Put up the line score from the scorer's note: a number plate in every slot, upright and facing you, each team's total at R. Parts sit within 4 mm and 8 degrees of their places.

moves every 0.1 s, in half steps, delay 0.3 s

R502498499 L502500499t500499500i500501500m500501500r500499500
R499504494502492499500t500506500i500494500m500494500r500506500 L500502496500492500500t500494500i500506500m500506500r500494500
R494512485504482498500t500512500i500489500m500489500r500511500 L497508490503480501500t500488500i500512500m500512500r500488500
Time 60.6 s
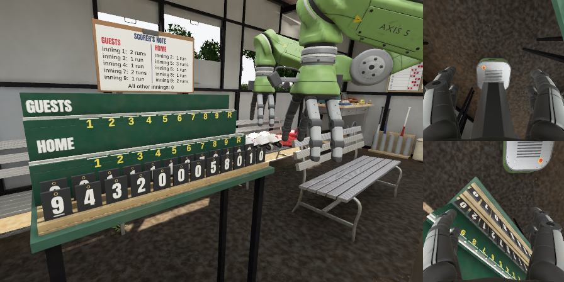C513 R547524445500600500500500400126t518426647i518574647m482574647r482426647e614481414 L549524356500600500500500600126t518574647i518426647m482426647r482574647e613481317

R490522472507466496500t500511500i500489500m500489500r500511500 L492516484504464500500t500489500i500512500m500512500r500488500
R485528463509452495500t500509499i500489499m500489499r500511499 L488522477504450500500t500491500i500511500m500511500r500489500
R482532453508440494500t500506500i500489500m500489500r500511500 L485528472504440500500t500494500i500511500m500511500r500489500
R482534448505436493500t500505500i500489500m500489500r500511500 L485532467504436500500t500495500i500511500m500511500r500489500
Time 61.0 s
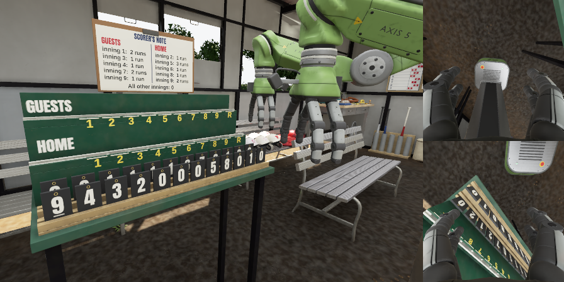C513 R546526444501600502509501400114t518435647i518565647m482565647r482435647e614482413 L549525355500600501490499600114t518565647i518435647m482435647r482565647e613482317

R482534448503434494500t500506500i500488500m500488500r500512500 L483532468502434499500t500495500i500511500m500511500r500489500
R485532449502432495500t500507500i500489500m500489500r500511500 L483532468502432499500t500493500i500511500m500511500r500489500
R487530448499432494500t500508500i500489500m500489500r500511500 L483530468499432498500t500492500i500511500m500511500r500489500
R487528448495432496500t500508500i500488500m500488500r500512500 L482532466499432498500t500491500i500512500m500512500r500488500
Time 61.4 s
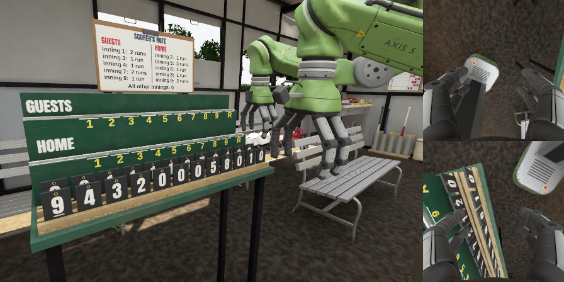C513 R542533434504600508550505413093t518443647i518552647m482552647r482448647e613483411 L545532349500600504449496586093t518557647i518448647m482448647r482552647e613488315

R488528447494432497500t500508500i500488500m500488500r500512500 L482532466499434498500t500491500i500512500m500512500r500488500
R489528449490432498500t500509500i500488500m500488500r500512500 L482532466497434499500t500491500i500512500m500512500r500488500
R491526453489438501500t500509500i500488500m500488500r500512500 L483530468496438497500t500492500i500512500m500512500r500488500
R495522460488446504500t500510500i500488500m500488500r500512500 L485528472496444497500t500490500i500513500m500513500r500487500
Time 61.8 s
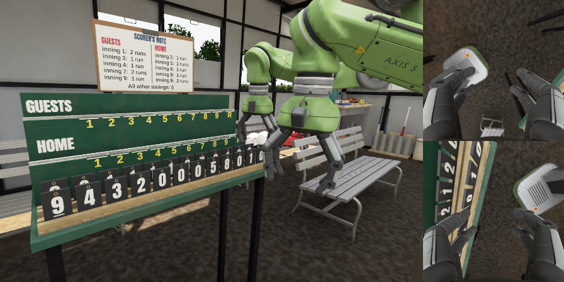C513 R538540424504600509585501448070t518453647i518539647m482539647r482461647e612484409 L541539342499600504415497552070t518547647i518461647m482461647r482539647e612493314

R499516467490456503500t500512500i500487500m500487500r500513500 L489522479497456499500t500488500i500513500m500513500r500487500
R499512476492468502500t500512500i500489500m500489500r500511500 L492514484496468500500t500488500i500507500m500507500r500493500
R500506487495482503500t500512500i500494500m500494500r500506500 L496508488498480501500t500487500i500506500m500506500r500494500
R502502495496492502500t500513500i500496500m500496500r500504500 Lt500487500i500504500m500504500r500496500
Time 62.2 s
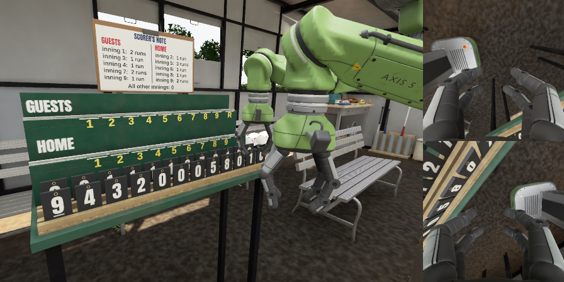C513 R537545414501600503599499488045t518464647i518525647m482525647r482475647e613486408 L537545336500600502401500512044t518536647i518475647m482475647r482525647e610496314

Rt500504499i500493498m500493498r500507498 L502500499t500496499i500508498m500508498r500492498
Rt500511495i500481492m500481492r500519492 Lt500488495i500520492m500520492r500480492
Rt500504500i500501500m500501500r500499500 Lt500497499i500502499m500502499r500498499
Rt500507499i500495498m500495498r500505498 Lt500491498i500507497m500507497r500493497
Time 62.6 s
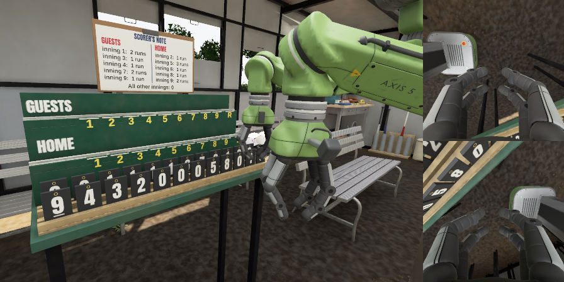C513 R536547412500600500600500501021t518480647i518516647m482516647r482483647e613486408 L536547334500600501400500499021t518520647i518483647m482483647r482517647e610498314

Rt500510497i500490495m500489495r500511495 Lt500502502i500489504m500491503r500509503
R503498501t500499501i500506502m500506502r500494502 L504498500t500502502i500492503
Lm500492503r500508503
Rt500494503
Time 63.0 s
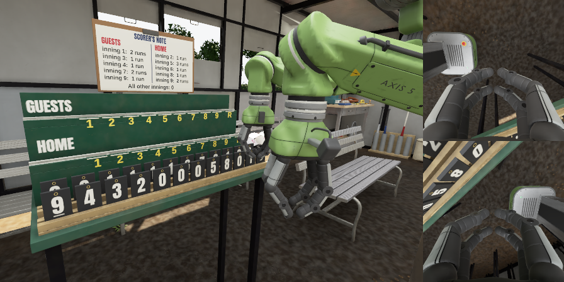C513 R536546412500600500600500501006t518487645i518509644m482509644r482491644e613486408 L536547334500600501400500500004t518512645i518493644m482492644r482508644e610498314

R502498499
hold
R502496499e500494500 L502496499
R502486499e500482500 L502486499e498486501
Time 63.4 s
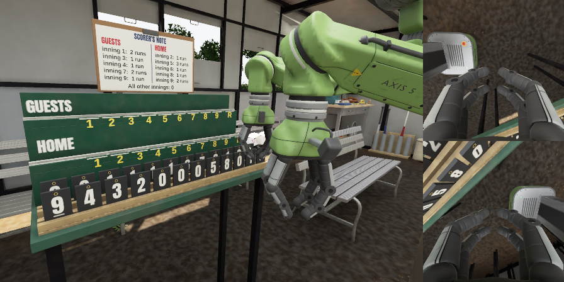C513 R536546412500600500600500500013t518485646i518514646m482515646r482485646e613486408 L537546334500600501400500500015t518516647i518484647m482485647r482516647e610498314

R502472499e500468500 L502472499e498470501
R502460499e500458500 L502460499e498460501
R502458499e500458500 L502458499e498458501
R502468499e500470500 L502468499e498470501
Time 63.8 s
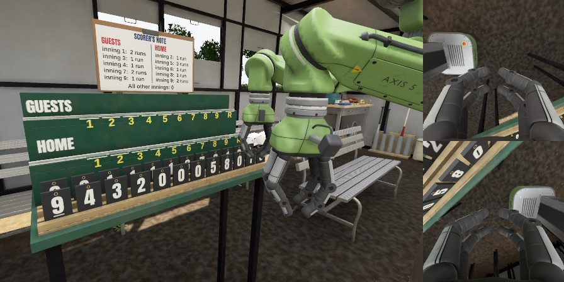C513 R536545412500600500600500500015t518484647i518515646m482516647r482484647e613485408 L537545334500600501400500500015t518516647i518484647m482484647r482516647e610496314

Re500486500 Le498488501
hold
hold
hold
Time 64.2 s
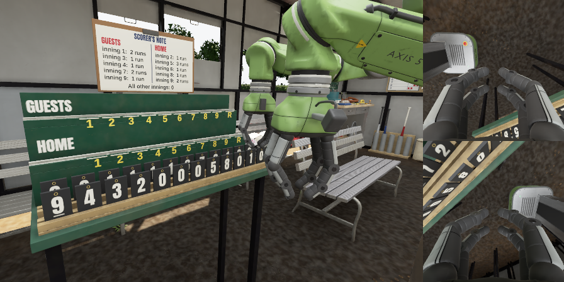C513 R536537412500600500600500500015t518484647i518515646m482516647r482484647e613477408 L537537334500600501400500500015t518516647i518484647m482484647r482516647e610489314

hold
B500500499
B503503494
R503498501 B508507485
B515511474
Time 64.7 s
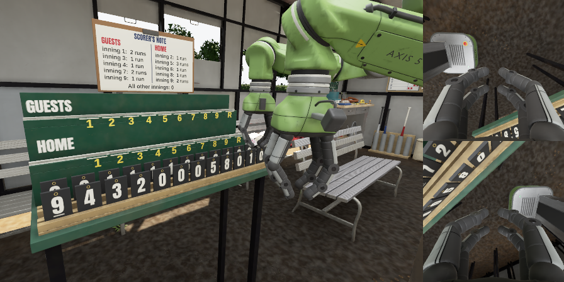C513 R536537412500600500600500500015t518484647i518515646m482516647r482484647e613477408 L537537334500600501400500500015t518516647i518484647m482484647r482516647e610489314

B520515464
B526519454
B531523445
B535526437
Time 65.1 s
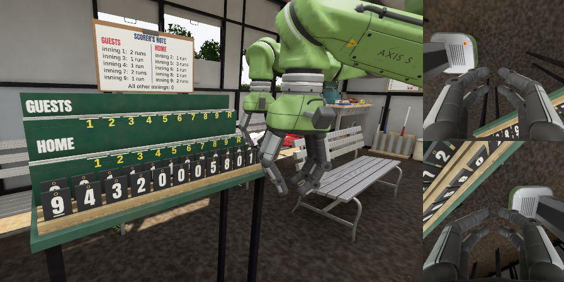C513 R536537414500600500600500496015t518484647i518515646m482516647r482484647e612476407 L534537337500600500400500504015t518516647i518484647m482484647r482516647e605489313

B539528430
B542529425
B545531421
B546532418
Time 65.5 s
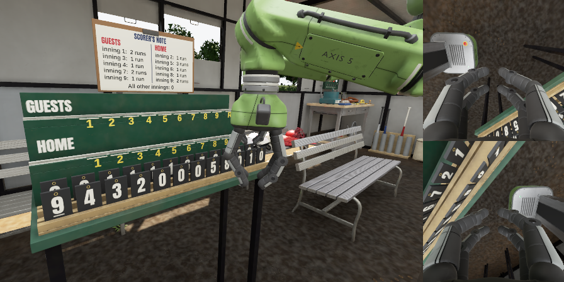C513 R533537421500600500598500481015t518484647i518515646m482516647r482484647e608476403 L518537345500600501402500519015t518516647i518484647m482484647r482516647e586489311

R500500500 B547533416
B547533416
B547533418
B545531420
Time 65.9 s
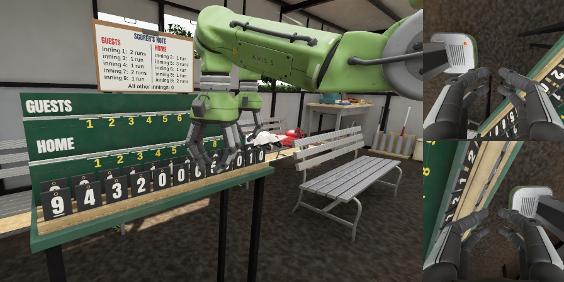C513 R531537433500600500591500460015t518484647i518515646m482516647r482484647e600476398 L500537362500600501409500541015t518516647i518484647m482484647r482516647e558489313

B543529425
B539528430
B535526437
B531523444
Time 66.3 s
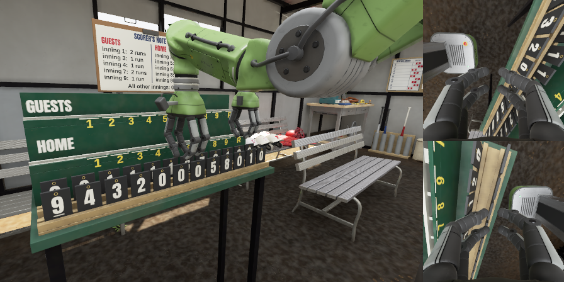C513 R532537445500600500579500439015t518484647i518515646m482516647r482484647e591476396 L485538384500600501421500561015t518516647i518484647m482484647r482516647e530489323

B526519453
B521515462
B515511472
B509507483
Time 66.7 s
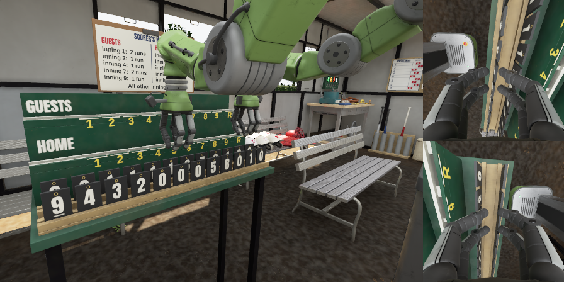C513 R535537455500600500567500425015t518484647i518515646m482516647r482484647e584476395 L477538404501600500434500575015t518516647i518484647m482484647r482516647e510489335

hold
hold
R506500495 L506500495 B500500500
R513516482 L515516481
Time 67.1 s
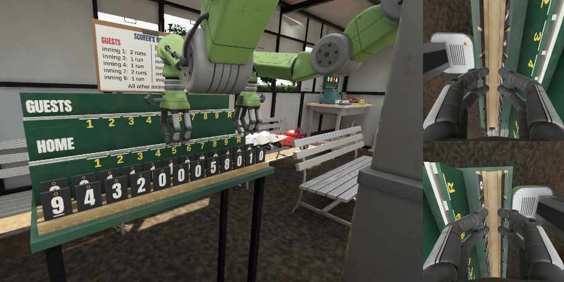C513 R537537460500600500560500420015t518484647i518515646m482516647r482484647e580476395 L475538413501600500441500580015t518516647i518484647m482484647r482516647e502489342

R520534469500498500500 L522534468500498500500
R520550465 L522550464
R518558470500498500500 L519556467500498500500
R512562480 L511560478
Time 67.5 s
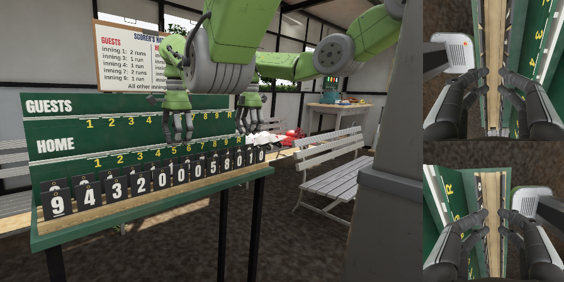C513 R539538458500600500560500420015t518484647i518515646m482516647r482484647e581477394 L476539412500600500441500581015t518516647i518484647m482484647r482516647e502489340

R503558494 L504556491
R497544499 L500544500
R498526501 L499528503
R500512500 L498512501
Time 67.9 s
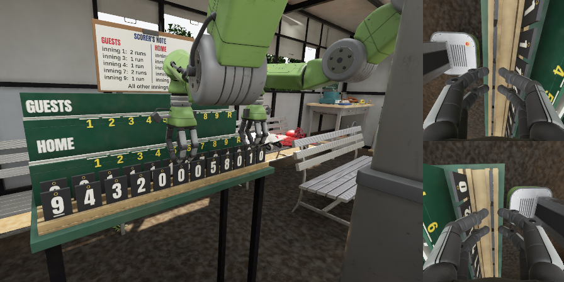C513 R542550452500600500561500421015t518484647i518515646m482516647r482484647e585481389 L480550406500600500440500580015t518516647i518484647m482484647r482516647e505493333

hold
hold
hold
R498498496t500503500i500498500m500497500r500503500 Lt500497500i500503500m500503500r500497500
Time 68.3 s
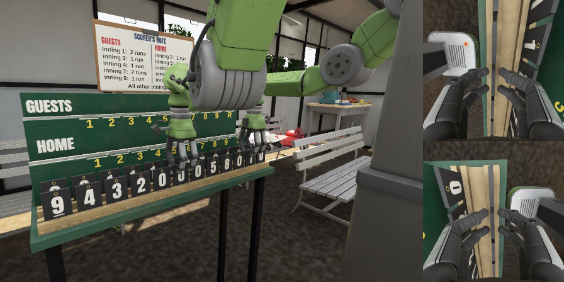C513 R542557453500600499561499421015t518484647i518515646m482516647r482484647e584483389 L480557406500600500440500580015t518516647i518484647m482484647r482516647e505495333

R496498497t500505500i500496500m500495500r500505500 L498498496t500494500i500505500m500505500r500495500
Rt500505500i500495500 Li500505500m500505500r500495500
Rt500505500i500495500m500495500r500505500 Lt500494500i500505500m500505500r500495500
R501496497t500505500i500495500m500495500r500505500 Lt500495500i500505500m500505500r500495500
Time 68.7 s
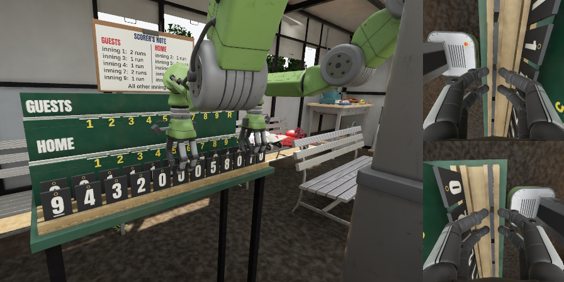C513 R542557452500600500561500421014t518485647i518515646m482515647r482485647e584483389 L480557406500600500440500580015t518515647i518485647m482485647r482515647e505495333

R501492497t500505500i500495500m500495500r500505500 L501494497t500497500i500506500m500505500r500495500
R501478497t500501499i500498499m500498499r500502499 L501480497t500498499i500503499m500502499r500498499
R500462500t500504497i500493496m500493496r500507496 L500460500t500494497i500508496m500507496r500493496
R498442505t500508496i500488494m500488494r500512494 L497438508t500491495i500512493m500512494r500488494
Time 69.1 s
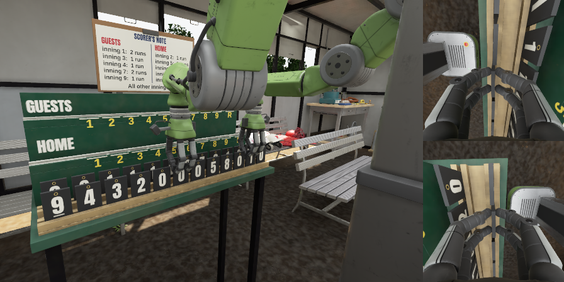C513 R541557452500600500561500421004t518491647i518511647m482510647r482490647e584483389 L479557406500600500440500580004t518509647i518489647m482490647r482510647e505495333

R493424513t500510496i500487494m500487494r500513494 L493422517t500489495i500514493m500514494r500487494
R482412525 L486412534
R469408536 L480406549
R459406546 L475404560t500491496
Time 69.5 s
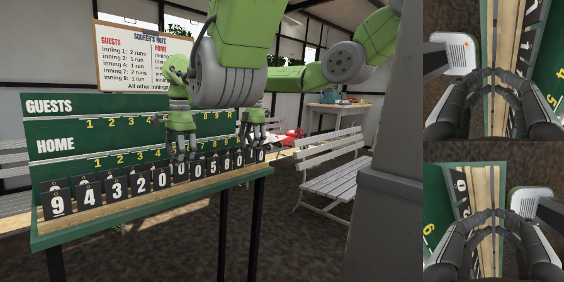C513 R541549453500600500561500421002t518491646i518509646m482509646r482491646e584481389 L479549406500600501440500580002t518508647i518491647m482491646r482509646e505493334

R455408553 L472408564
R453410556 L471412569
R449412558 L470414572
R446416560e469472541 L469418575e470424581
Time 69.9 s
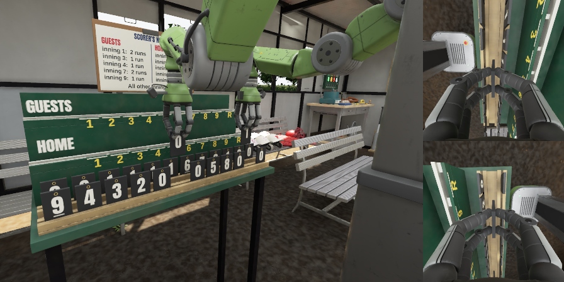C513 R535531460500600500561500421001t518492646i518509646m482509646r482491646e579475397 L475530415500600500440500580001t518508647i518491646m482492646r482509646e501486345

R444422561 L467422576
R442432562 L466432577
R444444561 L466446574
R450460555 L469462566
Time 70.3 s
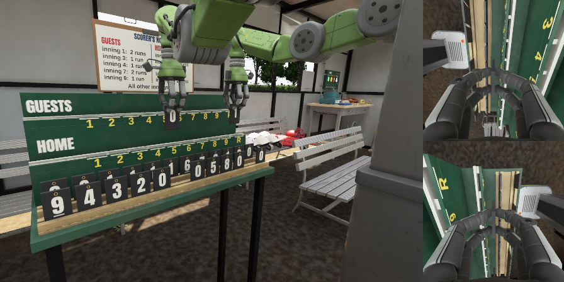C513 R524513472500600500561500421001t518492646i518509646m482509646r482491646e569466410 L469513431501600500440500580001t518508647i518491646m482492646r482509646e494473362

R459474546e465456545 L474476554e484482535
R472490528 L484492535e482486539
R485500515 L492502520e490492523
L498504505
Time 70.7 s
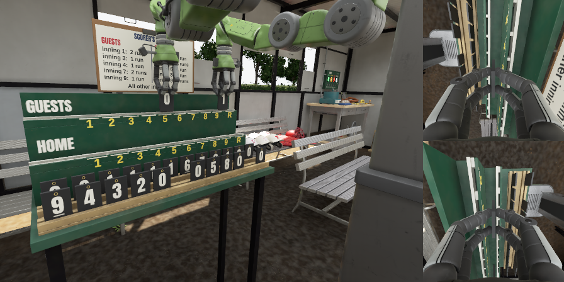C513 R513502485501600499561499421001t518492646i518509646m482509646r482491646e557456425 L461501447501600499440501580001t518508647i518491646m482492646r482509646e488460377

hold
R501500497
hold
hold
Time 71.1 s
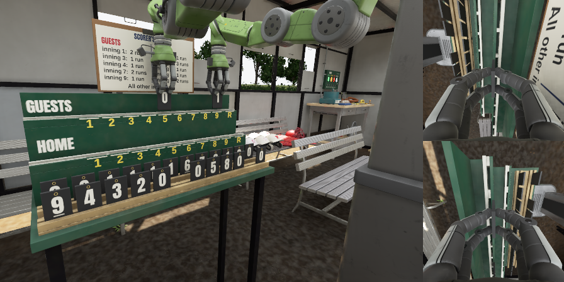C513 R508501490500600499561499421001t518492646i518509646m482509646r482491646e554452429 L459501453501600500440501580001t518508647i518491646m482492646r482509646e486458383

hold
hold
R497508504 L495508503
R491516509500498500500 L490518507500504500500
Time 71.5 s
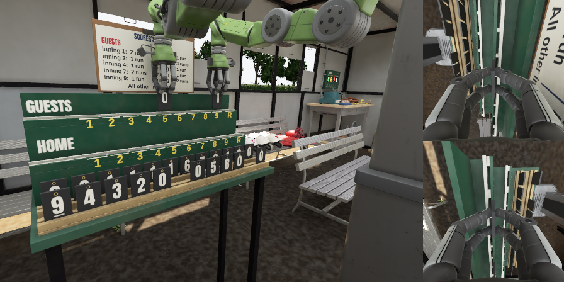C513 R508501490500600500561500421001t518492646i518509646m482509646r482491646e554453429 L459501453500600500440500580001t518508647i518491646m482492646r482509646e486458382

R490518512 L489520510
R491514509 L493516508
R498524501 L498524501
R503532494 L503530492
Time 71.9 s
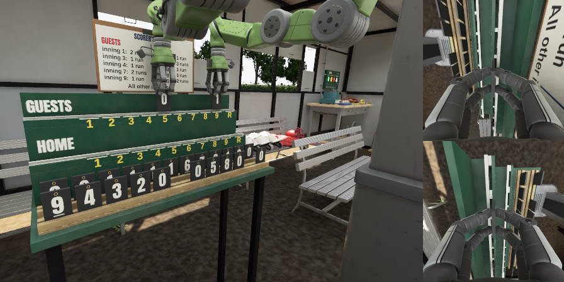C513 R507503491500600499561499421001t518492646i518509646m482509646r482491646e553453430 L458503454500600500441500580001t518508647i518491646m482492646r482509646e485459384

R506524490 L506524490
R503506494 L503508494
hold
hold
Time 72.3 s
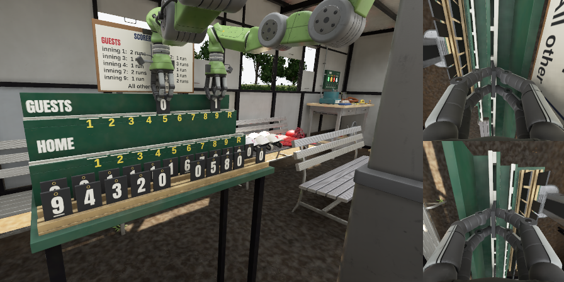C513 R506509492500600499561499421001t518492647i518509646m482509646r482491646e553455431 L457509455501600500441501581001t518508647i518491646m482492646r482509646e485461384

Rt500507497i500490496m500491496r500509496 Lt500493497i500510496m500509496r500490496
R501498497t500502499i500497499m500497499r500503499 L501498497t500498499i500504499m500503499r500497499
Rt500499500i500501500m500501500r500499500 Lt500501500i500499500m500499500r500501500
Rt500499500i500501500m500501500r500499500 Lt500501500i500499500m500499500r500501500
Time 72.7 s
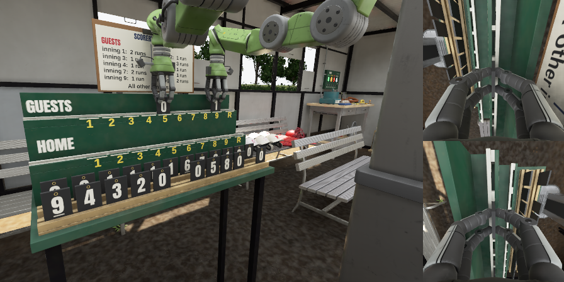C513 R507510492500600500561500421001t518492647i518509646m482509646r482491646e553456430 L457510454500600500441500581001t518508647i518491646m482492646r482509646e485462383

R501496497t500498500i500502500m500502500r500498500 Lt500502500i500498500m500498500r500502500
R501492497t500498500i500502500m500502500r500498500 L500492496t500502500i500498500m500498500r500502500
R503474496t500494500i500505500m500505500r500495500 L502474495500498500500t500506500i500494500m500494500r500506500
R502456495i500504500 L501454493i500496500m500495500r500504500
R503454489 L494452480500498500500r500503500
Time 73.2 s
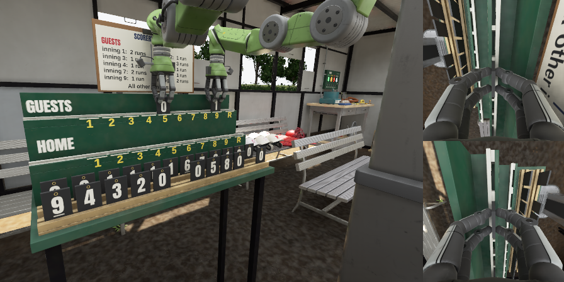C513 R507510492500600499561499421005t518490647i518511646m482511646r482489647e553456430 L457510454500600500441500581005t518510647i518489647m482490647r482511647e485462383

R507464478 L490464463500498500500
R517486459 L493488434r500501500
R527504443 L499512412
R536526427 L507532397
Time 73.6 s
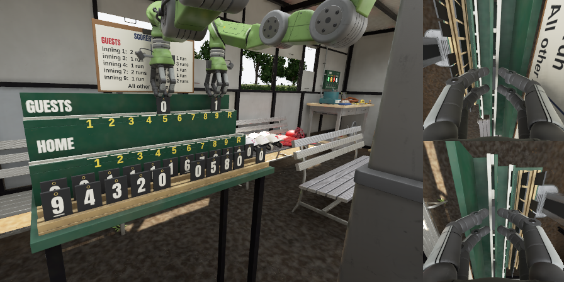C513 R507503491500600500561500421015t518484647i518515646m482515646r482485647e553453430 L457503453500600500440500580015t518515647i518485647m482485647r482515647e485459383

R542538420 L513544394
R543554414 L513556396e528542411
R544564416 L513562399e531540412
R544572416e552544428 L513568403e533542415
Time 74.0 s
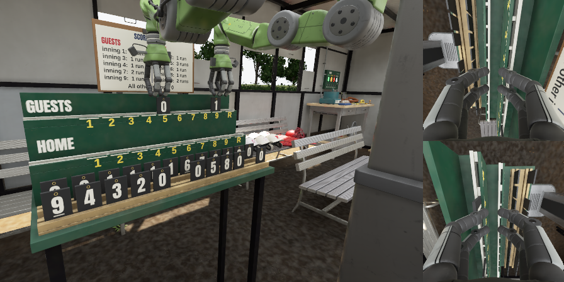C513 R512503481500600500561500421015t518484647i518516646m482515647r482485647e559457421 L456504437500600501440499580015t518516647i518484647m482484647r482516647e488464369

R542574421 L510572407
R539578423 L507574410
R536584427 L507578413
R530588437 L502582418
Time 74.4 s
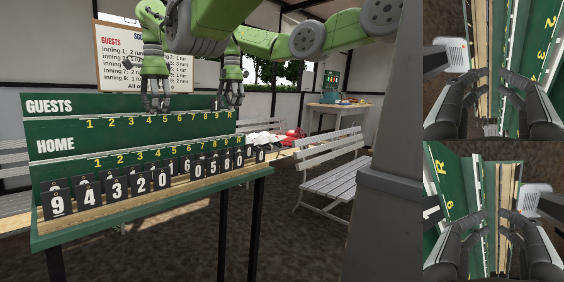C513 R521516464500600500561500421015t518484647i518516646m482516647r482485647e570467405 L459516416500600501440500580015t518516647i518484647m482484647r482516647e495474350

R524588447 L494588424
R515584460 L488590438
R506580472500502500500 L484588452
R497572486 L480576470
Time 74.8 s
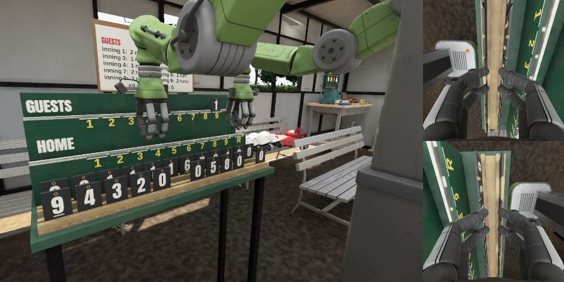C513 R529533449500600500561500421015t518484647i518516646m482516647r482485647e580476392 L460532398500600500440500580015t518516647i518484647m482484647r482516647e502483335

R493562495 L480562483
R495544498 L486542494
R497528499 L494526497
L499510498
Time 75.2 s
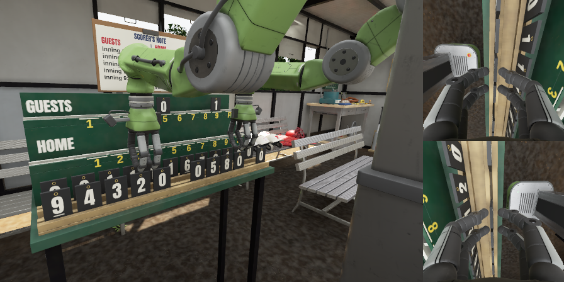C513 R530550443500600500561499421015t518484647i518516646m482516647r482485647e584482388 L457550388501600500440500580015t518516647i518484647m482484647r482516647e506489329

R501502497
hold
hold
R500500500t500503500i500497500m500497500r500503500 L499498498t500496500i500503500m500503500r500497500
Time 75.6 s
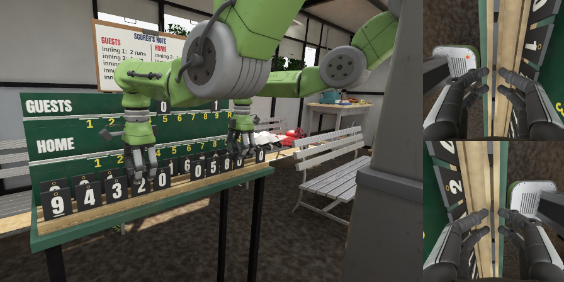C513 R529557443500600499561499421015t518484647i518516646m482516647r482485647e583484389 L455557387501600500440501580015t518516647i518484647m482484647r482516647e505490329

R498500501t500506500i500495500m500495500r500505500 L497498499t500494500i500506500m500505500r500495500
Lt500494500m500505500r500495500
Rt500506500i500495500m500495500r500505500 Lt500494500i500506500m500505500r500495500
Rt500506500i500495500m500495500r500505500 Lt500494500i500506500m500505500r500494500
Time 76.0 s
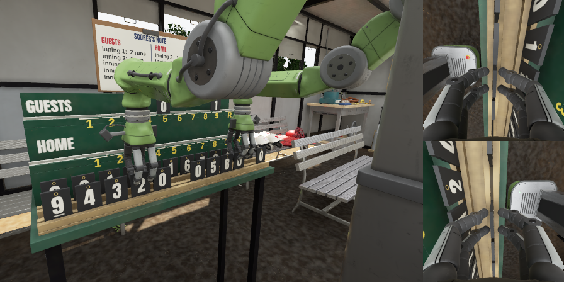C513 R529557443500600500561500421015t518485647i518515646m482515647r482485647e583485389 L455557387500600500440500580014t518515647i518485647m482484647r482516647e505490329

R502494499t500506500i500495500m500495500r500505500 L502494499t500499500i500501500m500505500
R502480499t500502499i500497499m500497499r500502499 L502478499t500497498i500504498m500502499r500498499
R500462500t500505497i500491496m500492496r500507496 L500462500t500494497i500509496m500507497r500494497
R498444505t500509495i500486493m500487493r500512494 L497446504t500490495i500514493m500512494r500489494
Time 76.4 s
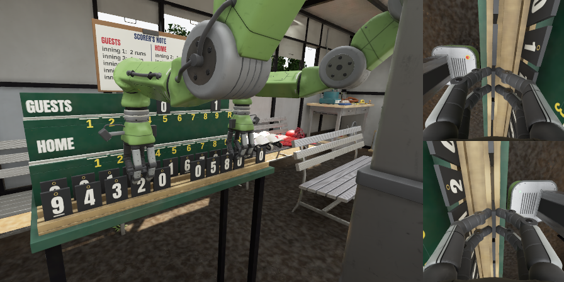C513 R529557443500600500561500421003t518491647i518511647m482510647r482490647e583485389 L455557387500600500440500580003t518509648i518490648m482490647r482510647e505490329

R494432510t500510495i500486493m500487494r500514494 L493436508t500489495i500516493m500514493r500486493
R477424516r500513494 L481428516
R461420520 L469424523r500487494
R443418525 L455420530m500513494
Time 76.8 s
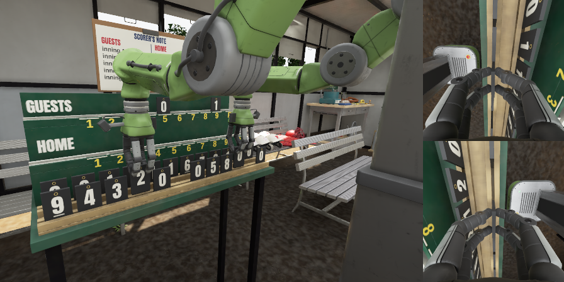C513 R529550444500600500561500421001t518492647i518510647m482509646r482491646e583483389 L454550387500600500440500580002t518508647i518490647m482491647r482509647e505489329

R432416524e445456547 L446418535e473482530
R423418525 L439418539
R420420524e461474529 L435418540e438446559
R417424523 L433420540
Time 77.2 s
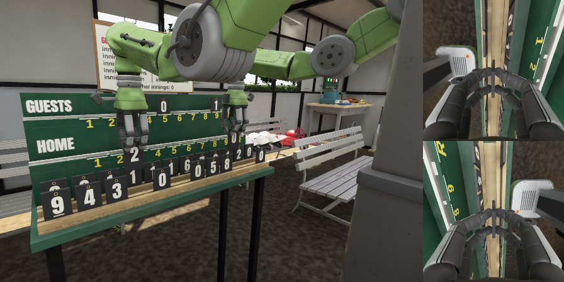C513 R521534448500600500561500421001t518492647i518509646m482508646r482491646e577477395 L448534392500600500440500580001t518508647i518491647m482491646r482508646e499484335

R413426523 L432422538
R411432524 L432430538
R413436523e426438543 L432436538e464472530
R414446522 L436446538
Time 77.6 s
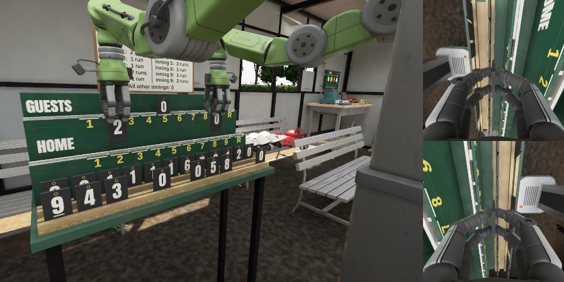C513 R504517453500600500561500421001t518492647i518509646m482508646r482491646e563469405 L435518400501600500440501580001t518508647i518491647m482491646r482508646e487474347

R420454519e458470524 L440456536e443448546
R431468518e438464532 L448468530
R442480514e447464528 L458480524
R460492510 L471492517
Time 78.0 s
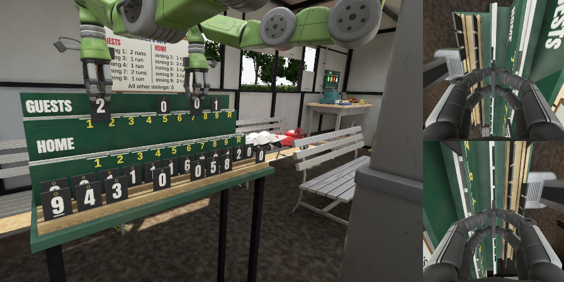C513 R485505458501600499561499421001t518492647i518509646m482508646r482491646e547457414 L420505408500600500440500580001t518508647i518491647m482491646r482508646e474464358

R478504505 L483502511
R493504504 L495502503
L502500499
hold
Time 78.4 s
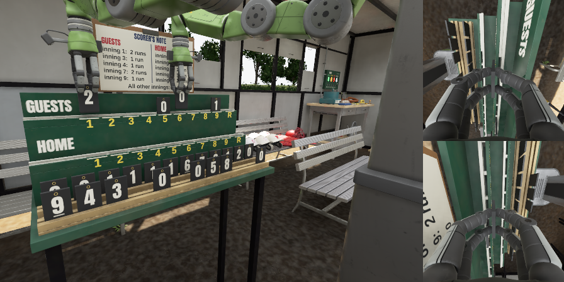C513 R472501461501600499561499421001t518492647i518509646m482508646r482491646e536450419 L410501414501600500440501580001t518508647i518491647m482491646r482508646e466457364

hold
hold
R502498499
L504500500
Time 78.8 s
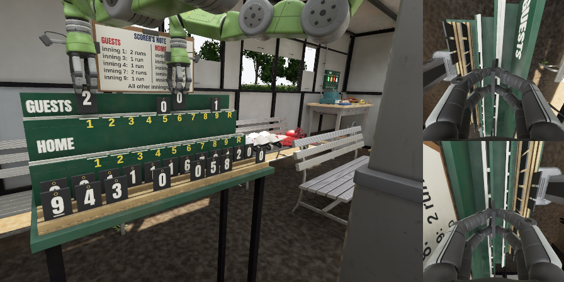C513 R471501461500600500561500421001t518492647i518509646m482508646r482491646e535450419 L409502415501600500440500580001t518508647i518491647m482491646r482508646e465457364

R504498498
hold
hold
hold
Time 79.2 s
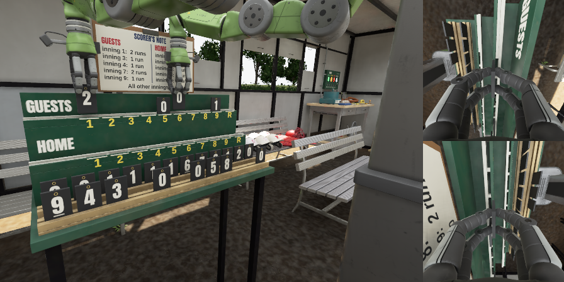C513 R471501461500600500561500421001t518492647i518509646m482508646r482491646e535450419 L409502415500600500440500580001t518508647i518491647m482491646r482508646e465457364

R500508509500498500500 L501506506
R497518515500496500500 L498514513500502500500
R495520516 L494516514
R494516510 L495514512
R501522502 L501522502
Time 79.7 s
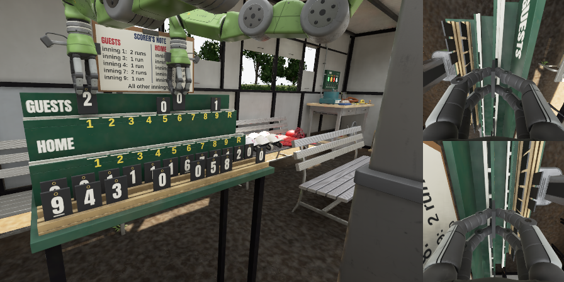C513 R471503463500600500562500421001t518492647i518509646m482508646r482491646e535450420 L409503415501600500440500580001t518508647i518491647m482491646r482508646e465458365

R508532494 L508532494
R509524491 L509524491
hold
hold
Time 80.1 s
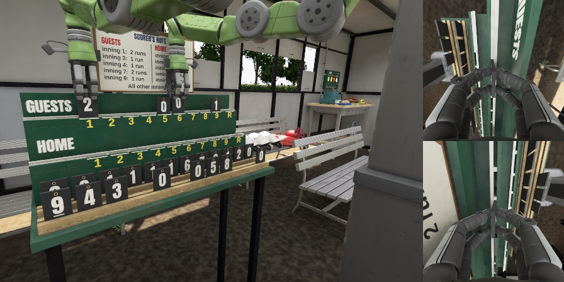C513 R469508464501600499562499422001t518492647i518509646m482508646r482491646e533451421 L408508417501600500440501580001t518508647i518491647m482491646r482508646e464459366

R503500501
hold
hold
Rt500507497i500490496m500491496r500509496 Lt500492497i500512495m500510496r500490496
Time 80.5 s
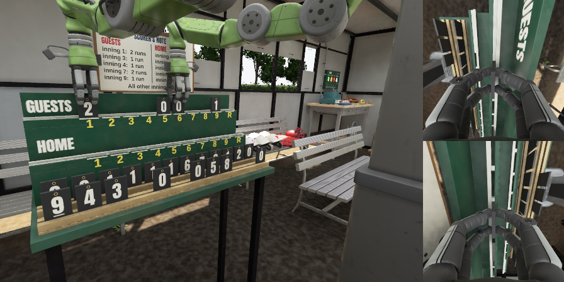C513 R470510464500600500562500422001t518492647i518509646m482508646r482491646e534454420 L408510417500600500440500580001t518508647i518491647m482491646r482508646e465461365

R504498498t500502499i500496499m500497499r500503499 Lt500497499i500504499m500503499r500497499
Rt500499500i500501500m500501500r500499500 Lt500501500i500499500m500499500r500501500
R504498498t500499500i500501500m500501500r500499500 Lt500501500i500499500m500499500r500501500
Rt500498500i500502500m500502500r500498500 L504496498t500502500i500498500m500498500r500502500
R504492498t500498500i500502500m500502500r500498500 L504492498t500502500i500498500m500498500r500502500
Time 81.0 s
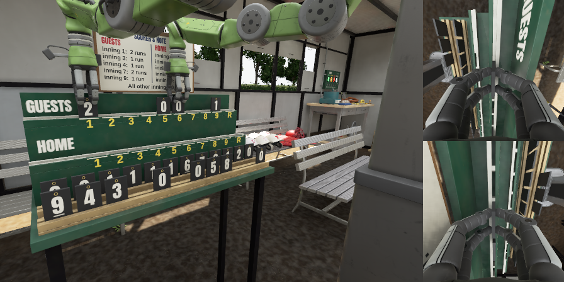C513 R470510464500600500562500422002t518491647i518510647m482509646r482491647e534454421 L408510417500600500440500580002t518508647i518490647m482491647r482509647e465461365

R504472498t500494500i500506500m500506500r500495500 L504474498t500506499i500495499m500495499r500506499
R505454497i500505500m500505500 L503456496500498500500m500495500r500505500
R504452487500502500500i500503500 L502452486
R507464474 L503464471
R511486452500502500500 L506490452
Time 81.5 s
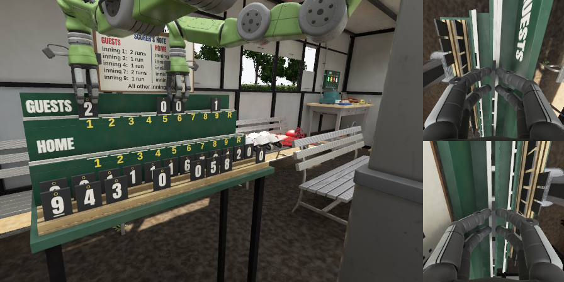C513 R470508464500600500562500422009t518488647i518513647m482512647r482488647e534453420 L408508417501600500440500580008t518512647i518487647m482488647r482512646e464460365

R518508434 L510512436
R519536420 L515538425
R519556416 L515554420
R516574417 L515572420
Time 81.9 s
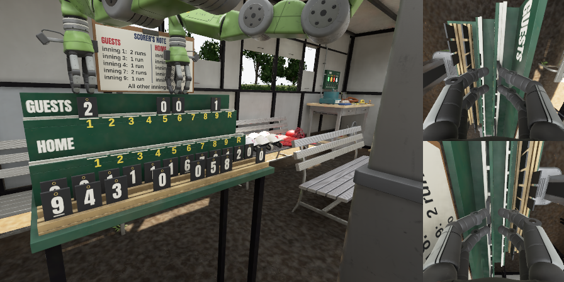C513 R470501459500600500561500421016t518484647i518516647m482516647r482485647e535451417 L408501411500600500440500580016t518516646i518484646m482484647r482516647e465458362

R511582422 L514580423
R508590428 L511590426
R505594432 L507594431
R502598438 L503598437
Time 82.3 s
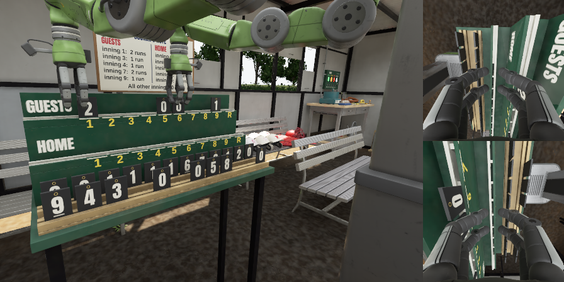C513 R474511442500600500561500421016t518484647i518516647m482516647r482484647e542462407 L411512395500600501440500580016t518516646i518484646m482484647r482516647e472467351

R495600444 L500598444
R491598453 L494594454
R488592464 L490588464
R485578476 L488576477
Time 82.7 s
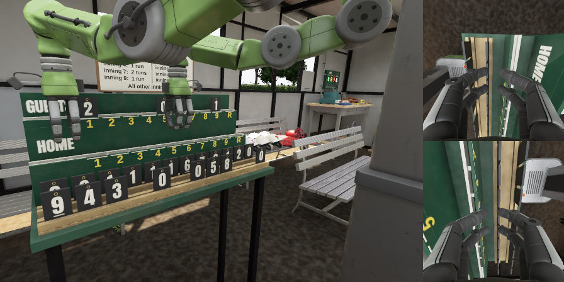C513 R475531428501600500561500421016t518484647i518516647m482516647r482484647e546473400 L412532381501600500440500580016t518516646i518484646m482484647r482516647e478479343

R485562485 L486562487
R490540494 L490542494
R495524496 L495524496
R498510496 L501508497
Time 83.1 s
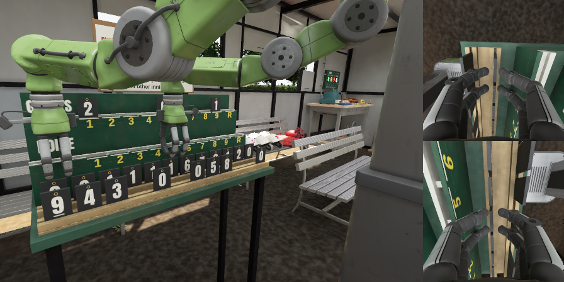C513 R472550419501600500561499421016t518484647i518516647m482516647r482484647e545480397 L410551373501600500440501580016t518516646i518484646m482484647r482516647e479485340

L504500498
hold
L502498499
hold
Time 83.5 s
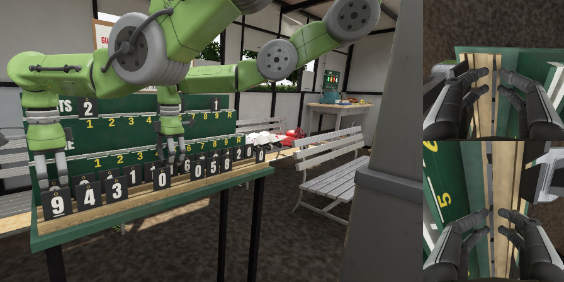C513 R470557418500600500561500421016t518484647i518516647m482516647r482484647e543481397 L408557372501600500440501580016t518516646i518484646m482484647r482516647e478486340

hold
R503500501
R504500503
hold
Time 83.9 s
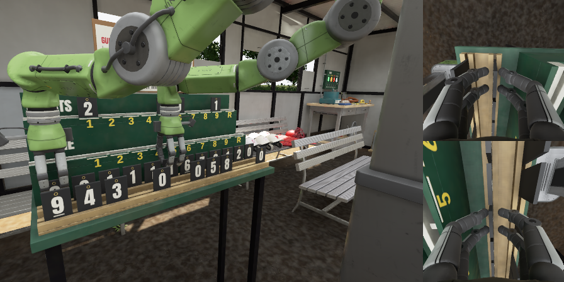C513 R470557418500600500561500421016t518484647i518516647m482516647r482484647e543481397 L408557372501600500440500580016t518516646i518484646m482484647r482516647e478486340

R504498500
hold
hold
hold
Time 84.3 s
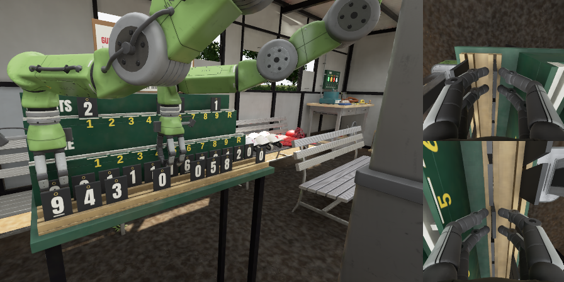C513 R470557419500600500561500421016t518484647i518516647m482516647r482484647e543481397 L408557372501600500440500580016t518516646i518484646m482484647r482516647e478486340

hold
hold
hold
hold
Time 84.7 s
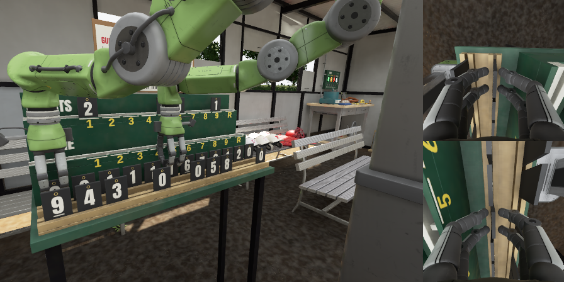C513 R470557419500600500561500421016t518484647i518516647m482516647r482484647e543481397 L408557372501600500440500580016t518516646i518484646m482484647r482516647e478486340

R502498499t500506500i500494500m500495500r500505500 L501496502t500496500i500505500m500505500r500495500
L499496503
Rt500506500m500495500r500505500 Lt500496500m500505500r500495500
R502498499t500506500i500494500m500495500r500505500 Lt500496500i500505500m500506500r500495500
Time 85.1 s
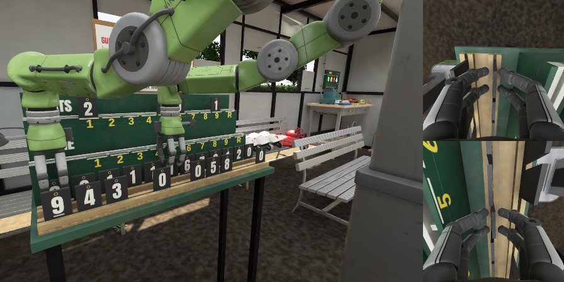C513 R470557419500600500561500421016t518484647i518516647m482516647r482484647e543481397 L408557372501600500440500580016t518516646i518484646m482484647r482516647e478486340

Rt500506500i500494500m500495500r500505500 Lt500496500i500505500m500505500r500495500
R504494498t500501499i500499499m500495500r500506500 L504492498t500496500i500505500m500506500r500495500
R504480498t500504497i500494497m500496498r500504498e500488500 L504478498t500499500i500502499m500504499r500497499e500500500
R503460501t500508495i500489494m500491495r500509495 L501460502t500496498i500507497m500509496r500492496
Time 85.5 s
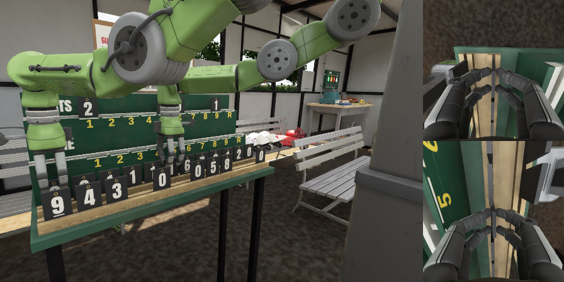C513 R470557419500600500561500421004t518491647i518511647m482511647r482490647e543481397 L408557372501600500440500580006t518511646i518489647m482489647r482511647e477486340

R497438506t500512495i500484493m500486493r500513493 L496444505t500493496i500512494m500513493r500487493
R494428514e495490503 L495436512t500491496i500513494m500514493r500485493e487470509
R493422531 L499430528t500492496
R502426546t500510496r500513494 L507430544
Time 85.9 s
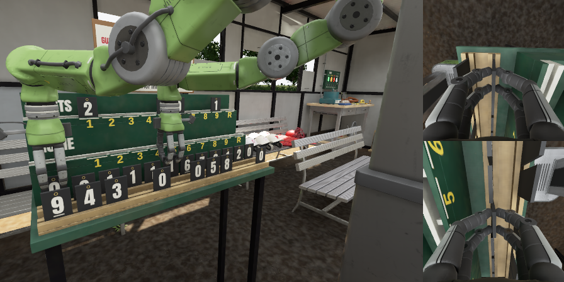C513 R470553419500600500561500421002t518492647i518510647m482510647r482491647e543479397 L408553372500600500440500580003t518510647i518491647m482491648r482510647e478486340

R518434561 L522434559r500486494
R532442569 L535436567
R544454572 L544446572
R549464572 L546456571
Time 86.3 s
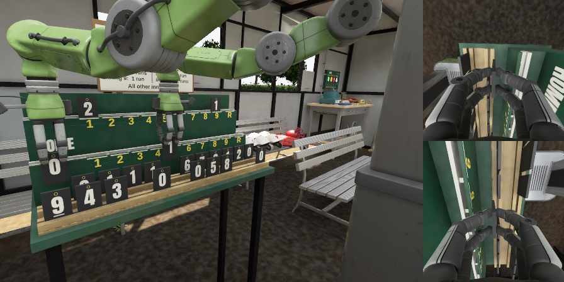C513 R469538424500600500561500421001t518493647i518510647m482509646r482492646e542476400 L407540378500600500440500580001t518509646i518491646m482492647r482509647e476480342

R545478565 L542472564
R537490553 L535484554
R527500538 L524498537
R516504523 L515504524
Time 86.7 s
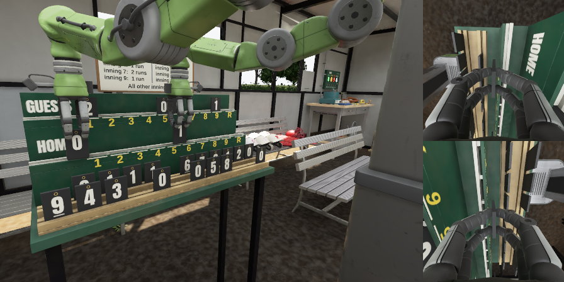C513 R476528439500600500561500421001t518493647i518510647m482509646r482492646e545473405 L414529392500600500440500580001t518509646i518492646m482492647r482509647e477476348

R507504510 L507506510
hold
hold
hold
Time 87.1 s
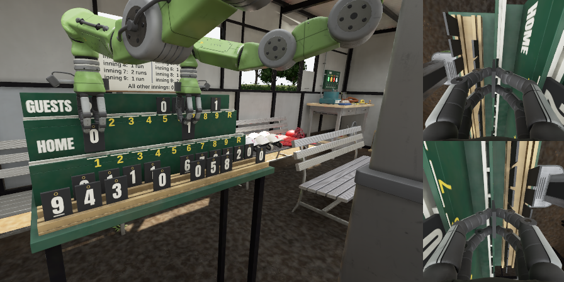C513 R481527448500600499561500421001t518493647i518510647m482509646r482492646e548472408 L420527401501600500440501580001t518509646i518492646m482492647r482509647e478476352

hold
hold
hold
R498508505500498500500 L498508505
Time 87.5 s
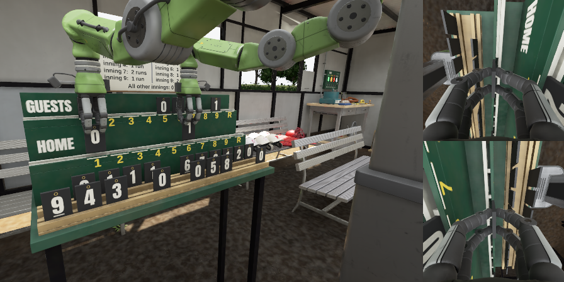C513 R481528448500600500561500421001t518493647i518510647m482509646r482492646e547472409 L420528401501600500440500580001t518509646i518492646m482492647r482509647e478476352

R494518510 L495516512
R492518511 L493518513
R496516509 L494514510
R501524502 L501522502
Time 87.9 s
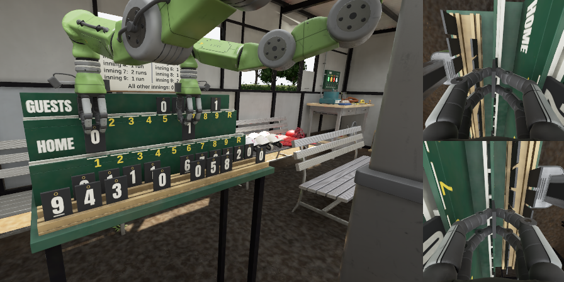C513 R481528449500600500561500421001t518493647i518510647m482509646r482492646e547472409 L419528402501600500440500580001t518509646i518492646m482492647r482509647e477476352

R506532495 L508532494
R507524492 L508524494
L504508495
hold
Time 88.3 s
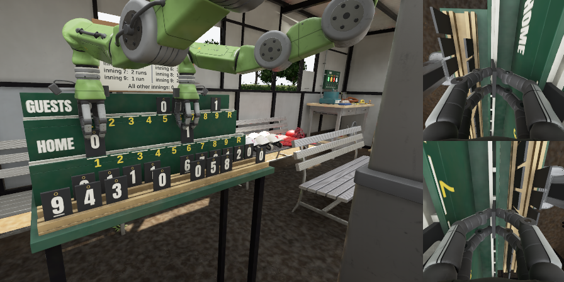C513 R480533451501600500562499421001t518493647i518509647m482509646r482492646e546473410 L418533404501600500440501580001t518509646i518492646m482492647r482509647e476477354

hold
hold
hold
hold
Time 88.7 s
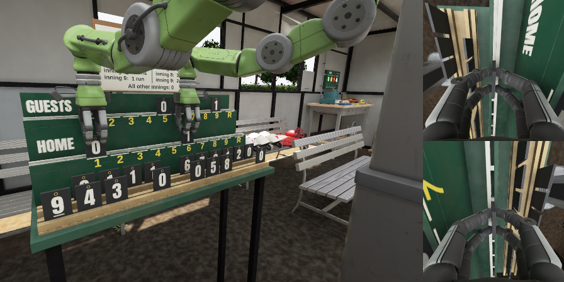C513 R480536450500600500562500421001t518493647i518509647m482509646r482492646e546474410 L419536403501600500440500580001t518509646i518492646m482492647r482509647e477479353

hold
hold
hold
Rt500509496i500488495m500489495r500511495 Lt500494498i500510496m500511495r500488495
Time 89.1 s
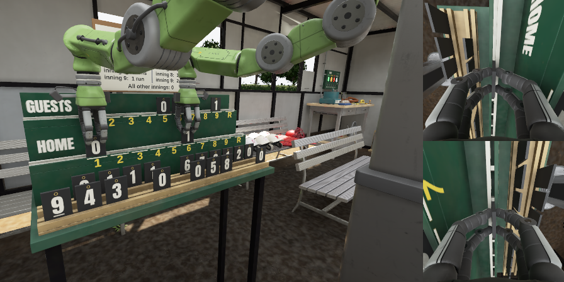C513 R480536450500600500562500421001t518493647i518509647m482509646r482492646e546474410 L418536403501600500440500580001t518509646i518492646m482492647r482509647e477479353

R503498501t500504498i500495498m500495498r500505498 L502498499t500497499i500504498m500505498r500495498
Rt500499500i500501500m500501500r500499500 Lt500501500i500499500m500499500r500501500
Rt500499500i500501500m500501500r500499500 Lm500499500
R504498498t500498500i500501500m500502500r500498500 L504496498t500502500i500498500m500498500r500502500
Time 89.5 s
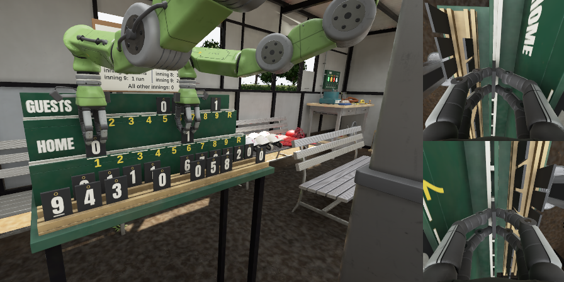C513 R480536450500600500562500421001t518493647i518509647m482509646r482492646e546474410 L419536403501600500440500580001t518509646i518492646m482492647r482509647e477479353

R504492498t500498500i500502500m500502500r500498500 L504492498t500502500i500498500m500498500r500502500
R504474498t500495500i500504500m500504500r500496500 L504472498t500505500i500495500m500495500r500505500
R504456498t500494500i500506500m500505500r500494500 L504454498m500495500r500505500
R508454494i500503500r500496500 L509454495i500496500
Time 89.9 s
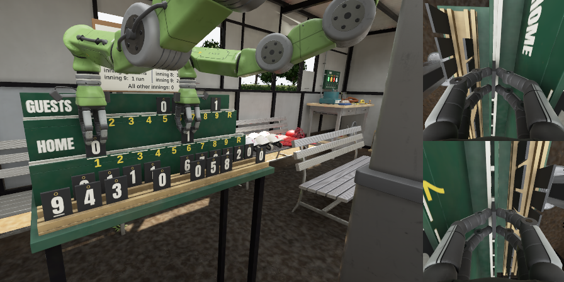C513 R480536450500600500562500421005t518491647i518511647m482511647r482490647e546474410 L419536403501600500440500580005t518511646i518490647m482490647r482511647e477479353

R516468487500502500500t500498499m500502500 L516468487
R527488474r500499500 L526488475
R536504465 L534504466
R540524459 L542524460
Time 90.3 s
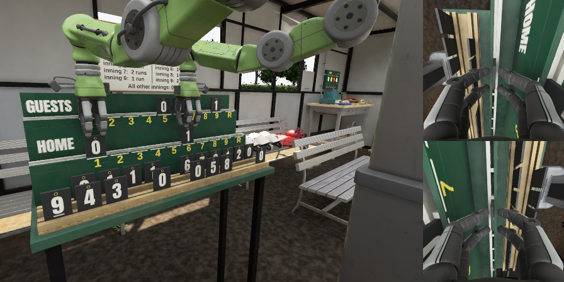C513 R481529449500600500562500421015t518485647i518516647m482515647r482485647e547473409 L419529403500600500440500580014t518515646i518485647m482485647r482515647e477476352

R540540459 L541538458
R538556464 L538554464
R531564473 L531564473
R523572484 L523572484
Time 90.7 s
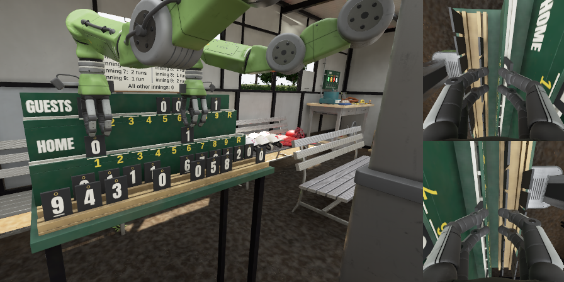C513 R487529443500600500561500421015t518484646i518516647m482516647r482484647e553476404 L425530397500600500440500580015t518516646i518484647m482484647r482516647e483479347

R516574492 L516574492
R510568497 L508568498
R505560502 L505560502
R504544503 L504544503
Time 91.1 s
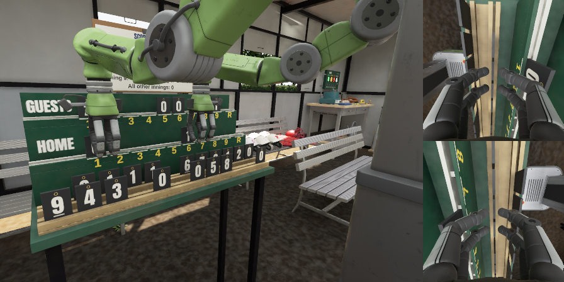C513 R493542437500600500561500421015t518484646i518516647m482516647r482484647e560483400 L432542391501600500440500580015t518516646i518484647m482484647r482516647e490485341

R503526501 L504526503
R503510501 L503510501
hold
hold
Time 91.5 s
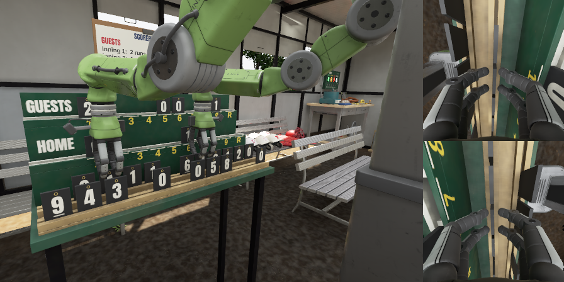C513 R494555438501600500561499421015t518484646i518516647m482516647r482484647e561486400 L433555391501600500440501580015t518516646i518484647m482484647r482516647e491489341

hold
hold
hold
R499500498t500504500i500494499m500495500r500505500 L499498498t500496500i500505500m500506499r500494499
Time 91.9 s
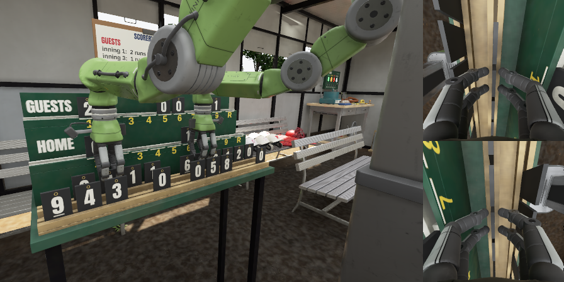C513 R494557438500600500561500421015t518484646i518516647m482516647r482484647e561487400 L433557391501600500440500580015t518516646i518484647m482484647r482516647e491489341

hold
Rt500504500i500494500m500495500r500505500 Lt500496500i500505500m500506499
Rt500504500i500495500m500495500r500505500 Lt500496500i500505500m500505500r500495500
R502498499t500504500i500495500m500495500r500505500 L502498499t500496500i500505500m500504500
R502494499t500505500i500497500m500495500r500506500 L502494499t500496500i500505500m500499500r500501500
R502480499t500502499i500496498m500496498r500504498 L502480499t500499499i500503498m500503498r500497498
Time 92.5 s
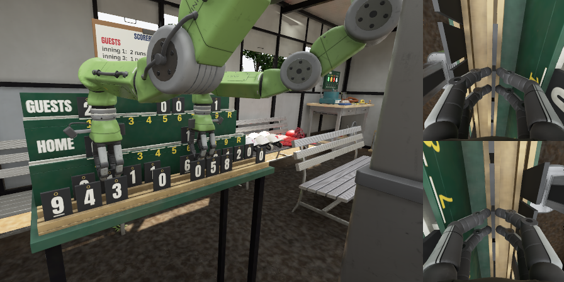C513 R494557438500600500561500421006t518489646i518510647m482511647r482489647e561487400 L432557391501600500440500580007t518512646i518489647m482490646r482511646e491489341

R502462499t500505497i500490495m500491495r500509495 L502462499t500496498i500508496m500509496r500491496
R499444503t500508495i500485492m500486492r500513492 L498444501t500492496i500513493m500514494r500486494
R497432508 L497430506t500491496
R496424518i500487494m500487494r500513494 L495424516
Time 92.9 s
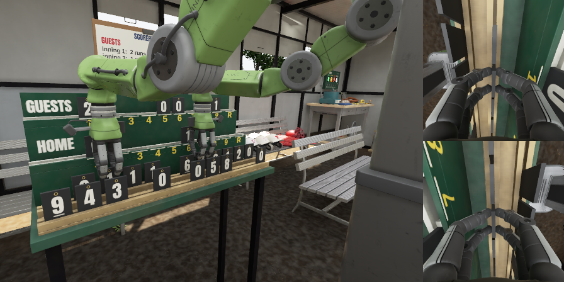C513 R494554438500600500561500421003t518490647i518509647m482509647r482491647e561486400 L432554391501600500440500580003t518510647i518491647m482491646r482510646e491489341

R497420529m500488495 L496424527
R507420544 L502424539
R520422560 L509426547
R533426573 L516426557
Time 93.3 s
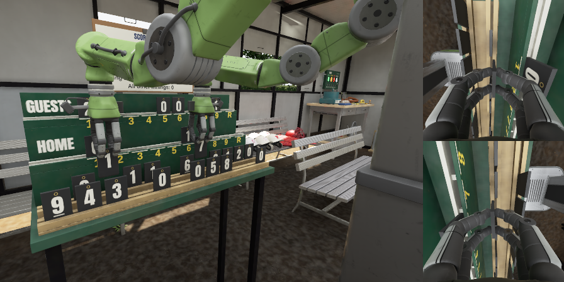C513 R493540440500600500561500421001t518491646i518508646m482508646r482491646e560483400 L431540393500600500440500580001t518509646i518492646m482492646r482509646e489485342

R542426580 L521428561
R546432584 L524430567
R547436586 L527434569
R550442587 L528438571
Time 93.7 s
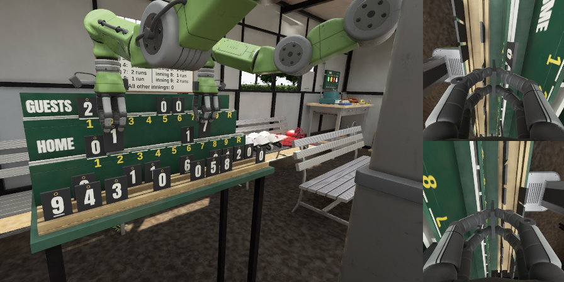C513 R497524453500600500561500421001t518491646i518508646m482508646r482491646e558476406 L433525404500600500440500580001t518509646i518492646m482492646r482509646e486479348

R551446589 L526440572
R553450589 L526446572
R551454589 L527452569
R549460585 L527460565
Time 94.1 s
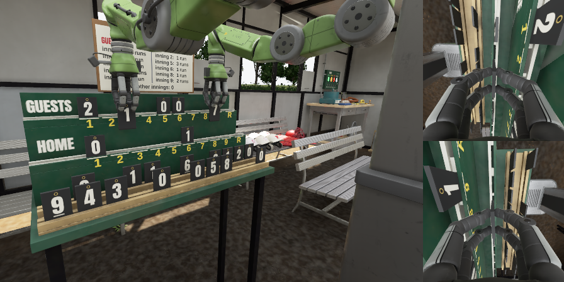C513 R507512472500600499561500421001t518491646i518508646m482508646r482491646e558467415 L438512419500600500440500580001t518509646i518492646m482492646r482509646e483471358

R548468579 L524466560
R541478566 L522476554
R533488555 L519486544
R522496538 L512496532
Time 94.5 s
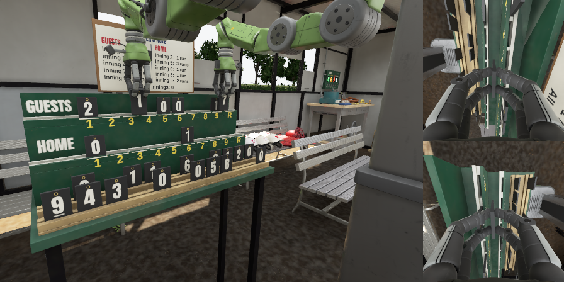C513 R517503490500600499561499421001t518491646i518508646m482508646r482491646e558459427 L443503433500600499440501580001t518509646i518492646m482492646r482509646e481463369

R513500520 L507502519
R505502506 L504502507
hold
L501498497
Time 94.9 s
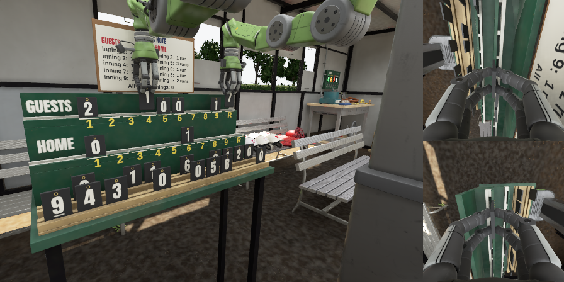C513 R523501502500600499561499421001t518491646i518508646m482508646r482491646e559454435 L446501443500600499440501580001t518509646i518492646m482492646r482509646e481459376

hold
L501498497
hold
R498498496
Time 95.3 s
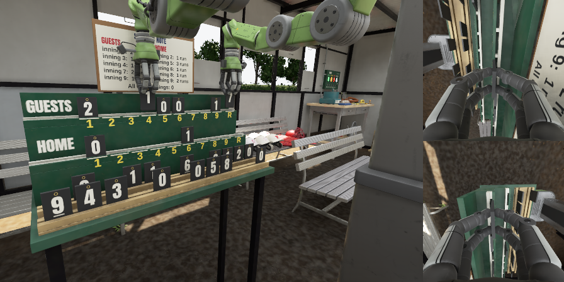C513 R523502502500600500561500421001t518491646i518508646m482508646r482491646e560454436 L446501443501600500440500580001t518509646i518492646m482492646r482509646e481459377

R499498494
hold
hold
hold
hold
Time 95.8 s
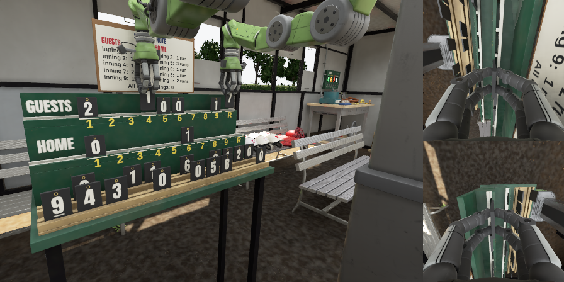C513 R523502502500600500561500421001t518491646i518508646m482508646r482491646e559455435 L446501444501600500440500580001t518509646i518492646m482492646r482509646e481459377

R497508504500502500500e498494505 L496510502
R495518507500504500500 L492522506
R493518508 L493522508
R494516505 L493514508
R500522500 L499522498
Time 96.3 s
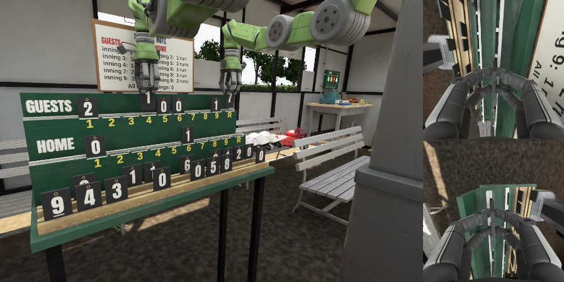C513 R523502502500600500561500421001t518491646i518508646m482508646r482491646e559454435 L446502444500600500440500580001t518509646i518492646m482492646r482509646e481460378

R505532493 L504532491
R506524490 L506524490
hold
R501500497 L501500497
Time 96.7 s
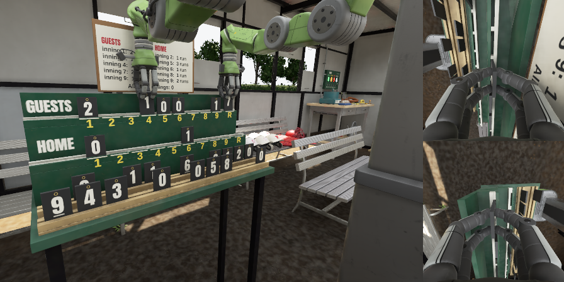C513 R521507504500600499560499420001t518491646i518508646m482508646r482491646e558455437 L444507446501600500440501580001t518509646i518492646m482492646r482509646e480462379

hold
Rt500507497i500491496m500491496r500510496 Lt500493497i500508497m500509497r500491497
R501498497t500502499i500497499m500497499r500503499 Lt500498499i500503499m500503499r500497499
Rt500499500i500501500m500501500r500499500 Lt500501500i500499500m500499500r500501500
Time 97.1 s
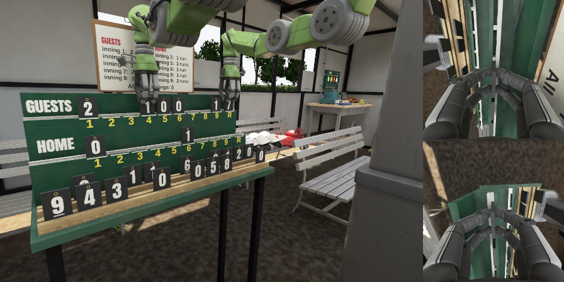C513 R522510503500600500560500420001t518491646i518508646m482508646r482491646e559458436 L445510445500600500440500580001t518509646i518492646m482492646r482509646e480464378

Rt500499500i500501500m500501500r500499500 Lt500502500i500499500m500499500r500501500
R501498497t500498500i500502500m500502500r500498500 L501498497t500502500i500498500m500498500r500502500
R501496497t500498500i500502500m500502500r500498500 Lt500502500i500498500m500498500r500502500
R501492497t500496500i500504500m500504500r500496500 L501492497t500503500i500496500m500496500r500504500
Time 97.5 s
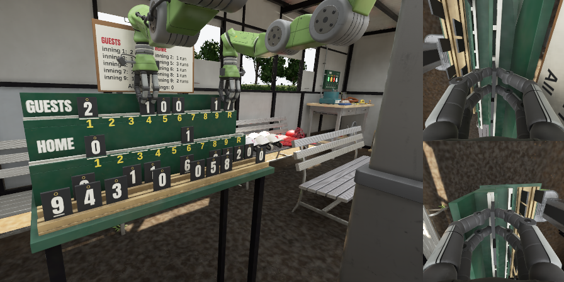C513 R522510503500600500560500420004t518489646i518509646m482510646r482490646e559458436 L445510445501600500440500580004t518510646i518491646m482491646r482510646e480464378

R503474496t500497500i500505500m500504500 L502474495t500503500i500496500m500496500
R501456493500498500500m500504500r500497500 L502454495i500496500m500496500
R498454483i500503500r500498500 L502454490t500502500r500502500
R496468471500498500500t500499500 L504468482
R497490452500498500500 L510488468i500499500
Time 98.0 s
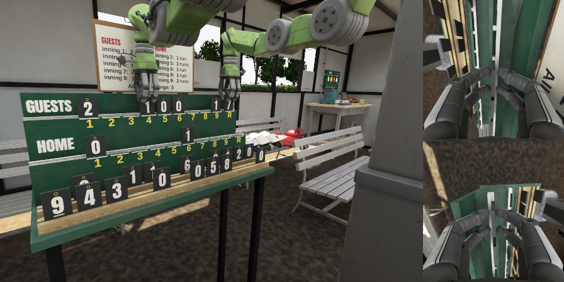C513 R522508503500600500560499420011t518486646i518513646m482513646r482486646e559457436 L445508445501600500440500580011t518514646i518487646m482487646r482514646e480463378

R498506436 L516502458
R496524423 L524520447
R494538415 L526534441
R492554412 L528552438
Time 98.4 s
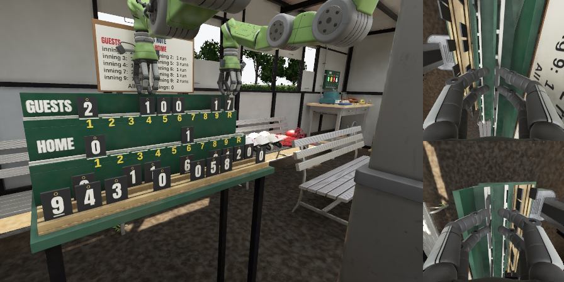C513 R521502498500600500561500421015t518484646i518515646m482515646r482485647e560455432 L446501442500600500440500580015t518516646i518485646m482485646r482516646e481460376

R488564412 L527562439
R482574414 L525572440
R481578415 L522580443
R479582421 L521586449
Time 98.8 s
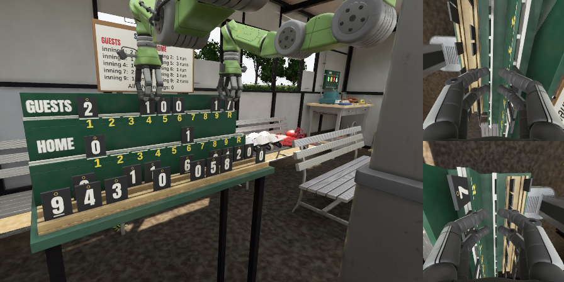C513 R520509481500600500561500421015t518484646i518516646m482516646r482484647e563464419 L451508431500600500440500580015t518516646i518484646m482485646r482516646e486468365

R476584424 L518586452
R476586432 L514588457
R475584439 L510586463
R473580449 L508584471
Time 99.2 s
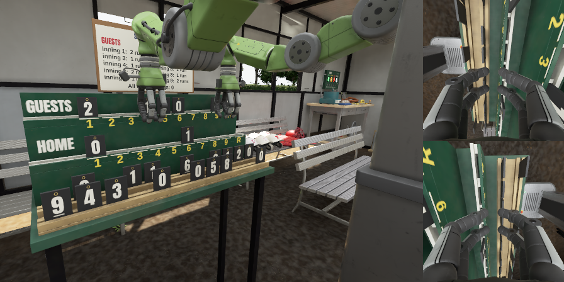C513 R516525464500600500561500421015t518484646i518516646m482516646r482484647e567475407 L456524419500600500440500580015t518516646i518484646m482485646r482516646e493480353

R474574459 L503578480
R476568472 L498568488
R481558481 L496556493
R487540489 L496542497
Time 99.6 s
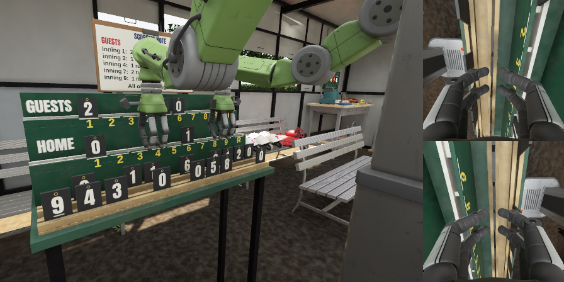C513 R511543451501600500561499421015t518484646i518516646m482516646r482484647e569483401 L458543411501600500440501580015t518516646i518484646m482485646r482516646e497488345

R495524496 L498528496
R501512497 L499510498
hold
L502498499
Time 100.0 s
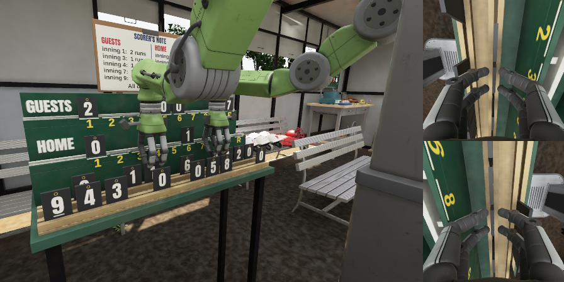C513 R507555447501600500561499421015t518484646i518516646m482516646r482484647e567487400 L458555410501600500440501580015t518516646i518484646m482485646r482516646e497492344

hold
hold
hold
R500498500
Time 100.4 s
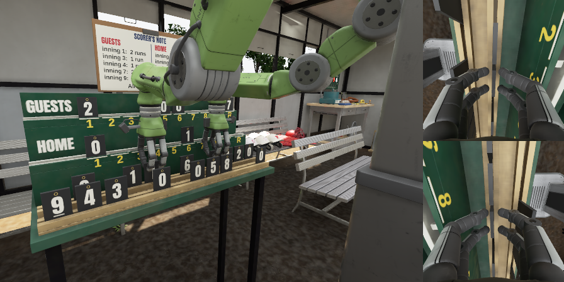C513 R507557447500600500561500421015t518484646i518516646m482516646r482484647e568487400 L457557410501600500440500580015t518516646i518484646m482485646r482516646e497492344

R501498502 L499498498
hold
hold
hold
Rt500504500i500495500m500495500r500505500 Lt500496500i500504500m500504500r500496500
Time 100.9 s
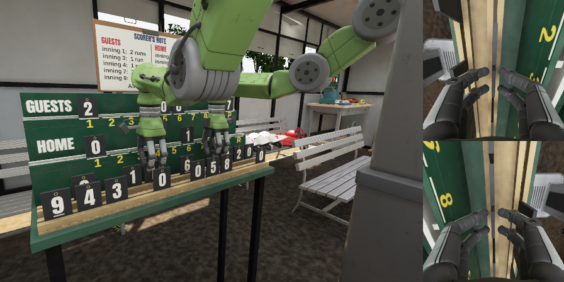C513 R507557447500600500561500421015t518484646i518516646m482516646r482484647e567487400 L457557410501600500440500580015t518516646i518484646m482485646r482516646e497492344

R501500497
Rr500505500 L502500499t500496500i500504500m500504500r500496500
Rt500504500i500495500m500495500r500505500 Lt500496500i500505500m500505500r500495500
Ri500495500m500495500r500505500 Lt500496500
Rt500504500i500495500m500495500r500505500 Lt500496500i500505500m500505500r500495500
Rt500501500i500498499m500497499r500503499 Lt500499500i500502499m500502499r500498499
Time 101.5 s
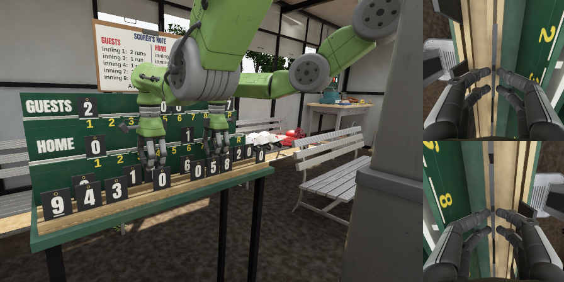C513 R507557447500600500561500421008t518488646i518511646m482511646r482489647e567487400 L457557410501600500440500580008t518512646i518488646m482488646r482512646e497492344

Rt500504498i500493496m500492496r500508496 Lt500496498i500507497m500507497r500493497
Rt500507496i500488494m500488494r500513493 Lt500493496i500512494m500512494r500489494
R500500500t500508496i500487494m500487493r500514493 Lt500492496i500513494m500513494r500487494
hold
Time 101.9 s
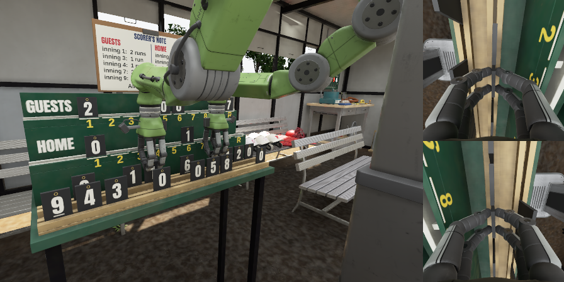C513 R507557447500600500561500421003t518490647i518509647m482510647r482491648e567487400 L457557410501600500440500580003t518510647i518490647m482490647r482510647e497492344

hold
hold
R502496499m500488495 L502496499
R502486499 L502486499
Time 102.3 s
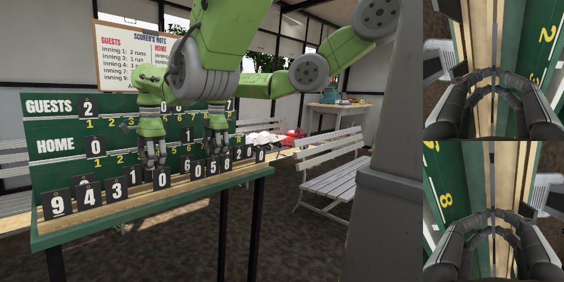C513 R506557447500600500561500421001t518491646i518508646m482509646r482492646e567487400 L457557410501600500440500580001t518509646i518491646m482491646r482509646e497492344

R502470499 L501470497
R498446501 L498446501
R493418504 L494418505
R488398511e492486506 L487398514e485462524
R479392520 L479392520
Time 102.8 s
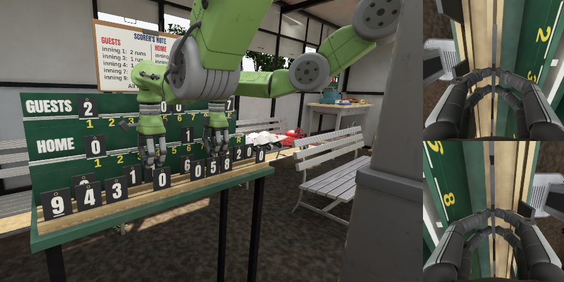C513 R506554447500600500561500421001t518491646i518508646m482509646r482492646e567486400 L457554410501600500440500580001t518509646i518491646m482491646r482509646e497491344

R470392529 L472392528
R465394536 L466394534
R463396542 L462396540
R460398544 L458400545
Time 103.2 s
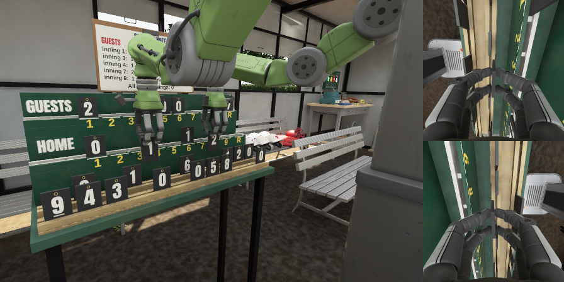C513 R504535449499600500561501421001t518491646i518508646m482509646r482492646e565483402 L454535412500600500440500580001t518509646i518491646m482491646r482509646e494485347

R457406547 L456406545
R455418548e467460531 L453416547e457422556
R456436550 L455436548e460430553
R459458546 L459458546
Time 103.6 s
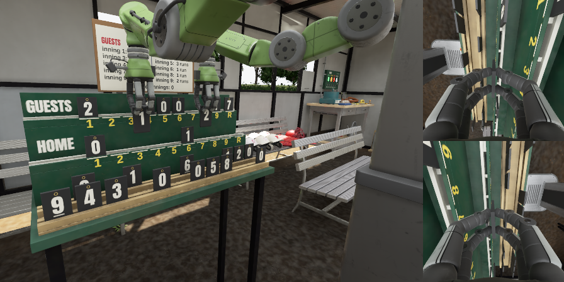C513 R496514458500600500561500421001t518491646i518508646m482509646r482492646e554470411 L446514421501600500440500580001t518509646i518491646m482491646r482509646e487473358

R468480537 L468482535
R482502521 L482502521
R493508508 L493508508
hold
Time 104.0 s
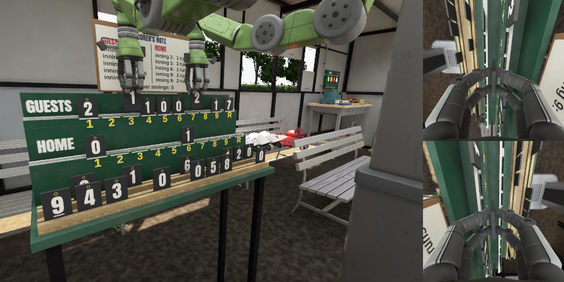C513 R486501468500600499561499421001t518491646i518508646m482509646r482492646e543459421 L436500431501600500440501580001t518509646i518491646m482491646r482509646e478458369

hold
hold
hold
hold
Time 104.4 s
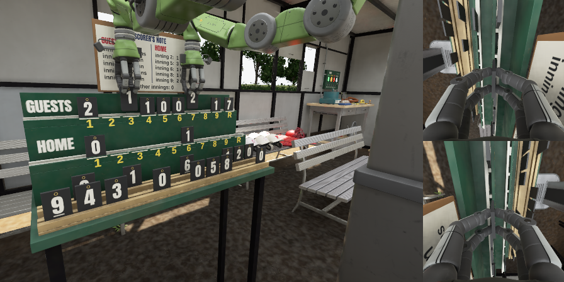C513 R483501472500600499561499421001t518491646i518508646m482509646r482492646e541458423 L433501434501600500440501580001t518509646i518491646m482491646r482509646e476458372

R498512505500502500500 L498512505
R496522509500504500500 L497524511
R494520510 L495522512
R496514509 L495514507
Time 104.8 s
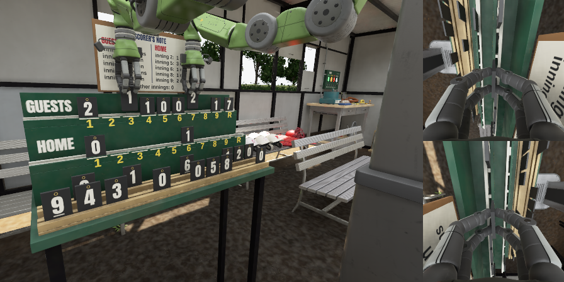C513 R483501471500600500561500421001t518491646i518508646m482509646r482492646e541458423 L434501434501600500440500580001t518509646i518491646m482491646r482509646e476458372

R501522502 L500522500
R506532495 L505532493
R507524492 L507526492
hold
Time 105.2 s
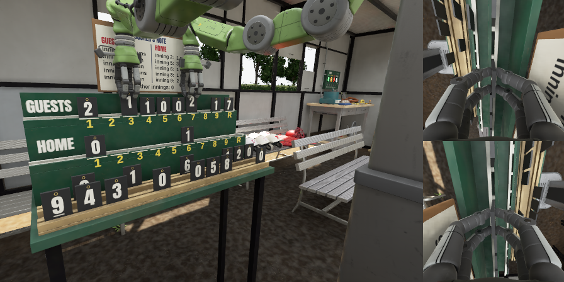C513 R482506474500600499560499420001t518491646i518508646m482509646r482492646e539459425 L432506436501600500440501580001t518509646i518492646m482492646r482509646e475460374

R504502498
R502502499
Rt500506498i500492497m500490496r500510496 Lt500494497i500508496m500509496r500491496
Rt500502499i500497499m500497499r500503499 Lt500498499i500503499m500503499r500497499
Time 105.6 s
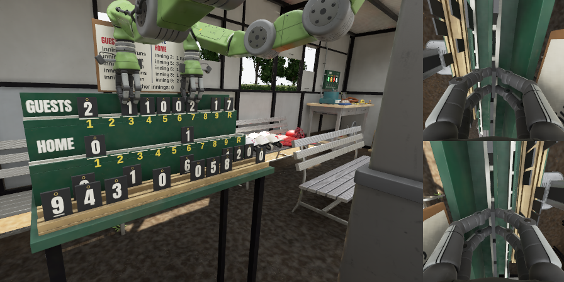C513 R482510473500600500560500420001t518491646i518508646m482509646r482492646e540462424 L433510436500600500440500580001t518509646i518492646m482492646r482509646e476462373

R504500498t500499500i500501500m500501500r500499500 Lt500501500i500499500m500499500r500501500
Rt500499500i500501500m500501500r500499500 L501500497t500501500i500499500m500499500r500501500
Rt500498500i500502500m500502500r500498500 Lt500502500i500498500m500498500r500502500
R502498499t500498500i500502500m500502500r500498500 Lt500502500i500498500m500498500r500502500
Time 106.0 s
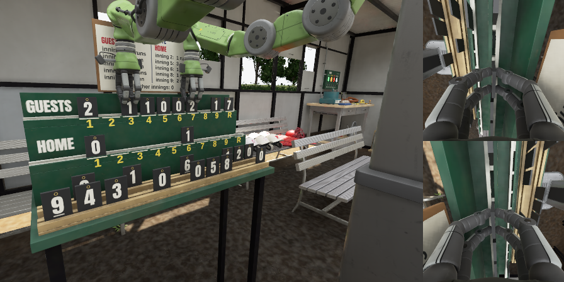C513 R482510473500600500560500420002t518490646i518508646m482509646r482491646e540462424 L433510436500600500440500580002t518509646i518491646m482491646r482509646e476462373

R504492498t500496500i500504500m500504500r500496500 L504494498t500504500i500496500m500496500r500504500
R503472496t500497500i500504500m500504500r500495500 L504472495i500496500m500496500
R504456495500498500500i500504500 L503454494r500503500
R507454492t500499500m500502500 L500452487t500501500m500498500
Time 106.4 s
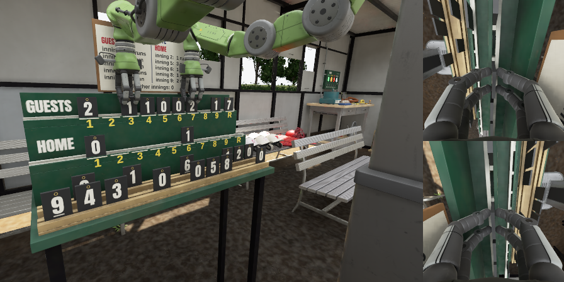C513 R482510473500600499560499420006t518488646i518510646m482511646r482489647e540462424 L432510436501600500440500580006t518511646i518489646m482489646r482511646e475462373

R513468486500498500500i500502500 L497464477t500501500i500498500r500501500
R525488474500498500500m500501500 L504484455m500499500r500501500
R537506458 L513504434
R550526440 L524526416
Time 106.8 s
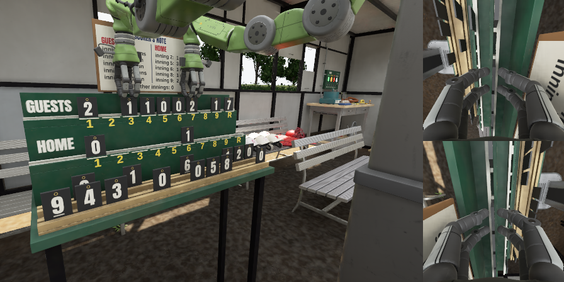C513 R483503473500600500560500420013t518485646i518515646m482515646r482485647e540459424 L432503435500600500440500580013t518515646i518485646m482485646r482515646e475459373

R557538432 L529538404
R561552427 L532552402
R562562425 L531560405
R561570427t500499500 L530568410
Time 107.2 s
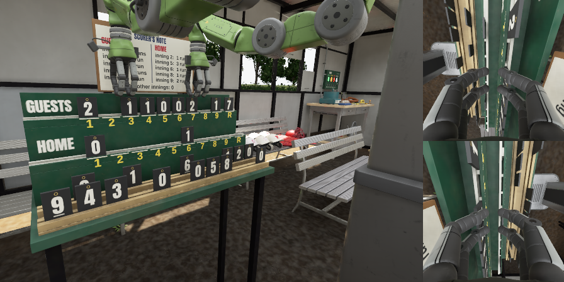C513 R489504465500600500561500421015t518485646i518516646m482516647r482484647e547464417 L434504423500600500440500580015t518515646i518484646m482485646r482515646e480463363

R559574431 L529574413
R554578436 L525580417
R552582439 L522582421
R546586446 L516586426
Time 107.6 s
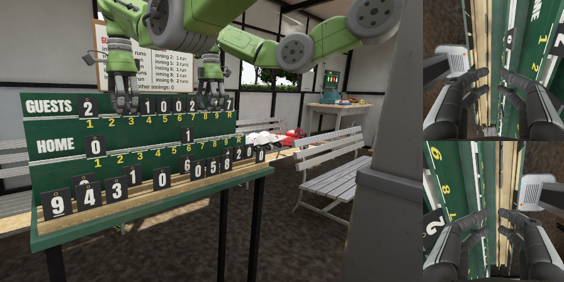C513 R502516450500600500561500421015t518485646i518516646m482516647r482484647e561476405 L441516403500600501440500580015t518515646i518484646m482485646r482516646e490473347

R539584457 L511588435
R527582470 L503588449
R519580484 L494584463
R509572495 L487574480
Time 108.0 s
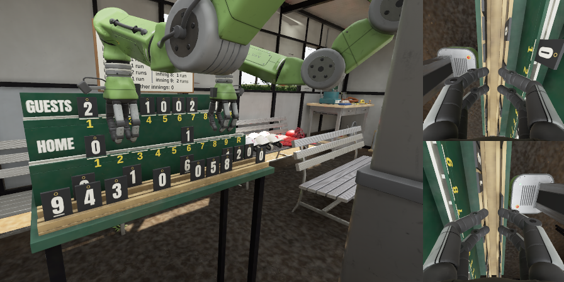C513 R513533437500600500561500421016t518484646i518516646m482516647r482484647e574486394 L445533387501600500440500580015t518515646i518484646m482485646r482516646e500482334

R503562501 L486562490
R499544503 L488542495
R501528502 L495526496
L501510497
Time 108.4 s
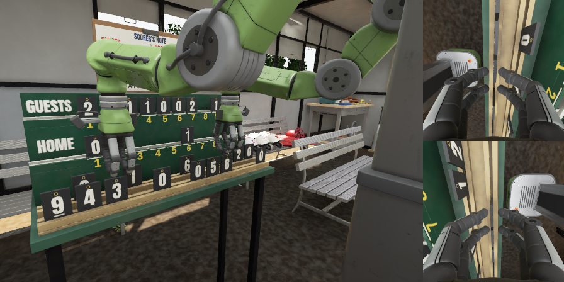C513 R517550433500600499561499421016t518484646i518516646m482516647r482484647e580492390 L444550378501600500440501580015t518515646i518484646m482485646r482516646e503488330

R504502498
L502498499
hold
Rt500502500i500498500m500497500r500503500 Lt500498500i500501500m500502500r500498500
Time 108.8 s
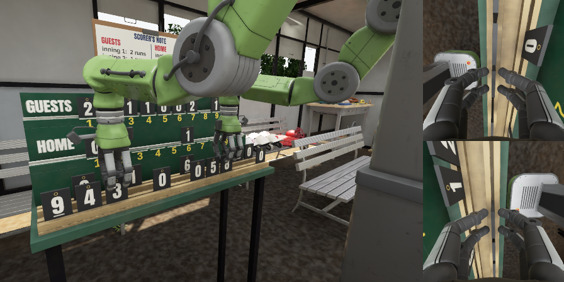C513 R517557434500600499561499421016t518484646i518516646m482516647r482484647e580493390 L442557378501600500440501580015t518515646i518484646m482485646r482516646e503490330

R500500500t500504500i500496500m500495500r500505500 L500498500t500496500i500504500m500504500r500496500
R500500500i500496500r500505500
Rt500504500i500496500m500495500r500505500 L500496500t500496500m500504500r500496500
Rt500504500i500496500m500495500r500505500 Lt500496500i500504500m500504500r500496500
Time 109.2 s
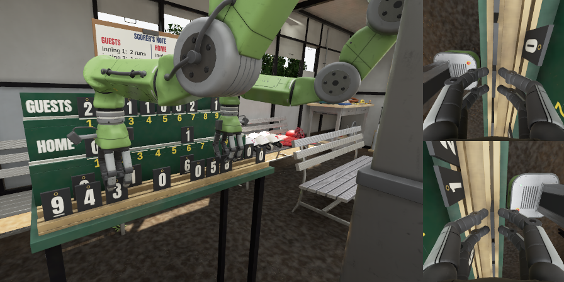C513 R517557434500600500561500421015t518484646i518515646m482515647r482485647e580493390 L443557378501600500440500580015t518515646i518484646m482485646r482515646e503490330

R502498499t500504500i500496500m500495500r500505500 Lm500504500r500496500
R502494499t500504501i500495501m500499500r500501500 L502494499t500496500i500504500m500504500r500496500
R502478499t500501499i500498499m500496498r500504498 L502480499t500499500i500501500m500501500r500499500
R503462501t500504498i500493497m500491496r500509496 L504462500t500497498i500506497m500506497r500494497
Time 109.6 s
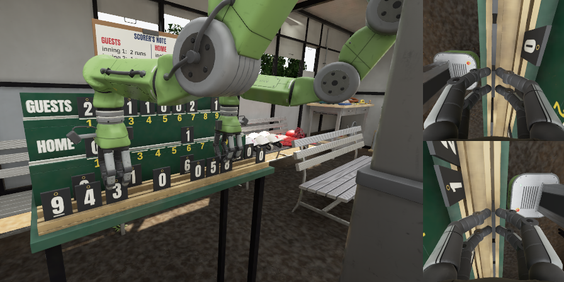C513 R516557434500600500561500421006t518489646i518511646m482510647r482490647e580493390 L442557378501600500440500580006t518510646i518488646m482489646r482511646e502490330

R512452510t500507495i500488493m500486493r500514493 L517454511t500493496i500511495m500512494r500489494
R523450522t500508496i500487494m500486493r500515493 L531450529t500492496i500512494m500513494r500487494
R528448540m500486494 L542450550i500511495
R529448555i500489495r500514494 L545450569
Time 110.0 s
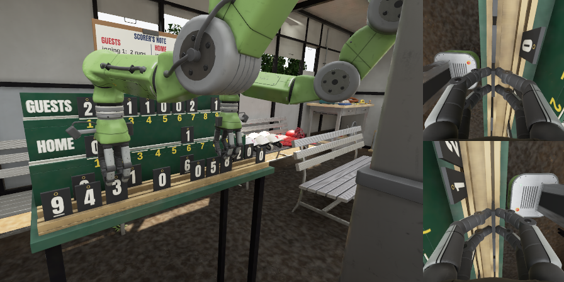C513 R516553434500600500561500421003t518490646i518509647m482509647r482491647e580493390 L442553378501600500440500580003t518509646i518489646m482490647r482510647e503489330

R527450569 L547454586
R528450580 L547454595
R527454587 L546458598
R527458590 L543460599
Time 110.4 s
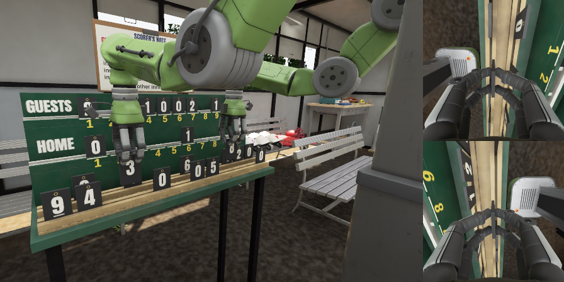C513 R521542442500600500561500421001t518491646i518508646m482509646r482492647e579490392 L450543388500600500440500580001t518508646i518491646m482491646r482509646e502486332

R527464590 L541462600
R526470588 L540466599
R524476585 L534470595
R521482579 L530476588
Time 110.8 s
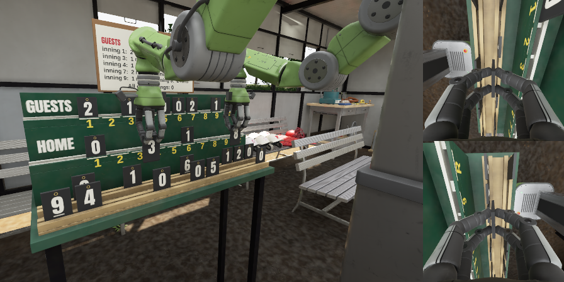C513 R527533460500600499561499421001t518491646i518508646m482508646r482491647e574485401 L459534408500600499440501580001t518508646i518491646m482491646r482508646e498483343

R517488572 L525482577
R514494561 L521490561
R511496542 L512496541
R508498523 L508500523
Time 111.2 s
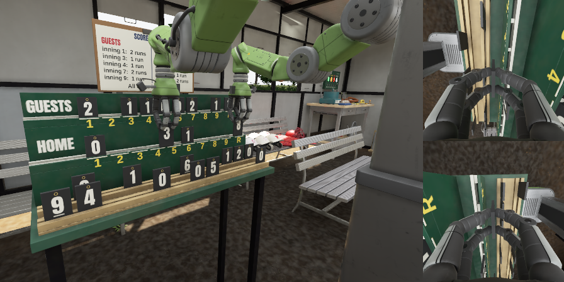C513 R531528478500600499561499421001t518491646i518508646m482508646r482491647e570480413 L466528429500600499440501580001t518508646i518491646m482491646r482508646e495479359

R504498507 L504500507
R500498500
hold
hold
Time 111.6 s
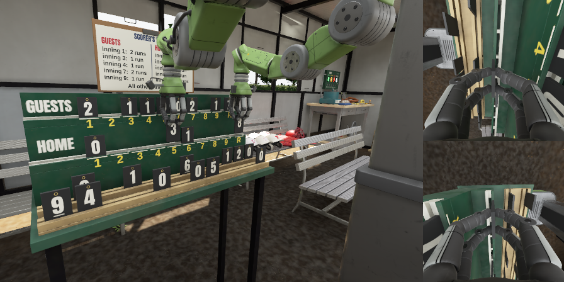C513 R533528488500600499561499421001t518491646i518508646m482508646r482491647e569478421 L469528439501600499439501580001t518508646i518491646m482491646r482508646e494476367

hold
hold
R500498496 L499498498
L498498496
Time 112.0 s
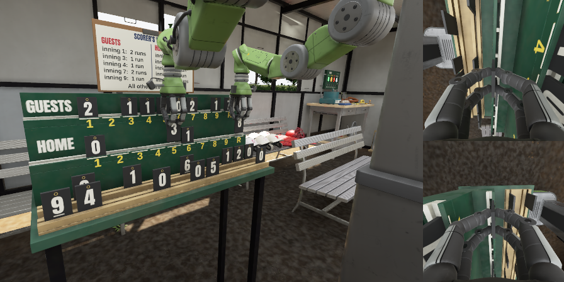C513 R533528488500600499561499421001t518491646i518508646m482508646r482491647e568478421 L469528439501600500440500580001t518508646i518491646m482491646r482508646e494476367

R500498496
hold
hold
R496508502 L497510504
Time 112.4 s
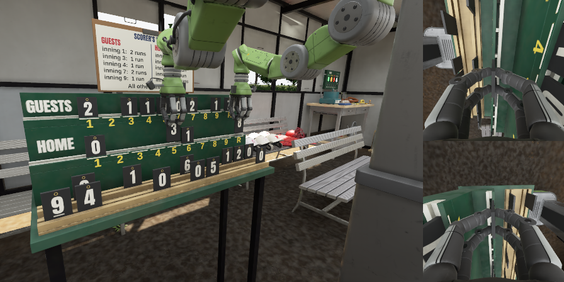C513 R533528488500600499561500421001t518491646i518508646m482508646r482491647e568478421 L469528439501600500440500580001t518508646i518491646m482491646r482508646e494476367

R494518505500502500500 L494520510
R491518509 L492520511
R493514508 L493516508
R498524501 L497522499
R503532494 L504532491
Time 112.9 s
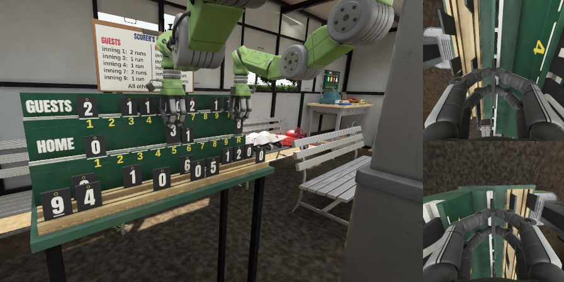C513 R533530489500600499561499420001t518491646i518508646m482508646r482491647e568478421 L468530440501600500440500580001t518508646i518491646m482491646r482508646e493476368

R504524491 L504524491503502501500
hold
hold
R501500497
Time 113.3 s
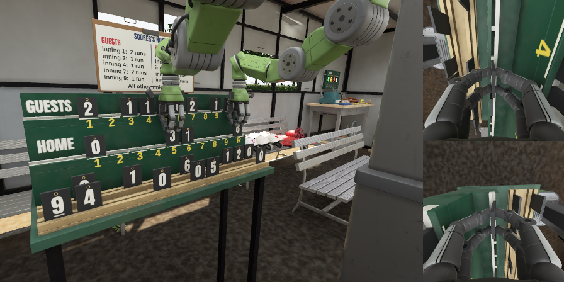C513 R532535490500600499560499420001t518491646i518508646m482508646r482491647e568479422 L467535441501600500440501580001t518508646i518491645m482491646r482508646e493478368

Rt500506498i500492497m500490496r500511496 Lt500494498i500508497m500509496r500491496
Rt500502499i500497499m500497499r500504499 Lt500498499i500503499m500503499r500497499
R501498497t500499500i500501500m500501500r500499500 Lt500501500i500499500m500499500r500501500
Rt500499500i500501500m500501500r500499500 L501500497t500501500i500499500m500499500r500501500
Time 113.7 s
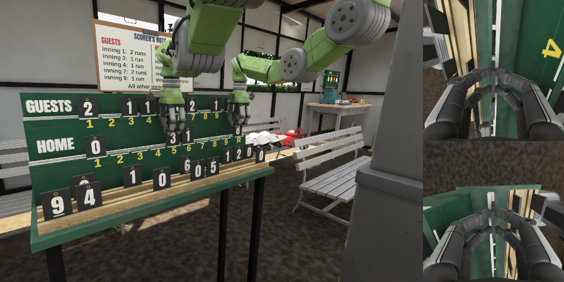C513 R532536490500600500560500420001t518491646i518508646m482508646r482491647e568480422 L468536441500600501440500580001t518508646i518491645m482491646r482508646e493479368

Rt500498500i500502500m500502500r500498500 Lt500502500i500498500m500498500r500502500
R501498497t500498500i500502500m500502500r500498500 L501498497t500502500i500498500m500498500r500502500
R501492497t500496500i500504500m500504500r500496500 L501492497t500504500i500496500m500496500r500504500
R501472497t500497500i500504500m500505500r500495500 L501472497500498500500i500497500m500496500r500504500
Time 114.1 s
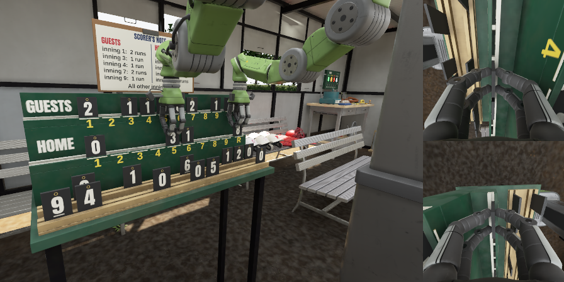C513 R532536489500600499560499420005t518489646i518510646m482510647r482490647e568480421 L468536441500600501440500580005t518510646i518489646m482490646r482510646e493479368

R503454496 L502454495t500503500
R506454490t500499500i500502500 L507454492t500502500m500498500r500502500
R513468482500498500500t500499500i500502500r500499499 L514468484i500499500
R524486465 L526486468t500501500r500501500
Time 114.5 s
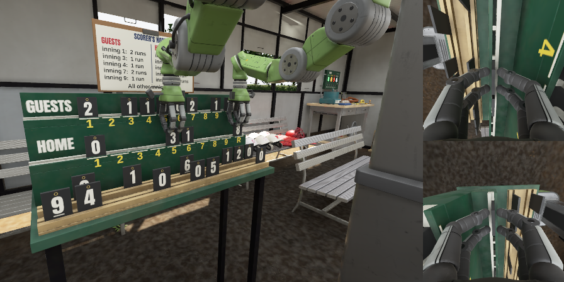C513 R532533490500600500560500420012t518486646i518514646m482514647r482486647e568480421 L468533441500600501440500580012t518513646i518486646m482486646r482514646e493478368

R537502449 L540502452i500499500
R547518435 L551518437i500499500
R553528429 L557528432i500499500
R554538427 L559538431i500500501
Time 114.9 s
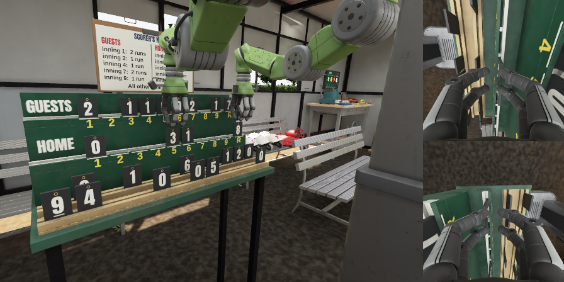C513 R536528485500600500561500421015t518485646i518516646m482516647r482484646e570479418 L472527437500600501440500580014t518515646i518485646m482485646r482515646e495477365

R550544431 L556546435
R542552442 L549552443
R534556453 L539554455
R524558467 L529558469
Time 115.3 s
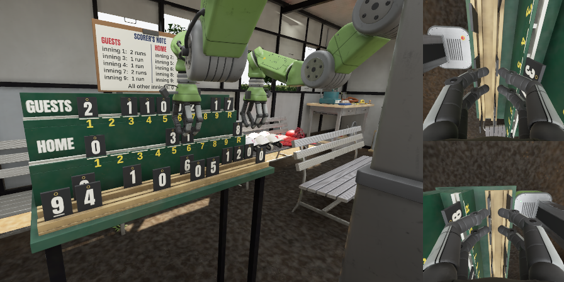C513 R547534471500600500561500421015t518485646i518516646m482516647r482484646e578484404 L484534423500600501440499580015t518515646i518484646m482485646r482516646e501484351

R515558481 L519560484
R505558493 L509558495
R500554500 L504554503
R498540501 L499540503
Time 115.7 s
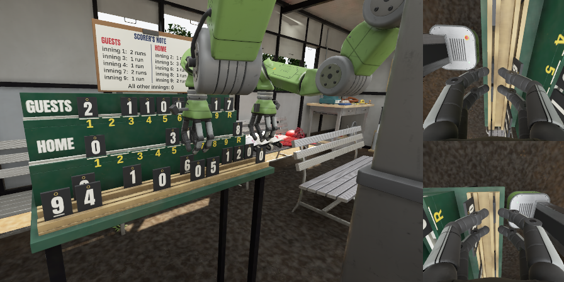C513 R553546462500600500561500421015t518485646i518516646m482516647r482484646e584489393 L491546415500600500440500580015t518515646i518484647m482485646r482516646e505489340

R499526498 L500526500
R499512498 L501512497
hold
hold
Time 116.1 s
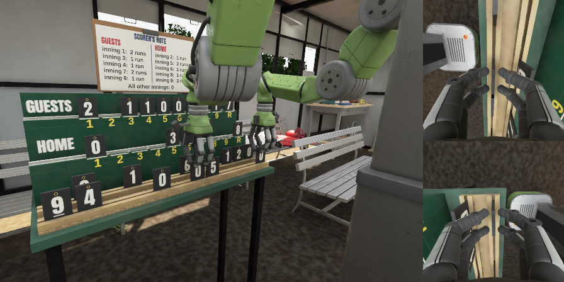C513 R554556462500600499561499421015t518485646i518516646m482516647r482484646e584492392 L492556416500600500440500580015t518515646i518484647m482485646r482516646e505492339

hold
Rt500502500i500498500m500497499r500502500 L499500498t500498500i500503499m500502500r500498500
R501496497t500504500i500496500m500494499r500504500 Lt500496501i500505500m500504501r500496501
Ri500496500m500495500 Li500505500
Rt500504500i500496500m500496500r500504500 Lt500496500i500505500m500505500r500495500
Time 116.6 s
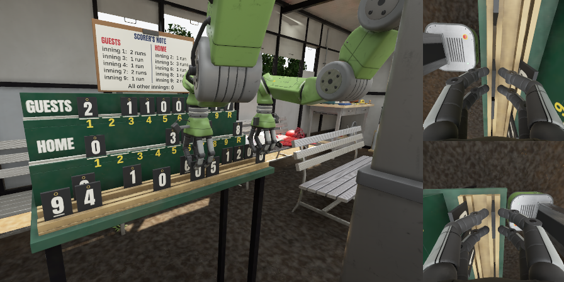C513 R553557462500600499561500421015t518485646i518516646m482516647r482484646e584492392 L492557415500600500440500580015t518515646i518484647m482485646r482516646e505492339

Rt500504500i500496500m500496500r500504500 Lt500494500i500505500m500506500r500494500
R499494498i500496500m500495500r500504500 L501494497i500505500m500506500r500494500
R499478498t500504500i500495500r500504500 L501478497t500499499i500501499m500502499r500498499
R496460497t500501500i500498499m500498499r500502499 L498462496t500497498i500507497m500507497r500494497
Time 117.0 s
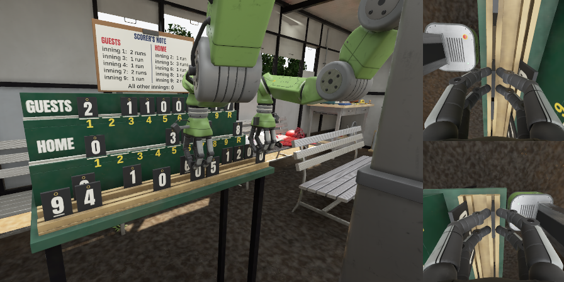C513 R553557462500600500561500421007t518489646i518512646m482511646r482488646e584492392 L492557415500600500440500580006t518511647i518489647m482488647r482512647e505492339

R475446491t500504498i500493497m500493497r500507497 L491450496t500493496i500512494m500511494r500489494
R449436484t500508496i500488494m500488494r500512494e496494505 L482446496t500490495i500514493m500514493r500486493e497478506
R425432482t500509496i500487494m500487494r500513494 L468442503i500513494
R409436486t500508496 L457442509t500491496
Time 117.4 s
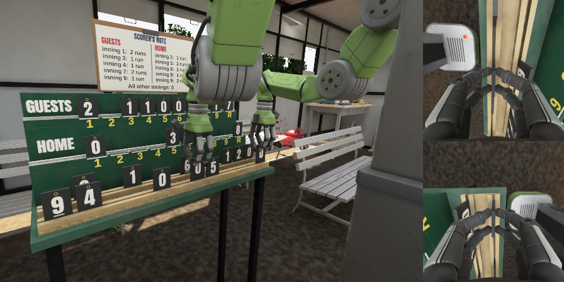C513 R553553462500600500561500421003t518491647i518510647m482509647r482490647e584491392 L492553415500600501440500580003t518510647i518490647m482491647r482510647e505491339

R398442490 L446442517
R396448491 L438446523
R393454493 L435452527
R391462494e438466541 L434456530e483488529
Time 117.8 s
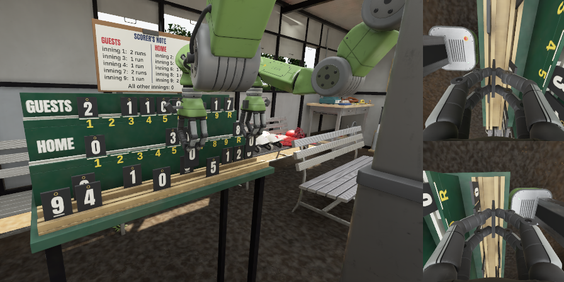C513 R539539459500600500561500421001t518492646i518509646m482508646r482491646e580489395 L486541416501600501440500580001t518509646i518492646m482492646r482509646e504487341

R392472496 L433464532
R394480496 L433474532
R409486498e459490521 L441482529e467470544
R430492500e449486524 L449490524
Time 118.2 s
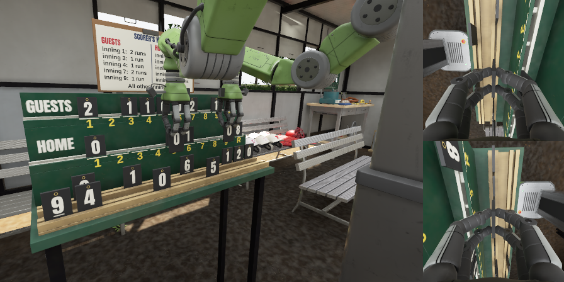C513 R517530458501600500561499421001t518492646i518509646m482508646r482491646e569484404 L472531422501600501440500580001t518509646i518492646m482492646r482509646e499483350

R455498501e465490518 L465496518
R475500500e477492512 L479500511
R492502497e489498506 L493498504
R499498498e495498503 L500498500
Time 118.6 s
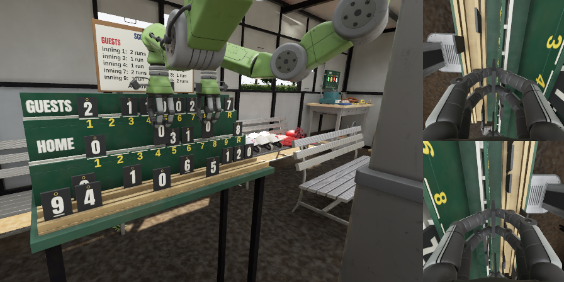C513 R497527457501600500561499421001t518492646i518509646m482508646r482491646e556479410 L459527428501600500440500580001t518509646i518492646m482492646r482509646e492477359

Re496500502
hold
hold
hold
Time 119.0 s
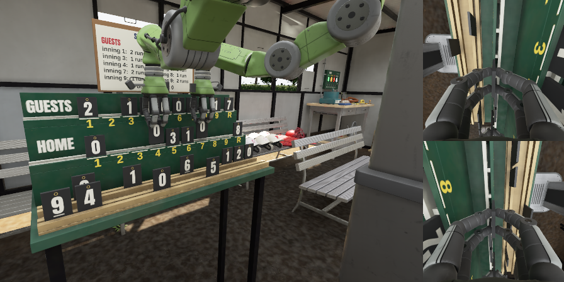C513 R493528457500600499561499421001t518492646i518509646m482508646r482491646e553478411 L456528430501600500440500580001t518509646i518492646m482492646r482509646e490477361

hold
R504498500 L504498498
hold
hold
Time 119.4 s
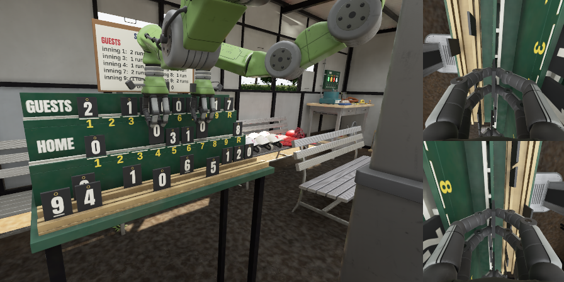C513 R493528458500600500561500421001t518492646i518509646m482508646r482491646e554478411 L456528430501600500440500580001t518509646i518492646m482492646r482509646e490477361

hold
R496508505500498500500 L497510504
R491518509500496500500 L496520509
R490518512 L494520510
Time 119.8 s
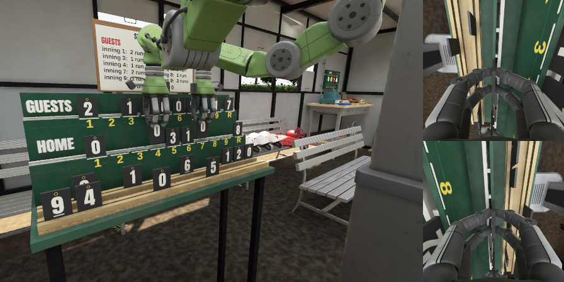C513 R494528458500600500561500421001t518492646i518509646m482508646r482491646e554478411 L456528430500600500440500580001t518509646i518492646m482492646r482509646e490477361

R493514508 L495516507
R498522501 L498522501
R506532495 L505532493
R507524492 L505524493
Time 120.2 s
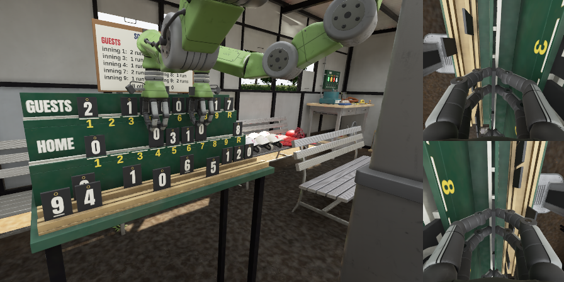C513 R492531460500600499562499422001t518492646i518509646m482508646r482491646e552478412 L455531432501600500440500580001t518509646i518492646m482492646r482509646e490478363

R504510495
hold
L502500499
Rt500506498i500491497m500491496r500509497 Lt500494497i500510496m500510496r500490496
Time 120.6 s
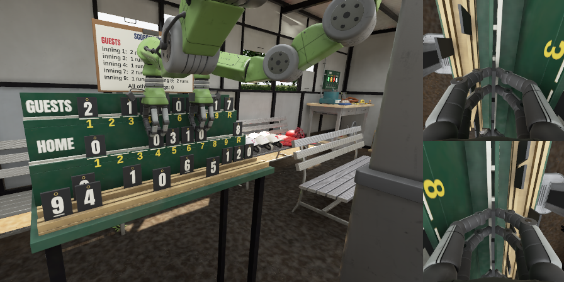C513 R492536459500600499562499422001t518492646i518509646m482508646r482491646e553480412 L455536431500600500440500580001t518509646i518492646m482492646r482509646e490480362

R502500499t500502499i500497499m500497499r500503499 Lt500498499i500503499m500503499r500497499
R502498499t500499500i500501500m500501500r500499500 Lt500501500i500499500m500499500r500501500
Rt500499500i500501500m500501500r500499500 Lt500501500m500499500r500501500
Rt500498500i500502500m500502500r500498500 L502498499t500502500i500498500m500498500r500502500
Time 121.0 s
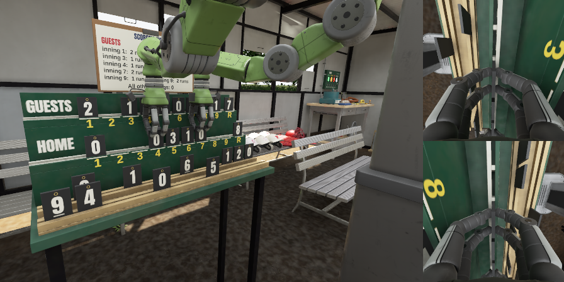C513 R492536459500600500562500422001t518491646i518509646m482508646r482490646e553480412 L455536431500600500440500580001t518509646i518492646m482492646r482509646e490480362

R502498499t500498500i500502500m500502500r500498500 Lt500502500i500498500m500498500r500502500
R503492496t500496500i500504500m500504500r500496500 L501492497t500505500i500495500m500494500r500505500
R503474496m500505500 L503472496t500504500i500495500m500495500
R503456496500502500500t500497500i500503500 L503454496
R512456496t500498500i500502500m500503500 L503454489
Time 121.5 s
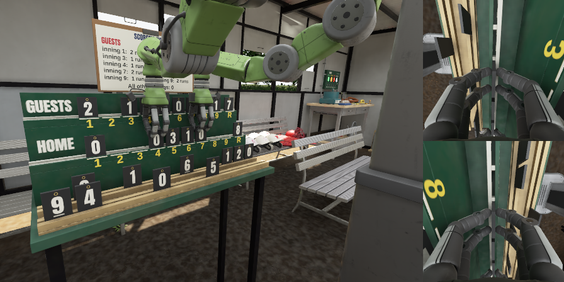C513 R492536459500600499562499422007t518489646i518512646m482511647r482488646e553480412 L456536431501600500440500580007t518512646i518489646m482489647r482512647e490480362

R521470493500502500500r500499500 L506468477
R535486489 L516486458
R544498484 L526502441
R551514480 L534518426
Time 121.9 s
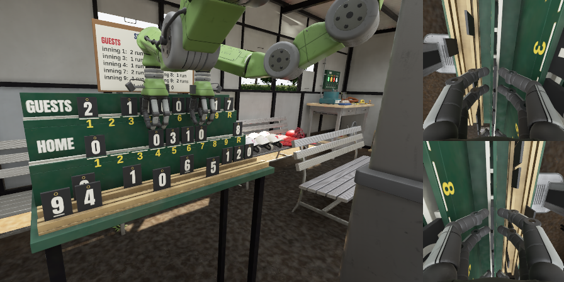C513 R494529459500600500562500421014t518485646i518515646m482515646r482485646e553479412 L456528430500600501440500580015t518515646i518485646m482484647r482516647e490478362

R552526479 L539530419
R553538481 L538540417
R549546486 L535546421
R544556493 L528552429
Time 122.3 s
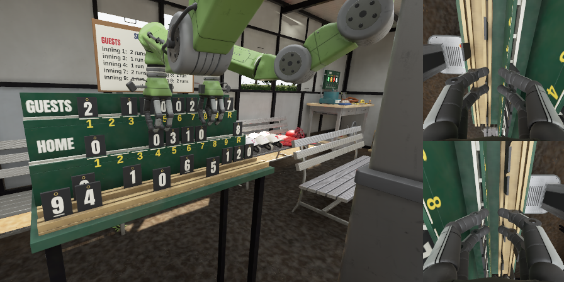C513 R503529456500600500561500421015t518485646i518515646m482516647r482484646e560481408 L461530417500600501440499580015t518515646i518484646m482484647r482516647e495481351

R539560498 L521556441
R535564502 L511558456
R528562506 L502558470
R523558509 L496558484
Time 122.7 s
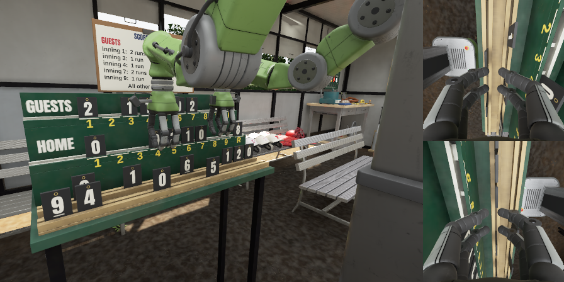C513 R512540454500600499561500421015t518485646i518515646m482516647r482484646e568486403 L468540402500600501440499580015t518515646i518484646m482484647r482516647e503487335

R516550510 L491552496
R511538508 L492540497
R507524505 L495526498
R505510502 L499512498
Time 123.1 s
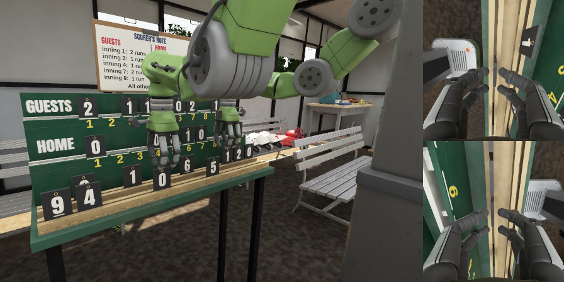C513 R518552455500600499561499421015t518485646i518515646m482516647r482484646e571490401 L468552397501600500440500580015t518515646i518484646m482484647r482516647e506490329

L501504497
hold
hold
R499498498t500502500i500498500m500497500r500502500 Lt500498500i500502500m500503500r500497500
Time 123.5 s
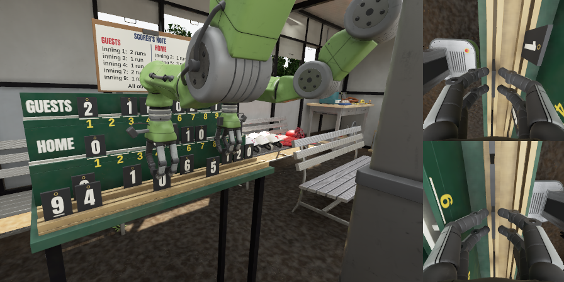C513 R519557457500600499561499421015t518485646i518515646m482516647r482484646e572491401 L467557397501600500440500580015t518515646i518484646m482484647r482516647e506492330

R497498499t500504500i500495500m500495500r500505500 Lt500495500i500505500m500505500r500495500
Rt500504500 Lm500505500r500495500
Rt500504500i500495500m500495500r500505500 L501498497t500495500i500505500m500505500r500495500
Rt500504500i500495500m500495500r500505500 L501496497t500495500i500505500m500505500r500494500
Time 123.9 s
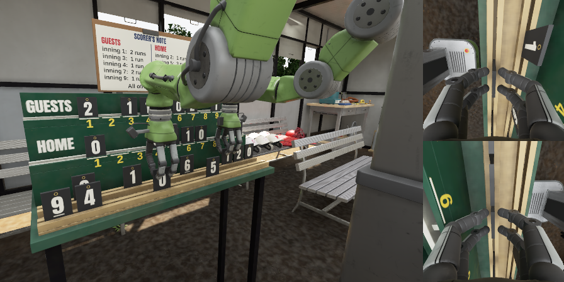C513 R519557456500600500561500421013t518486646i518515646m482515647r482485646e572491401 L467557397501600500440500580013t518515646i518485646m482485647r482515647e506492330

R501494497t500504500i500495500m500495500r500505500 L501494497i500505500m500505500
R501478497t500501500i500499500m500499500r500501500 L502480499t500499500i500502499m500503499r500497499
R502462499t500503498i500494497m500494497r500506497 L500462500t500496498i500508496m500508496r500493496
R500448500t500507496i500489494m500489494r500511494 L496442505t500492496i500512494m500513494r500488494
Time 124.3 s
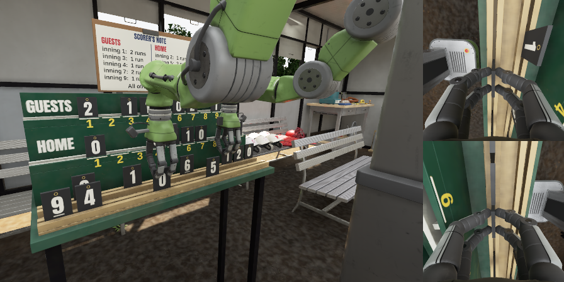C513 R519557457500600499561500421004t518490647i518510647m482510647r482490647e572491401 L467557397500600501440500580004t518509647i518490647m482490647r482510647e506492329

R496440500t500509496i500486493m500486493r500514493e497494504 L488432511t500491495i500513494m500514493r500486493e488474520
R488434506i500488494m500487494r500513494 L476428524
R482434514 L467432535
R478436518 L457436547
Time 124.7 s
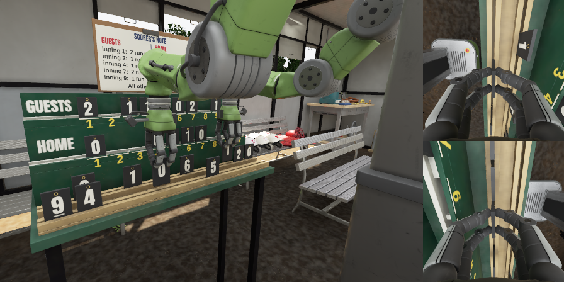C513 R518549457500600500561500421002t518491646i518508646m482509646r482491646e572490401 L466548397500600501440500580002t518508647i518491646m482491647r482509647e506490330

R474440523 L452442554
R472448524 L448452556
R473456526 L447462555
R475468522 L452474550
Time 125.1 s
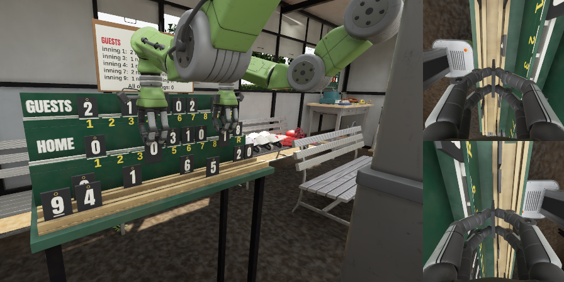C513 R514535460500600500561500421001t518491646i518508646m482508646r482491646e568487404 L459534405501600501440500580001t518508646i518491646m482492646r482509646e500484339

R479478520 L457484543
R483494515 L471494531
R486504512 L482500518
R494504505 L492502506
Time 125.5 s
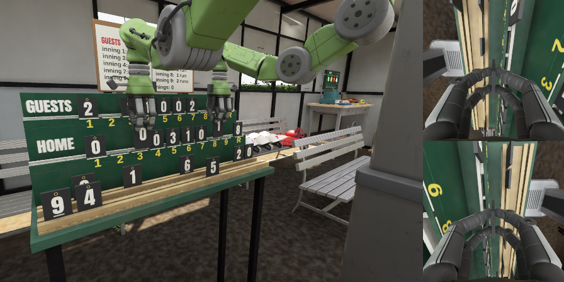C513 R508527465500600499561499421001t518491646i518508646m482508646r482491646e562482410 L448528417501600500440501580001t518508646i518491646m482492646r482509646e491479352

hold
hold
hold
hold
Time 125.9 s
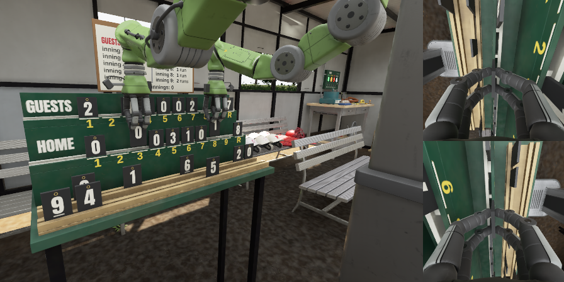C513 R506528467500600499561499421001t518491646i518508646m482508646r482491646e559480413 L444528420501600500440500580001t518508646i518491646m482492646r482509646e487477357

hold
R496512505500502500500 L498510505
R492522511500504500500 L497520511
R490520512 L496520513500502500500
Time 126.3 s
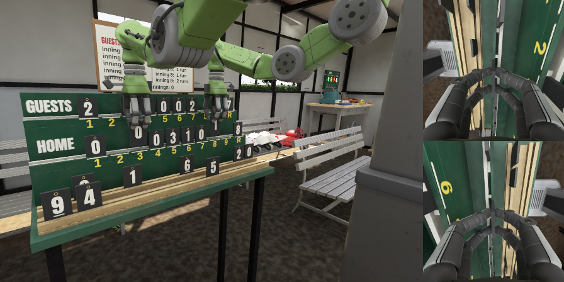C513 R506528467500600500561500421001t518491646i518508646m482508646r482491646e559480413 L444528420501600500440500580001t518508646i518491646m482492646r482509646e487477357

R494514510 L496514509
R500522500 L498522501
R505532493 L505532493
R505524493 L505524493
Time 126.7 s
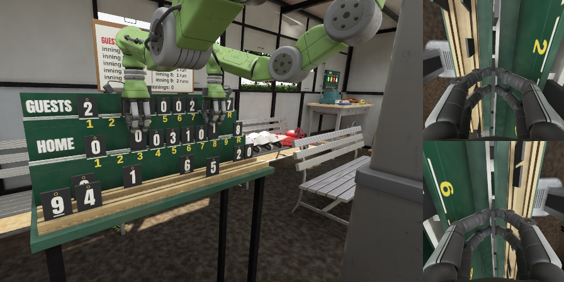C513 R504531469500600499560499420001t518491646i518508646m482508646r482491646e558481415 L443531423501600500440500580001t518508646i518491646m482492646r482509646e486478358

hold
R504502498
hold
Rt500506497i500492497m500491496r500509496 Lt500494498i500509496m500509496r500490496
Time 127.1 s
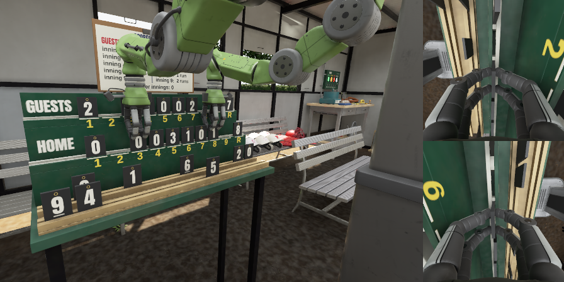C513 R504536469500600499560500420001t518491646i518508646m482508646r482491646e558482414 L443536422501600500440500580001t518508646i518491646m482492646r482509646e486479358

Rt500502499i500497499m500497499r500503499 Lt500498499i500503499m500503499r500497499
R502500499t500499500i500501500m500501500r500499500 Lt500501500i500499500m500499500r500501500
Rt500499500i500501500m500501500r500499500 Lt500501500i500499500m500499500r500501500
Rt500498500i500502500m500502500r500498500 L502498499t500502500i500498500m500498500r500502500
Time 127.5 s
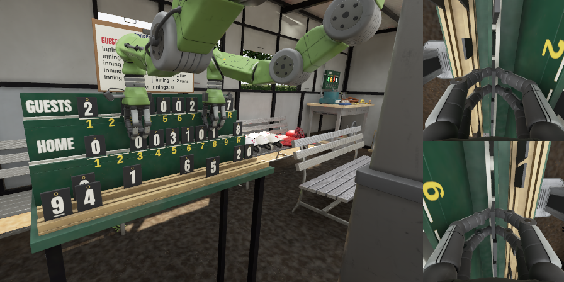C513 R504536469500600500560500420001t518491646i518508646m482509646r482491646e558482414 L443536422501600501440500580001t518509646i518491646m482491646r482509646e486479358

R503498496t500498500i500502500m500502500r500498500 Lt500502500i500498500m500498500r500502500
R503492496t500495500i500505500m500505500r500495500 L503492496t500505500i500495500m500495500r500505500
R503472496t500496500 L503472496
R504454498500498500500i500504500 L502454495500498500500
R512452498m500502500 L502454490m500498500r500502500
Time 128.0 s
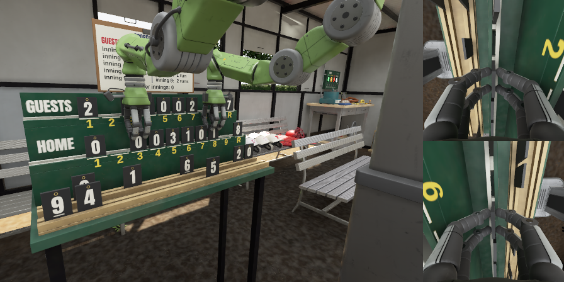C513 R505536469500600499560499420007t518488646i518511646m482511646r482488646e558482414 L443536422501600500440500580007t518511646i518488646m482489647r482511647e486479358

R525464496500498500500 L503468480t500501500
R542484489 L510488463
R553502481 L514504450
R561524475 L520524442
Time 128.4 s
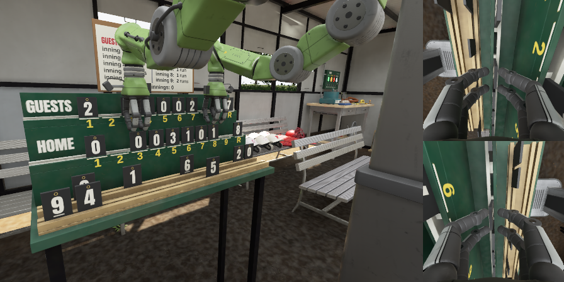C513 R506528469500600500561500421015t518484646i518515646m482515646r482485646e559480414 L443528421500600500439500580015t518515646i518485646m482485647r482515647e486477358

R564540476 L519540441
R561558482 L514556445
R554568490e534518471 L505566454
R544576497 L499572467
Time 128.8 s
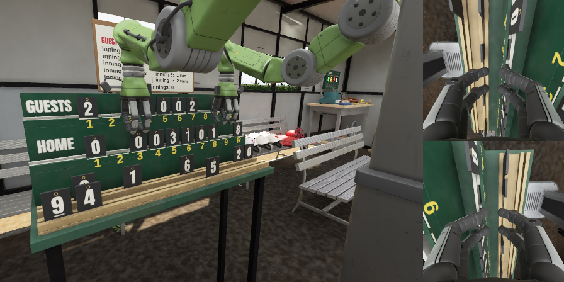C513 R517530465500600500561500421015t518484646i518516646m482516646r482484646e566483409 L446531411500600501440500580015t518516646i518484646m482484647r482516647e490480350

R536576504 L493574474
R527570508 L489570483
R519558510 L488560490
R511542508 L493542495
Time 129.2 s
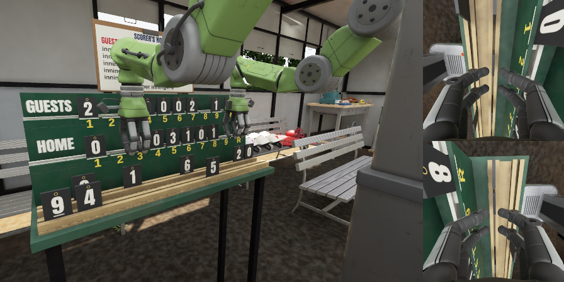C513 R528545464500600499561499421015t518484646i518516646m482516646r482484646e573488403 L447545402501600500439500580016t518516646i518484646m482484647r482516647e495485342

R506526503 L497526495
R504512500 L499510498
hold
hold
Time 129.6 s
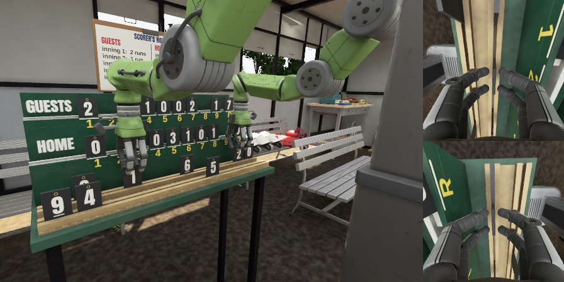C513 R531556466500600499561499421015t518484646i518516646m482516646r482484646e575491403 L445556400501600500439501580016t518516646i518484646m482484647r482516647e495488342

hold
Rt500502500i500498500m500498500r500502500 Lt500498500i500502500m500503500r500497500
R500498500t500504500i500496500m500495500r500505500 Lt500495500i500505500m500505500r500495500
L499498498m500505500r500495500
Rt500504500i500496500m500495500r500505500 Lt500495500i500505500m500505500r500494500
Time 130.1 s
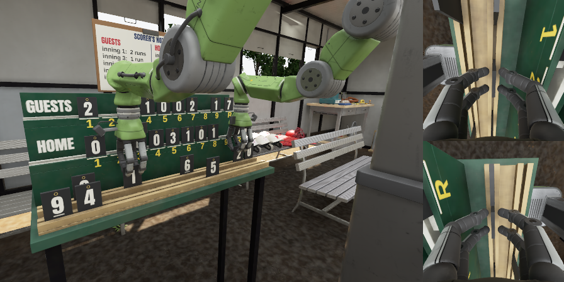C513 R531557466500600499561500421015t518484646i518516646m482516646r482484646e575491403 L445557400501600500439500580016t518516646i518484646m482484647r482516647e495489342

R501498497t500504500i500496500m500495500r500505500 Lt500495500i500505500m500505500r500494500
Rt500504500i500496500m500495500r500505500 Li500505500m500505500r500494500
Rt500504500i500496500m500499500r500501500 Lt500499500i500502499m500503499r500497499
Rt500501499i500497499m500496498r500504498 Lt500496498i500507497m500508496r500492496
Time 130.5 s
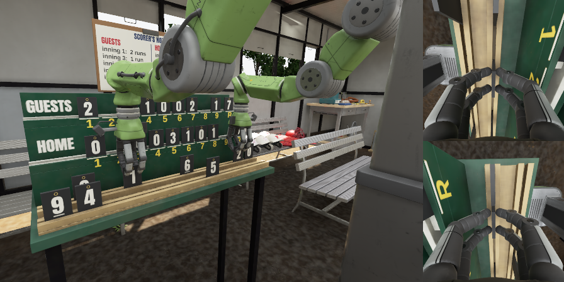C513 R531557466500600499561500421006t518489646i518511646m482511647r482489647e575491403 L445557400501600500439500580005t518510646i518489647m482489647r482510647e494489342

Rt500504497i500492496m500491495r500509495 Lt500493496i500512494m500513493r500488493
Rt500508495i500487493m500486493r500514493 Lt500491496i500513494m500514493r500486493
Ri500488494 Lt500492496
Rt500508497i500489495
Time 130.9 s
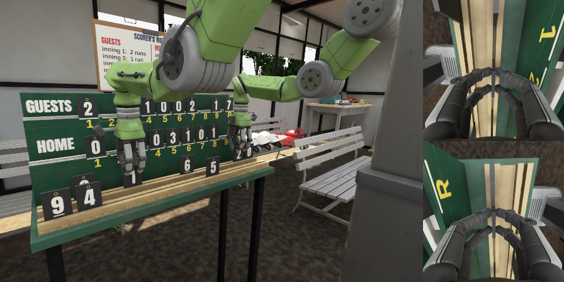C513 R531557466500600500561500421003t518491647i518510647m482510647r482491647e575491403 L445557400501600500439500580002t518509647i518491647m482491647r482509647e494489342

hold
R502496499
R502494499 L501494497
R500480500 L501478497
R499460498 L499460498
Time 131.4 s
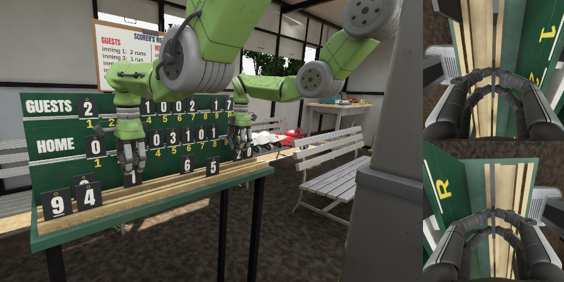C513 R531557466500600499561500421001t518491646i518509646m482509646r482491646e575491403 L445557400501600500439500580001t518508646i518491646m482491646r482508646e494489342

R492434502 L494436501
R485418506 L485418506
R473408517 L472408515
R464412526 L462412527
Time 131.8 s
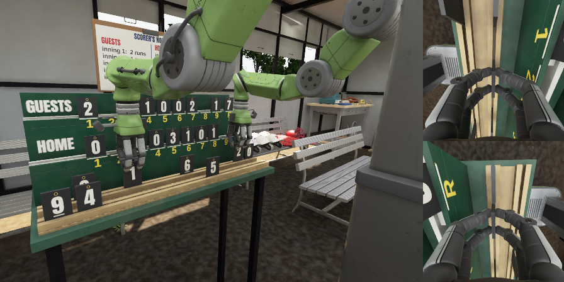C513 R531553466500600500561500421001t518491646i518509646m482509646r482491646e575490403 L445553400501600500439500580001t518508646i518491646m482491646r482508646e495488341

R462428531 L460428532
R467448531 L467448531
R476470524 L476468524
R485484515 L485484515
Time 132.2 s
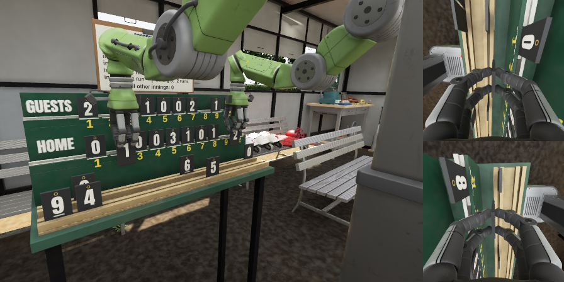C513 R526535469500600500561500421001t518491646i518509646m482509646r482491646e571485408 L439535403500600501439500580001t518508646i518491646m482491646r482508646e490482346

R494494505 L494494505
L500496500
hold
hold
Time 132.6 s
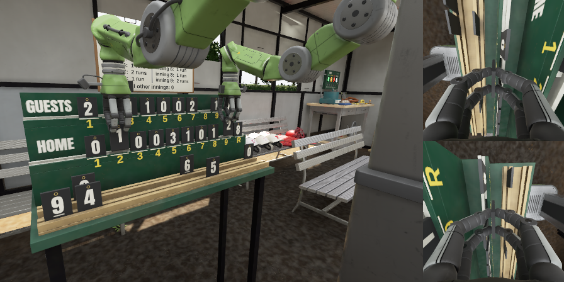C513 R520528475500600499561499421001t518491646i518509646m482509646r482491646e565480414 L433528409501600500439501580001t518508646i518491646m482491646r482508646e484478352

R496508509 L496510509
R490518519 L490518519
R486516521 L486516521
R488508515 L489508517
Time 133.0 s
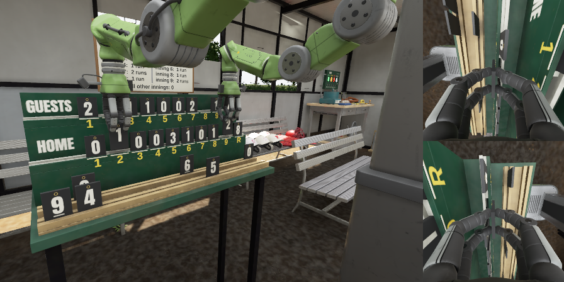C513 R520528475500600500561500421001t518491646i518509646m482509646r482491646e565480414 L433528409501600500439500580001t518508646i518491646m482491646r482508646e484477352

R496508505 L495508507
R503518496 L503516496
R506524495 L505522493
R504524495 L503526494
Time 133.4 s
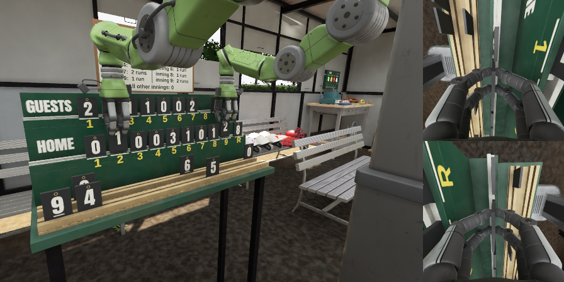C513 R517531479500600499561499421001t518491646i518509646m482509646r482491646e563479418 L430531413501600500440501580001t518508646i518491646m482491646r482508646e481477356

R503516496 L503518496
hold
hold
hold
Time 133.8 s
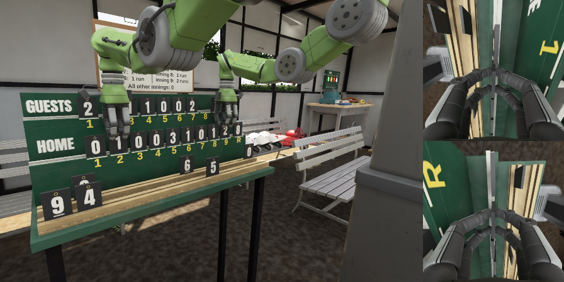C513 R517535478500600499561500421001t518491646i518509646m482509646r482491646e563481417 L431535413501600500439500580001t518509646i518491646m482491646r482508646e482479355

Rt500506497i500492496m500491496r500510496 Lt500494497i500509496m500509496r500490496
R502498499t500502499i500497499m500497499r500503499 Lt500498499i500503499m500503499r500497499
Rt500499500i500501500m500501500r500499500 Lt500501500i500499500m500499500r500501500
Rt500498500i500501500m500501500r500499500 Lt500501500i500499500m500499500r500501500
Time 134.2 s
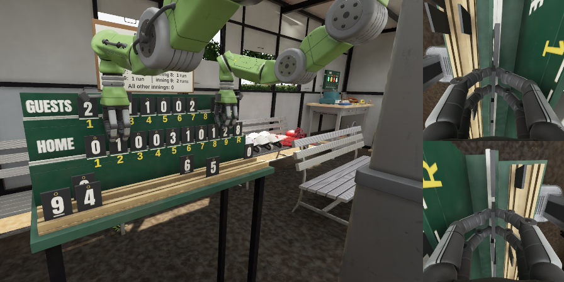C513 R517536478500600500561500421001t518491646i518509646m482509646r482491646e563481417 L431536413501600500439500580001t518508646i518491646m482491646r482508646e482479355

Rt500498500i500502500m500502500r500498500 L501498497t500502500i500498500m500498500r500502500
R501492497t500498500i500502500m500502500r500498500 L501492497t500502500i500498500m500498500r500502500
R501474497t500496500i500504500m500504500r500496500 L501472497t500505500i500495500m500495500r500506500
R504454498r500496500 L502454495
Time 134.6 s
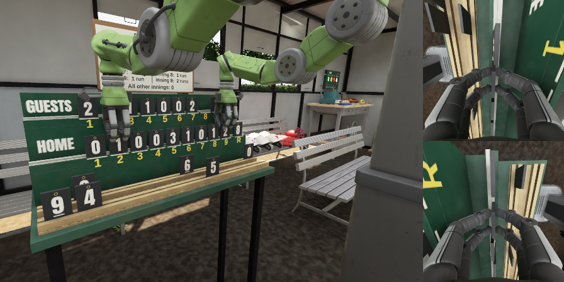C513 R517536478500600500561500421004t518490646i518510646m482510646r482490646e563481417 L431536413501600500439500580004t518510646i518490646m482490647r482510647e482479355

R514454497i500503500m500503500 L498452483r500504500
R526466493t500498500m500502500r500498500 L495464469
R540486486 L495482451
R552504479m500501500r500499500 L494502436
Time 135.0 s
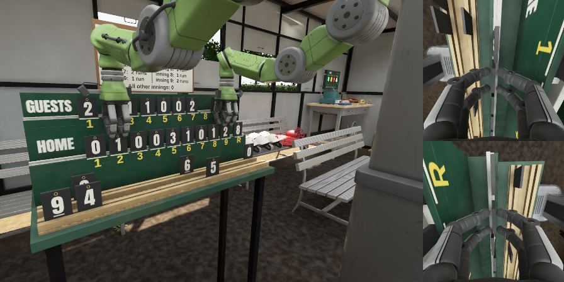C513 R517531478500600500561500421011t518486646i518513646m482513646r482487646e563480417 L431531412501600500439500580012t518514646i518486646m482486647r482514647e482478355

R561524475i500501500 L493526427
R564540476 L492544423
R561556482 L487560428
R554568487 L483570437
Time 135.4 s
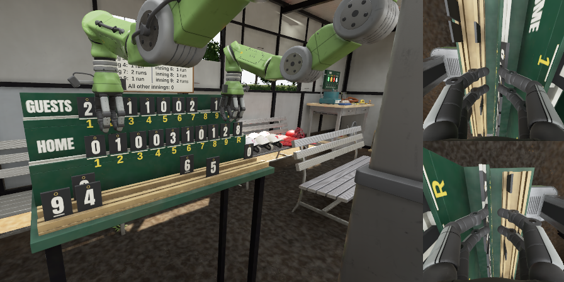C513 R525528476500600500561500421015t518484646i518515646m482515646r482485646e568481413 L430527403501600501439500580015t518515646i518485646m482484647r482516647e484478349

R544574497 L478578448
R535576507 L472576460
R526570511 L474568473
R517560511 L477558482
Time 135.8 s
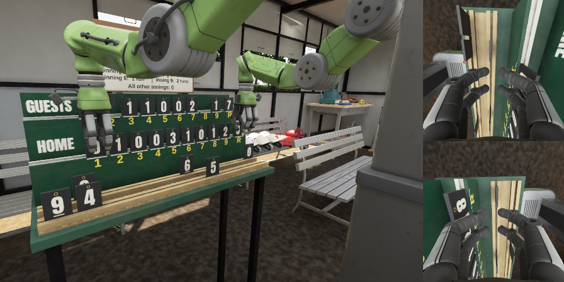C513 R537539472500600500561500421015t518484646i518516646m482516646r482484647e575486406 L427539388501600501440500580015t518515646i518485646m482484647r482516647e487483342

R511542508 L486540490
R509524504 L492524493
R505510502 L497510495
hold
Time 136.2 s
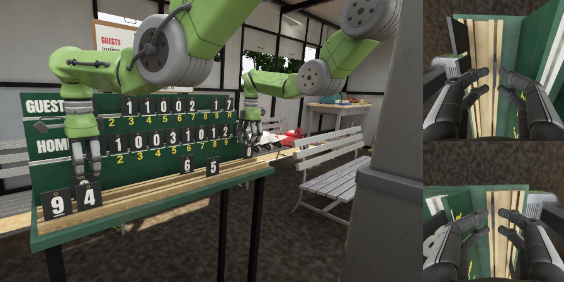C513 R543554474500600499561499421016t518484646i518516646m482516646r482484647e577490406 L422554382501600500440501580015t518515646i518484646m482484647r482516647e486486340

hold
hold
R501500497t500501500i500498500m500498500r500503500 L500496500t500498500i500502500m500503500r500497500
Rt500504500i500496500m500496500r500505500 Lt500496500i500505500m500505500r500494500
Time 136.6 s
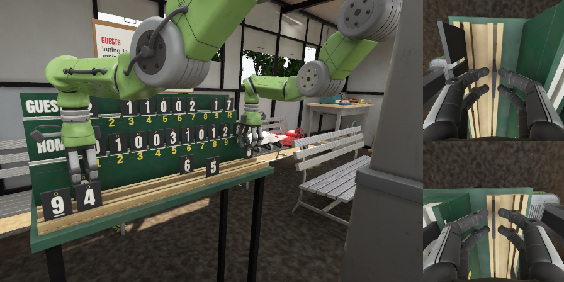C513 R543557475500600499561499421016t518484646i518516646m482516646r482484647e577490406 L420557381501600500439500580015t518515646i518484646m482484647r482516647e485487340

Rm500496500 L500496500m500505500
Ri500496500m500496500r500505500 Lt500496500i500505500m500505500r500494500
R501496497t500504500i500496500m500496500r500505500 L502496499t500496501i500505500m500505500r500494500
R502494499i500496500m500496500r500505500 L502494499t500496501i500505500m500505500r500494500
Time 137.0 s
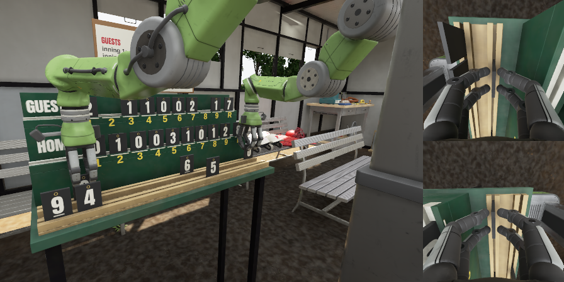C513 R543557475500600500561500421011t518486646i518514646m482513646r482487647e577490406 L420557382501600500439500580010t518513646i518487647m482487647r482513647e485487340

R502480499t500504501i500496501m500495500r500503500 L502478499t500499500i500501500m500502499r500497499
R499462498t500499500i500499500m500498499r500502499 L503462501t500497497i500506497m500507496r500492496
R490442494t500503498i500494497m500494497r500507496 L505444506t500493495i500511494m500513493r500488493
R478432489t500506497i500489495m500489495r500513494 L512432514t500491495i500514493m500515493r500486493
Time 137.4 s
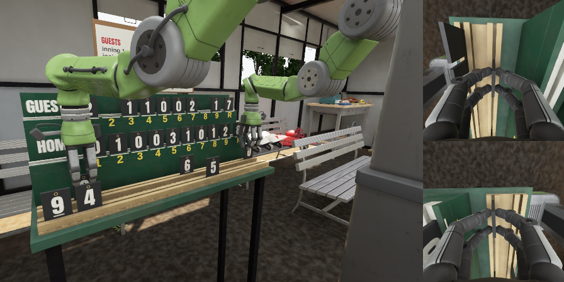C513 R543556475500600499561500421004t518490646i518510647m482511647r482491647e577490406 L420556382501600500439500580003t518510648i518490647m482490648r482509648e485487340

R466422486t500509496i500488494m500487494r500515493 L516422526i500512495
R456418485m500487494r500514494 L518416534t500492497
R447412489r500513494 L519414540
R439412491 L518414547i500512495
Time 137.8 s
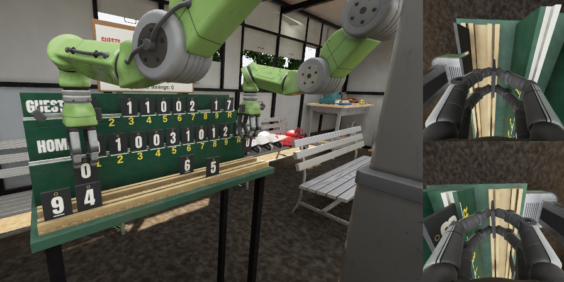C513 R540544474500600500561500421002t518491646i518508646m482510646r482492646e576488406 L422544384500600500439500580001t518509646i518492646m482491646r482508647e486485341

R433412492 L515414555
R428416497 L513416559
R423420504 L508420563
R421426509 L502426569
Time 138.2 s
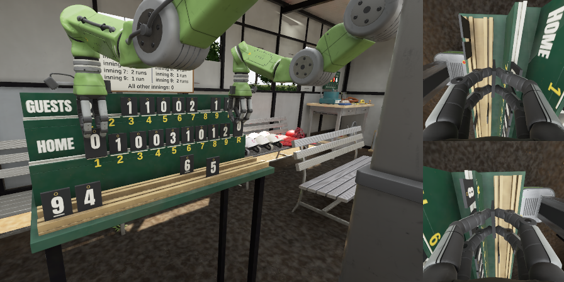C513 R529526472500600500561500421001t518491646i518508646m482509646r482492646e572483409 L425526393500600500439500580001t518509646i518492646m482491646r482508647e484479344

R422434518 L496434574
R424444524 L493444573
R434458525 L491458565
R446468522 L491468557
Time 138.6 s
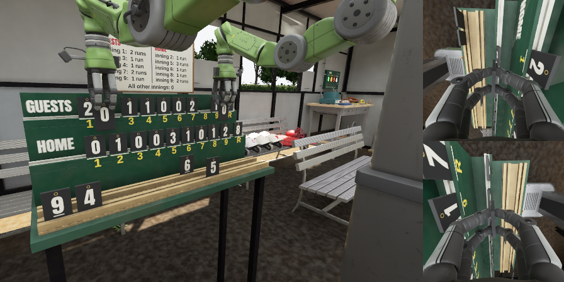C513 R512511473500600500561499421001t518491646i518508646m482509646r482492646e561473416 L426511407500600500439500580001t518509646i518492646m482491646r482508647e479470353

R464478514 L493478538
R480486508 L496484522
R494492501 L500492509
hold
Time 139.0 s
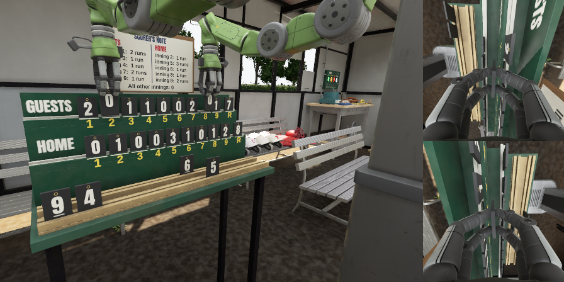C513 R499503478501600499561499421001t518491646i518508646m482509646r482492646e550463424 L423503421501600500439501580001t518509646i518492646m482491646r482508647e473461364

R504498498
hold
R501502502 L500500500
R498510510500502500500 L495508507500498500500
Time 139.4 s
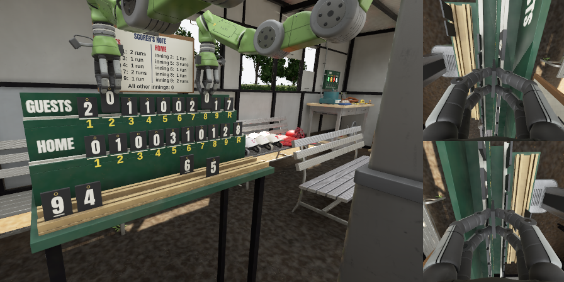C513 R497501479500600499561499421001t518491646i518508646m482509646r482492646e548462425 L423501423501600500440500580001t518509646i518492646m482491646r482508647e472460367

R494516519500506500500 L491516514500496500500
R490514519 L489514517
R490508514 L490506514
R495510507 L497508506
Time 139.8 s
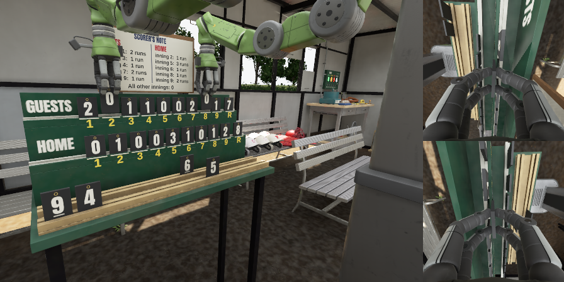C513 R496503480500600499560499420001t518491646i518508646m482509646r482492646e548462426 L422503424501600500439501579001t518509646i518492646m482491646r482508647e471460367

R501516497 L503516496
R506522495 L505524493
R506526495 L506526495
R503516496 L504518498
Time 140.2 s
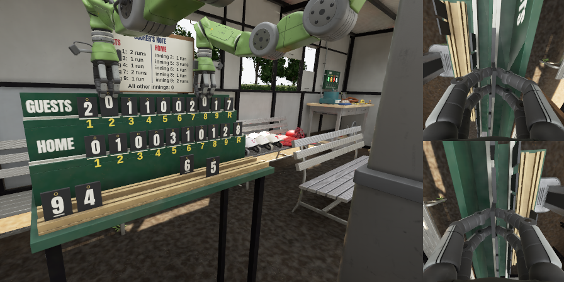C513 R494506483500600499559499419001t518491646i518508646m482509646r482492646e546462429 L420506427501600500438501579001t518509646i518492646m482491646r482508647e469460370

L502506499
R504502498
hold
Rt500506497i500492496m500490496r500509496 Lt500494497i500509496m500510496r500490496
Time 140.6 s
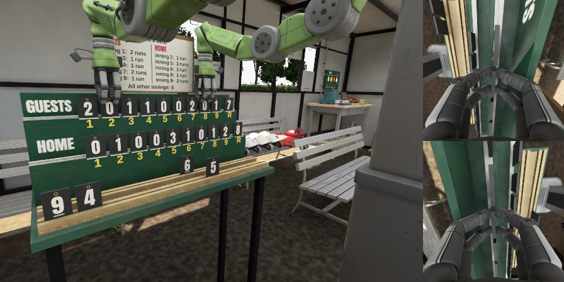C513 R495510483500600500559500419001t518491646i518508646m482509646r482492646e546465428 L420510426501600500438500578001t518509646i518492646m482491646r482508647e470463369

Rt500502499i500497499m500497499r500503499 Lt500498499i500503499m500503499r500496499
R502500499t500499500i500501500m500501500r500499500 L501498497t500501500i500499500m500499500r500501500
Rt500499500i500501500m500501500r500499500 Lt500501500i500499500m500499500r500501500
Rt500498500i500502500m500502500r500498500 Lt500502500i500498500m500498500r500502500
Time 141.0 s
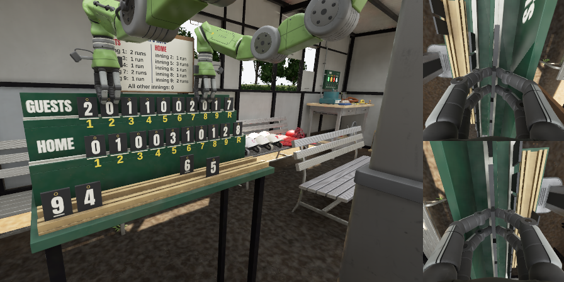C513 R495510483500600500559500419001t518491646i518508646m482509646r482492646e546465428 L420510426501600500438500579001t518509646i518492646m482491646r482508647e470463369

R504498498t500497500i500502500m500502500r500498500 L504498498t500502500i500498500m500498500r500502500
R505492497t500496500i500504500m500504500r500496500 L504492498t500505500i500495500m500495500r500506500
R504472495r500495500 L503472496t500504500i500495500
R504454495500498500500i500503500m500503500 L504454495501502502500
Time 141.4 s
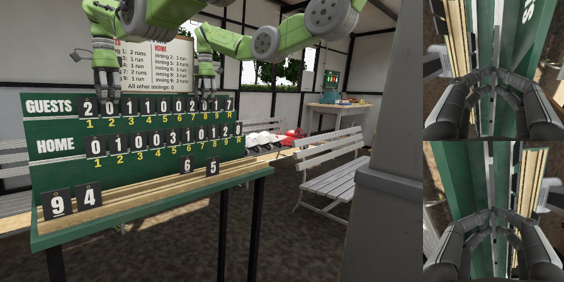C513 R495510483500600499559499419006t518489646i518511646m482511646r482490647e546465428 L420510426501600500438500579006t518511646i518489646m482489647r482510647e470463369

R507454492500496500500t500499501i500502501r500497500 L508454489
R512466485500496500500t500499501i500502501 L513468482500502500500
R525484469 L525486466
R536498452500498500500 L537498454
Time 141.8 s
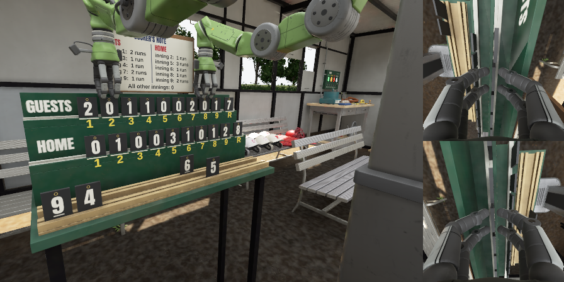C513 R495504482500600500560500420013t518485646i518514646m482515646r482485647e546463428 L420504426500600501439500579015t518515646i518485646m482484647r482515647e470461369

R548510437 L547510439
R553518429 L553516432
R557524427 L555524428
R554526431 L553526432
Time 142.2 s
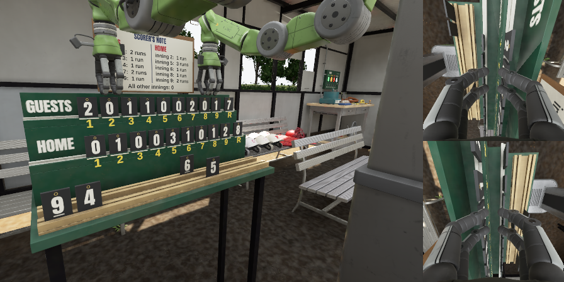C513 R500502475500600500561500421015t518484647i518515647m482515646r482484647e550463423 L426502419500600501439499579015t518515646i518484647m482484647r482516647e474461364

R545526440 L545526440
R538524451 L538524451
R527518466 L525518466
R518510477 L516510478
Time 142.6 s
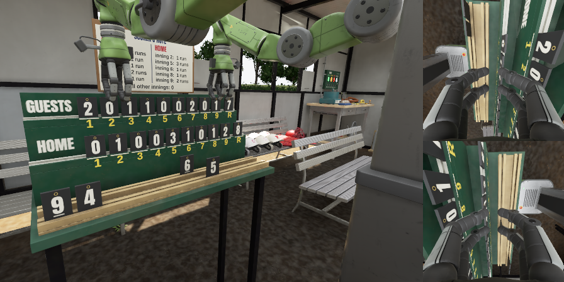C513 R511506461499600500561501421015t518484647i518515647m482515646r482484647e561470411 L437506404500600501439499579015t518515646i518484647m482484647r482516647e485468351

R508504489 L508504489
L504502495
hold
hold
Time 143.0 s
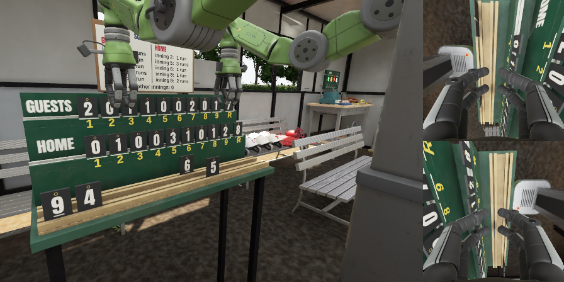C513 R516509455500600500561500421015t518484647i518515647m482515646r482484647e568473404 L441510398500600501439500579015t518515646i518484647m482484647r482516647e491471344

hold
hold
hold
hold
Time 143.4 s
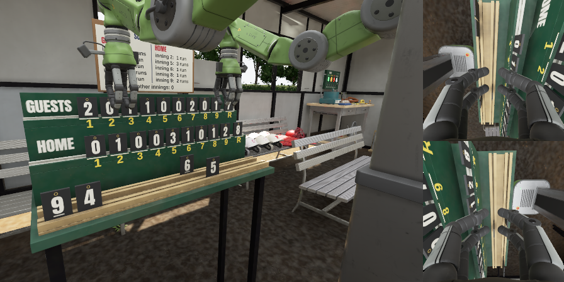C513 R516510455500600500561500421015t518484647i518515647m482515646r482484647e568473404 L442510398500600500439500579015t518515646i518484647m482484647r482516647e491471344

hold
L502498499
hold
hold
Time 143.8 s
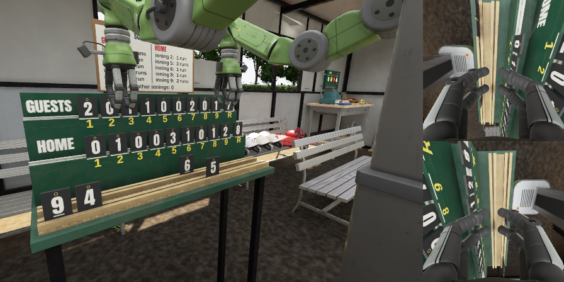C513 R516510455500600500561500421015t518484647i518515647m482515646r482484647e568473404 L442510398500600500439500579015t518515646i518484647m482484647r482516647e491471344

hold
hold
hold
hold
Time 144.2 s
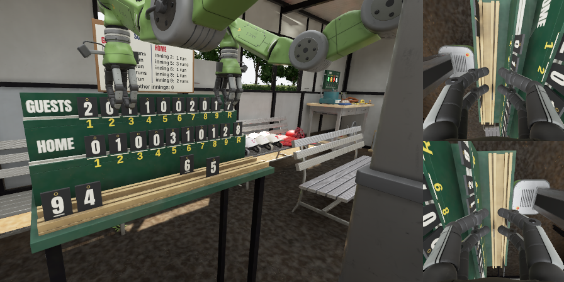C513 R516510455500600500561500421015t518484647i518515647m482515646r482484647e568473404 L442510398500600500439500579015t518515646i518484647m482484647r482516647e491471344

done
